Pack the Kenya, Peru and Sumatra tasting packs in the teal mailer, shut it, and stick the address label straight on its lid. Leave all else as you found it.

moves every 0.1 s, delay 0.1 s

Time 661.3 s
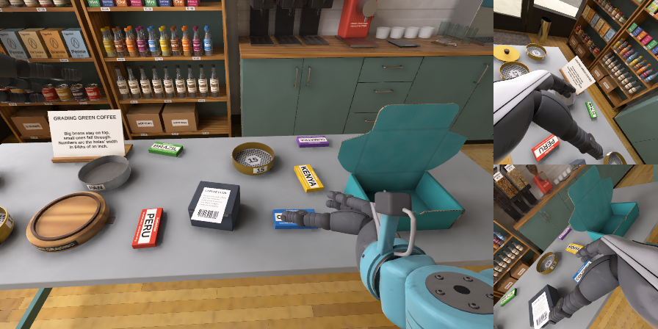C539 R528572316435537566576529558096t515488623i521606624m504606625e609541265 L426533343546541579588466466096t515512623i521394624m504394625e379503244

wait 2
L503502500499501498500
L508506501497503496500
L513509501495504493500
L518512501494505490500e498503508
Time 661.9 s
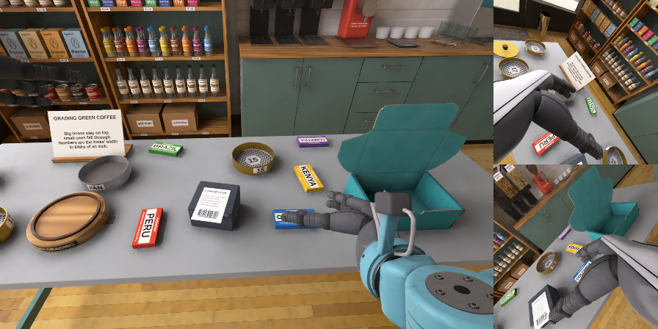C539 R528572316435537566576529558096t515488623i521606624m504606625e609541265 L429535343550541576585462465096t515512623i521394624m504394625e379503245

L523514500492507487500e498504510
L528514499491509484500e496506512
L533513498490510481500e495509515
L538512496489511477500e496511518
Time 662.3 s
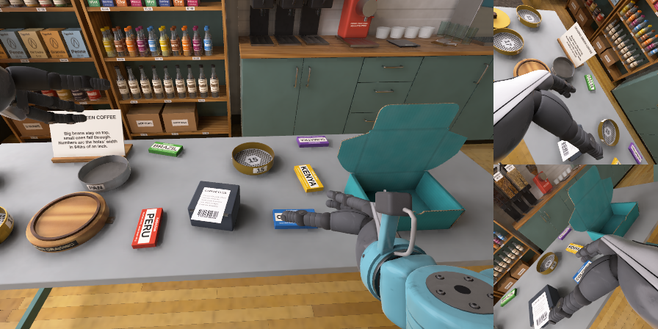C539 R528572316435537566576529558096t515488623i521606624m504606625e609541265 L440540343565538566572441462096t515512623i521394624m504394625e378505249

L542508495488511474500e495514519
L544503494487511471500e495515521
L545497495486510467500e495518523
L543490496486508464500e495520523
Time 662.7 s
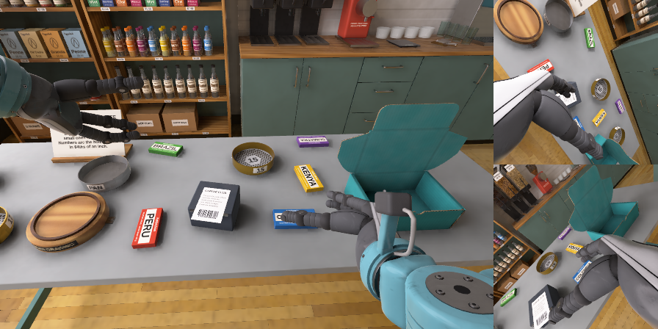C539 R528572316435537566576529558096t515488623i521606624m504606625e609541265 L458542340585518549537413467096t515512623i521394624m504394625e376510257

L539482499486506462500e496524524
L533475504485504459500e497526524
L524472511484501457500e498527523
L514471520482497456500e499531523
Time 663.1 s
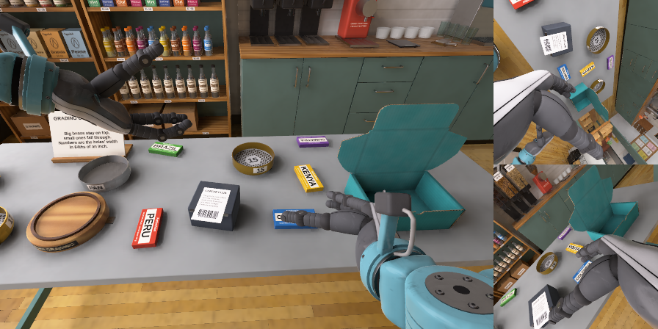C539 R528572316435537566576529558096t515488623i521606624m504606625e609541265 L474532340588478543482403487096t515512623i521394624m504394625e374519267

L504472527481493456500e500533522
L495475531479490457500e502533520
L489480531478489460500e502534517
L485487531476489462500
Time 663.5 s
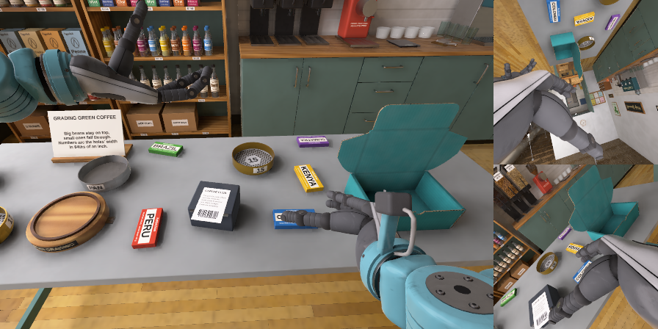C539 R528572316435537566576529558096t515488623i521606624m504606625e609541265 L473520352557446563428431506096t515512623i521394624m504394625e374531275

L481496532474488464500e505532513
L478509533471487467500e505534511
L478523532468488471500e506534509
L480534527466489473500e508533507
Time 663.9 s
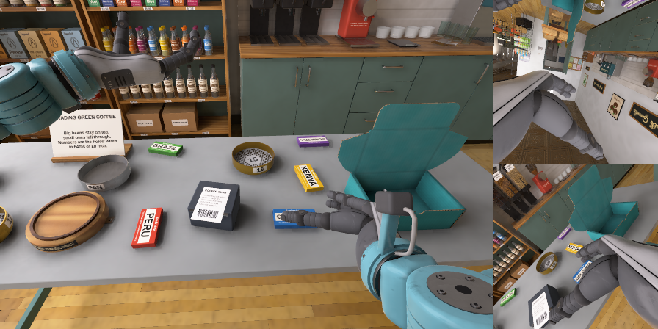C539 R528572315435537566576529558096t515488623i521606624m504606625e609541264 L463520366518458589403478509096t515512623i521394624m504394625e376545281

L484544521464490476500e508533505
L490552514463493479500e510533504
L497557506462496482500e509532502
L502557497463499484500e511530501
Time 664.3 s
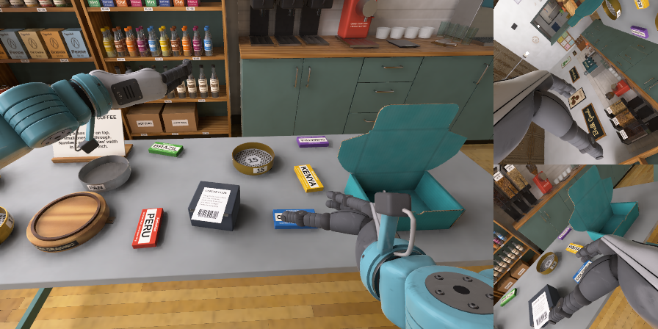C539 R528573316435537566576529558096t515488623i521606624m504606625e609541265 L457542375499506600401513498096t515512623i521394624m504394625e379559284

L507556488464502486500e511528499
L508556483465503489500e511527498
L498559483465502495500e511526496
L480563487468500503500e509525492
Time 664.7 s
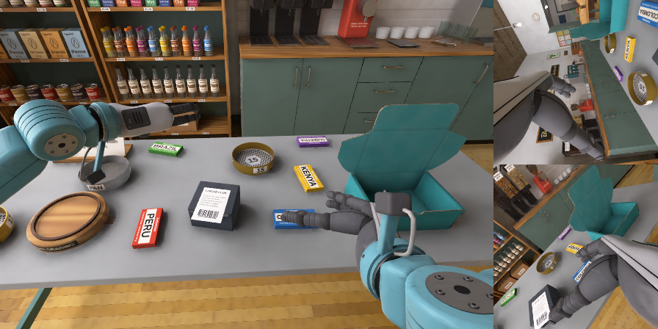C539 R528572316435537566576529558096t515488623i521606624m504606625e609541265 L459568369506554584404527489096t515512623i521394624m504394625e384571283

L467562489473500508500e507521489
L464557486476501509500e505518488
L467550482478502507500e504514488
L471543480481503506500e503512489
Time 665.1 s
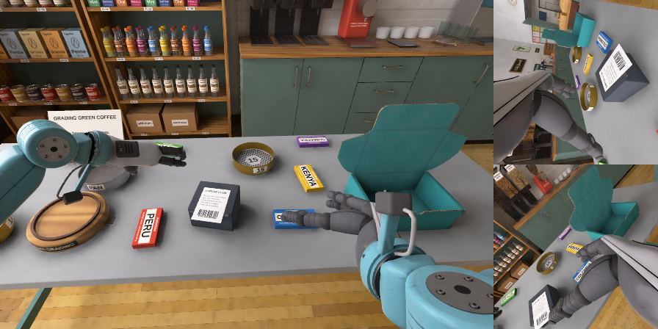C539 R528572316435537566576529558096t515488623i521606624m504606625e609541265 L446594363501582557402513483096t515512623i521394624m504394625e387581278

L475535479483504504500e503510490
L479529480486504503500e502509491
L484522482488504502500e502507493
L488517485491503501500e501504495
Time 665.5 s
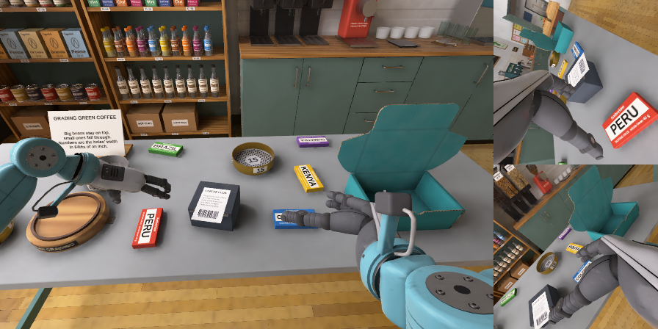C539 R528572316435537566576529558096t515488623i521606624m504606625e609541265 L436608353499593537401505487096t515512623i521394624m504394625e388586273

L492511489493502500500e501503496
L495507493496502500500
hold
hold
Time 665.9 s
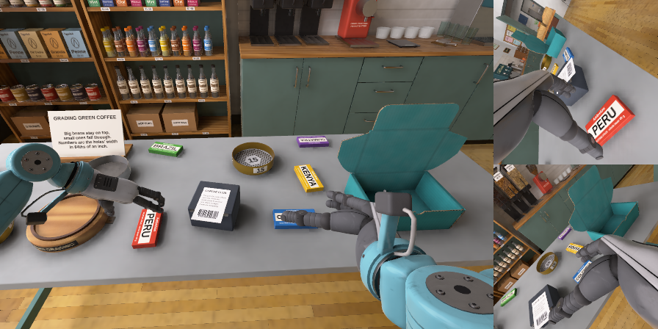C539 R528572316435537566576529558096t515488623i521606624m504606625e609541265 L434612349501596529401504490096t515512623i521394624m504394625e388588272

hold
L500507503t500496501i500505501m500505500
L501516506t500490501i500510501m500511500
L502530511t500489501i500507501m500512500
L502541513500500501500t500494500i500505500m500505500
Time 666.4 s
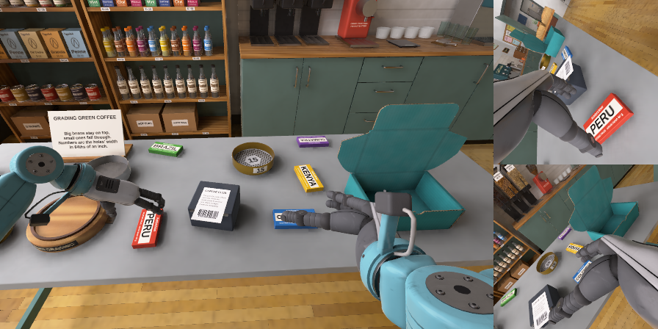C539 R528572316435537566576529558096t515488623i521606624m504606625e609541265 L434615350501596529401504490093t515508624i521400625m504399625e389588272

L501543510t500499500i500501500
L500536504t500491501i500507501m500503500
L500524501t500498500i500501500m500502500
L500512499t500494500i500503500m500502500
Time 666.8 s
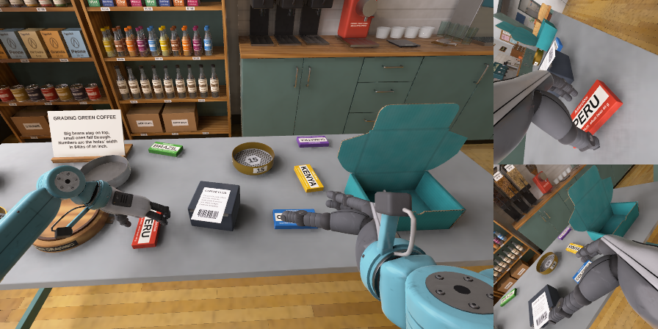C539 R528572316435537566576529558096t515488623i521606624m504606625e609541265 L434632354500596529401503490080t515500625i521405626m504405625e394593272

L500504500t500503499i500499499
hold
Lt500503500
Lt500503500
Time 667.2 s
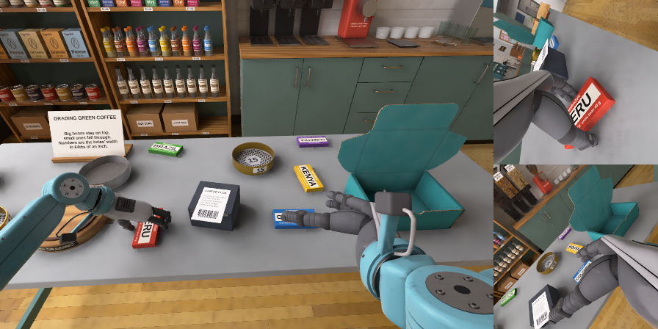C539 R528572316435537566576529558096t515488623i521606624m504606625e609541265 L434635354499596530401502490076t515498624i521407625m504407625e394594272

Lt501503500
L499500500t501493500i500507500m500506500
L499499500t501488500i500512500m500511500
L500498500t501488500i500513500m500512500
Lt500488500i500513500m500512500
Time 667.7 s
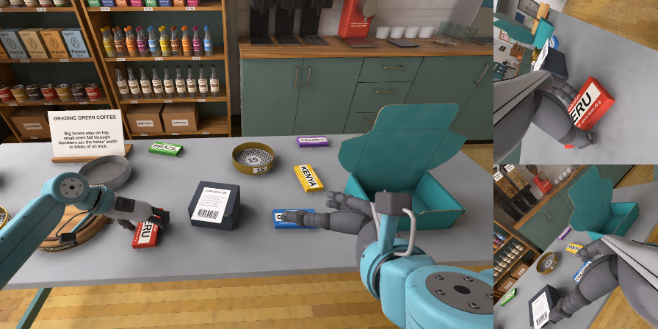C539 R528572316435537566576529558096t515488623i521606624m504606625e609541265 L434634354500596529401503490063t515492624i521415625m504414625e394594272

L500499500t500489500i500505500m500511500
Lt500499500i500501500m500499500
Lt501492499i500504499m500500499
L500499500t501484498i500509499m500503498
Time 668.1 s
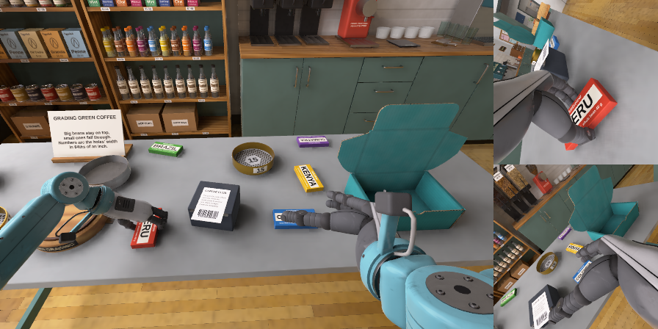C539 R528572316435537566576529558096t515488623i521606624m504606625e609541265 L434634354500596529401503490055t515490625i521420625m504419626e394594272

L500494500t501480497i500513498m500507498
L500486500
L501473499t501479497i499515498m500508499
L505463498
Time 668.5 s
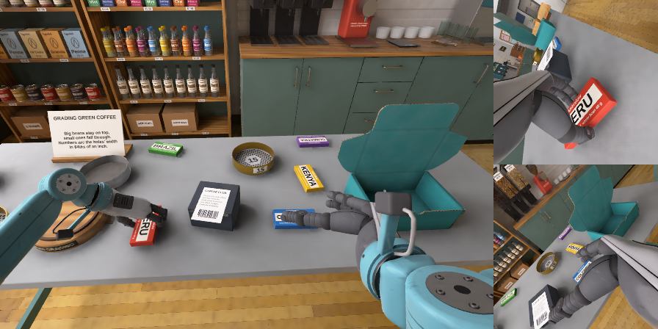C539 R528572316435537566576529558096t515488623i521606624m504606625e609541265 L434630354500596529401503490052t515487624i521420625m504420625e394593272

L516460492m500508499
L527461486500501500500
L537467480e503500506
L543473477500502500500
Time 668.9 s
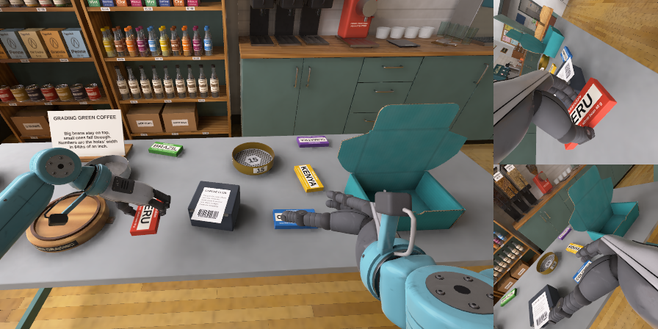C539 R528572316435537566576529558096t515488623i521606624m504606625e609541265 L442614350499595530400502491052t515488624i521421625m504420625e391589274

L547479476499502499500
L548482475500502499500
L549488474500502499500
L550492474500502499500e522511514
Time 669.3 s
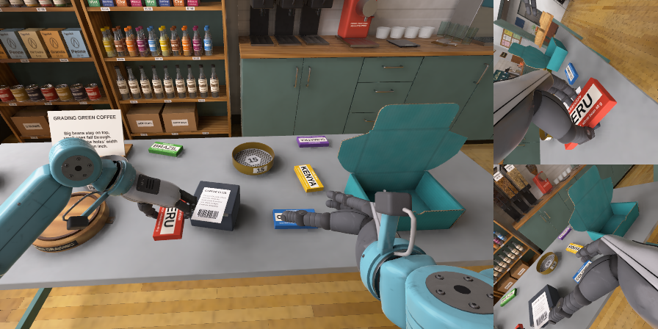C539 R528572316435537566576529558096t515488623i521606624m504606625e609541265 L462605339500595530400502493052t515488624i521421625m504420625e394590278

L551498474499502499500e528515514
L551503473499502499500e531517512
L550509474500502500500e533518508
L548514475500503500500e534519503
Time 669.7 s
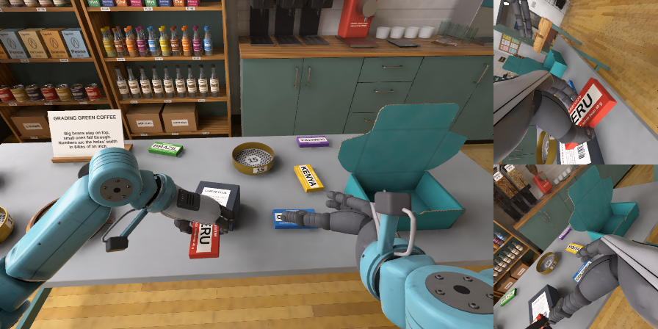C539 R528572316435537566576529558096t515488623i521606624m504606625e609541265 L483605328501596529400503495052t515488624i521421625m504420625e405596284

L545518476
L541519477500502499500
L531516483
L520511489
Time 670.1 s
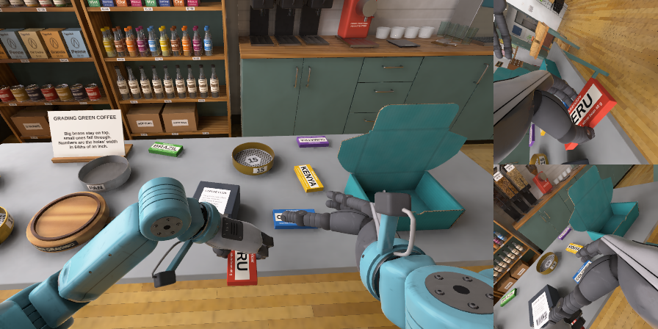C539 R528573316435537566576529558096t515488623i521606624m504606625e609541265 L501613319502596529400503498052t515488624i521421625m504420625e419603284

L509505495
L503502498
hold
hold
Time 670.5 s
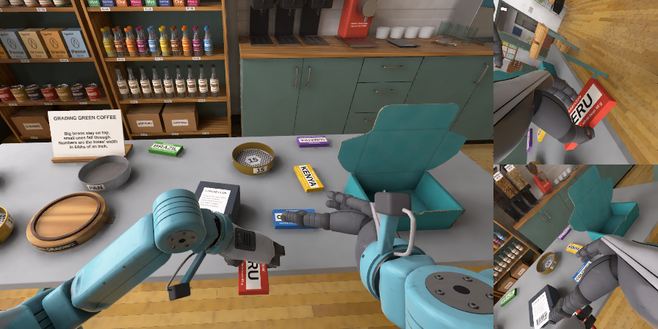C539 R528572316435537566576529558096t515488623i521606624m504606625e609541265 L505615317502596529400503498052t515488624i521421625m504420625e422605283

hold
R500497500e501510498 L499497501e495493505
R499490499e502524493 L500490500e487478513
R500485499e500530489 L500484500e482465517
R500484500e498527487 L500484500e483463515
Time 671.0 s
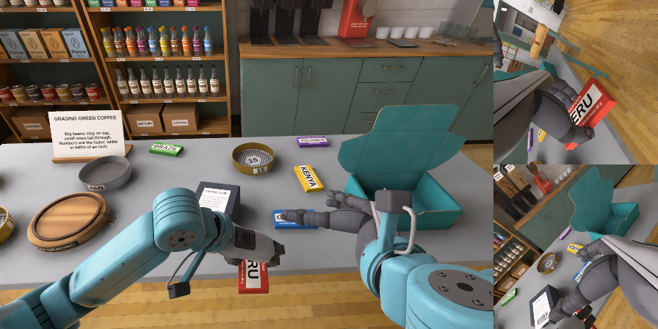C539 R528572316435537566576529558096t515488623i521606624m504606625e609546264 L505615317502596529400503499052t515488624i521421625m504420625e420603286

R501490501e496526489 L499490500e486471512
R500498501e497522493 L500497500e491484508
Re497512498
R500500500 Lt500479497
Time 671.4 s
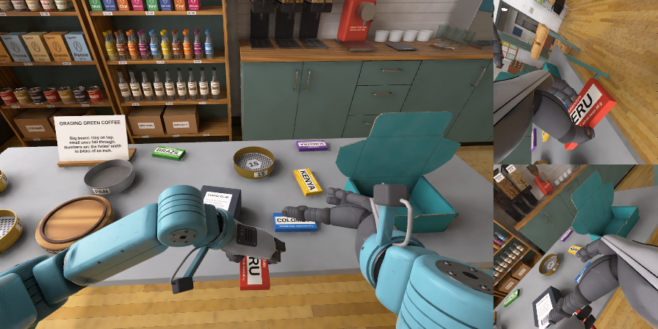C539 R528573318435538566576529558096t515488623i521606624m504606625e609562262 L505615319502596529400503499052t515488624i521421625m504420625e415596293

hold
hold
hold
B503497500
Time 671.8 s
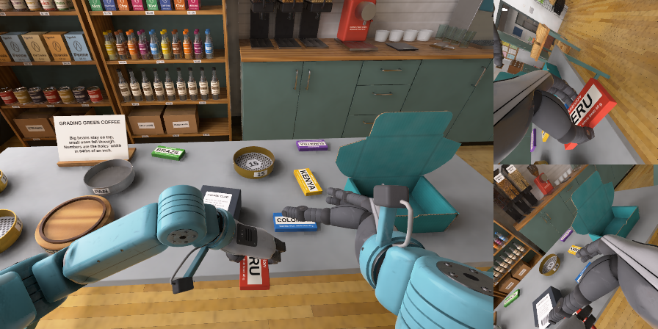C539 R528573318435537566576529558096t515488623i521606624m504606625e609562261 L505615319502596529400503499052t515488624i521421625m504420625e415596293

B508491500
B515485501
B521479501
B527474501
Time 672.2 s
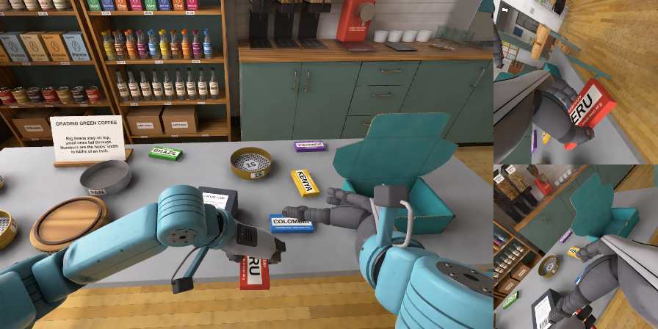C539 R528572318435537566576529558096t515488623i521606624m504606625e609562262 L505615319503596529400503499052t515488624i521421625m504420625e416596293

B531469501
B536464501
B540460501
B543457502
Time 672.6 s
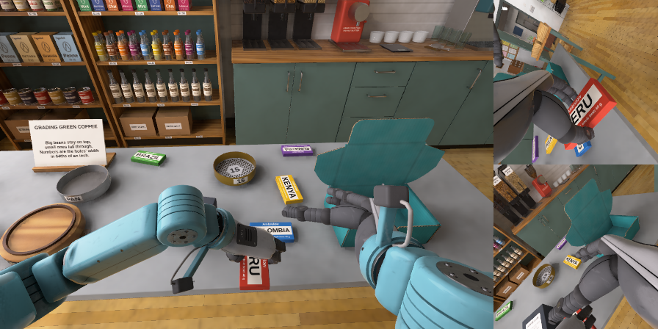C539 R528572318435537566576529558096t515488623i521606624m504606625e609562262 L505615319503596529400503499052t515488624i521421625m504420625e416596293

B545454502
B548452502
B549451502
B549451502
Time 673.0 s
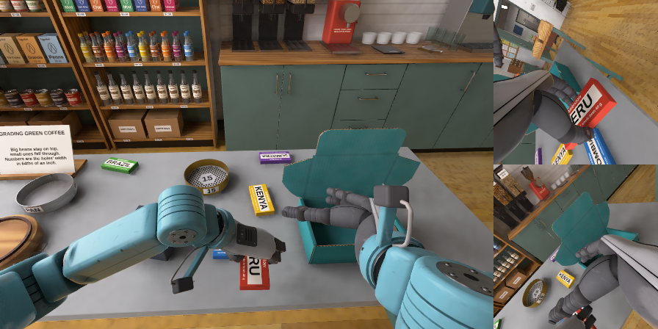C539 R528572318435537566576529558096t515488623i521606624m504606625e609562262 L505615319502596529400503499052t515488624i521421625m504420625e415596293

B549452502
B548453502
B546454502
B543456501
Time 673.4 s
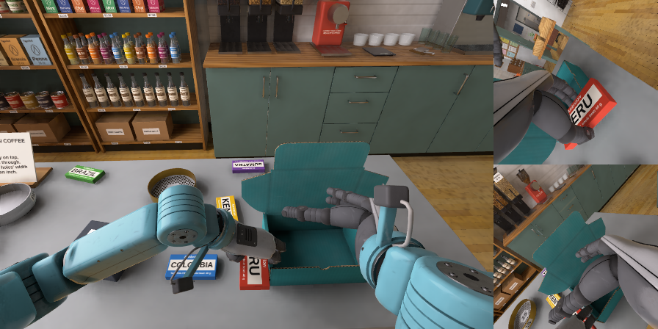C539 R528573318435537566576529558096t515488623i521606624m504606625e609562261 L505615319502596529400503499052t515488624i521421625m504420625e415596293

B539460501
B535464501
B531469501
B527474501
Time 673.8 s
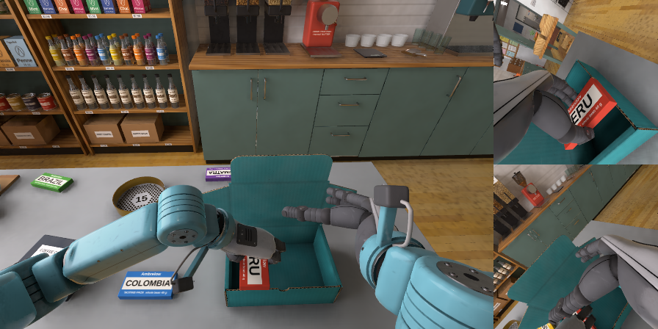C539 R528573318435537566576529558096t515488623i521606624m504606625e608562261 L505615319502596529400503499052t515488624i521421625m504420625e415596293

B521479501
B515485501
B509491501
hold
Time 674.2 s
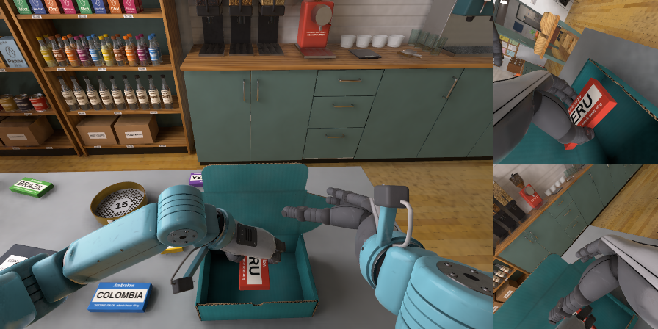C539 R528573318435537566576529558096t515488623i521606624m504606625e608562261 L505615319502596529400503499052t515488624i521421625m504420625e415596293

hold
hold
hold
hold
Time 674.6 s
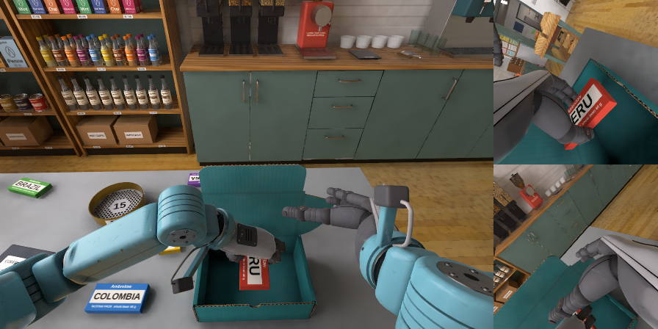C539 R528572318435537566576529558096t515488623i521606624m504606625e609562262 L505615319502596529400503499052t515488624i521421625m504420625e416596293

L500506501
L499514501
L499526501
L499535501
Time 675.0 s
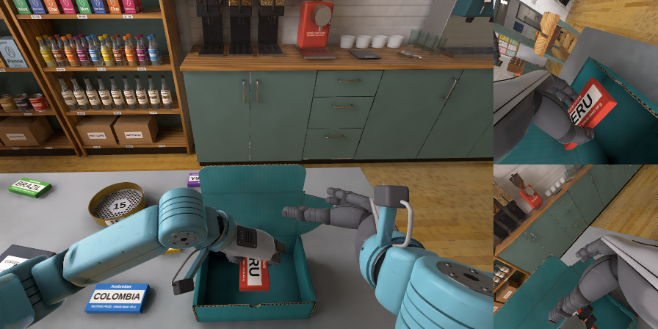C539 R528573318435537566576529558096t515488623i521606624m504606625e609562261 L505618319502596529400503499052t515488624i521421625m504420625e415596292

L499540501
L499540500
L500532500
L500521500
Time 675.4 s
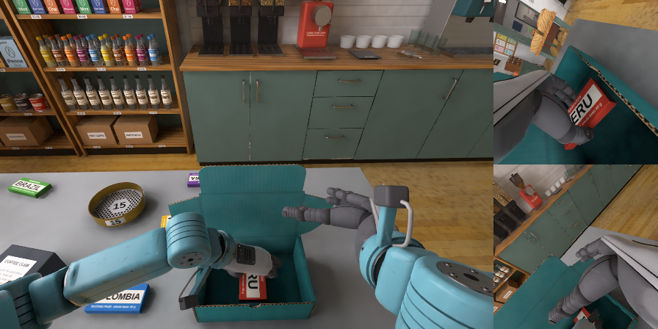C539 R528573318435537566576529558096t515488623i521606624m504606625e609562261 L505633319502596529400503499052t515488624i521421625m504420625e413600286

L500511500t502479497i500513498
L500506500
hold
hold
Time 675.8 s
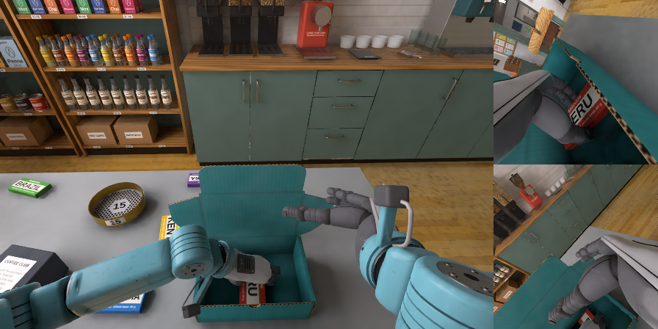C539 R528573318435537566576529558096t515488623i521606624m504606625e609562261 L505640320502596529400503499052t515488624i521421625m504420625e412601284

hold
L500499500t501489499i500507499m500504499
L500498500t499500500i500501500m500501500
L500496500t500501500i500499500m500499500
L500491500t500501500i500498500m500498500
L500477500t500501500i500498500m500497500
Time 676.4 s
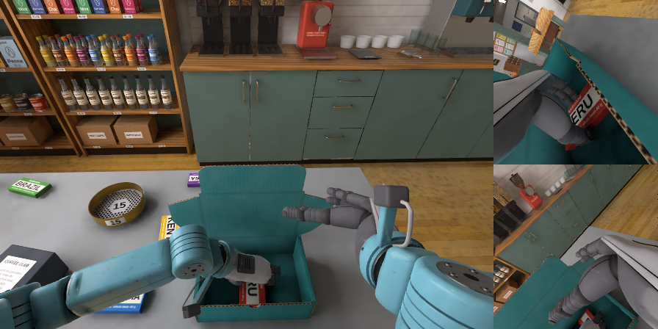C539 R528573318435537566576529558096t515488623i521606624m504606625e609562261 L505639320502596529400503499055t515490624i521420625m504420625e412601284

L499463500t500502500i500497500m500497500
L494454499498499499500t500507500i500492500m500492500
L487451498494499499500t500510500i500488500m500488500
L475456496488499498500
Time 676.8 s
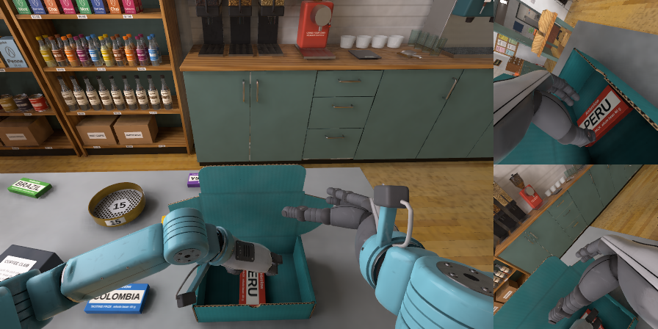C539 R528573318435537566576529558096t515488623i521606624m504606625e609562261 L504626319503596528400504498062t515493624i521416625m504415625e412597288

L463464494483499497500m500495500
L455470493480498497500i500498500e461471495
L453474494480498497500
L450483499484498496500
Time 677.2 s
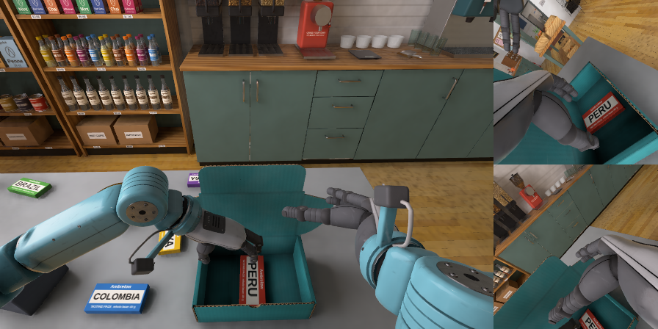C539 R528573318435537566576529558096t515488623i521606624m504606625e609562261 L490610316506599508400507495080t515501624i521406625m504406625e400587291

L447493505489497496500
L447504510495496497500e460463468
L448512513500496498500e469468468
L449517514502496499500e478481468
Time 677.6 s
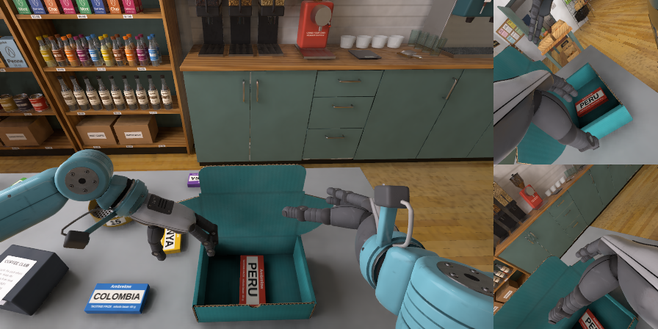C539 R528573318435537566576529558096t515488623i521606624m504606625e609562261 L469606317512599492401511490080t515501624i521406625m504406625e382572280

L450518515502496499500
L449518515502496498500
L449517515502496499500
L453518519504496501500
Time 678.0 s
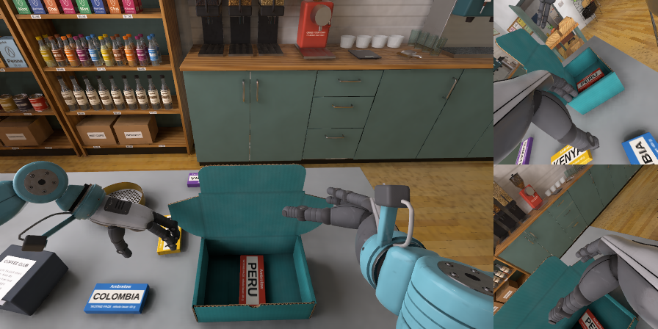C539 R528572318435537566576529558096t515488623i521606624m504606625e609562261 L448612323516599496402515485080t515501624i521406625m504406625e376570266

L463517526507497502500
L488513533511498506500
L512508537515500509500
L526503537516501511500
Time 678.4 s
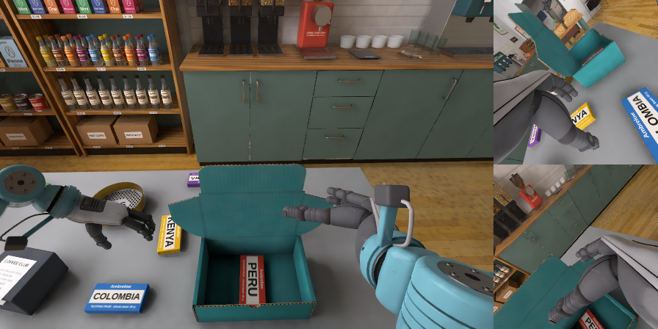C539 R528572318435537566576529558096t515488623i521606624m504606625e609562262 L434619334513599507403514482080t515501624i521406625m504406625e377573264

L529501533515501510500
L523500524512500507500
L516500515508500504500
L509500507
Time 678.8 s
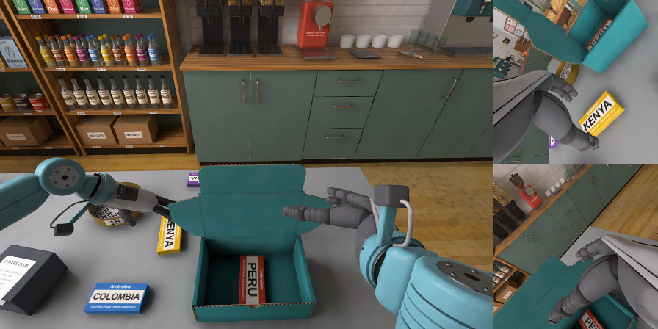C539 R528572318435537566576529558096t515488623i521606624m504606625e609562261 L443619348500597526401504485080t515501624i521406625m504406625e380572275

hold
hold
L500500500
hold
L501504502t500499500i500501500m500501500
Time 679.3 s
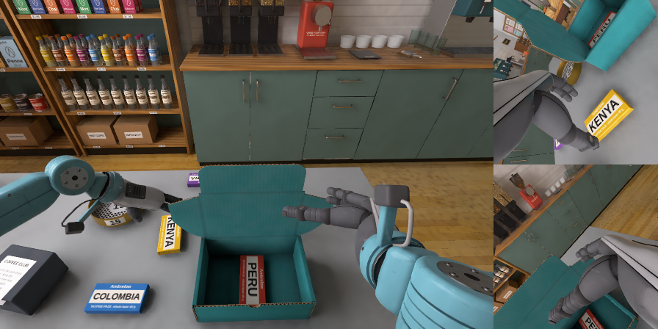C539 R528572318435537566576529558096t515488623i521606624m504606625e609562262 L446619350499596529401503485080t515501624i521406625m504406625e381573277

L502511504
L504522508
L506535513
L506541513501501500500
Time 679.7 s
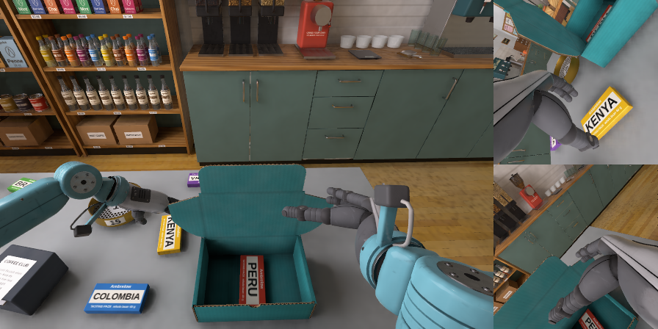C539 R528572318435537566576529558096t515488623i521606624m504606625e609562262 L447626352499596529401503485079t515500624i521406625m504407625e384577278

L504539507
L501529502
L500517500
L500507500
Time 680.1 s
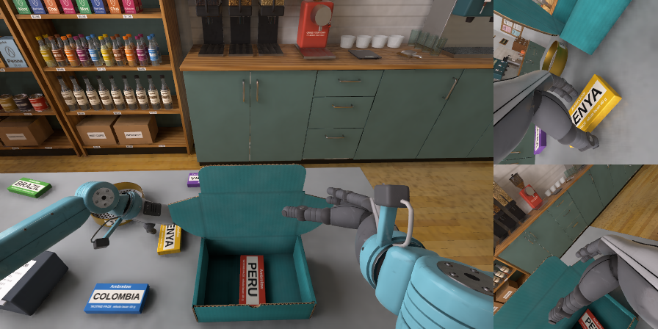C539 R528572318435537566576529558096t515488623i521606624m504606625e609562262 L448640355499596530401504486079t515500624i521406625m504407625e390585279

L500503500
Lt501499500
hold
hold
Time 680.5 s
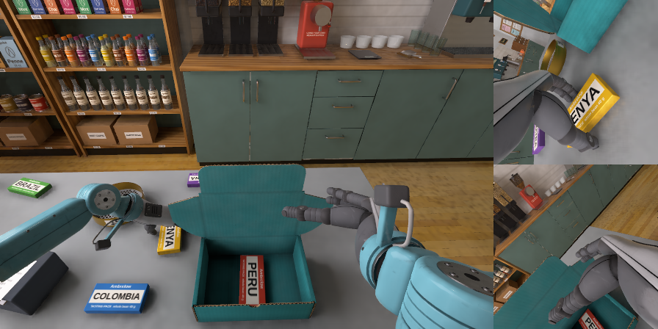C539 R528572318435537566576529558096t515488623i521606624m504606625e609562262 L448641355499595530401503486079t515501624i521406625m504407625e391586279

L499500500t501493500i500507500m500506500
L499498500t501488500i500512500m500511500
L500498500t500486500i500513500m500512500
Lt500487500i500513500m500512500
Lt500493500i500503500
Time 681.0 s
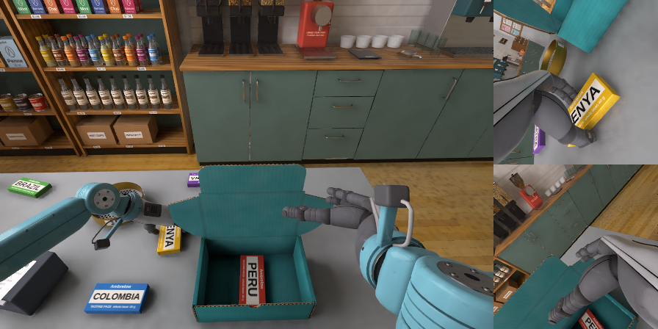C539 R528572318435537566576529558096t515488623i521606624m504606625e609562261 L448640355499595530401503486059t515491624i521417625m504416625e390586279

Lt501494500i500503500m500500499
Lt501485499i500507499m500501499
L500496500t501479498i499512499m500504499
L500490500t501481498
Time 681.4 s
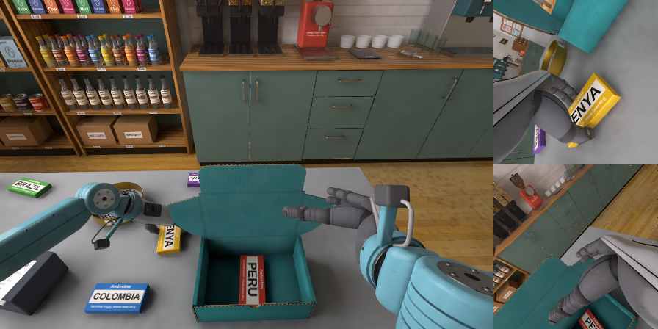C539 R528572318435537566576529558096t515488623i521606624m504606625e609562262 L448640355499595530401504486053t515487624i521419625m504419625e390586279

L497481497499500500500t501480497i499515498m500508499
L490472491496500498500
L480468482492500496500
L470472472488500494500
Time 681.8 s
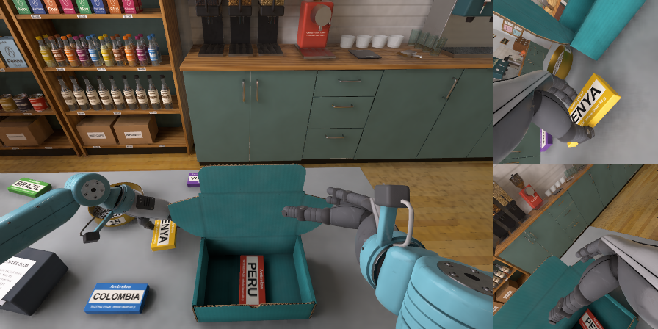C539 R528572318435537566576529558096t515488623i521606624m504606625e609562261 L445631352501596526401505486052t515487625i521420625m504419625e387581278

L467475466485500493500
L469475462484501492500
L485474462486502494500
L508473463488503497500
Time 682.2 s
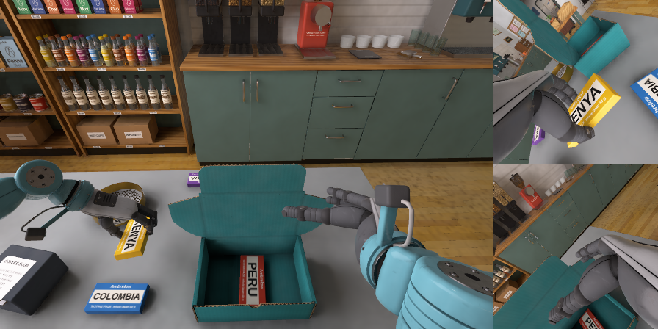C539 R528572318435537566576529558096t515488623i521606624m504606625e609562261 L433620338511599507402512485052t515487625i521420625m504420625e377569271

L528474466491504499500
L539476470493504500500
L543477472495504501500
L545477473496504501500e499471521
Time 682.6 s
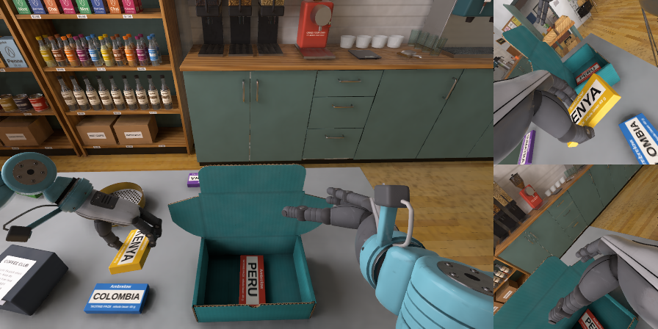C539 R528572318435537566576529558096t515488623i521606624m504606625e609562262 L445610324512599495401511488052t515487625i521420625m504420625e375564268

L541482478497503501500e501463526
L530491487499502501500e502469522
L522497494502501500500e505498513
L520499497e509525508
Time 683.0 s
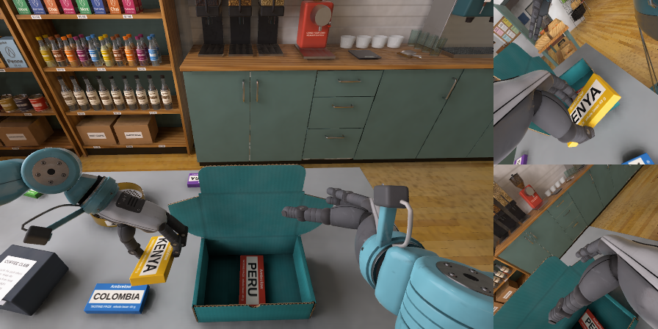C539 R528573318435537566576529558096t515488623i521606624m504606625e608562262 L460604316508599492401508492052t515487625i521420625m504420625e375552277

L522499497502501500500e511535508
L526501498504501501500
L537507501508501501500
L548513505513501502500
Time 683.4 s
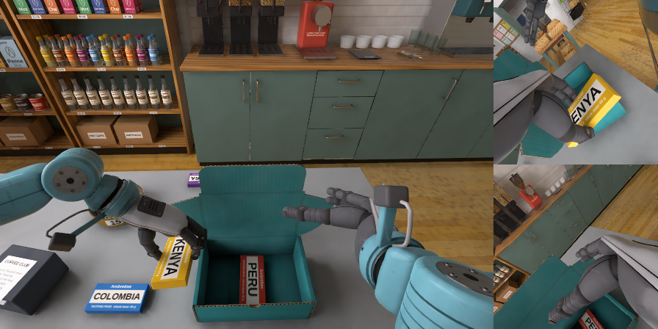C539 R528573318435537566576529558096t515488623i521606624m504606625e609562262 L470604315508600497400507494052t515487625i521420625m504420625e380564281

L554516508515501502500
L554516508515501502500
L552515507515501502500
L545514507514501502500
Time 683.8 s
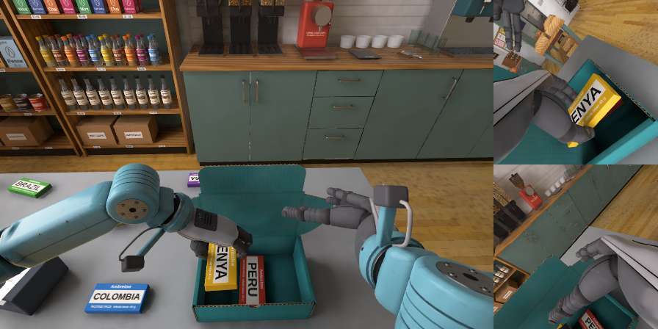C539 R528573318435537566576529558096t515488623i521606624m504606625e609562261 L492611319504598517400505497052t515487625i521420625m504420625e398584291

L533511505510501501500
L520507503506501501500
L508504502503500500500t500480497i500514498
L502501501
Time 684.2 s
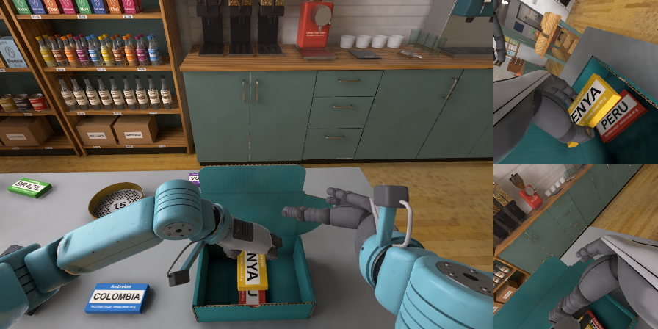C539 R528573318435537566576529558096t515488623i521606624m504606625e609562262 L504615321502596529400503499052t515487625i521420625m504420625e412592295

hold
hold
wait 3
L499501500
hold
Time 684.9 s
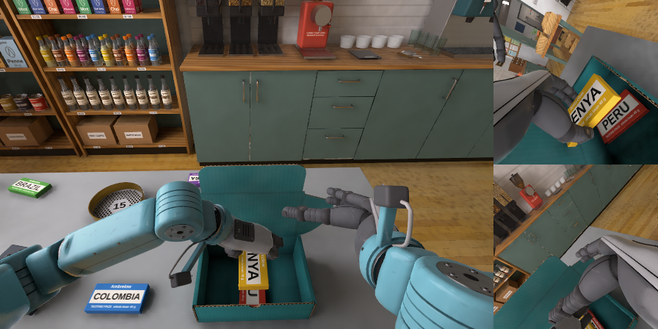C539 R528573318435537566576529558096t515488623i521606624m504606625e609562261 L504615321503596529400504498052t515487625i521420625m504420625e413593295

hold
hold
L500505500500500501500
L500511500
L501520500
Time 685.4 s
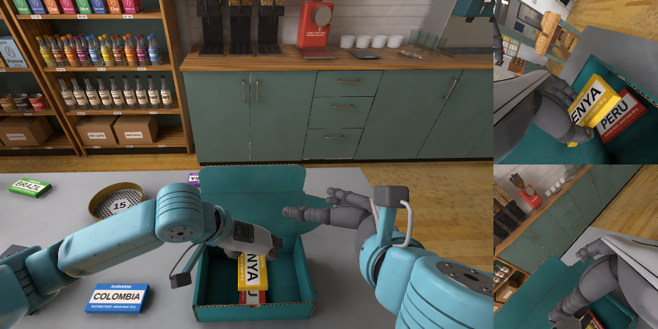C539 R528573318435537566576529558096t515488623i521606624m504606625e609562261 L504616321502596529400503498052t515487625i521420625m504420625e413593295

L500529500
L500535500
L499535500
L500527499
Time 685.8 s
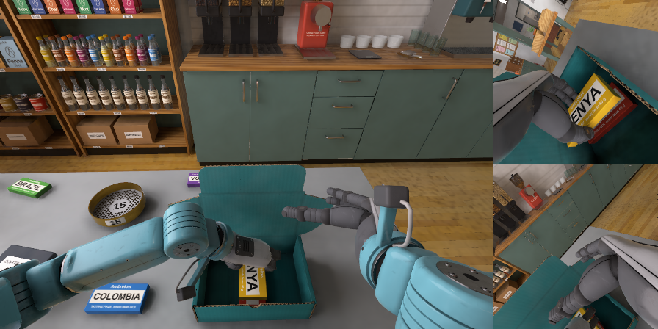C539 R528573318435537566576529558096t515488623i521606624m504606625e609562261 L504629321502596529400503498052t515487625i521420625m504420625e412596291

L500516500
L500508500
L500504500
hold
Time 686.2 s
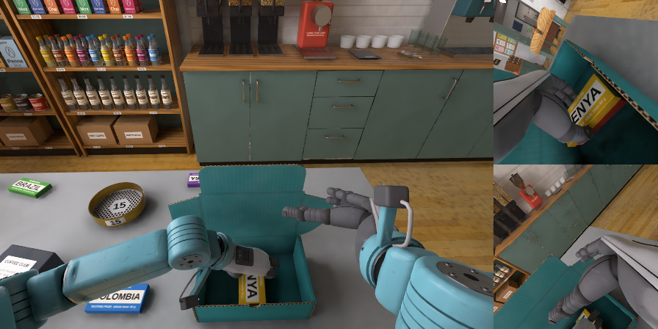C539 R528573318435537566576529558096t515488623i521606624m504606625e609562261 L504635321502596529400503498052t515487625i521420625m504420625e411598288

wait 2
Lt501490499i500507500m500503500
L500498500t501500500i500501500m500501500
L500495500t500501500i500499500m500499500
L500490500t500501500i500498500m500498500
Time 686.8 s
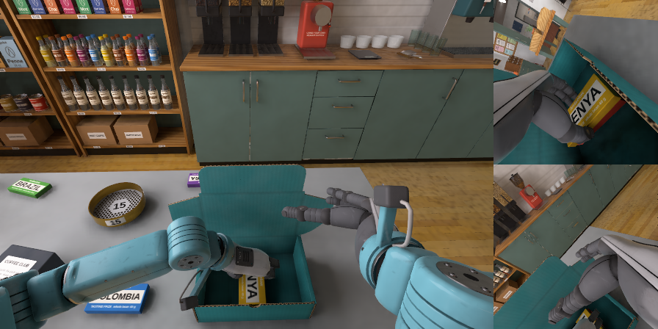C539 R528573318435537566576529558096t515488623i521606624m504606625e609562261 L504635321502596529400503498054t515488625i521419626m504419626e411598288

L500476500t499501500i500498500m500497500
L498460499498499500500t499502500i500497500m500497500
L491451496491497501500t500508500i500492500m500492500
L482451492483495501500t500512500i500488500m500488500
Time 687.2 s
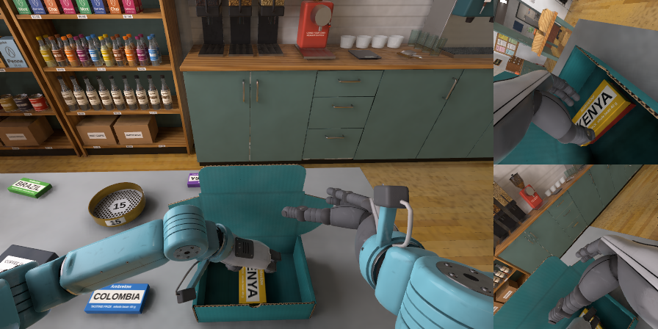C539 R528573318435537566576529558096t515488623i521606624m504606625e609562261 L504625321502596529400503498058t514490625i521417626m504416626e411595291

L472454490477493501500
L464459489474492501500e481479507
L455469493477494500500
L448479499483496498500t501500500
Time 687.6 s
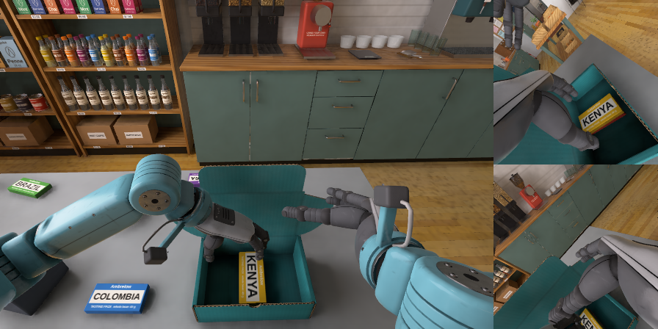C539 R528573318435537566576529558096t515488623i521606624m504606625e609562261 L493606316500600501401500488081t514501625i521405626m504405626e406587297

L443489504490498496500
L442496508496500494500e450467463
L443500510499501494500e458469461
L445500511500501495500e473486462
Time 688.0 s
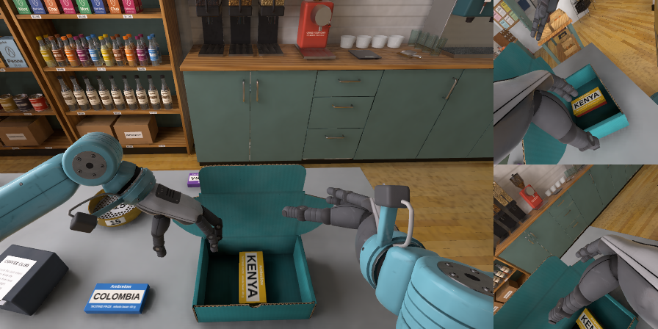C539 R528572318435537566576529558096t515488623i521606624m504606625e609562261 L471600316506599485401504485082t515502625i521405626m504404626e387574286

L445501511500501495500e486503465
L444502512500500495500e494513469
L449506521500493495500e498513478
L458511532500485496500
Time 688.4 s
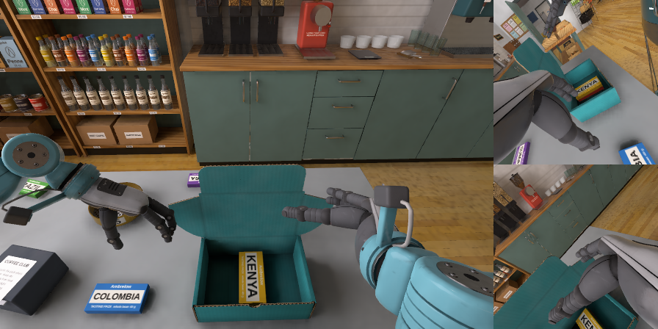C539 R528573318435537566576529558096t515488623i521606624m504606625e609562261 L448600321515598485402513486082t515502625i521405626m504404626e379573271

L476517542499476498500
L493520548499470500500
L503522551499467501500
L506521551500466501500
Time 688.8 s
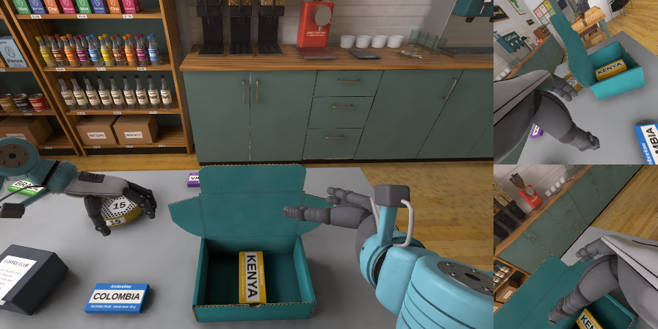C539 R528572318435537566576529558096t515488623i521606624m504606625e609562262 L438606337523597490411517457082t515502625i521405626m504404626e380576269

L508520551500467501500
L510519550500468500500
L513516550499470499500
L516512548498473499500
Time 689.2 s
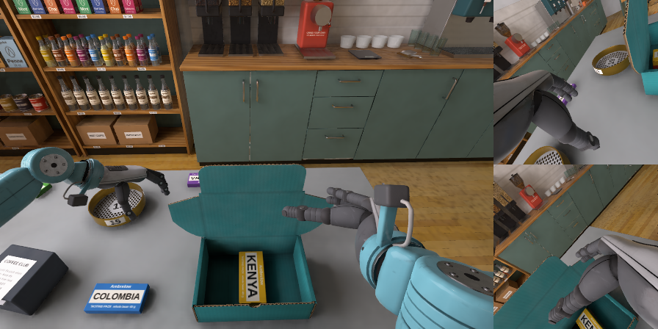C539 R528572318435537566576529558096t515488623i521606624m504606625e609562262 L440614358524597499439514422082t515502625i521405626m504404626e384579276

L520507547498476498500
L523504546497478497500
L525503546497479497500
L526502546497480497500
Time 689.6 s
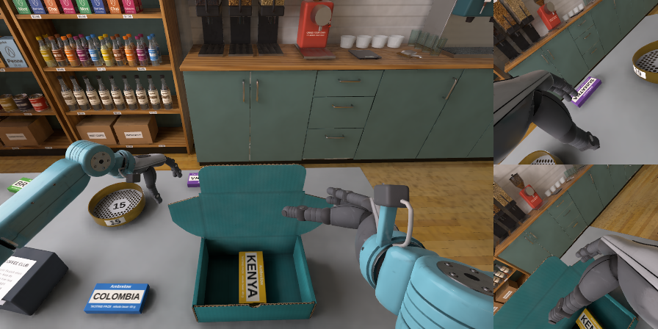C539 R528572318435537566576529558096t515488623i521606624m504606625e609562262 L447617378527596503470512405082t515502625i521405626m504404626e397586288

L526502544497481497500
L524501541497482498500
L519501531498486499500
L514500521499491499500
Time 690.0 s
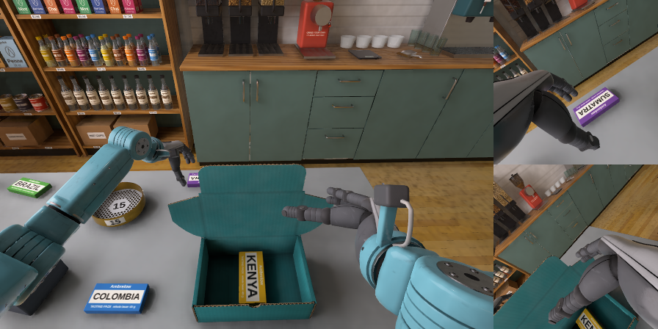C539 R528572318435537566576529558096t515488623i521606624m504606625e609562262 L456619395530595505497506400082t515502625i521405626m504404626e415587302

L508499511500495499500
L504499505500498500500
hold
hold
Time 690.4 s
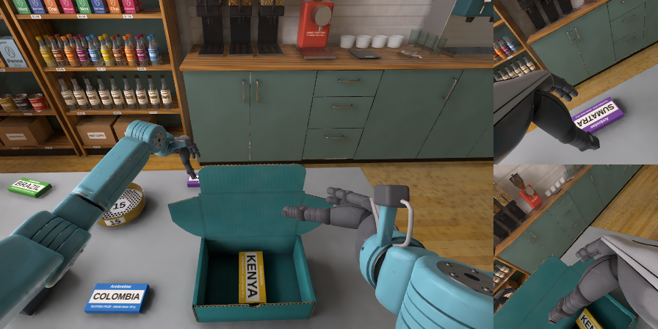C539 R528572318435537566576529558096t515488623i521606624m504606625e609562262 L460619401530595506506505400082t515502625i521405626m504404626e422586306

hold
hold
L502504502t500499500i500501500m501502500
L504510505t500497500m501501500
L507519511t500491501i500505501m500503500
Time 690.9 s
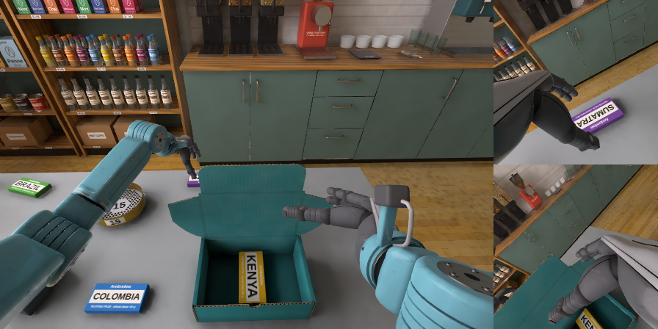C539 R528572318435537566576529558096t515488623i521606624m504606625e609562262 L460619402530595507506505400081t515501625i521405626m504405626e422586306

L510526516t500499500i500501500m500501500
L510533516t500493500i500505500m500503499
L508536513501500500500t500504499i500498499m500500499
L504532507m500499500
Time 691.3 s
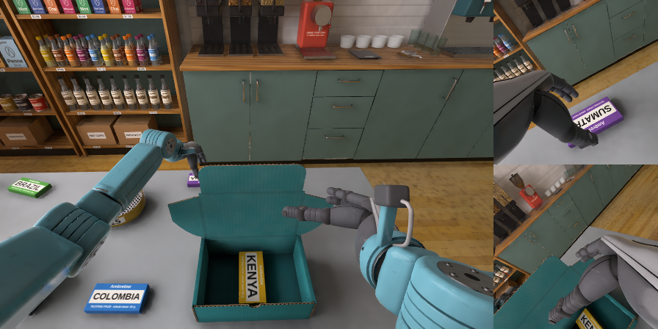C539 R528572318435537566576529558096t515488623i521606624m504606625e609562262 L464629407530595506506505400073t515496625i521409626m504407625e431584310

L501523502
L500514500i500499500
L500507500
hold
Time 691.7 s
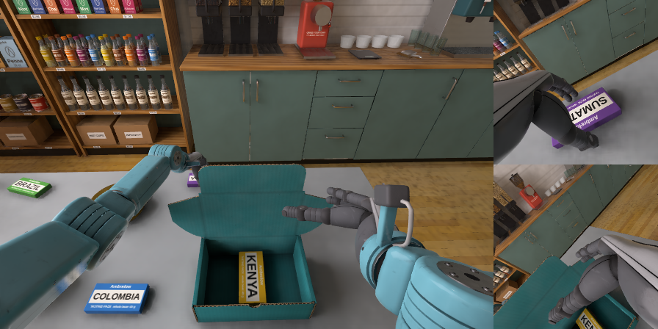C539 R528572318435537566576529558096t515488623i521606624m504606625e609562262 L465640409530595507506505400078t515500624i521407625m504406625e436583311

hold
Lt500496500i500503500m500503500
Lt500491500i500509500m500508500
L500499500t500487500i500512500m500512500
Lt500488500i500512500m500512500
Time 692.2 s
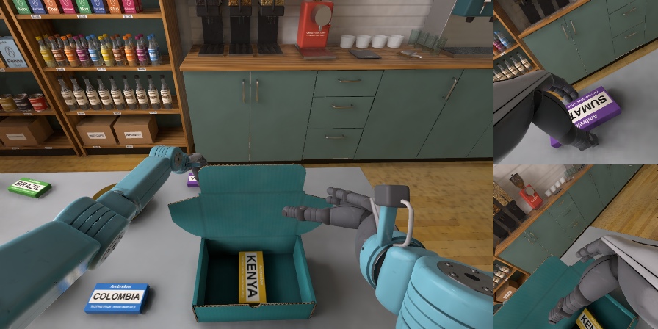C539 R528572318435537566576529558096t515488623i521606624m504606625e609562262 L465640409530595507506506400072t515496624i521410625m504409625e437583311

Lt500489500i500512500m500512500
Lt500498500i500501500m500500499
Lt500490499i500504499m500500499
Lt501482498i499508499m500502499
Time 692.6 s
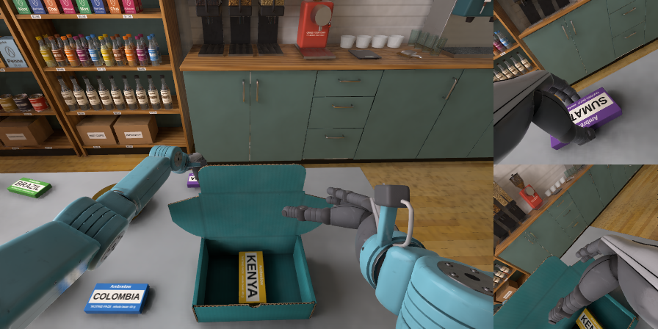C539 R528572318435537566576529558096t515488623i521606624m504606625e609562262 L465640409530595507506506400054t515489625i521420626m504420626e437583311

Lt501481497i499512498m500505499
Lt501480497i499515498m500508499
Li500515498m500509499
Lm500508499
Lt501480497
hold
L500498500
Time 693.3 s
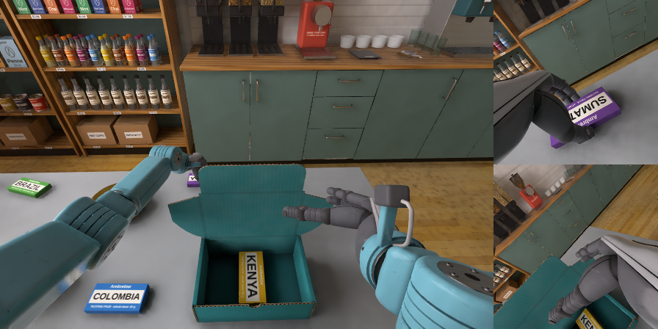C539 R528572318435537566576529558096t515488623i521606624m504606625e609562262 L465640409530595507506506400052t515486624i521420625m504419625e437583311

L500494499
L498485498
L497475495
L494466490
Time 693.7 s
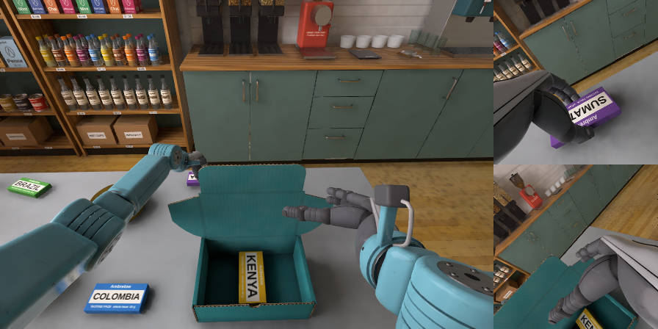C539 R528572318435537566576529558096t515488623i521606624m504606625e609562261 L465637408530595507506506400052t515486624i521420625m504419625e435584311

L490461484
L487461480
L487464480
L490471483
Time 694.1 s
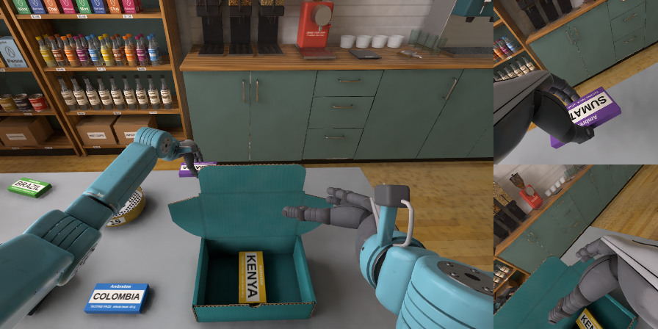C539 R528572318435537566576529558096t515488623i521606624m504606625e609562261 L461622403530595508506506400052t515486624i521420625m504419625e424586306

L493480489
L496489494
L498496497
hold
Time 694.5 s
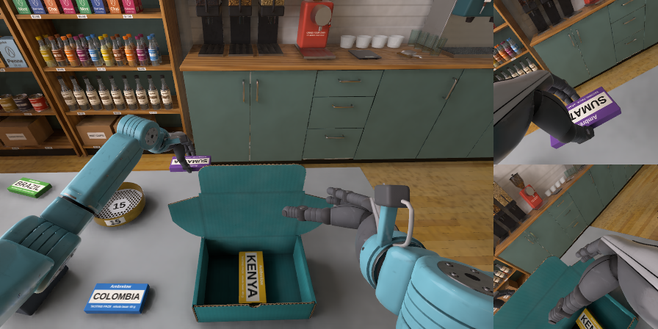C539 R528572318435537566576529558096t515488623i521606624m504606625e609562261 L458613398530595507506506400052t515486624i521420625m504419625e418586304

hold
hold
B498499504
B492495516
B483489533
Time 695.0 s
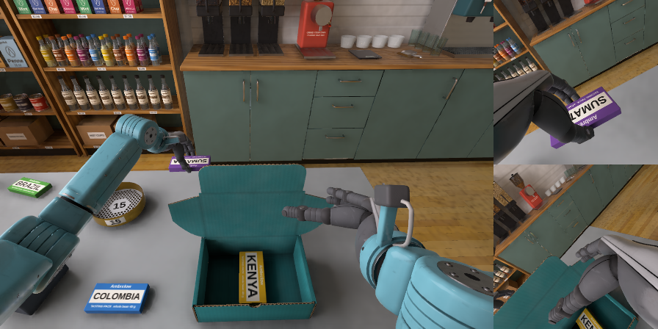C539 R528572318435537566576529558096t515488623i521606624m504606625e609562261 L458613397530595507506506400052t515486624i521420625m504419625e418586304

B476483548
B471479559
B468477565
B467477566
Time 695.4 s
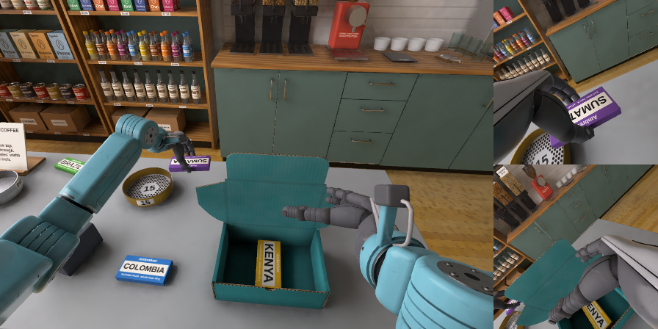C539 R528572318435537566576529558096t515488623i521606624m504606625e609562262 L458613397530595507506506400052t515486624i521420625m504419625e418586304

L500499500 B470478561
B474481552
B481486540
B489492524
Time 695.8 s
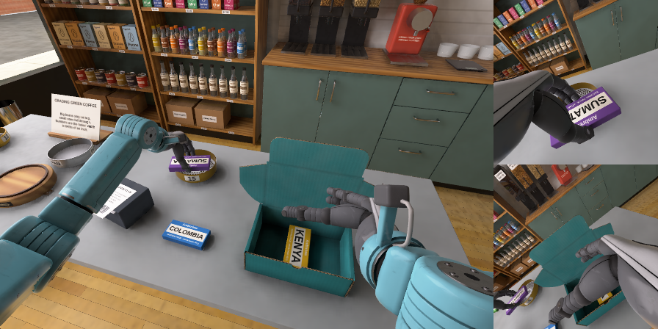C539 R528572318435537566576529558096t515488623i521606624m504606625e609562262 L458612397530595507506506400052t515486624i521420625m504419625e418586304

hold
hold
hold
hold
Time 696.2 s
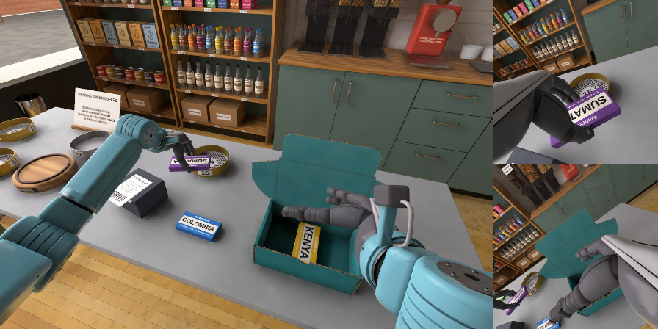C539 R528572318435537566576529558096t515488623i521606624m504606625e609562261 L458613397530595507506506400052t515486624i521420625m504419625e418586304

hold
hold
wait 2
R499501500499500500500
R498503499498499501500
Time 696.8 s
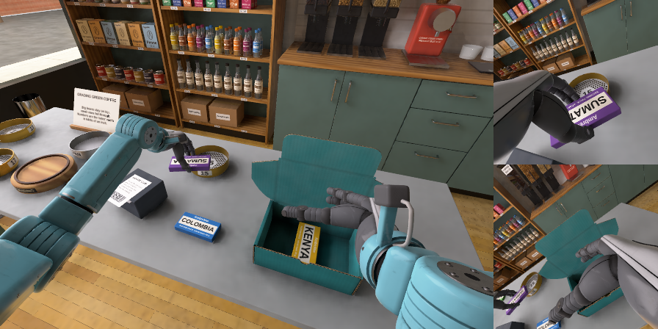C539 R528572318435537566576529558096t515488623i521606624m504606625e609562262 L458613397530595507506506400052t515486624i521420625m504419625e418586304

R496505499496498503500
R494508498494497504500
R492510497491496505500e502499499
R490512495489496507500e503498499
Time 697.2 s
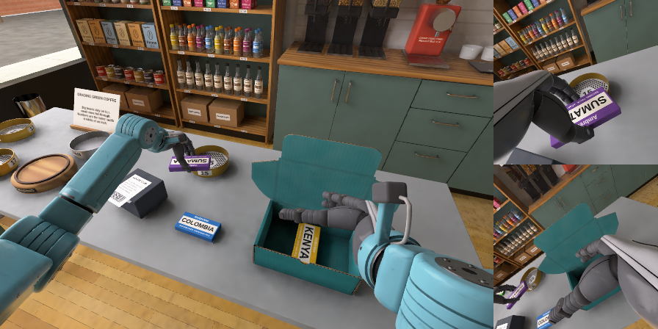C539 R527574317432538563573535558096t515488623i521606624m504606625e609563261 L458613397530595507506506400052t515486624i521420625m504419625e418586304

R489513494488495509500e502501497
R487513493486495511500e502502497
R485512491484494513500e502501497
R483511488482494515500e503501497
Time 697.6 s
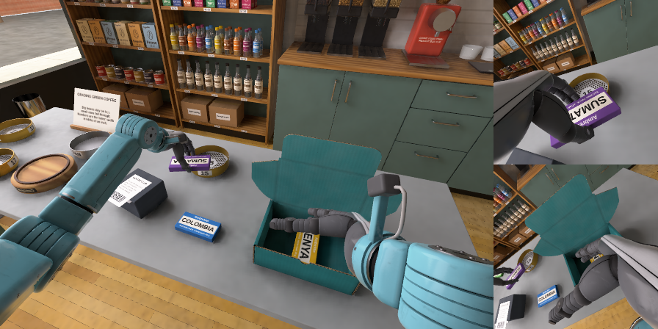C539 R521580314423539551564554555096t515488623i521606624m504606625e609563260 L458613397530595507506506400052t515486624i521420625m504419625e418586304

R482508486481495517500e503501497
R481503486479496520500e503501497
R480497486478496523500e503501496
R480491486477498525500e503502495
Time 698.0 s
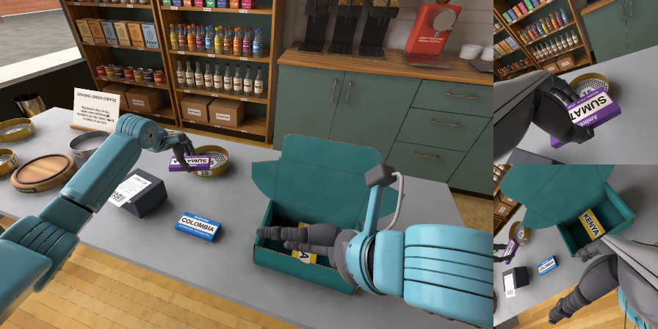C539 R513582308411530535544580540096t515488623i521606624m504606625e610564259 L458612397530595507506506400052t515486624i521420625m504419625e418586304

R481484487475499528500e503502495
R482477490474501530500e504502495
R485470495474502532500e504502495
R490462502473505534500e504502494
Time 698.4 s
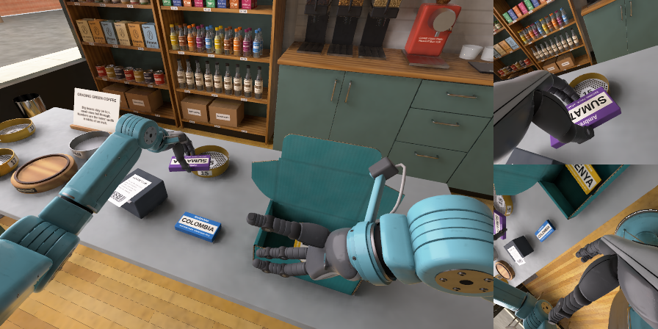C539 R505575303404504528507599508096t515488623i521606624m504606625e612565258 L458612397530595507506506400052t515486624i521420625m504419625e418586304

R497456509472507536500e504503494
R504452516471509537500e504503494
R511450524471511538500e504503494
R520451532470513539500e503503494
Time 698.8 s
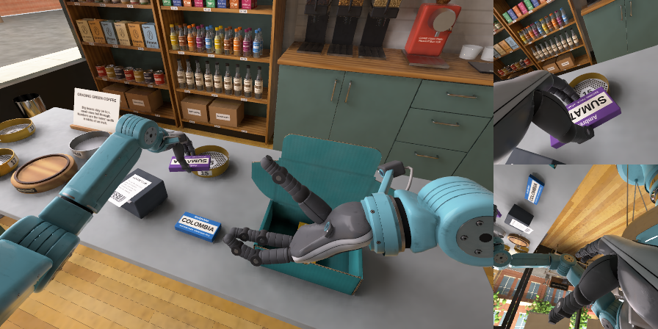C539 R504556307415471543456585472096t515488623i521606624m504606625e613565255 L458613397530595507506506400052t515486624i521420625m504419625e418586304

R530454540470515539500e504504493
R540460546469516539500e503505493
R549468550468518539500e503505493
R557477552468519539500e503505493
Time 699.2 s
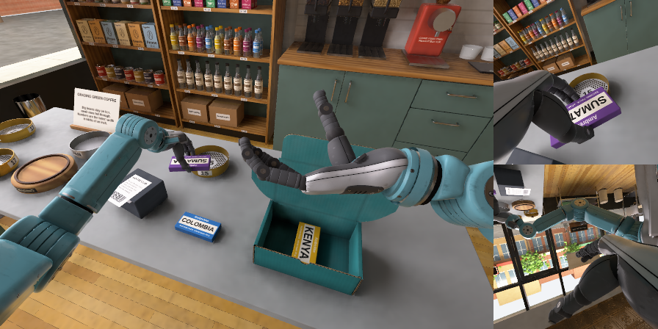C539 R517537324448458574414531459096t515488623i521606624m504606625e615566253 L458613397530595507506506400052t515486624i521420625m504419625e418586304

R564486552467520539500
R570497550466521539500 Lt502480497
R573507545466521540500e502506494
R574517539467521540500e501508495
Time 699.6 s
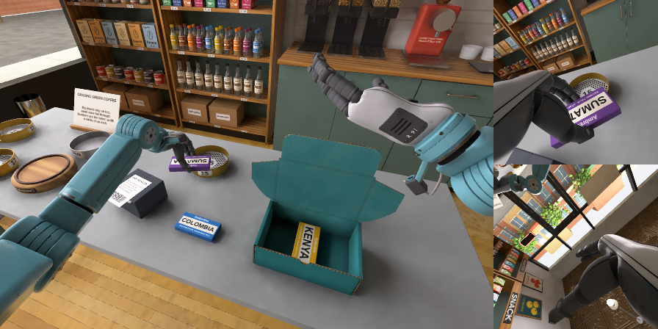C539 R545531347492484598407465487096t515488623i521606624m504606625e616566250 L458613397530595507506506400052t515486624i521420625m504419625e418586304

R573526532466520539500e501506495
R570532523467520539500e501505495
R563538513467519539500e501505495
R555541504468517538500e501505495
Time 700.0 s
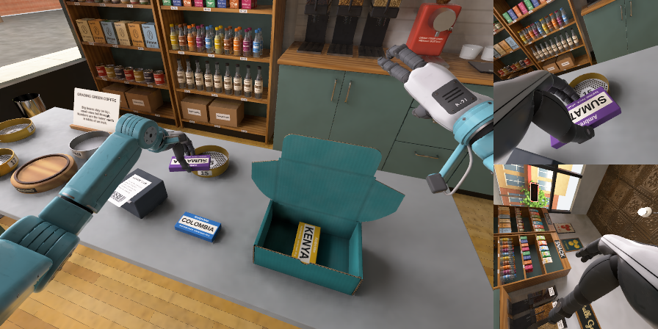C539 R576543360515535592444426537096t515488623i521606624m504606625e617568248 L458612397530595507506506400052t516486624i521420625m504419625e418586304

R545541496470515536500e501505495
R535539490472513534500e501504496
R526537486473512532500e501503496
R518532483475510530500e500503497
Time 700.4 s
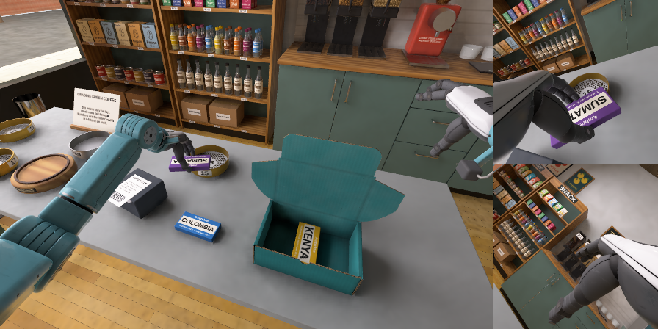C539 R595562358503576565496436576096t515488623i521606624m504606625e618570246 L458612397530595507506506400052t516486624i521420625m504419625e418586304

R512527481477507527500e500503497
R507523480480505524500e501502497
R503517481482504521500e501501497
R501513482485503518500e501501498
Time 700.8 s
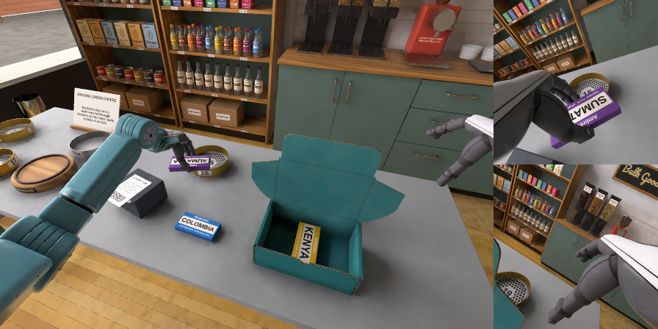C539 R599574349474589538525469592096t515488623i521606624m504606625e618572245 L458612397530595507506506400052t516486624i521420625m504419625e418586304

R500510484487502515500e500501498
R499507487489501512500e500501499
R498504490492501509500
R499503493495501506500
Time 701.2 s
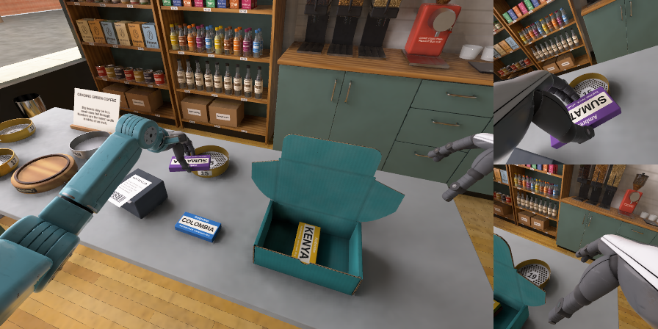C539 R599579342455587522533493594096t515488623i521606624m504606625e618572244 L458613397530595507506506400052t516486624i521420625m504419625e418586304

R500501496
R500500498499500501500
hold
hold
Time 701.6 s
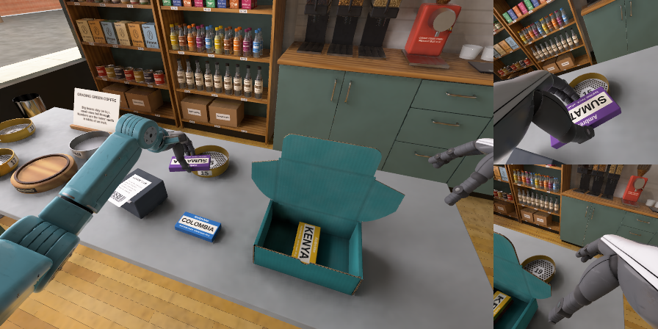C539 R598579339450585518534500594096t515488623i521606624m504606625e618572243 L458612397530595507506506400052t516486624i521420625m504419625e418586304

L503500494500501500500
L507499486500502500500
L513499473501504500500
L518498463502506500500
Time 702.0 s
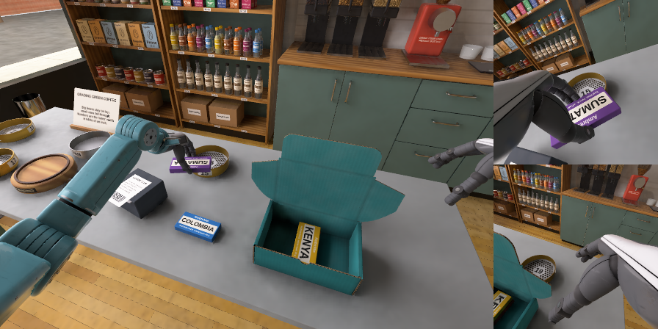C539 R598579339450585518534500594096t515488623i521606624m504606625e618572243 L459612395530595507504506400052t516486624i521420625m504419625e417587303

L521499455501507500500
L524499453501507499500
L527499452501507499500
L530498454501508499500
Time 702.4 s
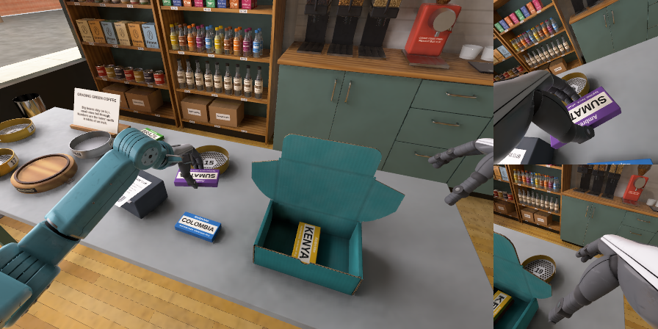C539 R598579339450585518534500594096t515488623i521606624m504606625e618572243 L467612377531595507496508400052t516486624i521420625m504419625e411593294

L535499459500508500500
L540500464499507500500
L545501470499506500500
L548501476499506500500
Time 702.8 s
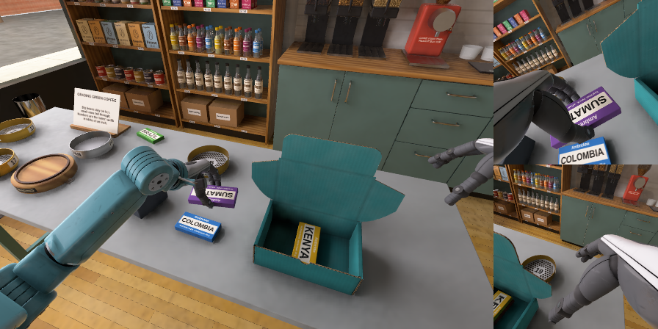C539 R598579339450585518534500594096t515488623i521606624m504606625e618572243 L482611360532595504486509401052t516486624i521420625m504419625e413598289

L550501479499506500500
L551501480499506500500
L551501480498506500500
L550501480498506500500
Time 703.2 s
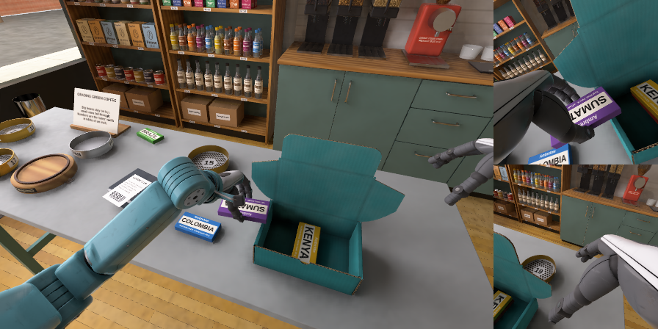C539 R598579339450585518534500594096t515488623i521606624m504606625e618572243 L502612350532595501477508403052t516486624i521420625m504419625e426602291

L550501481499506500500
L551502483499505500500
L550503487499503500500e537497506
L546504490e529490512
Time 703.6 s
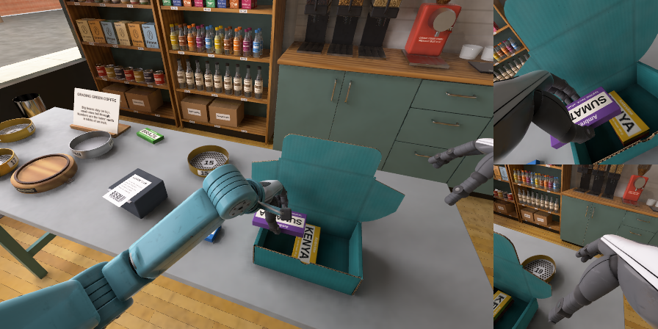C539 R598579339450585518534500594096t515488623i521606624m504606625e618572243 L523613342531595496470506405052t516486624i521420625m504419625e442603293

L534503494499501500500e517486515
L521502496e509488513
L510501498e503493507
Le500498503
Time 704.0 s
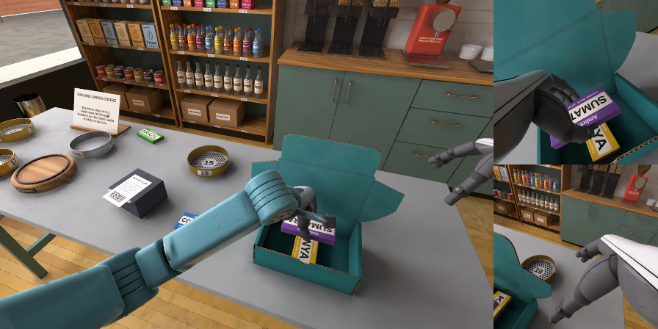C539 R598579340450585518534500594096t515488623i521606624m504606625e618572243 L538614339530595494468505405052t516486624i521420625m504419625e451598298

hold
Lt500480496
hold
hold
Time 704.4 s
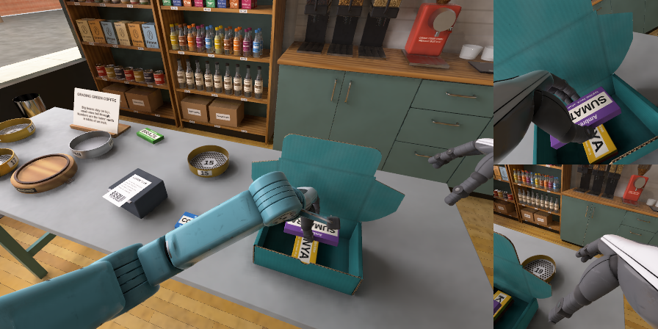C539 R598579339450585518534500594096t515488623i521606624m504606625e618572243 L539614339531595494468505405052t516486624i521420625m504419625e451598299

hold
L501500501
hold
hold
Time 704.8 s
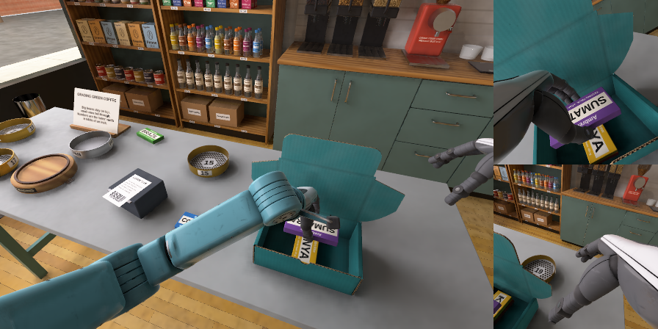C539 R598579339450585518534500594096t515488623i521606624m504606625e618572243 L539614339531595494468505405052t515487624i521420625m504419625e451598299

hold
L499506500500499500500
L499514500
L499526501
L499533501501500500500
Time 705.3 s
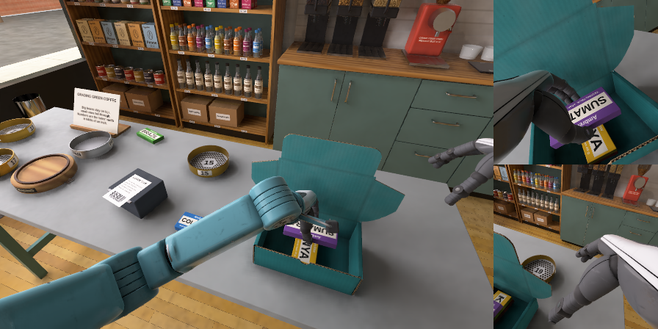C539 R598579339450585518534500594096t515488623i521606624m504606625e618572243 L539618339531595494469505405052t515487624i521420625m504419625e451599298

L499531500
L500523500
L500514500
L500507500t502480497
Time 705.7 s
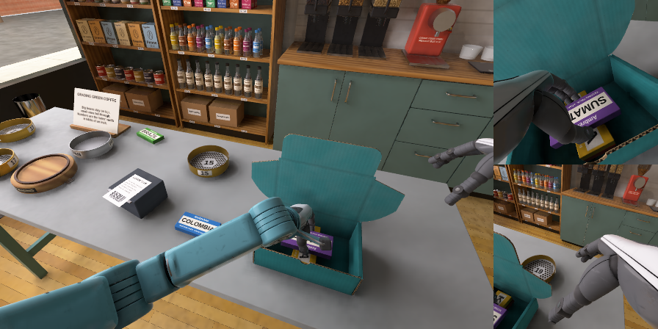C539 R598579339450585518534500594096t515488623i521606624m504606625e618572243 L539630340531595495469505405052t515487624i521420625m504419625e449602294

L500502500
hold
hold
R497505502t500505501i500495501m500494500 L500499500t501490499i500507499m500503499
R494512503t500511501i500489501m500489500 L500498500t500501500i500501500m500501500
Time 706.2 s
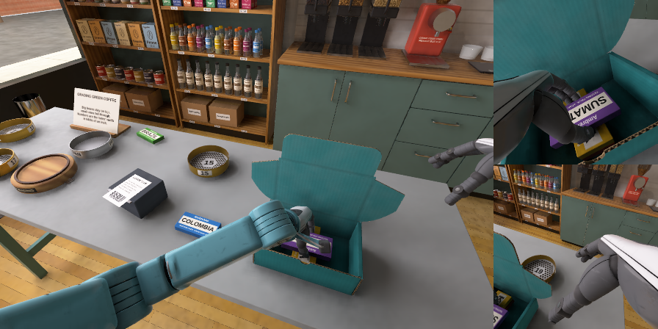C539 R598579340450585518534500594096t515488623i521606624m504606625e618572243 L539631340531595495469505405052t515487624i521420625m504419625e449602294

R488521505500499500500t500511501i500488501m500488500 L500496500i500499500m500499500
R485526507t500512500i500488500m500488500 L500491500t500501500i500498500m500498500
R486523506t500512500i500489500m500488500 L500478500t500501500i500497500m500497500
R491516504t500512500i500489500m500488500 L498464500t500502500i500497500m500497500e502490512
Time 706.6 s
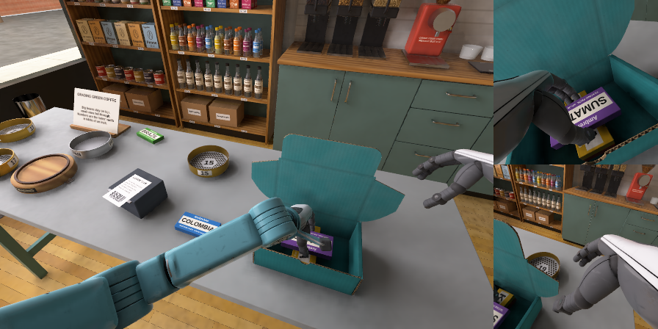C539 R593588342450585517533500595074t515502624i521590626m504591625e616576244 L539628339531595495469505405057t515489624i521418625m504417625e449602294

R495508502t500505500i500498500m500499500 L487458500t500507500i500493500m500493500e493488514
Rt501516499i500491499m500495499 L474459502499500499500m500495500
R500500500500500499500t500503500i500497500m500496500 L463465503498500498500t500504500i500496500
Rt500509500i500493500m500495500 L456470503498500498500
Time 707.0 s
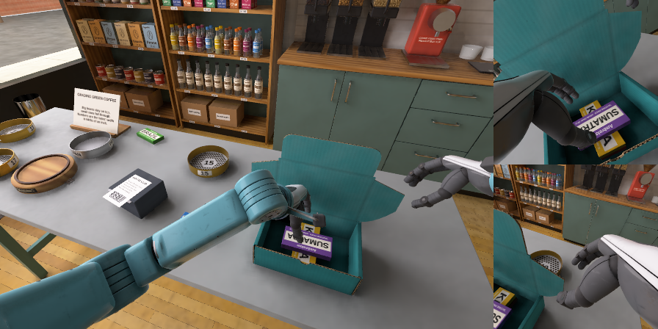C539 R591591343450585517533500595051t516516624i521580625m504584625e615578244 L532611340532595495469505405069t515495624i521411625m504411625e446598299

Rt499496500i500501500 L453473505498500497500
L452473507498501497500
L453473510497501497500
Rt500498500 L454473514497500497500
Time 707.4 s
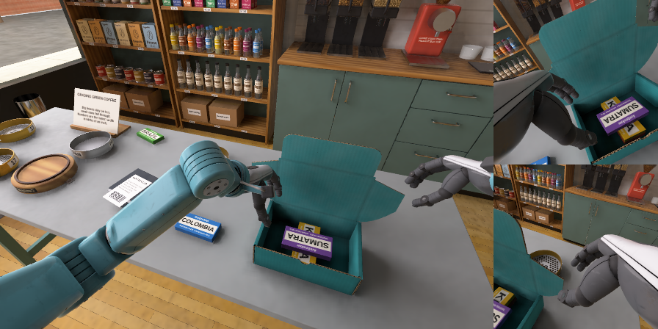C539 R591591343450585517533500595050t515515624i521580625m504580625e615578244 L513599342536593493469505405070t515496624i521411625m504411625e431596300

L457474521497500496500
L462477528497501495500
L474484539496501494500
L488492547496501493500
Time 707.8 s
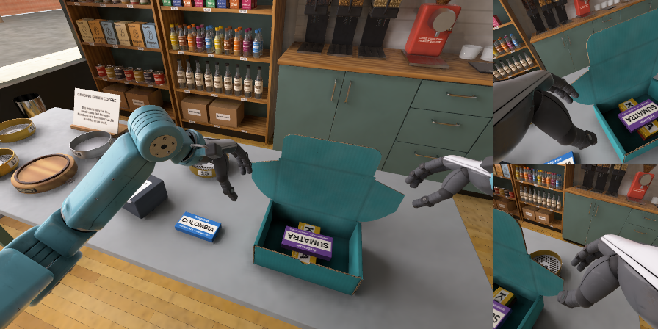C539 R591591343450585517533500595052t515514624i521580625m504580625e615578244 L496589352542590488468503405070t515496624i521411625m504411625e419590301

L504501548497500494500
L514508543498500495500
L516509531499500497500
L512507520
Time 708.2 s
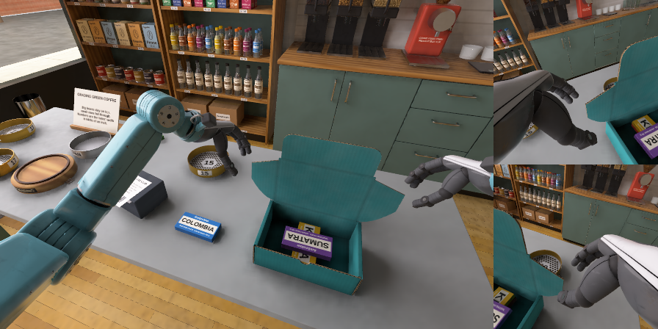C539 R591591343450585517533500594052t515514624i521580625m504580625e615578244 L498590370549585483467500406070t515496624i521411625m504411625e424586307

L507504509500499500500
hold
hold
L500500500
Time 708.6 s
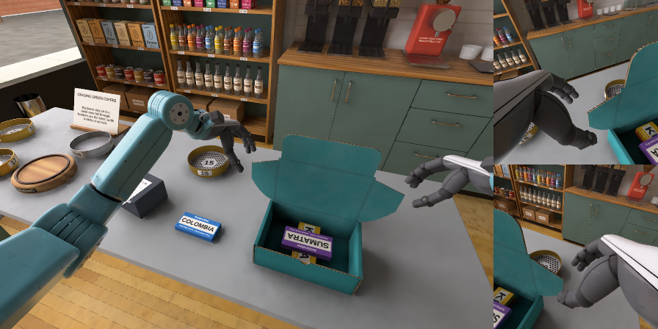C539 R591591343450585517533500595052t515514624i521580625m504580625e615578244 L501591374550585483468500405070t515496624i521411625m504411625e428585309

hold
R499501500t500505500i500495500m500495500 L500501500t500493500i500506500m500505500
R498503500 L501502500
R497506501t500505500i500495500m500495500 L501504500i500506500m500505500
R495510502500500501500t500504500i500495500m500495500 L502508500t500495500i500506500m500505500
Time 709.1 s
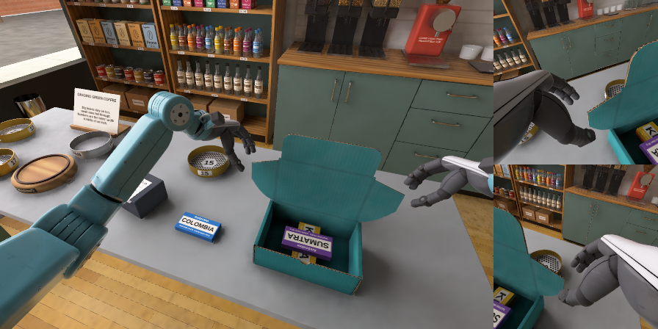C539 R591592343450585517533500595044t515517624i521576625m504576625e615578244 L501591374550585483468500405059t515490624i521416625m504415625e428585309

R494512502t500504500i500496500m500495500 L504511500500501499500t500496500i500505500m500505500
R493513502t500504500i500496500m500495500 L505514500t500496500i500505500m500505500
R492512502t500504500i500496500m500495500 L505515499t500496500i500505500m500505500
R492512502t500504500i500496500m500495500 L506515499t500496500i500505500m500505500
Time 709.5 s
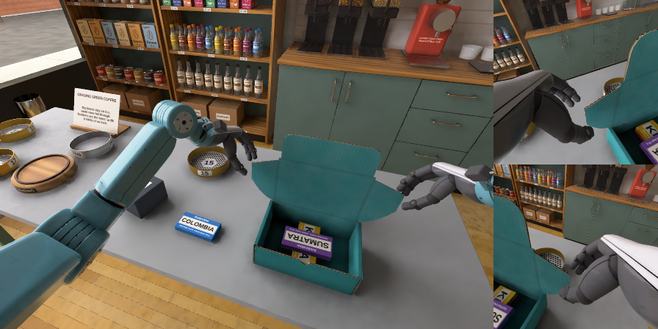C539 R588597343450585517533500594034t515522624i521571625m504570625e613580244 L502596374550585483467500406049t515486624i521422625m504421625e429586308

R494510502t500504500i500496500m500495500 L506514499t500496500i500505500m500505500
R495509502t500504500i500496500m500495500 L506512498t500496500i500505500m500505500
R496508502t500504500i500496500m500495500 L505510498t500496500i500505500m500505500
R496507502t500504500i500496500m500495500 L505508498t500496500i500504500m500505500
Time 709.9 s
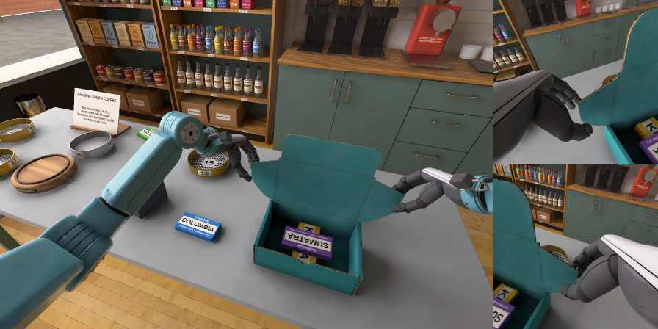C539 R586601344450585517533500595024t515526624i521566625m504564625e611583244 L505602373550585483467500406038t515481624i521428625m504427625e430589306

R497505501t500505500i500496500m500495500 L505507499t500496500i500504500m500505500
R498504501t500505500i500496500m500495500 L504507499t500496500i500504500m500505500
Rt500505500i500495500m500495500 L503506499t500496500i500504500m500505500
Rt500505500i500495500m500495500 L502505499t500496500i500505500m500505500
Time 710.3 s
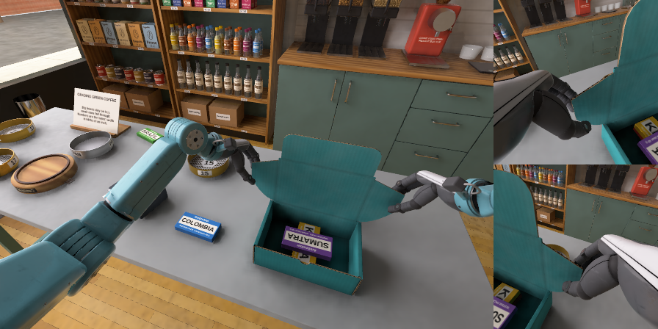C539 R585603345450585517533500595013t515532624i521561625m504558625e610584244 L507605373550585483467500406028t515477624i521433625m504433625e431590305

Rt500505500i500495500m500495500 L502503499t500496500i500505500m500505500
Rt500505500i500495500m500495500 L502502499t500496500i500505500m500505500
Rt500505500i500495500 Lt500496500i500505500m500505500
Rt500505500i500495500m500499500 L500501500t500496500i500505500m500505500
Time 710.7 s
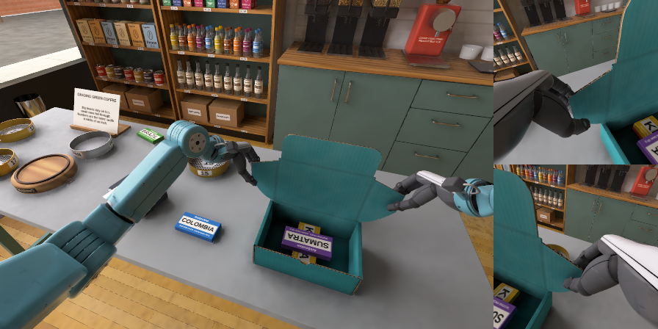C539 R585603345450585517533500595002t516537625i521555626m504553626e610584244 L507606372550585483467500406018t515472624i521439625m504440625e431591305

Rt500507497i500496498m500497498 Lt500496500i500505500m500505500
Rt502520491i499489494m500492495 Lt500496500i500505500m500505500
Rt504531484i498481490m501488493 Lt500496500i500505500m500505500
Rt504533482i498480489m501488493 Lt500495500i500505500m500505500
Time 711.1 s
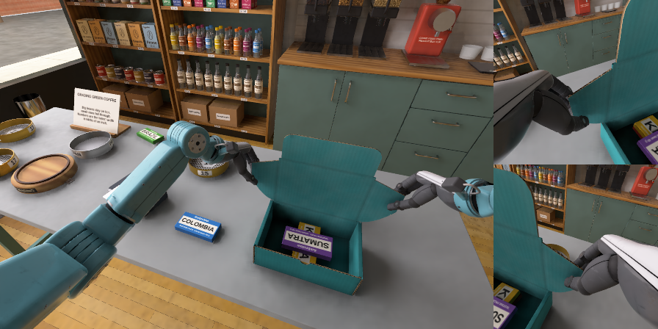C539 R585603345450585517533500595000t516539624i521552624m504552625e610584244 L507606372550585483467500406007t516467624i521445626m504445626e431591305

Rt504532483m501487493 Lt500495500i500504500
Lt500495500
Lt500495498i499505498m500503498
Ri498481490 Lt501482493i498514494m501507496
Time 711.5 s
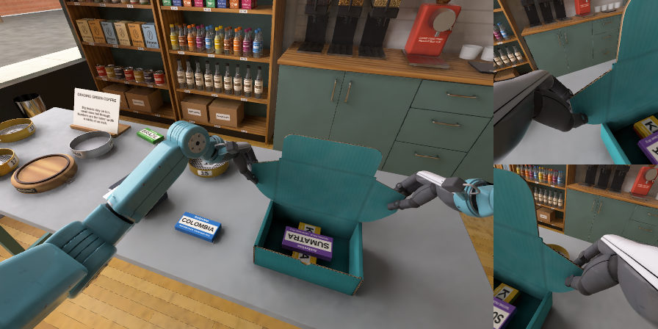C539 R585603345450585518533500595000t515540624i521551624m501551625e610584244 L507606372550585483467500406000t516464625i521448626m504448626e431591305

Lt503470485i498521489m501511493
Lt504467483i498523488m501512494
Lm500512493
Li498523488
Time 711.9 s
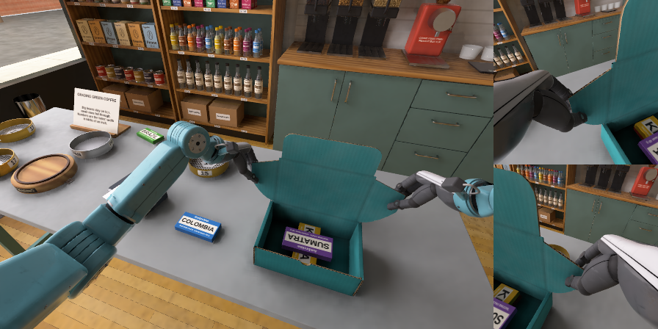C539 R585603345450585518533500595000t515540624i520552624m501551625e610584244 L507606372550585483467500406000t516462624i521450625m506450625e431591305

R500500499500502500500 L500499499501499500500
R499500497501505499500 L500499498502496499500
R498500495503510498500 L499500495504490499500
R496500492506516497500 L498500491506483498500
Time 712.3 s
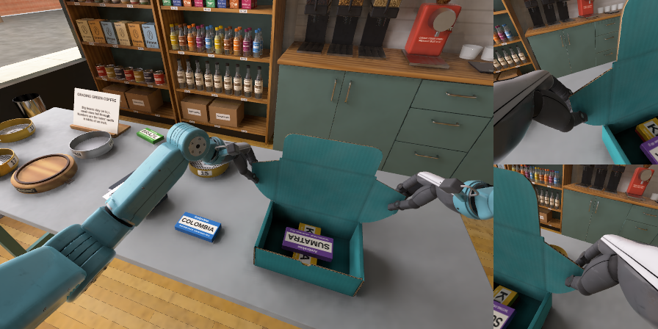C539 R585603344451585521537498593000t515540624i520552624m501551625e610584243 L507606372552585487471503404000t517462624i521450625m508450625e431592304

R494501490507521497500 L498500487508478498500
R492501489506525497500 L500500485507475499500
R490501489505527497500 L501500485506473499500i497522488m497513492
R488501490504528498500m504486492 L503500484504472499500e523519479
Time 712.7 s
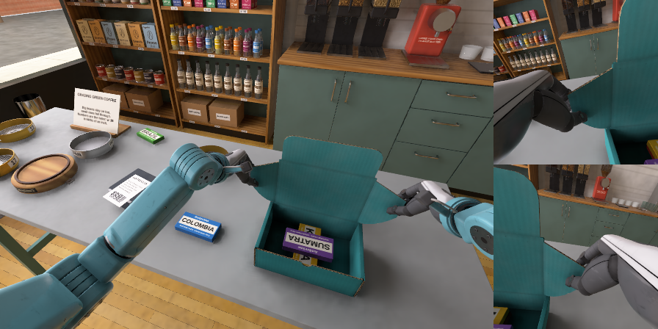C539 R583603341466584542564488576000t514540623i520552624m501552625e608591238 L506606368553584512503513401000t516461623i521450625m508449625e431600295

R486501490502528499500 L505501483502472499500
R485501490501527501500 L506501482501472498500
R484502491501527502500 L508502482499472497500e531507491
R482502491501527504500 L510502481497473495500t506469484m502514493e526499502
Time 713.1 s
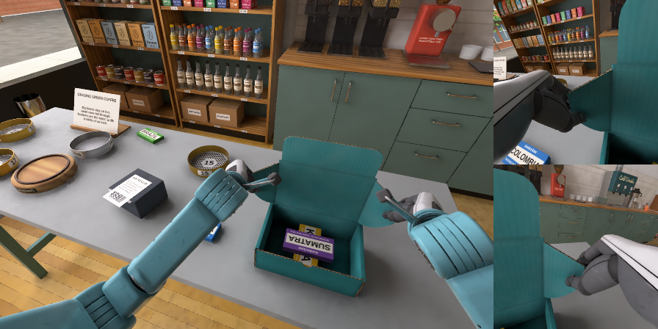C539 R579603337486583554588485545000t514541623i520552625m502552625e596600240 L507606362545582535542515410000t514461623i521450625m503449625e442607287

R481503492501526508500 L510503483496474493500e527497503
R481503494501525512500 L512503484494475490500e533499496
R482504495502522515500 L513504485493476487500e535500490
R482505496505519518500t504531484 L513506485495478484500e531501486
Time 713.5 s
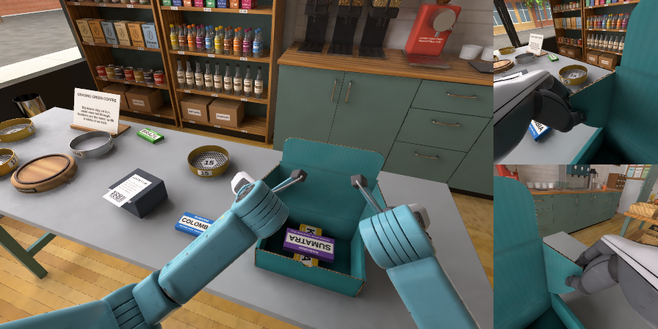C539 R573604334497580560599497510000t515540623i520552625m503552625e580604247 L510607356540580546573503432000t515461623i521450625m503449625e453607286

R483507496509516519500 L512508485499480482500e517503487
R483510494513514517500 L510512485505484481500e504508484
R485514492518511511500 L507516486512489483500e491513476
R488519489523505503500e499519459 L501521487519495486500t506467483m502511494e476516471
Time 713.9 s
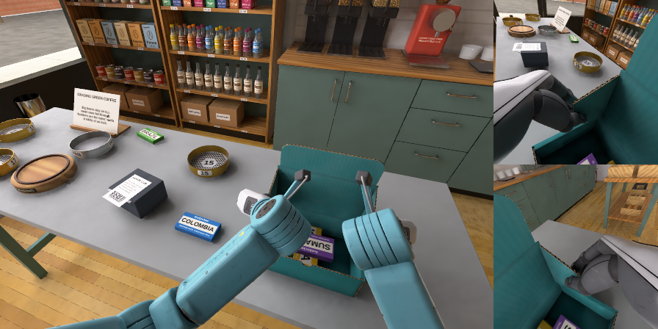C539 R567606332495569573597520488000t515539624i520552624m503552625e569607246 L514609350545567559587484453000t515463624i521451625m503450625e460609280

R491522487525500496500e511517451 L498523488524500490500e464515473
R493524487524496493500 L496524490525505493500e459511479
R494522490520494493500 L496522493521507496500
R496516494514494495500 L498517496514507498500
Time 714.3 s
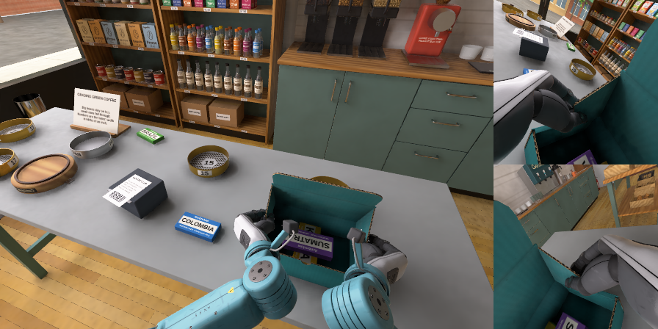C539 R565613327500541591599515493000t514539624i520551624m503553625e571614228 L513617347552538576585490448000t516463624i521451625m503450625e448614270

R496510497508495497500 L500511498508505499500
L501506499503503499500
Rt504533483i499482491m503484492
R497502501500497502500
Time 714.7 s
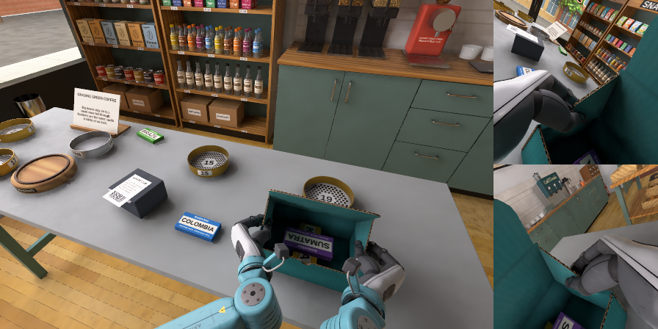C539 R565616326500531595599510497000t514539624i520551624m503553625e574615221 L512619346555529578582494444000t516463624i521451625m503451625e441615268

hold
hold
R496501500t503527487i498485493m503486492
R496501499t501511497i499494498m502495498 Lt504466483
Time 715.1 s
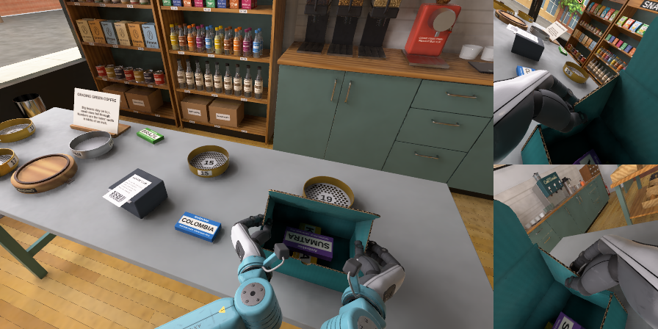C539 R565616326500531595599510497000t514539624i522551624m502553625e574615221 L512619346555529578582494444000t516463624i521451625m503451625e441615268

R496500499t499499500i499500500m498500500 L502503500
R496500498t498499500i500501500m495501500
R496498496t499498500i500501500m498502500 L502504500
R496497492i500501499m499502499
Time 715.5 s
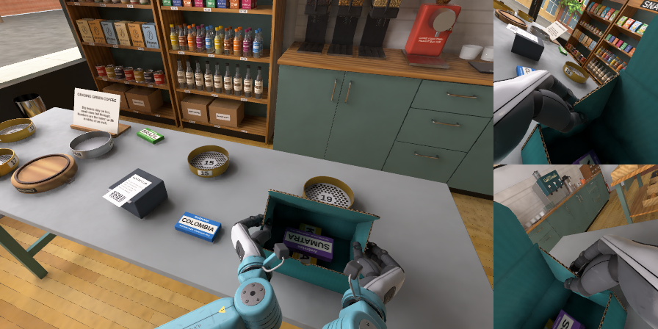C539 R564616325498531595599512498003t514537624i522554625m502555626e574615220 L512619346556529578582494443000t516463624i521451625m503451625e441615268

R495494484t500496499i500504499m500506499
R495489477499498499500t501489499i500512499m500512499e505500486
R501482477494495494500t501484499i500519499m501516499e515497489
R511476482488491488500t501482500i499522500m502518500e526493495
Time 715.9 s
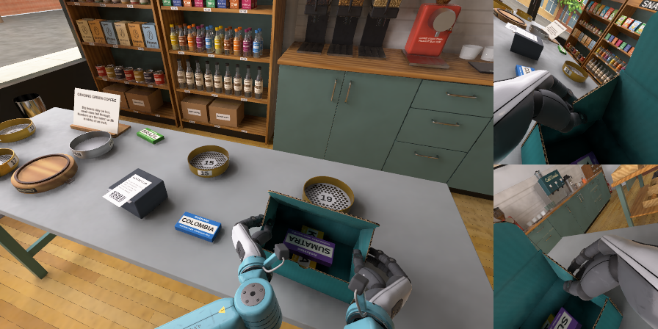C539 R562612317496533594599510501018t515530624i522562624m502564625e575615215 L513619346556529577582494443000t515463624i521451625m503451624e441615268

R520472490484487482500t500483501i500518501m502517501e536487504
R525471497481484479500t500488501i500511501m502512501e543482513
R525470502480482479500e545476520
R523468506480480480500e544471523
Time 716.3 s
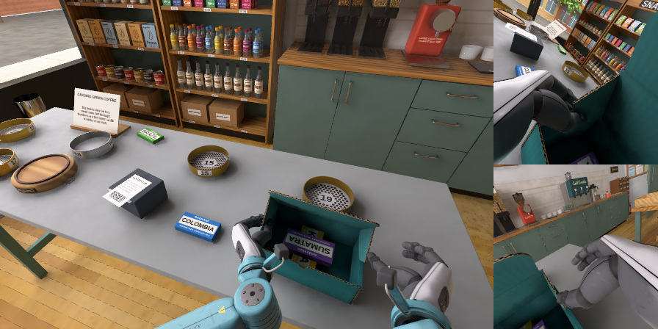C539 R570601313490556582597488520057t515511625i521584625m504583625e589610216 L513619346556529577582494443000t515463624i521451625m503451624e441615268

R518467512482477482500e542466526
R512466519484474484500e539462529
R506466525485471488500
R502465530486469492500
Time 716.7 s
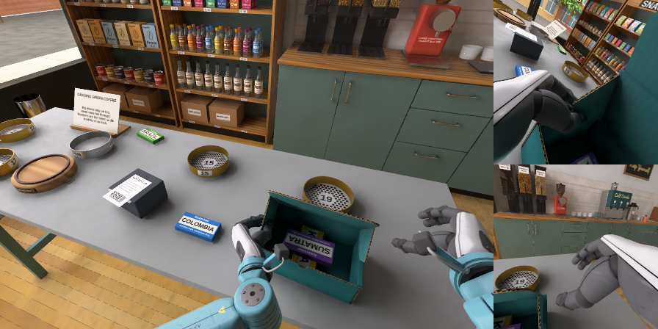C539 R576588318482578561579474556060t515509625i521584625m504584625e607597227 L513619346556529577582494443000t515463624i521451625m503451624e441615268

R500464532486468494500
R496465533487469494500
R485470533489471494500
R471478531490474495500
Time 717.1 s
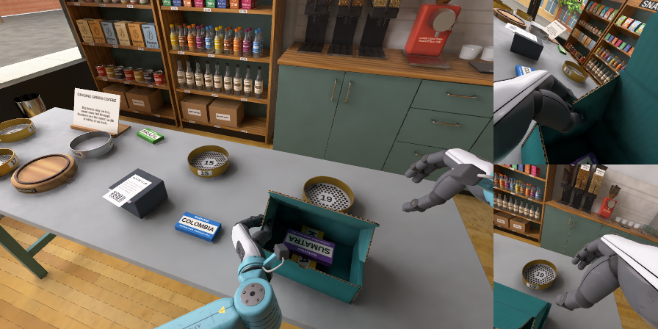C539 R575574330470589533544483588060t515509625i521584625m504584625e615580242 L513619346556529577582494443000t515463624i521451625m503451624e441615268

R458491525493481496500 Lt504465482i497520489m502510495
R449501519496487497500
R445507515498491497500 L500503500
R445507514498492497500
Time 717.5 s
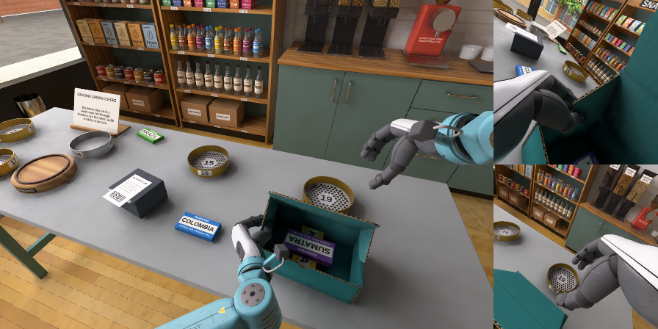C539 R557571339469594516519490598060t515509625i521584625m504584625e607571259 L513619346556529577582494443000t515463624i522451625m504450625e441615268

R446507514498492497500
R445507514498492497500
R445507514499492497500
R448508512499493497500e466491520
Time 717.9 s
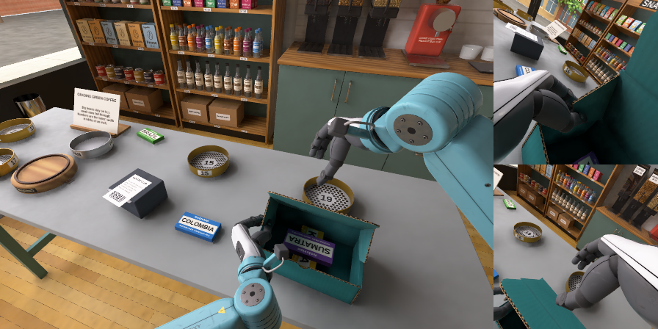C539 R534574344472595509507493600060t515509625i521584625m504584625e592570271 L512619346556529577582494443000t515463624i522451625m504450625e441615268

R459513504499495498500
R470519494
R482524486500499500500
R489524482501500500500
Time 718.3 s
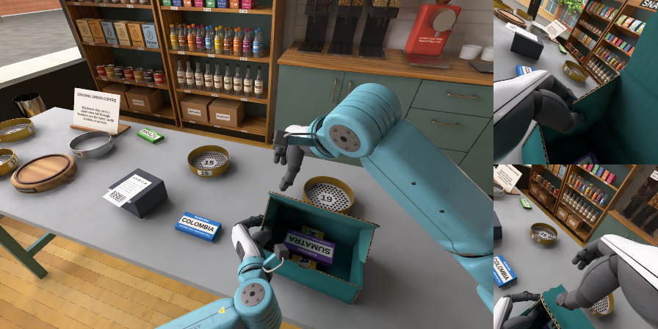C539 R518580345474596506500494600060t515509625i521584625m504584625e581569276 L512619346556529577582494443000t515463624i522451625m504450625e441615268

R498527482505501500500
R505530483510503500500
R519531486516505500500t499498500
R532529487521506500500t496496500
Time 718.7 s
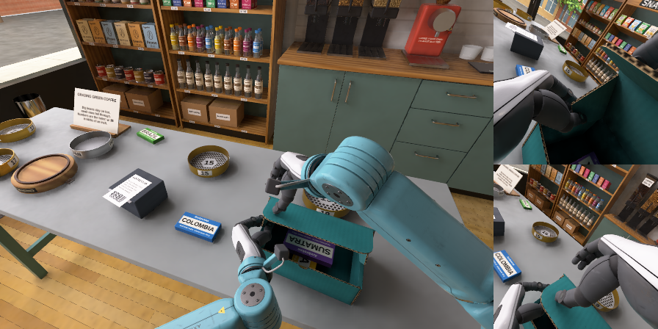C539 R518590338474595517503483599057t518512625i521584625m504584625e584579270 L513620346556529577582494443000t515463624i521452625m504451625e441615268

R541525488523506500500t495495500
R545521491524506501500t494496499e535526444
R545517495525507501500t493498499e528522444
R542513497525507500500e519520447
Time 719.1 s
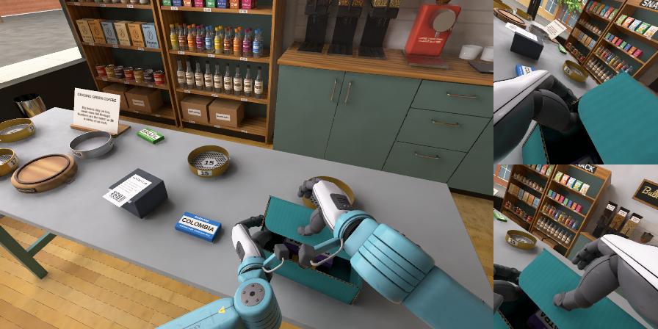C539 R534599335476584549512453587063t518506624i521584625m504584625e597591251 L513620346556529577582494443000t515463624i521451625m504450625e441615268

R529506495t493502500
R514497493502500499500t494504500
R496485494487497499500
R482477495476494499500t497505500
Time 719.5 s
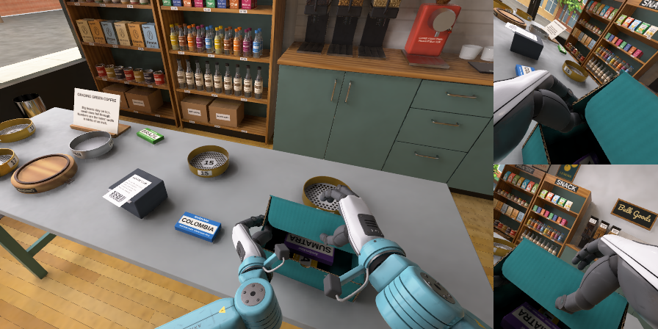C539 R543599333478577560515442580064t513505624i521584625m504584625e604595237 L513620346556529577582494443000t515463624i522451625m504450625e441615268

R469475502475493498500t499505500
R462479510479494498500t500505500
R460486516486499496500t502503500e464478551
R463493517492504493500t503500500e460482542
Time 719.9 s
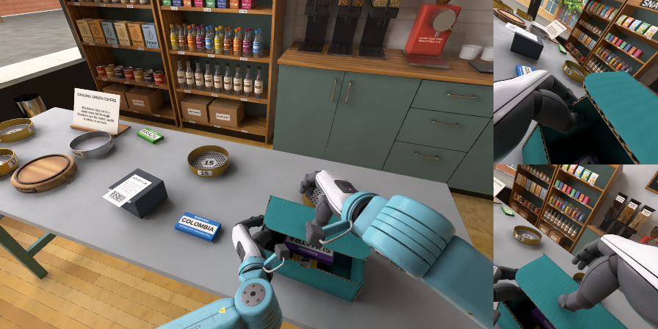C539 R530591333475592531507470595059t511511624i521584625m504584625e599585256 L513620346556529577582494443000t515463624i522451625m504451625e441615268

R474504513498506493500t503498500e468493524
R486512508502505496500e481503508 Lt505465481i497520489m501510495
R495514504503503498500
R499511502503501499500t501500501
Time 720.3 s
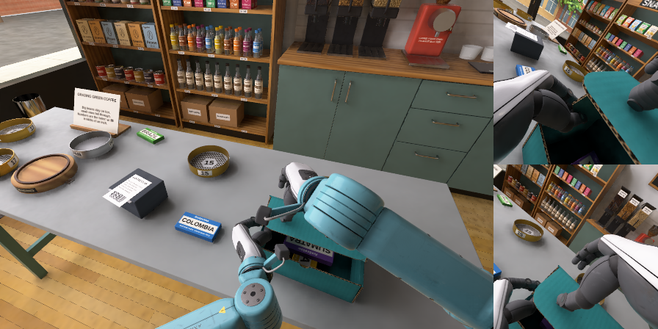C539 R521593338485594530512472595060t514509624i521584625m504584625e586581268 L513620346556530577582494443000t516463624i521451625m506450625e441615268

Rt502500501
hold
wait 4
R500501501
hold
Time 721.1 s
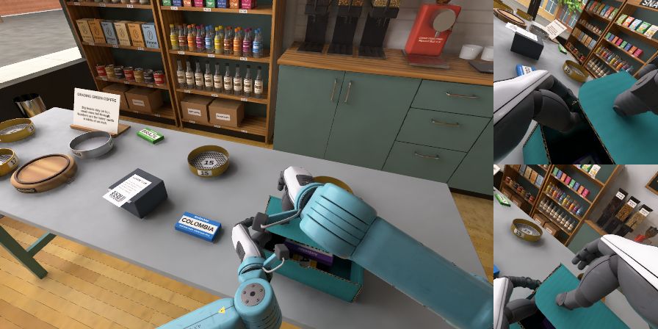C539 R521595338486594532512470595060t515509625i521584625m504584625e586582267 L513620346556530577582494443000t516463624i521451625m507450625e441615268

Rt500500499
hold
hold
hold
L500500500t502481493i499510496m498506497
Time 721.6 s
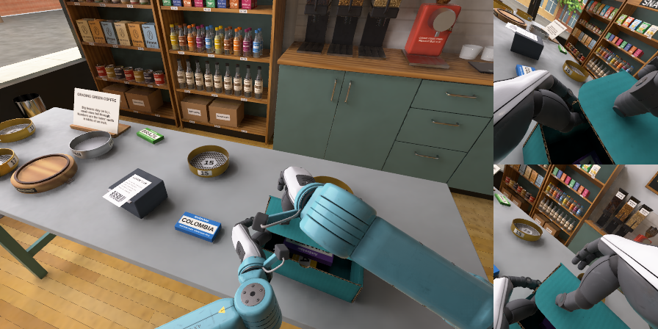C539 R521595339486594532512470595061t516508624i521584625m504584625e586583267 L513620346556530577582494443000t516463624i521451625m507450625e441615268

Rt500501500 L500499499t500501500i500501500m500501500
L499498499i500499500m501499500
Rt500501501 L499497498t500501500i499499500m501498500
L498496496t500501499i500498499
L496496492t500502500i500496500m500497500
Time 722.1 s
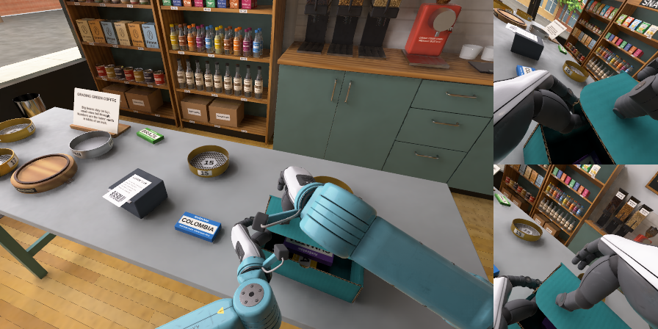C539 R521595338486594532512470595060t515509624i521584625m504584625e586582267 L512619345556530577582494443002t516466624i522449626m508448625e441615267

Rt499501500 L492495485t500507500i500487500m500489500
L488492479500501501500t499512500i500482500m499484500
L483489479499504505500t499516500i499481500m499483500e477498493
L481488484498507511500t499517500i499482500m498484500e471495501
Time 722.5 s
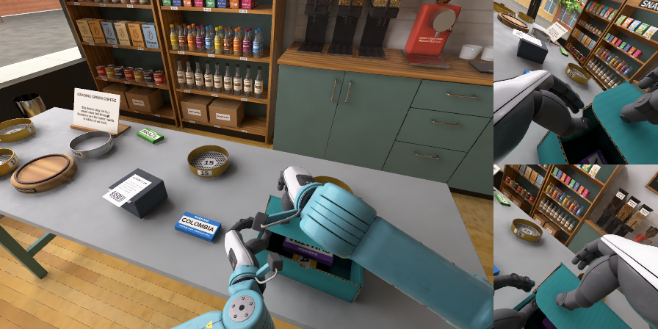C539 R521595338486594532512470595060t515510625i521584625m504584625e586582267 L508616338557531576581495441024t515474624i522435625m507436625e437616264

L480489496496512518500t500518500i500482500m498482500e467491513
L480490506494516524500t500518500i500482500m498481500e466486523
L480489512494518527500t500512500i500487500m498485500e466481530
Rt500499500 L482489513494519528500t500505500e469477533
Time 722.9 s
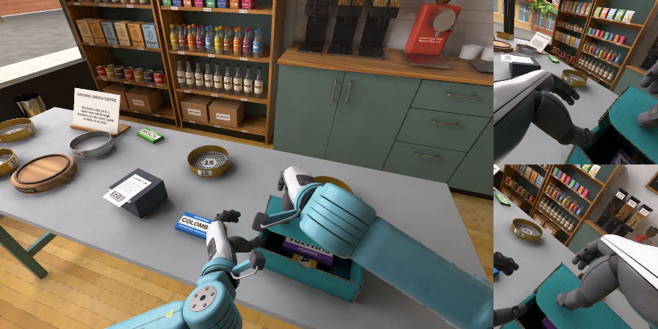C539 R521595338486594532512470595060t515510624i521584625m504584625e586583267 L500612337559552563568511427068t515496624i521412625m505414626e424612268

L485490514494520527500e470472535
L489492516494523524500e471468535
L495495519494526520500e472465533
L502499522494529516500e476463531
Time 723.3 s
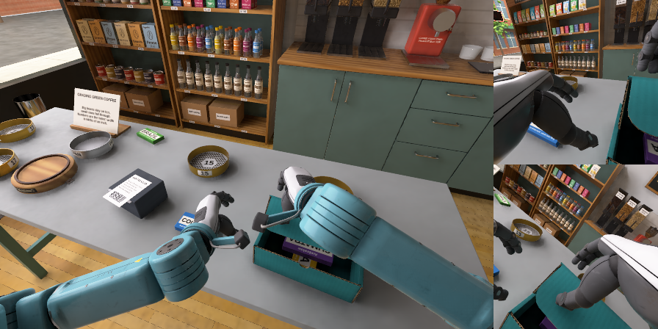C539 R521595339486594532512470594060t515509624i521584625m504584625e586582267 L494610342551576540535524409075t515498624i521408625m504408626e411601282

L508501525494531512500e481463529
L513503526494532508500e489465528
L515504527494533506500
L517505527493533505500
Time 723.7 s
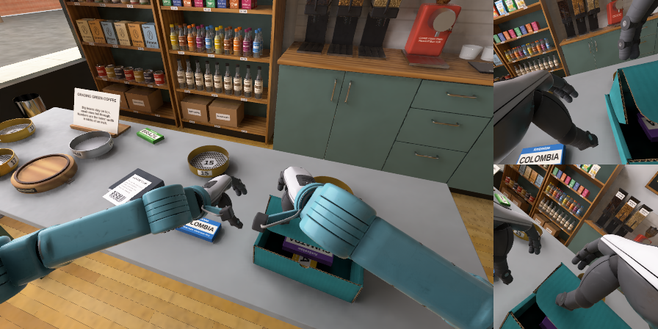C539 R521595339486594532512470594060t515509624i521584625m504584625e586583267 L498611351548587511488519402075t515498624i521408625m504408626e404586295

Rt499500500 L517505528493533505500
L518504529494532505500
L519505528494531504500
L521508524494530504500
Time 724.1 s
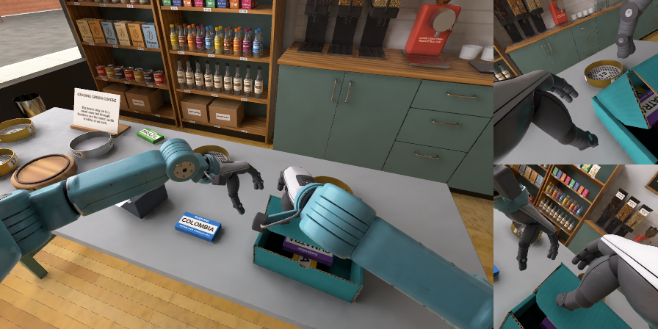C539 R521595339486594532512470594060t515509624i521584625m504584625e586583267 L505613362539590482444507417075t515498624i521408625m504408626e410575308

L524513516496528503500
L527519508498525502500
L527525501499520501500
R500501500500501500500 L525528496500515501500
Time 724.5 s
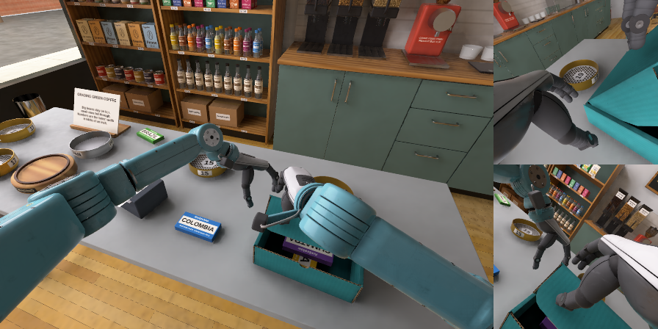C539 R521595339486594532512470595060t515509624i521584625m504584625e586583267 L514619367525590463417501444075t515498624i521408625m504408626e433573317

R501503499503505500500 L517525491501510501500
R501506497506509499500 L509518489501506500500
R499510495510508499500 L501511491
R499515495513505499500 L499506494
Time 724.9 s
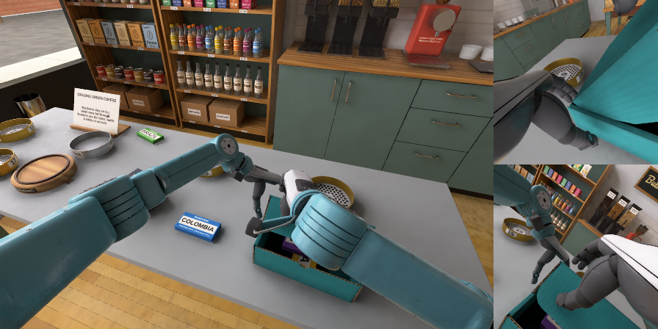C539 R521596338489592538520464591060t515509624i521584625m504584625e584584266 L520628363520590460410501456075t515498624i521408625m504408626e447575317

R501518497514503498500t500499500
R502519499514502498500
R501519500512502498500e502511488
R501519501508501499500
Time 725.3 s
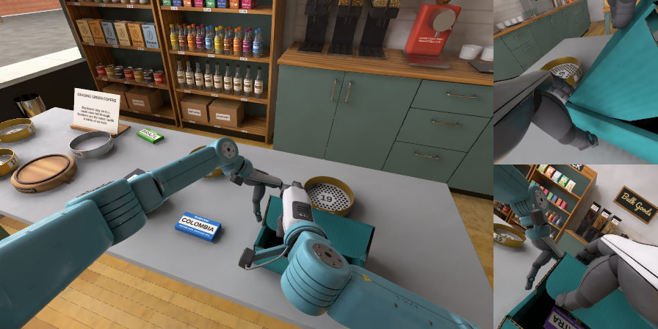C539 R521603337493583555522447582061t515509624i521585625m504584625e584591261 L520629362520590461410501456075t515498624i521408625m504408626e445576316

R501520502500500500500
R501522503492499501500
R499522502486498502500t500501500 L500500500
R497520500483497502500
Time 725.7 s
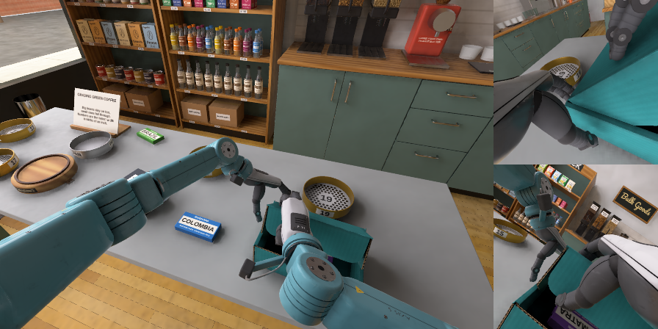C539 R522611338493585552522450584062t515508624i521585625m504585625e584593258 L520629362520590461410501456075t515498624i521408625m504408626e445576316

R496516497481496503500i499498501e500492508
R496512496481496503500t500506500i499496501
R496511497480496503500t500508500i500495500m500496500 L499496502
R496511498480496503500m500496500 L498490504
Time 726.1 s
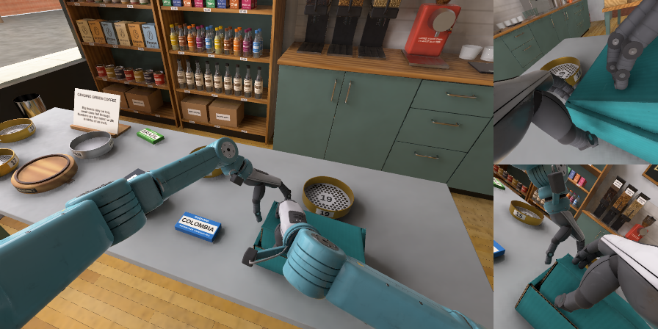C539 R520617336487595529519474595063t516507624i521584626m504587625e584591261 L520629362520590461410501456075t515498624i521408625m504408626e445576316

R496511498481496503500 L496480508
R496511498483497503500t500508500i500497500m501494500 L495475510
R497509498489498502500t500509500i500496500m501493500 L495478508
R498508498i500498500m500495500 L497484506
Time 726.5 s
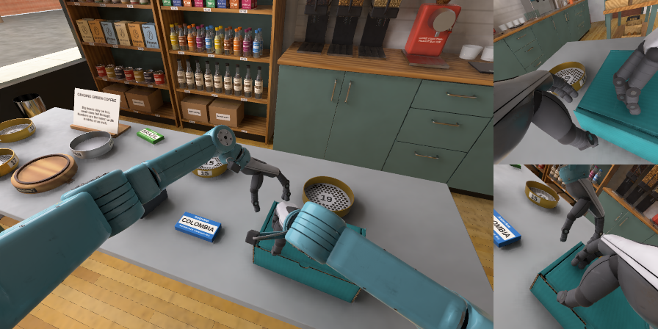C539 R518621334483598504516498599052t516515624i521580625m504585625e582588264 L518621365520590461410501456075t515498624i521408625m504408626e444573318

Rt499493500i500506500m500501500
L500497501
Ri500505500m500502501
hold
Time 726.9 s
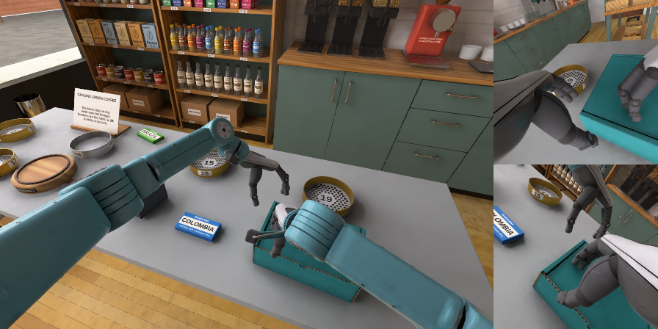C539 R518621334483598503515499599058t515511625i521584625m504584624e581588265 L518618366520590461410501456075t515498624i521408625m504408626e444571319

hold
R500498499m500502501 L495500502503498499500t500495500i500506500m500505500
R500491498 L487499504507495497500t500489500i500512500m500511500
R503479496500498499500 L472498505514490494500t500488500i500512500m500512500
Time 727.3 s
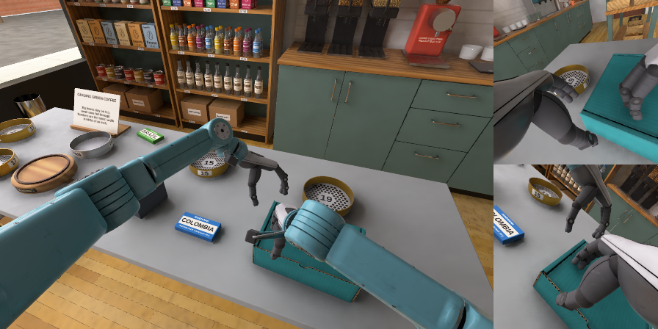C539 R518621333483598503515500599060t515509625i521584625m504585625e581588265 L516618367522591464411503454070t515496624i521411625m504411626e442571318

R508471495501494498500m500499500e514486505 L460498504519486492500t500490500i500505500m500506500
R523477498502485495500m500499500e530483499 L450498501520484491500t500497500i500504500m500505500e424509470
R539489501503476492500e542483489 L445497498519485491500t500498500i500503500e429502465
R548495502504472491500e547483482 L443498495517487492500t500498500e436496462
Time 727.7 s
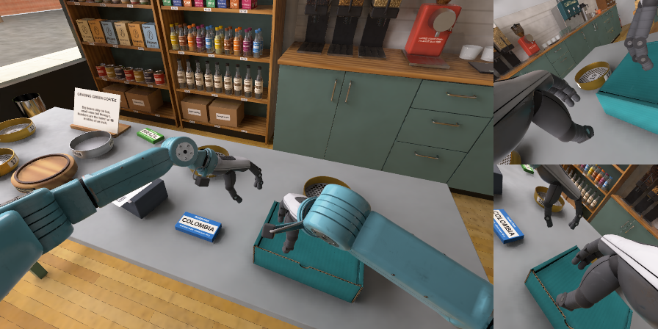C539 R525612332487599503500497600060t515509625i521584625m504585626e587583266 L500617369536593494424526441050t515486625i521421625m504421626e417576310

R549496501505471491500e544481480 L443498494516489492500t501486498i500509499m500505499e445491462
R548496501505471491500 L443499493514490493500t500497500i500502500m500502500
R547497502504472491500 L444500492512491494500t500502500i500499500m500499500
R541497502504476493500 L453501492510493495500m500498500
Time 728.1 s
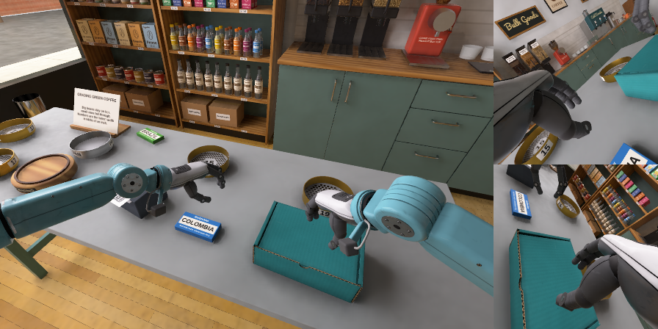C539 R545610333499600507459494591060t515509624i521584625m504585626e605575258 L476615367544587521437547438038t515479624i521426625m504425625e392573294

R534498502503480494500 L461501494508494497500
R530498502503482494500 L466501495507495497500t500501500i500499500
R530499501503482494500 L465500495506495497500
R531498500503482494500 L460502494507494497500
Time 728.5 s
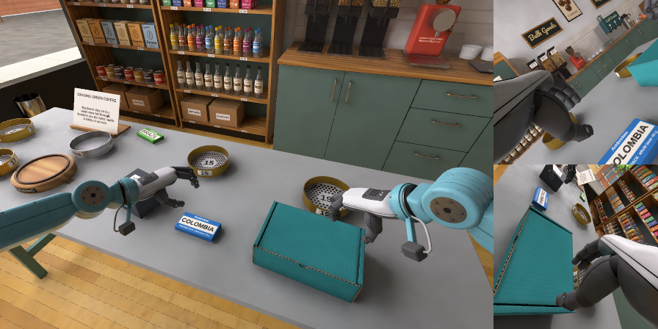C539 R560609334505599512434494575060t515509624i521584625m504585626e614569252 L460615365547581535445557439045t515484624i521423625m504423625e383572281

R531498500503483494500 L457501493508494497500
R525499501502486495500 L451502491508493497500e507532453
R517500501501489496500 L446501490508493496500e512530455
R508499501 L443501489508493496500e516528460
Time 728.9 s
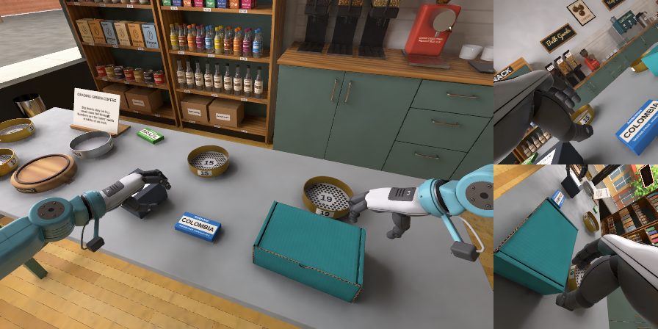C539 R571608334509598517418497558060t515509624i521584625m504585626e617566249 L441615362547575548454566441046t515484624i521423625m504423625e383584262

R503499500501498499500 L443502488509493496500e518525468
R501500500 L444502488509494497500
L445502488508494497500
L448502489507494496500
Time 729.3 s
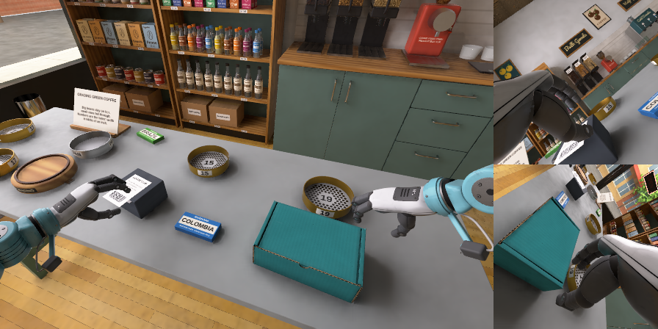C539 R573608334509598519416498555060t515509624i521584625m504585626e618566249 L417614358545565561462576447046t515484624i521423625m504423625e389594248

L452502490506495496500
L464502493505496497500
L477502496e501501501
L490501498501499499500e499499500
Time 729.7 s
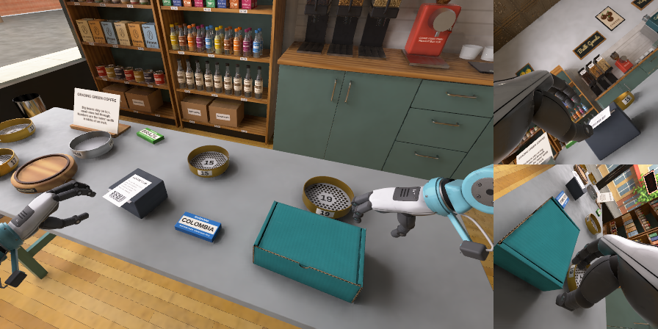C539 R573608334510598519416498555060t515509624i521584625m504585626e618566249 L399614354543558569470582451046t515484624i521423625m504423625e394598246

Le499499500
hold
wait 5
L500500501
hold
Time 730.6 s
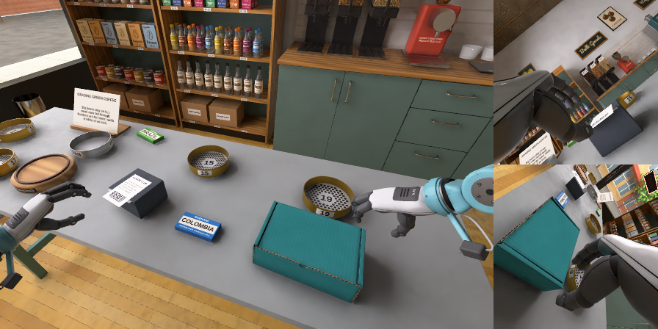C539 R573608334510598519416498555060t515509624i521584625m504585626e618566249 L397614354543557570470582451046t515484624i521423625m504423625e393598246

hold
hold
L502502502t500495500i500505500m500505500
L504505505
L506510510t500495500m500505500
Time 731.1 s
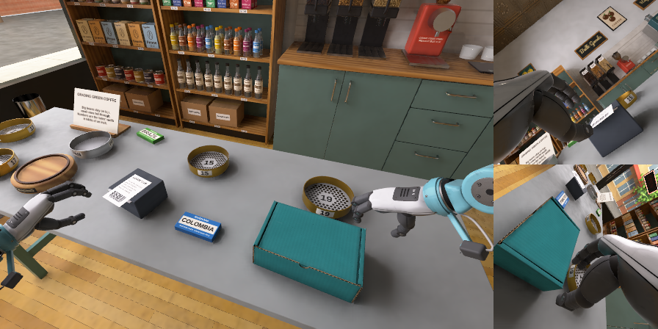C539 R573608334510598519416498555060t515509624i521584625m504585626e618566249 L398615355543557570470582451044t515483624i521424625m504424625e393598247

L509514515500499501500t500496500i500504500m500505500
L511515519t500496500i500504500m500505500
L512515521t500496500i500504500m500505500
L511512519t500496500i500504500m500505500
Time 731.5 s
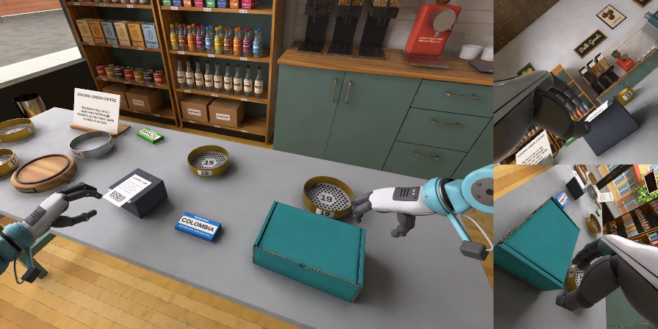C539 R573608334510598518416498555060t515509624i521584625m504585626e618566249 L401620360542557570470582451032t515477624i521430625m504431625e396600252

L510508515t500496500i500504500m500505500
L508505511t500496500i500504500m500505500
L506503509t500496500i500504500m500505500
L503502507t500495500i500504500m500505500e499498506
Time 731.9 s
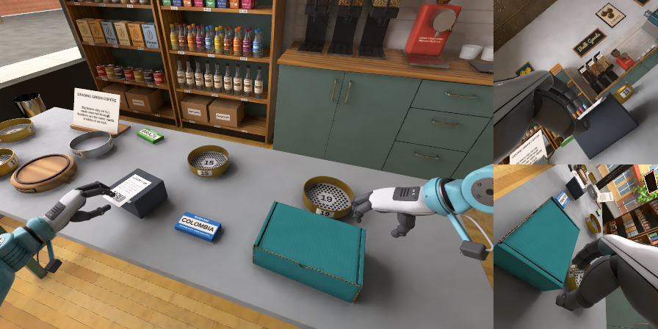C539 R573608334510598519416498555060t515509624i521584625m504585626e618566249 L405623367542557570470582451022t515473624i521435625m504437625e399602259

L502501504t500496500i500504500m500505500
Lt500495500i500505500m500505500
Lt500495500i500505500m500505500
Lt500495500i500505500m500505500
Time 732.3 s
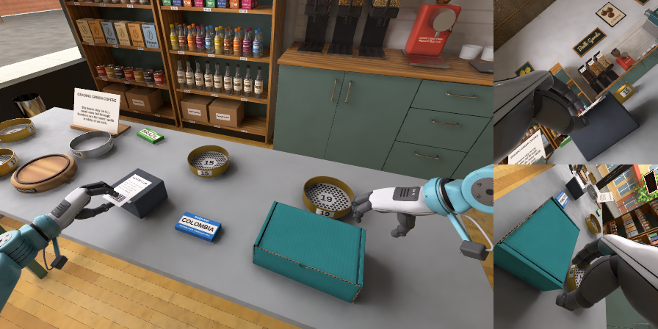C539 R573608334510598519416498555060t515509624i521584625m504585626e618566249 L406624369542557570470582451011t516467624i521440625m504443625e399602260

Lt500495500i500505500m500505500
Lt499495500i500505500
Lt499494500i500505500m500500499
L500501501t500495498i500502499m500503498
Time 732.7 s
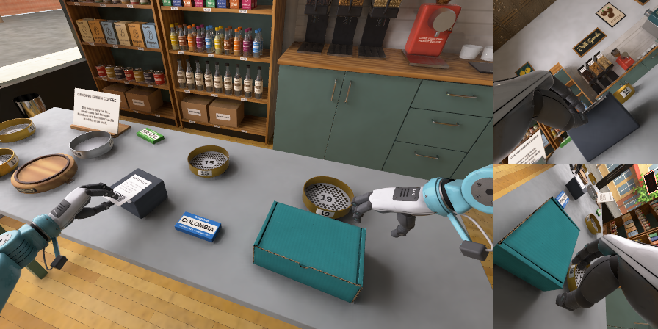C539 R573608334510598519416498555060t515509624i521584625m504585626e618566249 L406624369542557570470582451003t515464625i521446626m504446626e399602260

Lt501490496i500505497m500505497
Lt501485494i499509496m501507497
Lt502484494i499509496m501507497
Lt501486495m501508497
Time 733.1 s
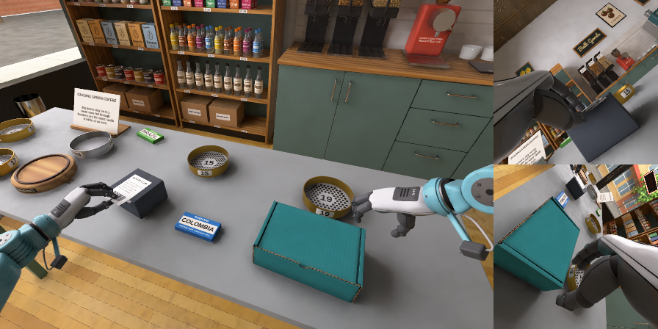C539 R573608334510598519416498555060t515509624i521584625m504585626e617566249 L406624369542557570470582451000t515461624i521447625m504446625e399602261

L500501500
L500497500
L500491499
L499483498
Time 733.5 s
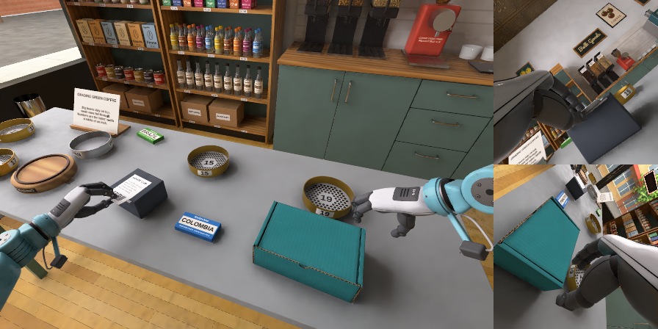C539 R573608334510598518416498555060t515509624i521584625m504585626e617566249 L406623369542557570470582451000t515460624i521448625m505447625e399602260

L498474496
L497466495
L497462494
L496458493e480482487
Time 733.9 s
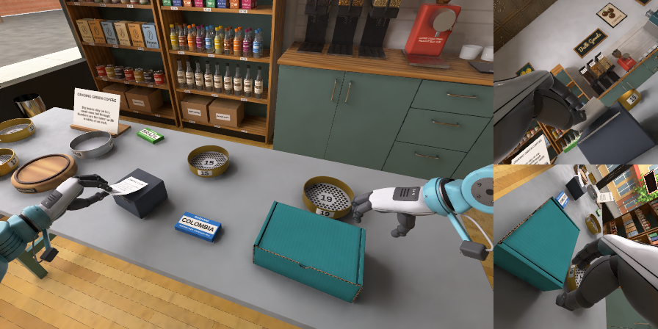C539 R573608334510598519416498555060t515509624i521584625m504585626e618566249 L406613368542558570470582451000t515459624i520448624m505449625e395599257

L506461491e482483484
L523469488e488488481
L538482487500499499500e494495480
L548492488500498499500e498498483
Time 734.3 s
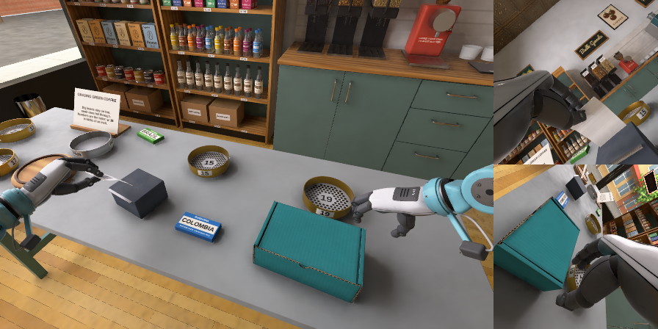C539 R573608334510598519416498555060t515509624i521584625m504585626e618566249 L409598364542558570470582451000t515459624i520448624m505449625e388592250

L553499488e499499487
L554501488501498500500e497496493
L554501488
L554500488500498499500
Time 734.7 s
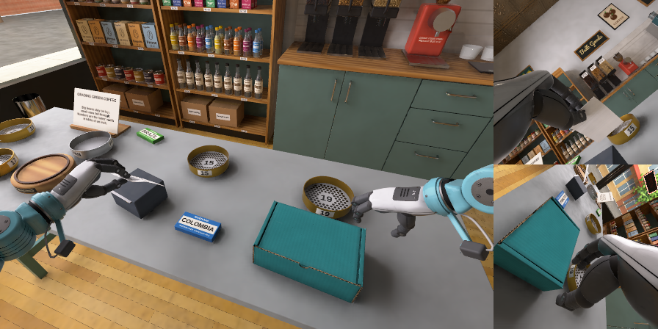C539 R573608334510598518416498555060t515509624i521584625m504585626e618566249 L430596359540558571472582450000t515459624i520448624m505449625e386590245

L554500488e486481520
L554501488500499499500e490485529
L554501488500498500500e498494533
L553502488500498500500
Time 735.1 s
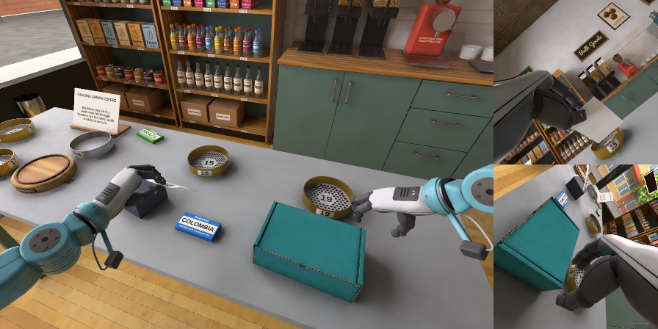C539 R573608334510598519416498555060t515509624i521584625m504585626e618566249 L453596354539557572474582449000t515459624i520448624m505449625e381584252

L553501488500498500500
L553502488
L554502488499499499500t502488495i500508496e537535518
L554502488499499499500e544538513
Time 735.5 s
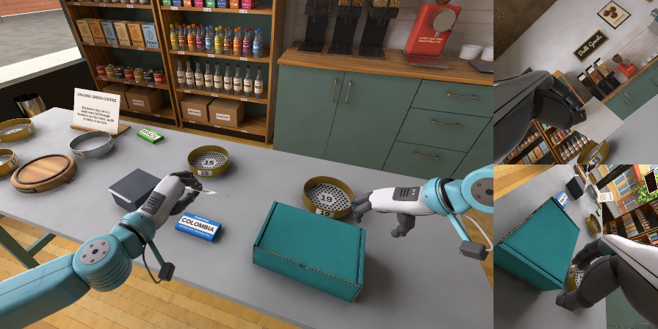C539 R573608334510598518416498555060t515509624i521584625m504585626e618566249 L475597349537557574476582449000t515459624i520448624m505449625e388590265

L554501488499498500500e549536510
L554501488e552532508
L555500487500499499500
L554501488500499499500
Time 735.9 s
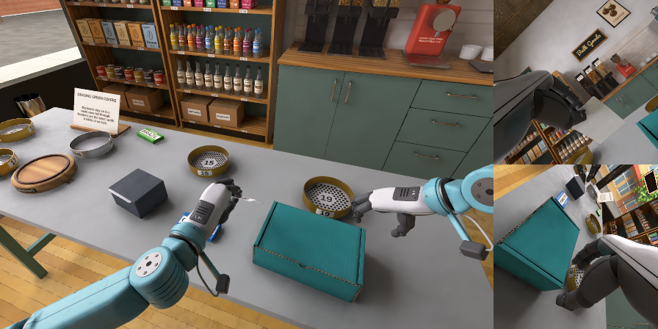C539 R573608334510598519416498555060t515509624i521584625m504585626e618566249 L498597344535558574478582447000t516459623i521448624m505449625e408605269

L554501488500499500500
L554501488500498500500
L551501488
L544500490500499499500
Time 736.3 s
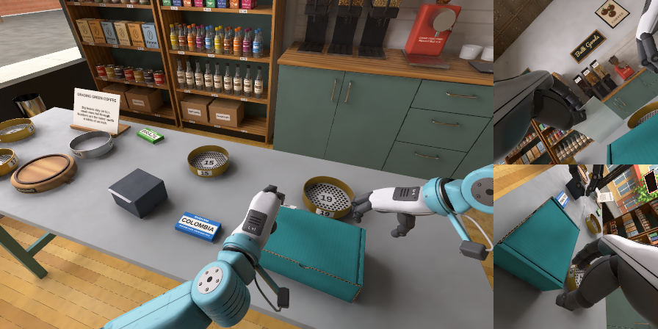C539 R573608334510598518416498555060t515509624i521584625m504585626e618566249 L520598339533557575479582447000t516459623i521448624m505449625e432613270

L537500492
L531500493499499500500
L522501494
hold
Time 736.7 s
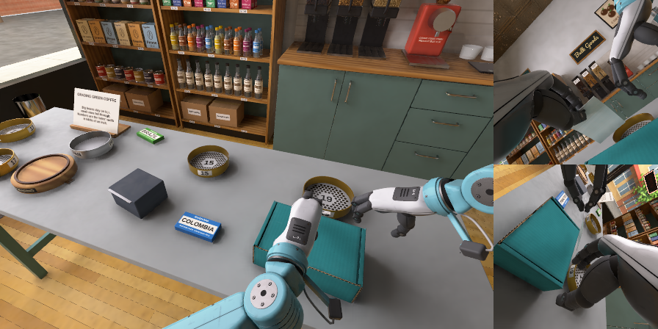C539 R573608334510598518416498555060t515509624i521584625m504585626e618566249 L537598336532557575481582446000t516459623i521448624m505449625e449615268

hold
hold
L500500500
L501501500
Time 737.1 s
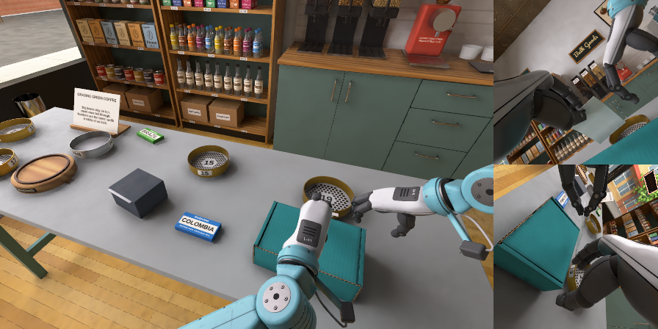C539 R573608334510598519416498555060t515509624i521584625m504585626e618566249 L539598335532558575481582446000t516459623i521448624m505449625e451615268

L500503500501501501500
L499507500502503503500
L499513499503505506500
R499500500 L499518498503506507500
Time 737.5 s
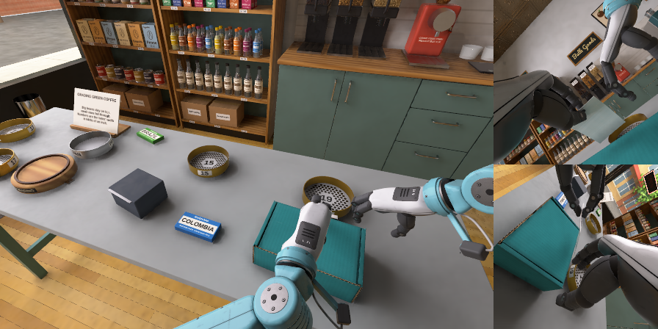C539 R573608334510598519416498555060t515509624i521584625m504585626e617566249 L539600335532557575477582448000t516459623i521448624m505449625e450615269

R493501503 L497520495502504505500
R485503507 L496520492t503488496i499508497m500506497
R472506514 L496520490501500500500
R461508520 L496520489502500499500
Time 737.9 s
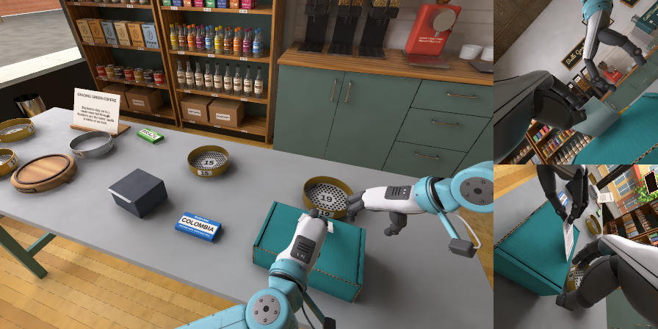C539 R569609336510598518416498555060t515509624i521584625m504585626e616567251 L538608332532557575470582451000t516459623i521448624m505449625e445615268

R454510522e471502531 L495519490502500499500
R454512521500500499500 L495518491
R461517515 L497513493501500500500
R470521509500500500500 L499509496501500500500
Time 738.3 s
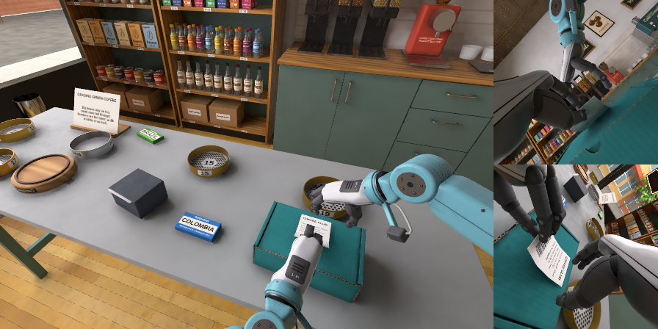C539 R550614345510598518416499555060t515509624i521584625m504585626e605568263 L536616328533555577471583453000t516459624i521448624m505449625e441616264

R483518504 L500504498
R493513502
R499508500
R500505500 L500500500
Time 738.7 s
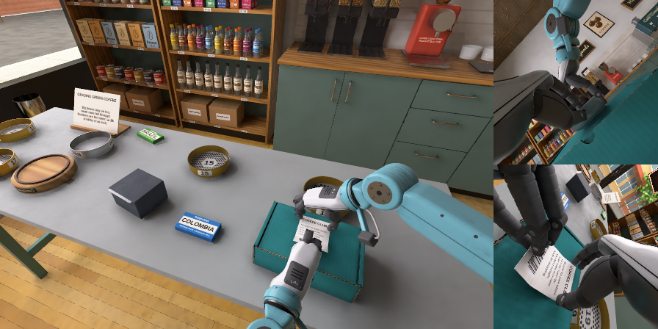C539 R544621347510598518416499555060t515509624i521584625m504585626e598572266 L536617328533554577471584454000t516459624i521448624m505449625e441616263

hold
hold
R501498500t500502500i500497500m500497500
R501495500t500508500i500495500m500491500
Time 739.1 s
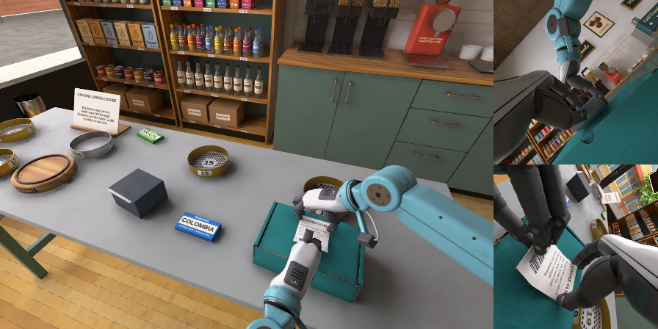C539 R544621347510598518416498555060t515509624i521584625m504585626e598572266 L536617328533554577471584454000t516459624i521448624m505449625e441616263

R500493500t500510500m500495500
Rt500504500i500495500m500495500
Rt500504500i500495500m500496500
R500501500t500499500i500498500m500499500
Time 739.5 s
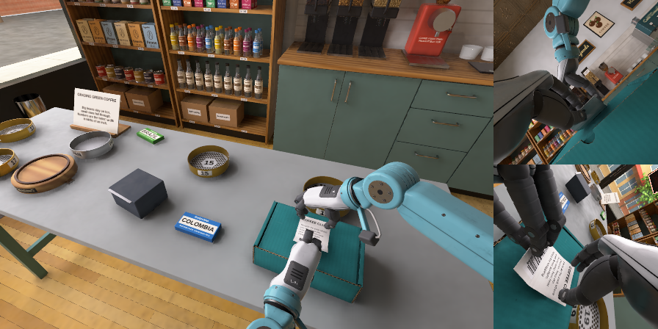C539 R544619347510598518416499555046t515517625i521578625m504578626e598571266 L536617328533554577471584454000t516459624i521448624m505449625e441616263

R500503500t501513498i500492499m500495499
R500504500t500501500i500498500m500498500
R500505500t501508499i500494499m500496499
R500504500t500496500i500502500m500501500
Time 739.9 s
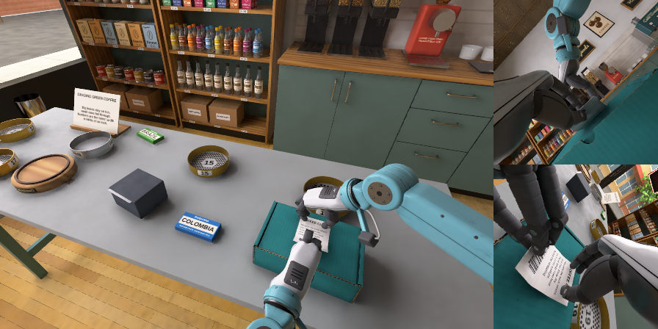C539 R544620347510598518416499555036t515522624i521572625m504573625e598572266 L536617328533554577471584454000t516459624i521448624m505449625e441616263

R500503500t500497500
Ri500503501
hold
Rt500498501i500503501
Rt500499500
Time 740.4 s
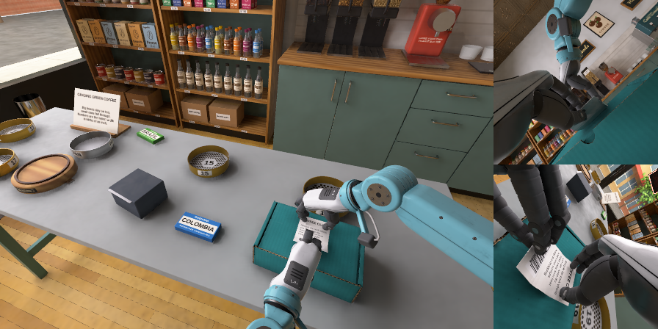C539 R544621347510598518416498555039t515519624i521572625m504574625e598572266 L536617328533554577471584454000t516459624i521448624m505449625e441616264

R500503500 Lt501494498i500504499m500503499
R500505500i500504500 L501500502t499500500i500501500m500501500
R500506500 Lt500501500i500499500m500499500
R500508500t500501500 L500499501t500502500i500498500m500498500
Ri501504501 L499499499t500502500i500497500m500497500
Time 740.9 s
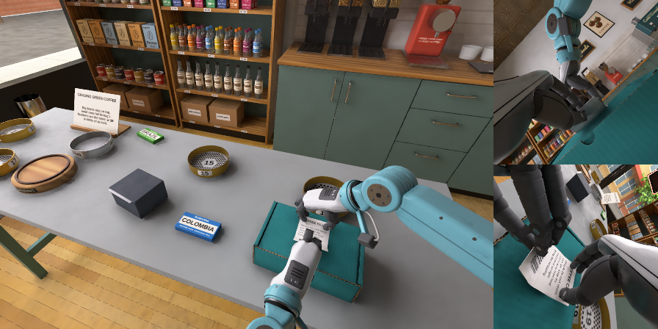C539 R544621347510598518416498555040t515519624i521573625m504574625e598572266 L536617328533554577471584454000t516460624i521447625m505449625e441616264

L499500498t500503500i500497500m500497500
R501508500t501501501i501505501 L499500498t500510500i500491500m500489500
L498500497t499512500m500489500
L497499494t499511500i500493501
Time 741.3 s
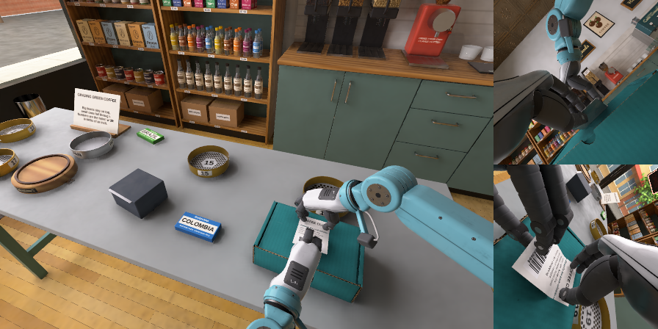C539 R544621347510598518416498555040t515519624i521573625m504574625e598572266 L536617327533554577471584454006t516465624i521443625m505444625e441616263

Rt500501500 L496498491t498508499
Ri500503501 L495498488t498506499
R502509500 L495499485t498503500i500499500
Rt497501500i499501500 L493498485
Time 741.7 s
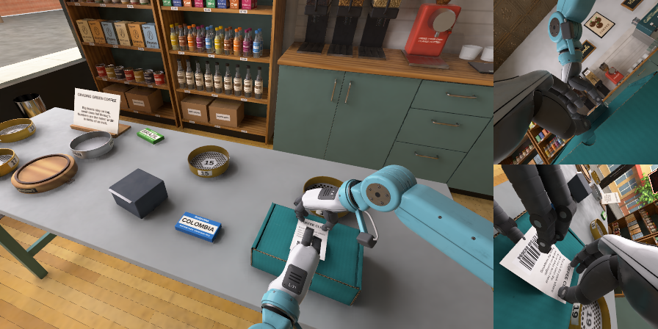C539 R543621347510598518416498555041t518520624i522577626m504574625e598572266 L534617325533554577471584454025t516475624i521436626m505435625e439616262

R503508500t497501500i499500500 L492497489t499500500
R502507499 L484497498500502500500t500496500
R501506498t497499500i500498500 L472494506500506500500t501494500
R499506494 L460490510500511500500
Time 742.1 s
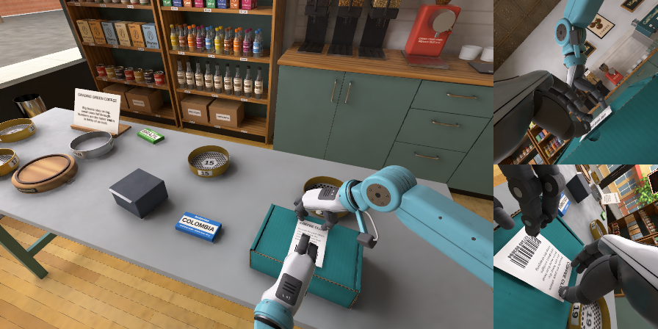C539 R543621347509598518416498555040t516521624i521577626m504574625e598572266 L530616321534554577470584454026t514476624i521435626m505435625e434616260

R497505488i501497500 L454488513500515500500
R495505483i501496500 L453487514500516500500
R494505482 L454487515500516500500
R493505482t501499500i501497500 L462490512500513500500
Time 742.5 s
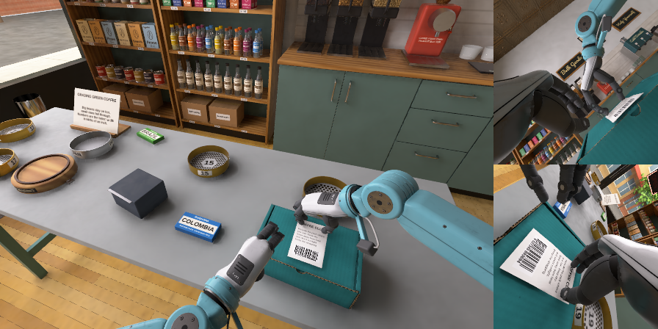C539 R542621343510598519417498555040t513520624i520576626m504574625e600573264 L513611325548554569462584461021t515471624i521435626m505435625e409606267

R493505482t502499500i501498500 L474493509500509500500
R493505481 L486496505500505500500
R493505480i501499500 L494499502
R494505481t502500500
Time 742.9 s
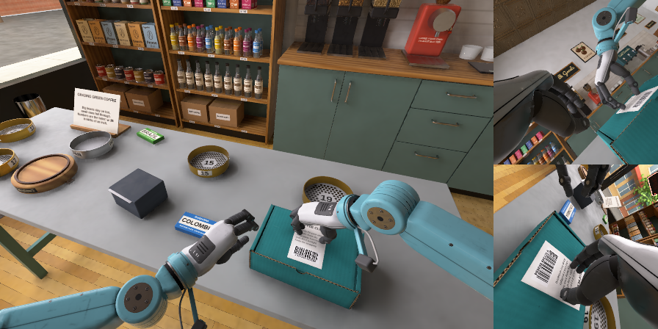C539 R539621336510598519417498555039t514520624i521573625m504574625e602575261 L501607329557554561457584466021t515471624i521435626m505435625e394593272

R494504483
R494504485i501500500
R496504489e503500498
R498504493i501501500
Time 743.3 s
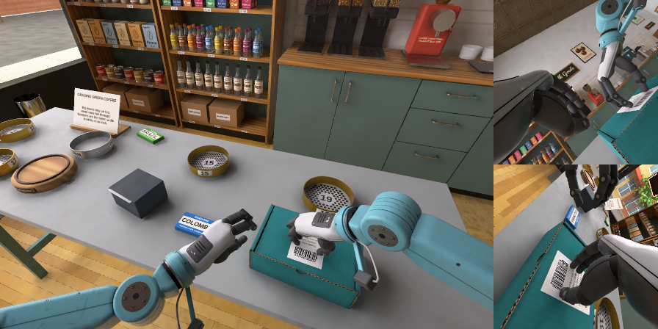C539 R537621330510598519417498555039t515520624i521573625m504574625e604576259 L501607329558554561457584467021t515471624i521435626m505435625e393593271

hold
hold
hold
R499500498i501501500
R497498498t501499501
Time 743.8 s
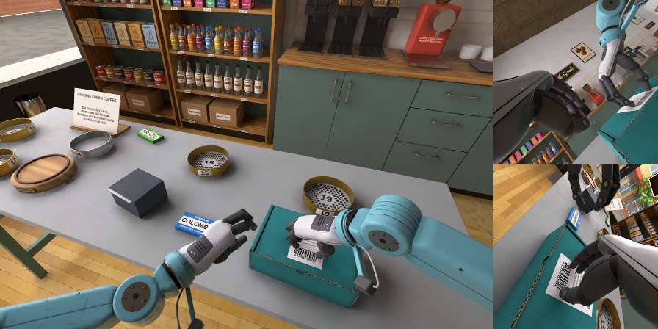C539 R536621328510598519417498555039t515520624i521573625m504574625e604576258 L501607329558554561457584467021t515471624i521435626m505435625e393593271

R495497494
R495497490i499500500
R496501490t499501499
R498504494t499501499
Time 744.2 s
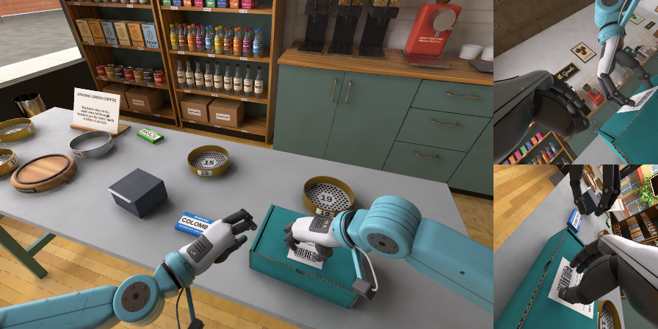C539 R534620326510598518416498555040t516519625i522574625m504574625e605576258 L501607329558554561457584467021t515471624i521435626m505435625e393593271

R499505498
R500505499
hold
hold
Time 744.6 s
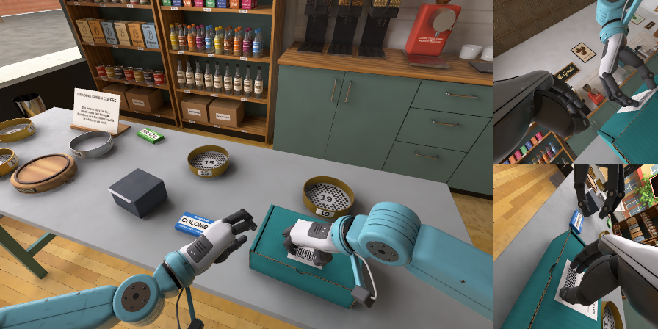C539 R534621324510598518416498555039t515520624i521573625m504574625e605577257 L501607329558554561457584467021t515471624i521435626m505435625e393593271

R500500500t500493500i500508500m500506500 L498500502t500506500i500494500m500494500
R500495500t501485500i500515500m500511500 L494499503t500512500i500488500m500488500
R500485500t501481500i500523499m500516500 L488497505t500516500i500484500m500484500
R502476499t500482500i500518500m500517500 L484495507t500518500i500483500m500482500
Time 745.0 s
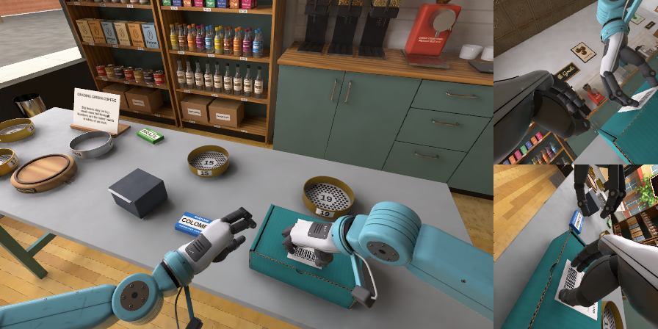C539 R534621324510598518416499555051t515514624i521581625m504580625e605577257 L500607329557554561457584467031t515476624i521430626m505430625e392592271

R510472495501502500500t500485500i500515500m500518500 L481495509t500518500i500483500m500482500
R520473489502505501500t500486499m500516500 L479495509t500519500i500482500m500482500
R531477483503507501500i500506499 L478494509t500516500i500485500m500482500
R538481479503508501500 L479494509t500514498i499490499m500486499
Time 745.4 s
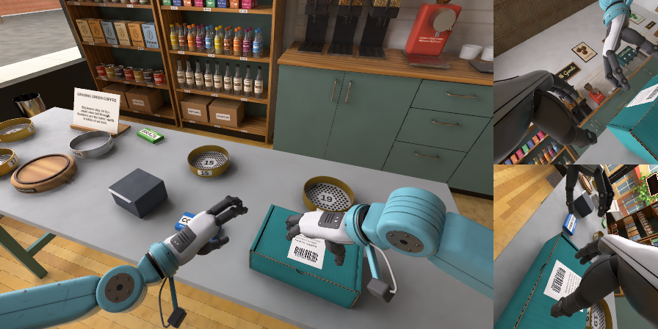C539 R538610322510598519418497558095t515492624i521603625m504602626e609572256 L492605333558554561457584467076t515498625i522407626m504407626e387585272

R542483477503509501500 L480495509i500493498
R542483476503509501500 L482496508m500497500
R542483476503509501500e527482456 L486497506
R542484477503509501500e524479455 L491498504t500501500
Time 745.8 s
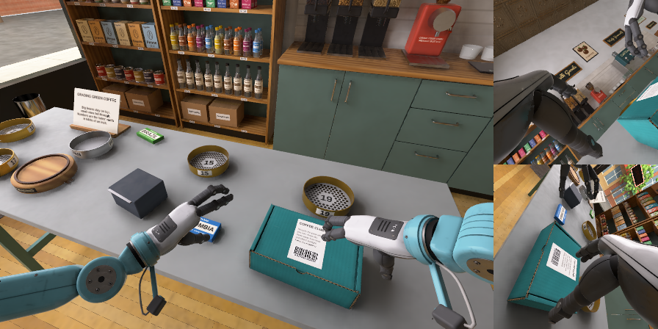C539 R555602313511597523426493567096t515488623i521605624m504606625e622568240 L484603336558554561457584467096t515511623i521399626m504394625e381577272

R540484479503509501500
R536486480503508501500 L499500501
R526489486502506501500
R517494491501504500500
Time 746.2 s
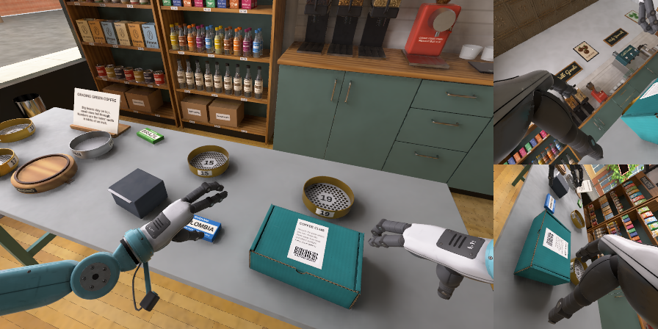C539 R571596304513596526435488575096t515488623i521605624m504606625e630560221 L481602337558554561457584467096t515513623i521399626m504394626e380575272

R508498496
hold
hold
hold
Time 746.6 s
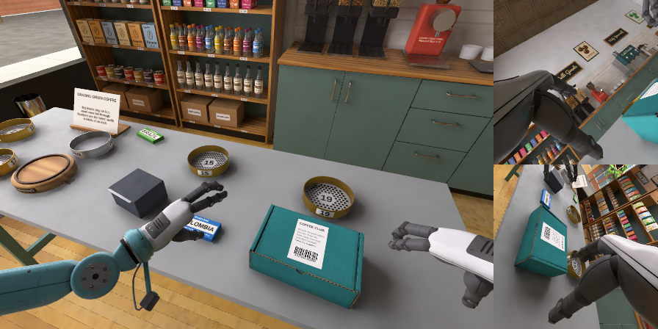C539 R576594301514595527438487577096t515488623i521605624m504606625e632557216 L481602337558554561457584467096t515512623i521399626m504394626e380575272

hold
hold
hold
hold
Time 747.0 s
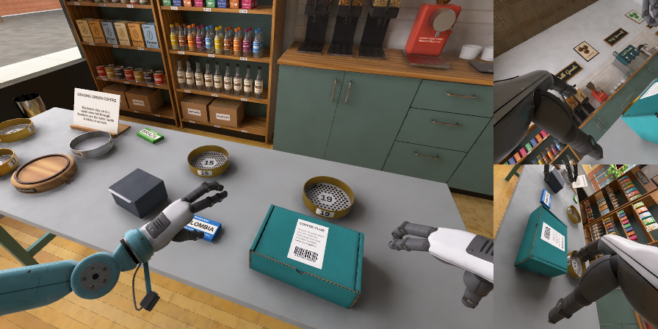C539 R576594301514595527438487577096t515488623i521605624m504606625e632557216 L481602337557554561457584467096t515512623i521399626m504394626e380575272

hold
hold
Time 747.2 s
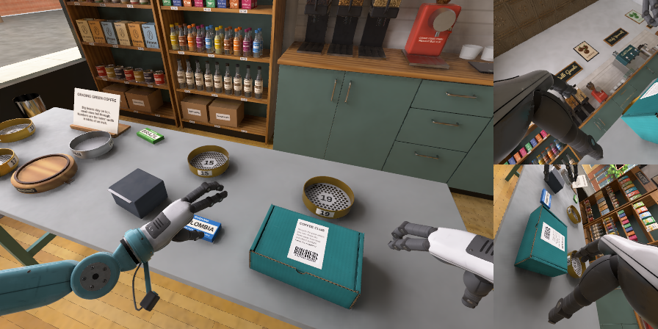C539 R576594301514595527438487577096t515488623i521605624m504606625e632557216 L481602337557554561457584467096t515512623i521399626m504394626e380575272

hold
hold
hold
hold
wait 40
done
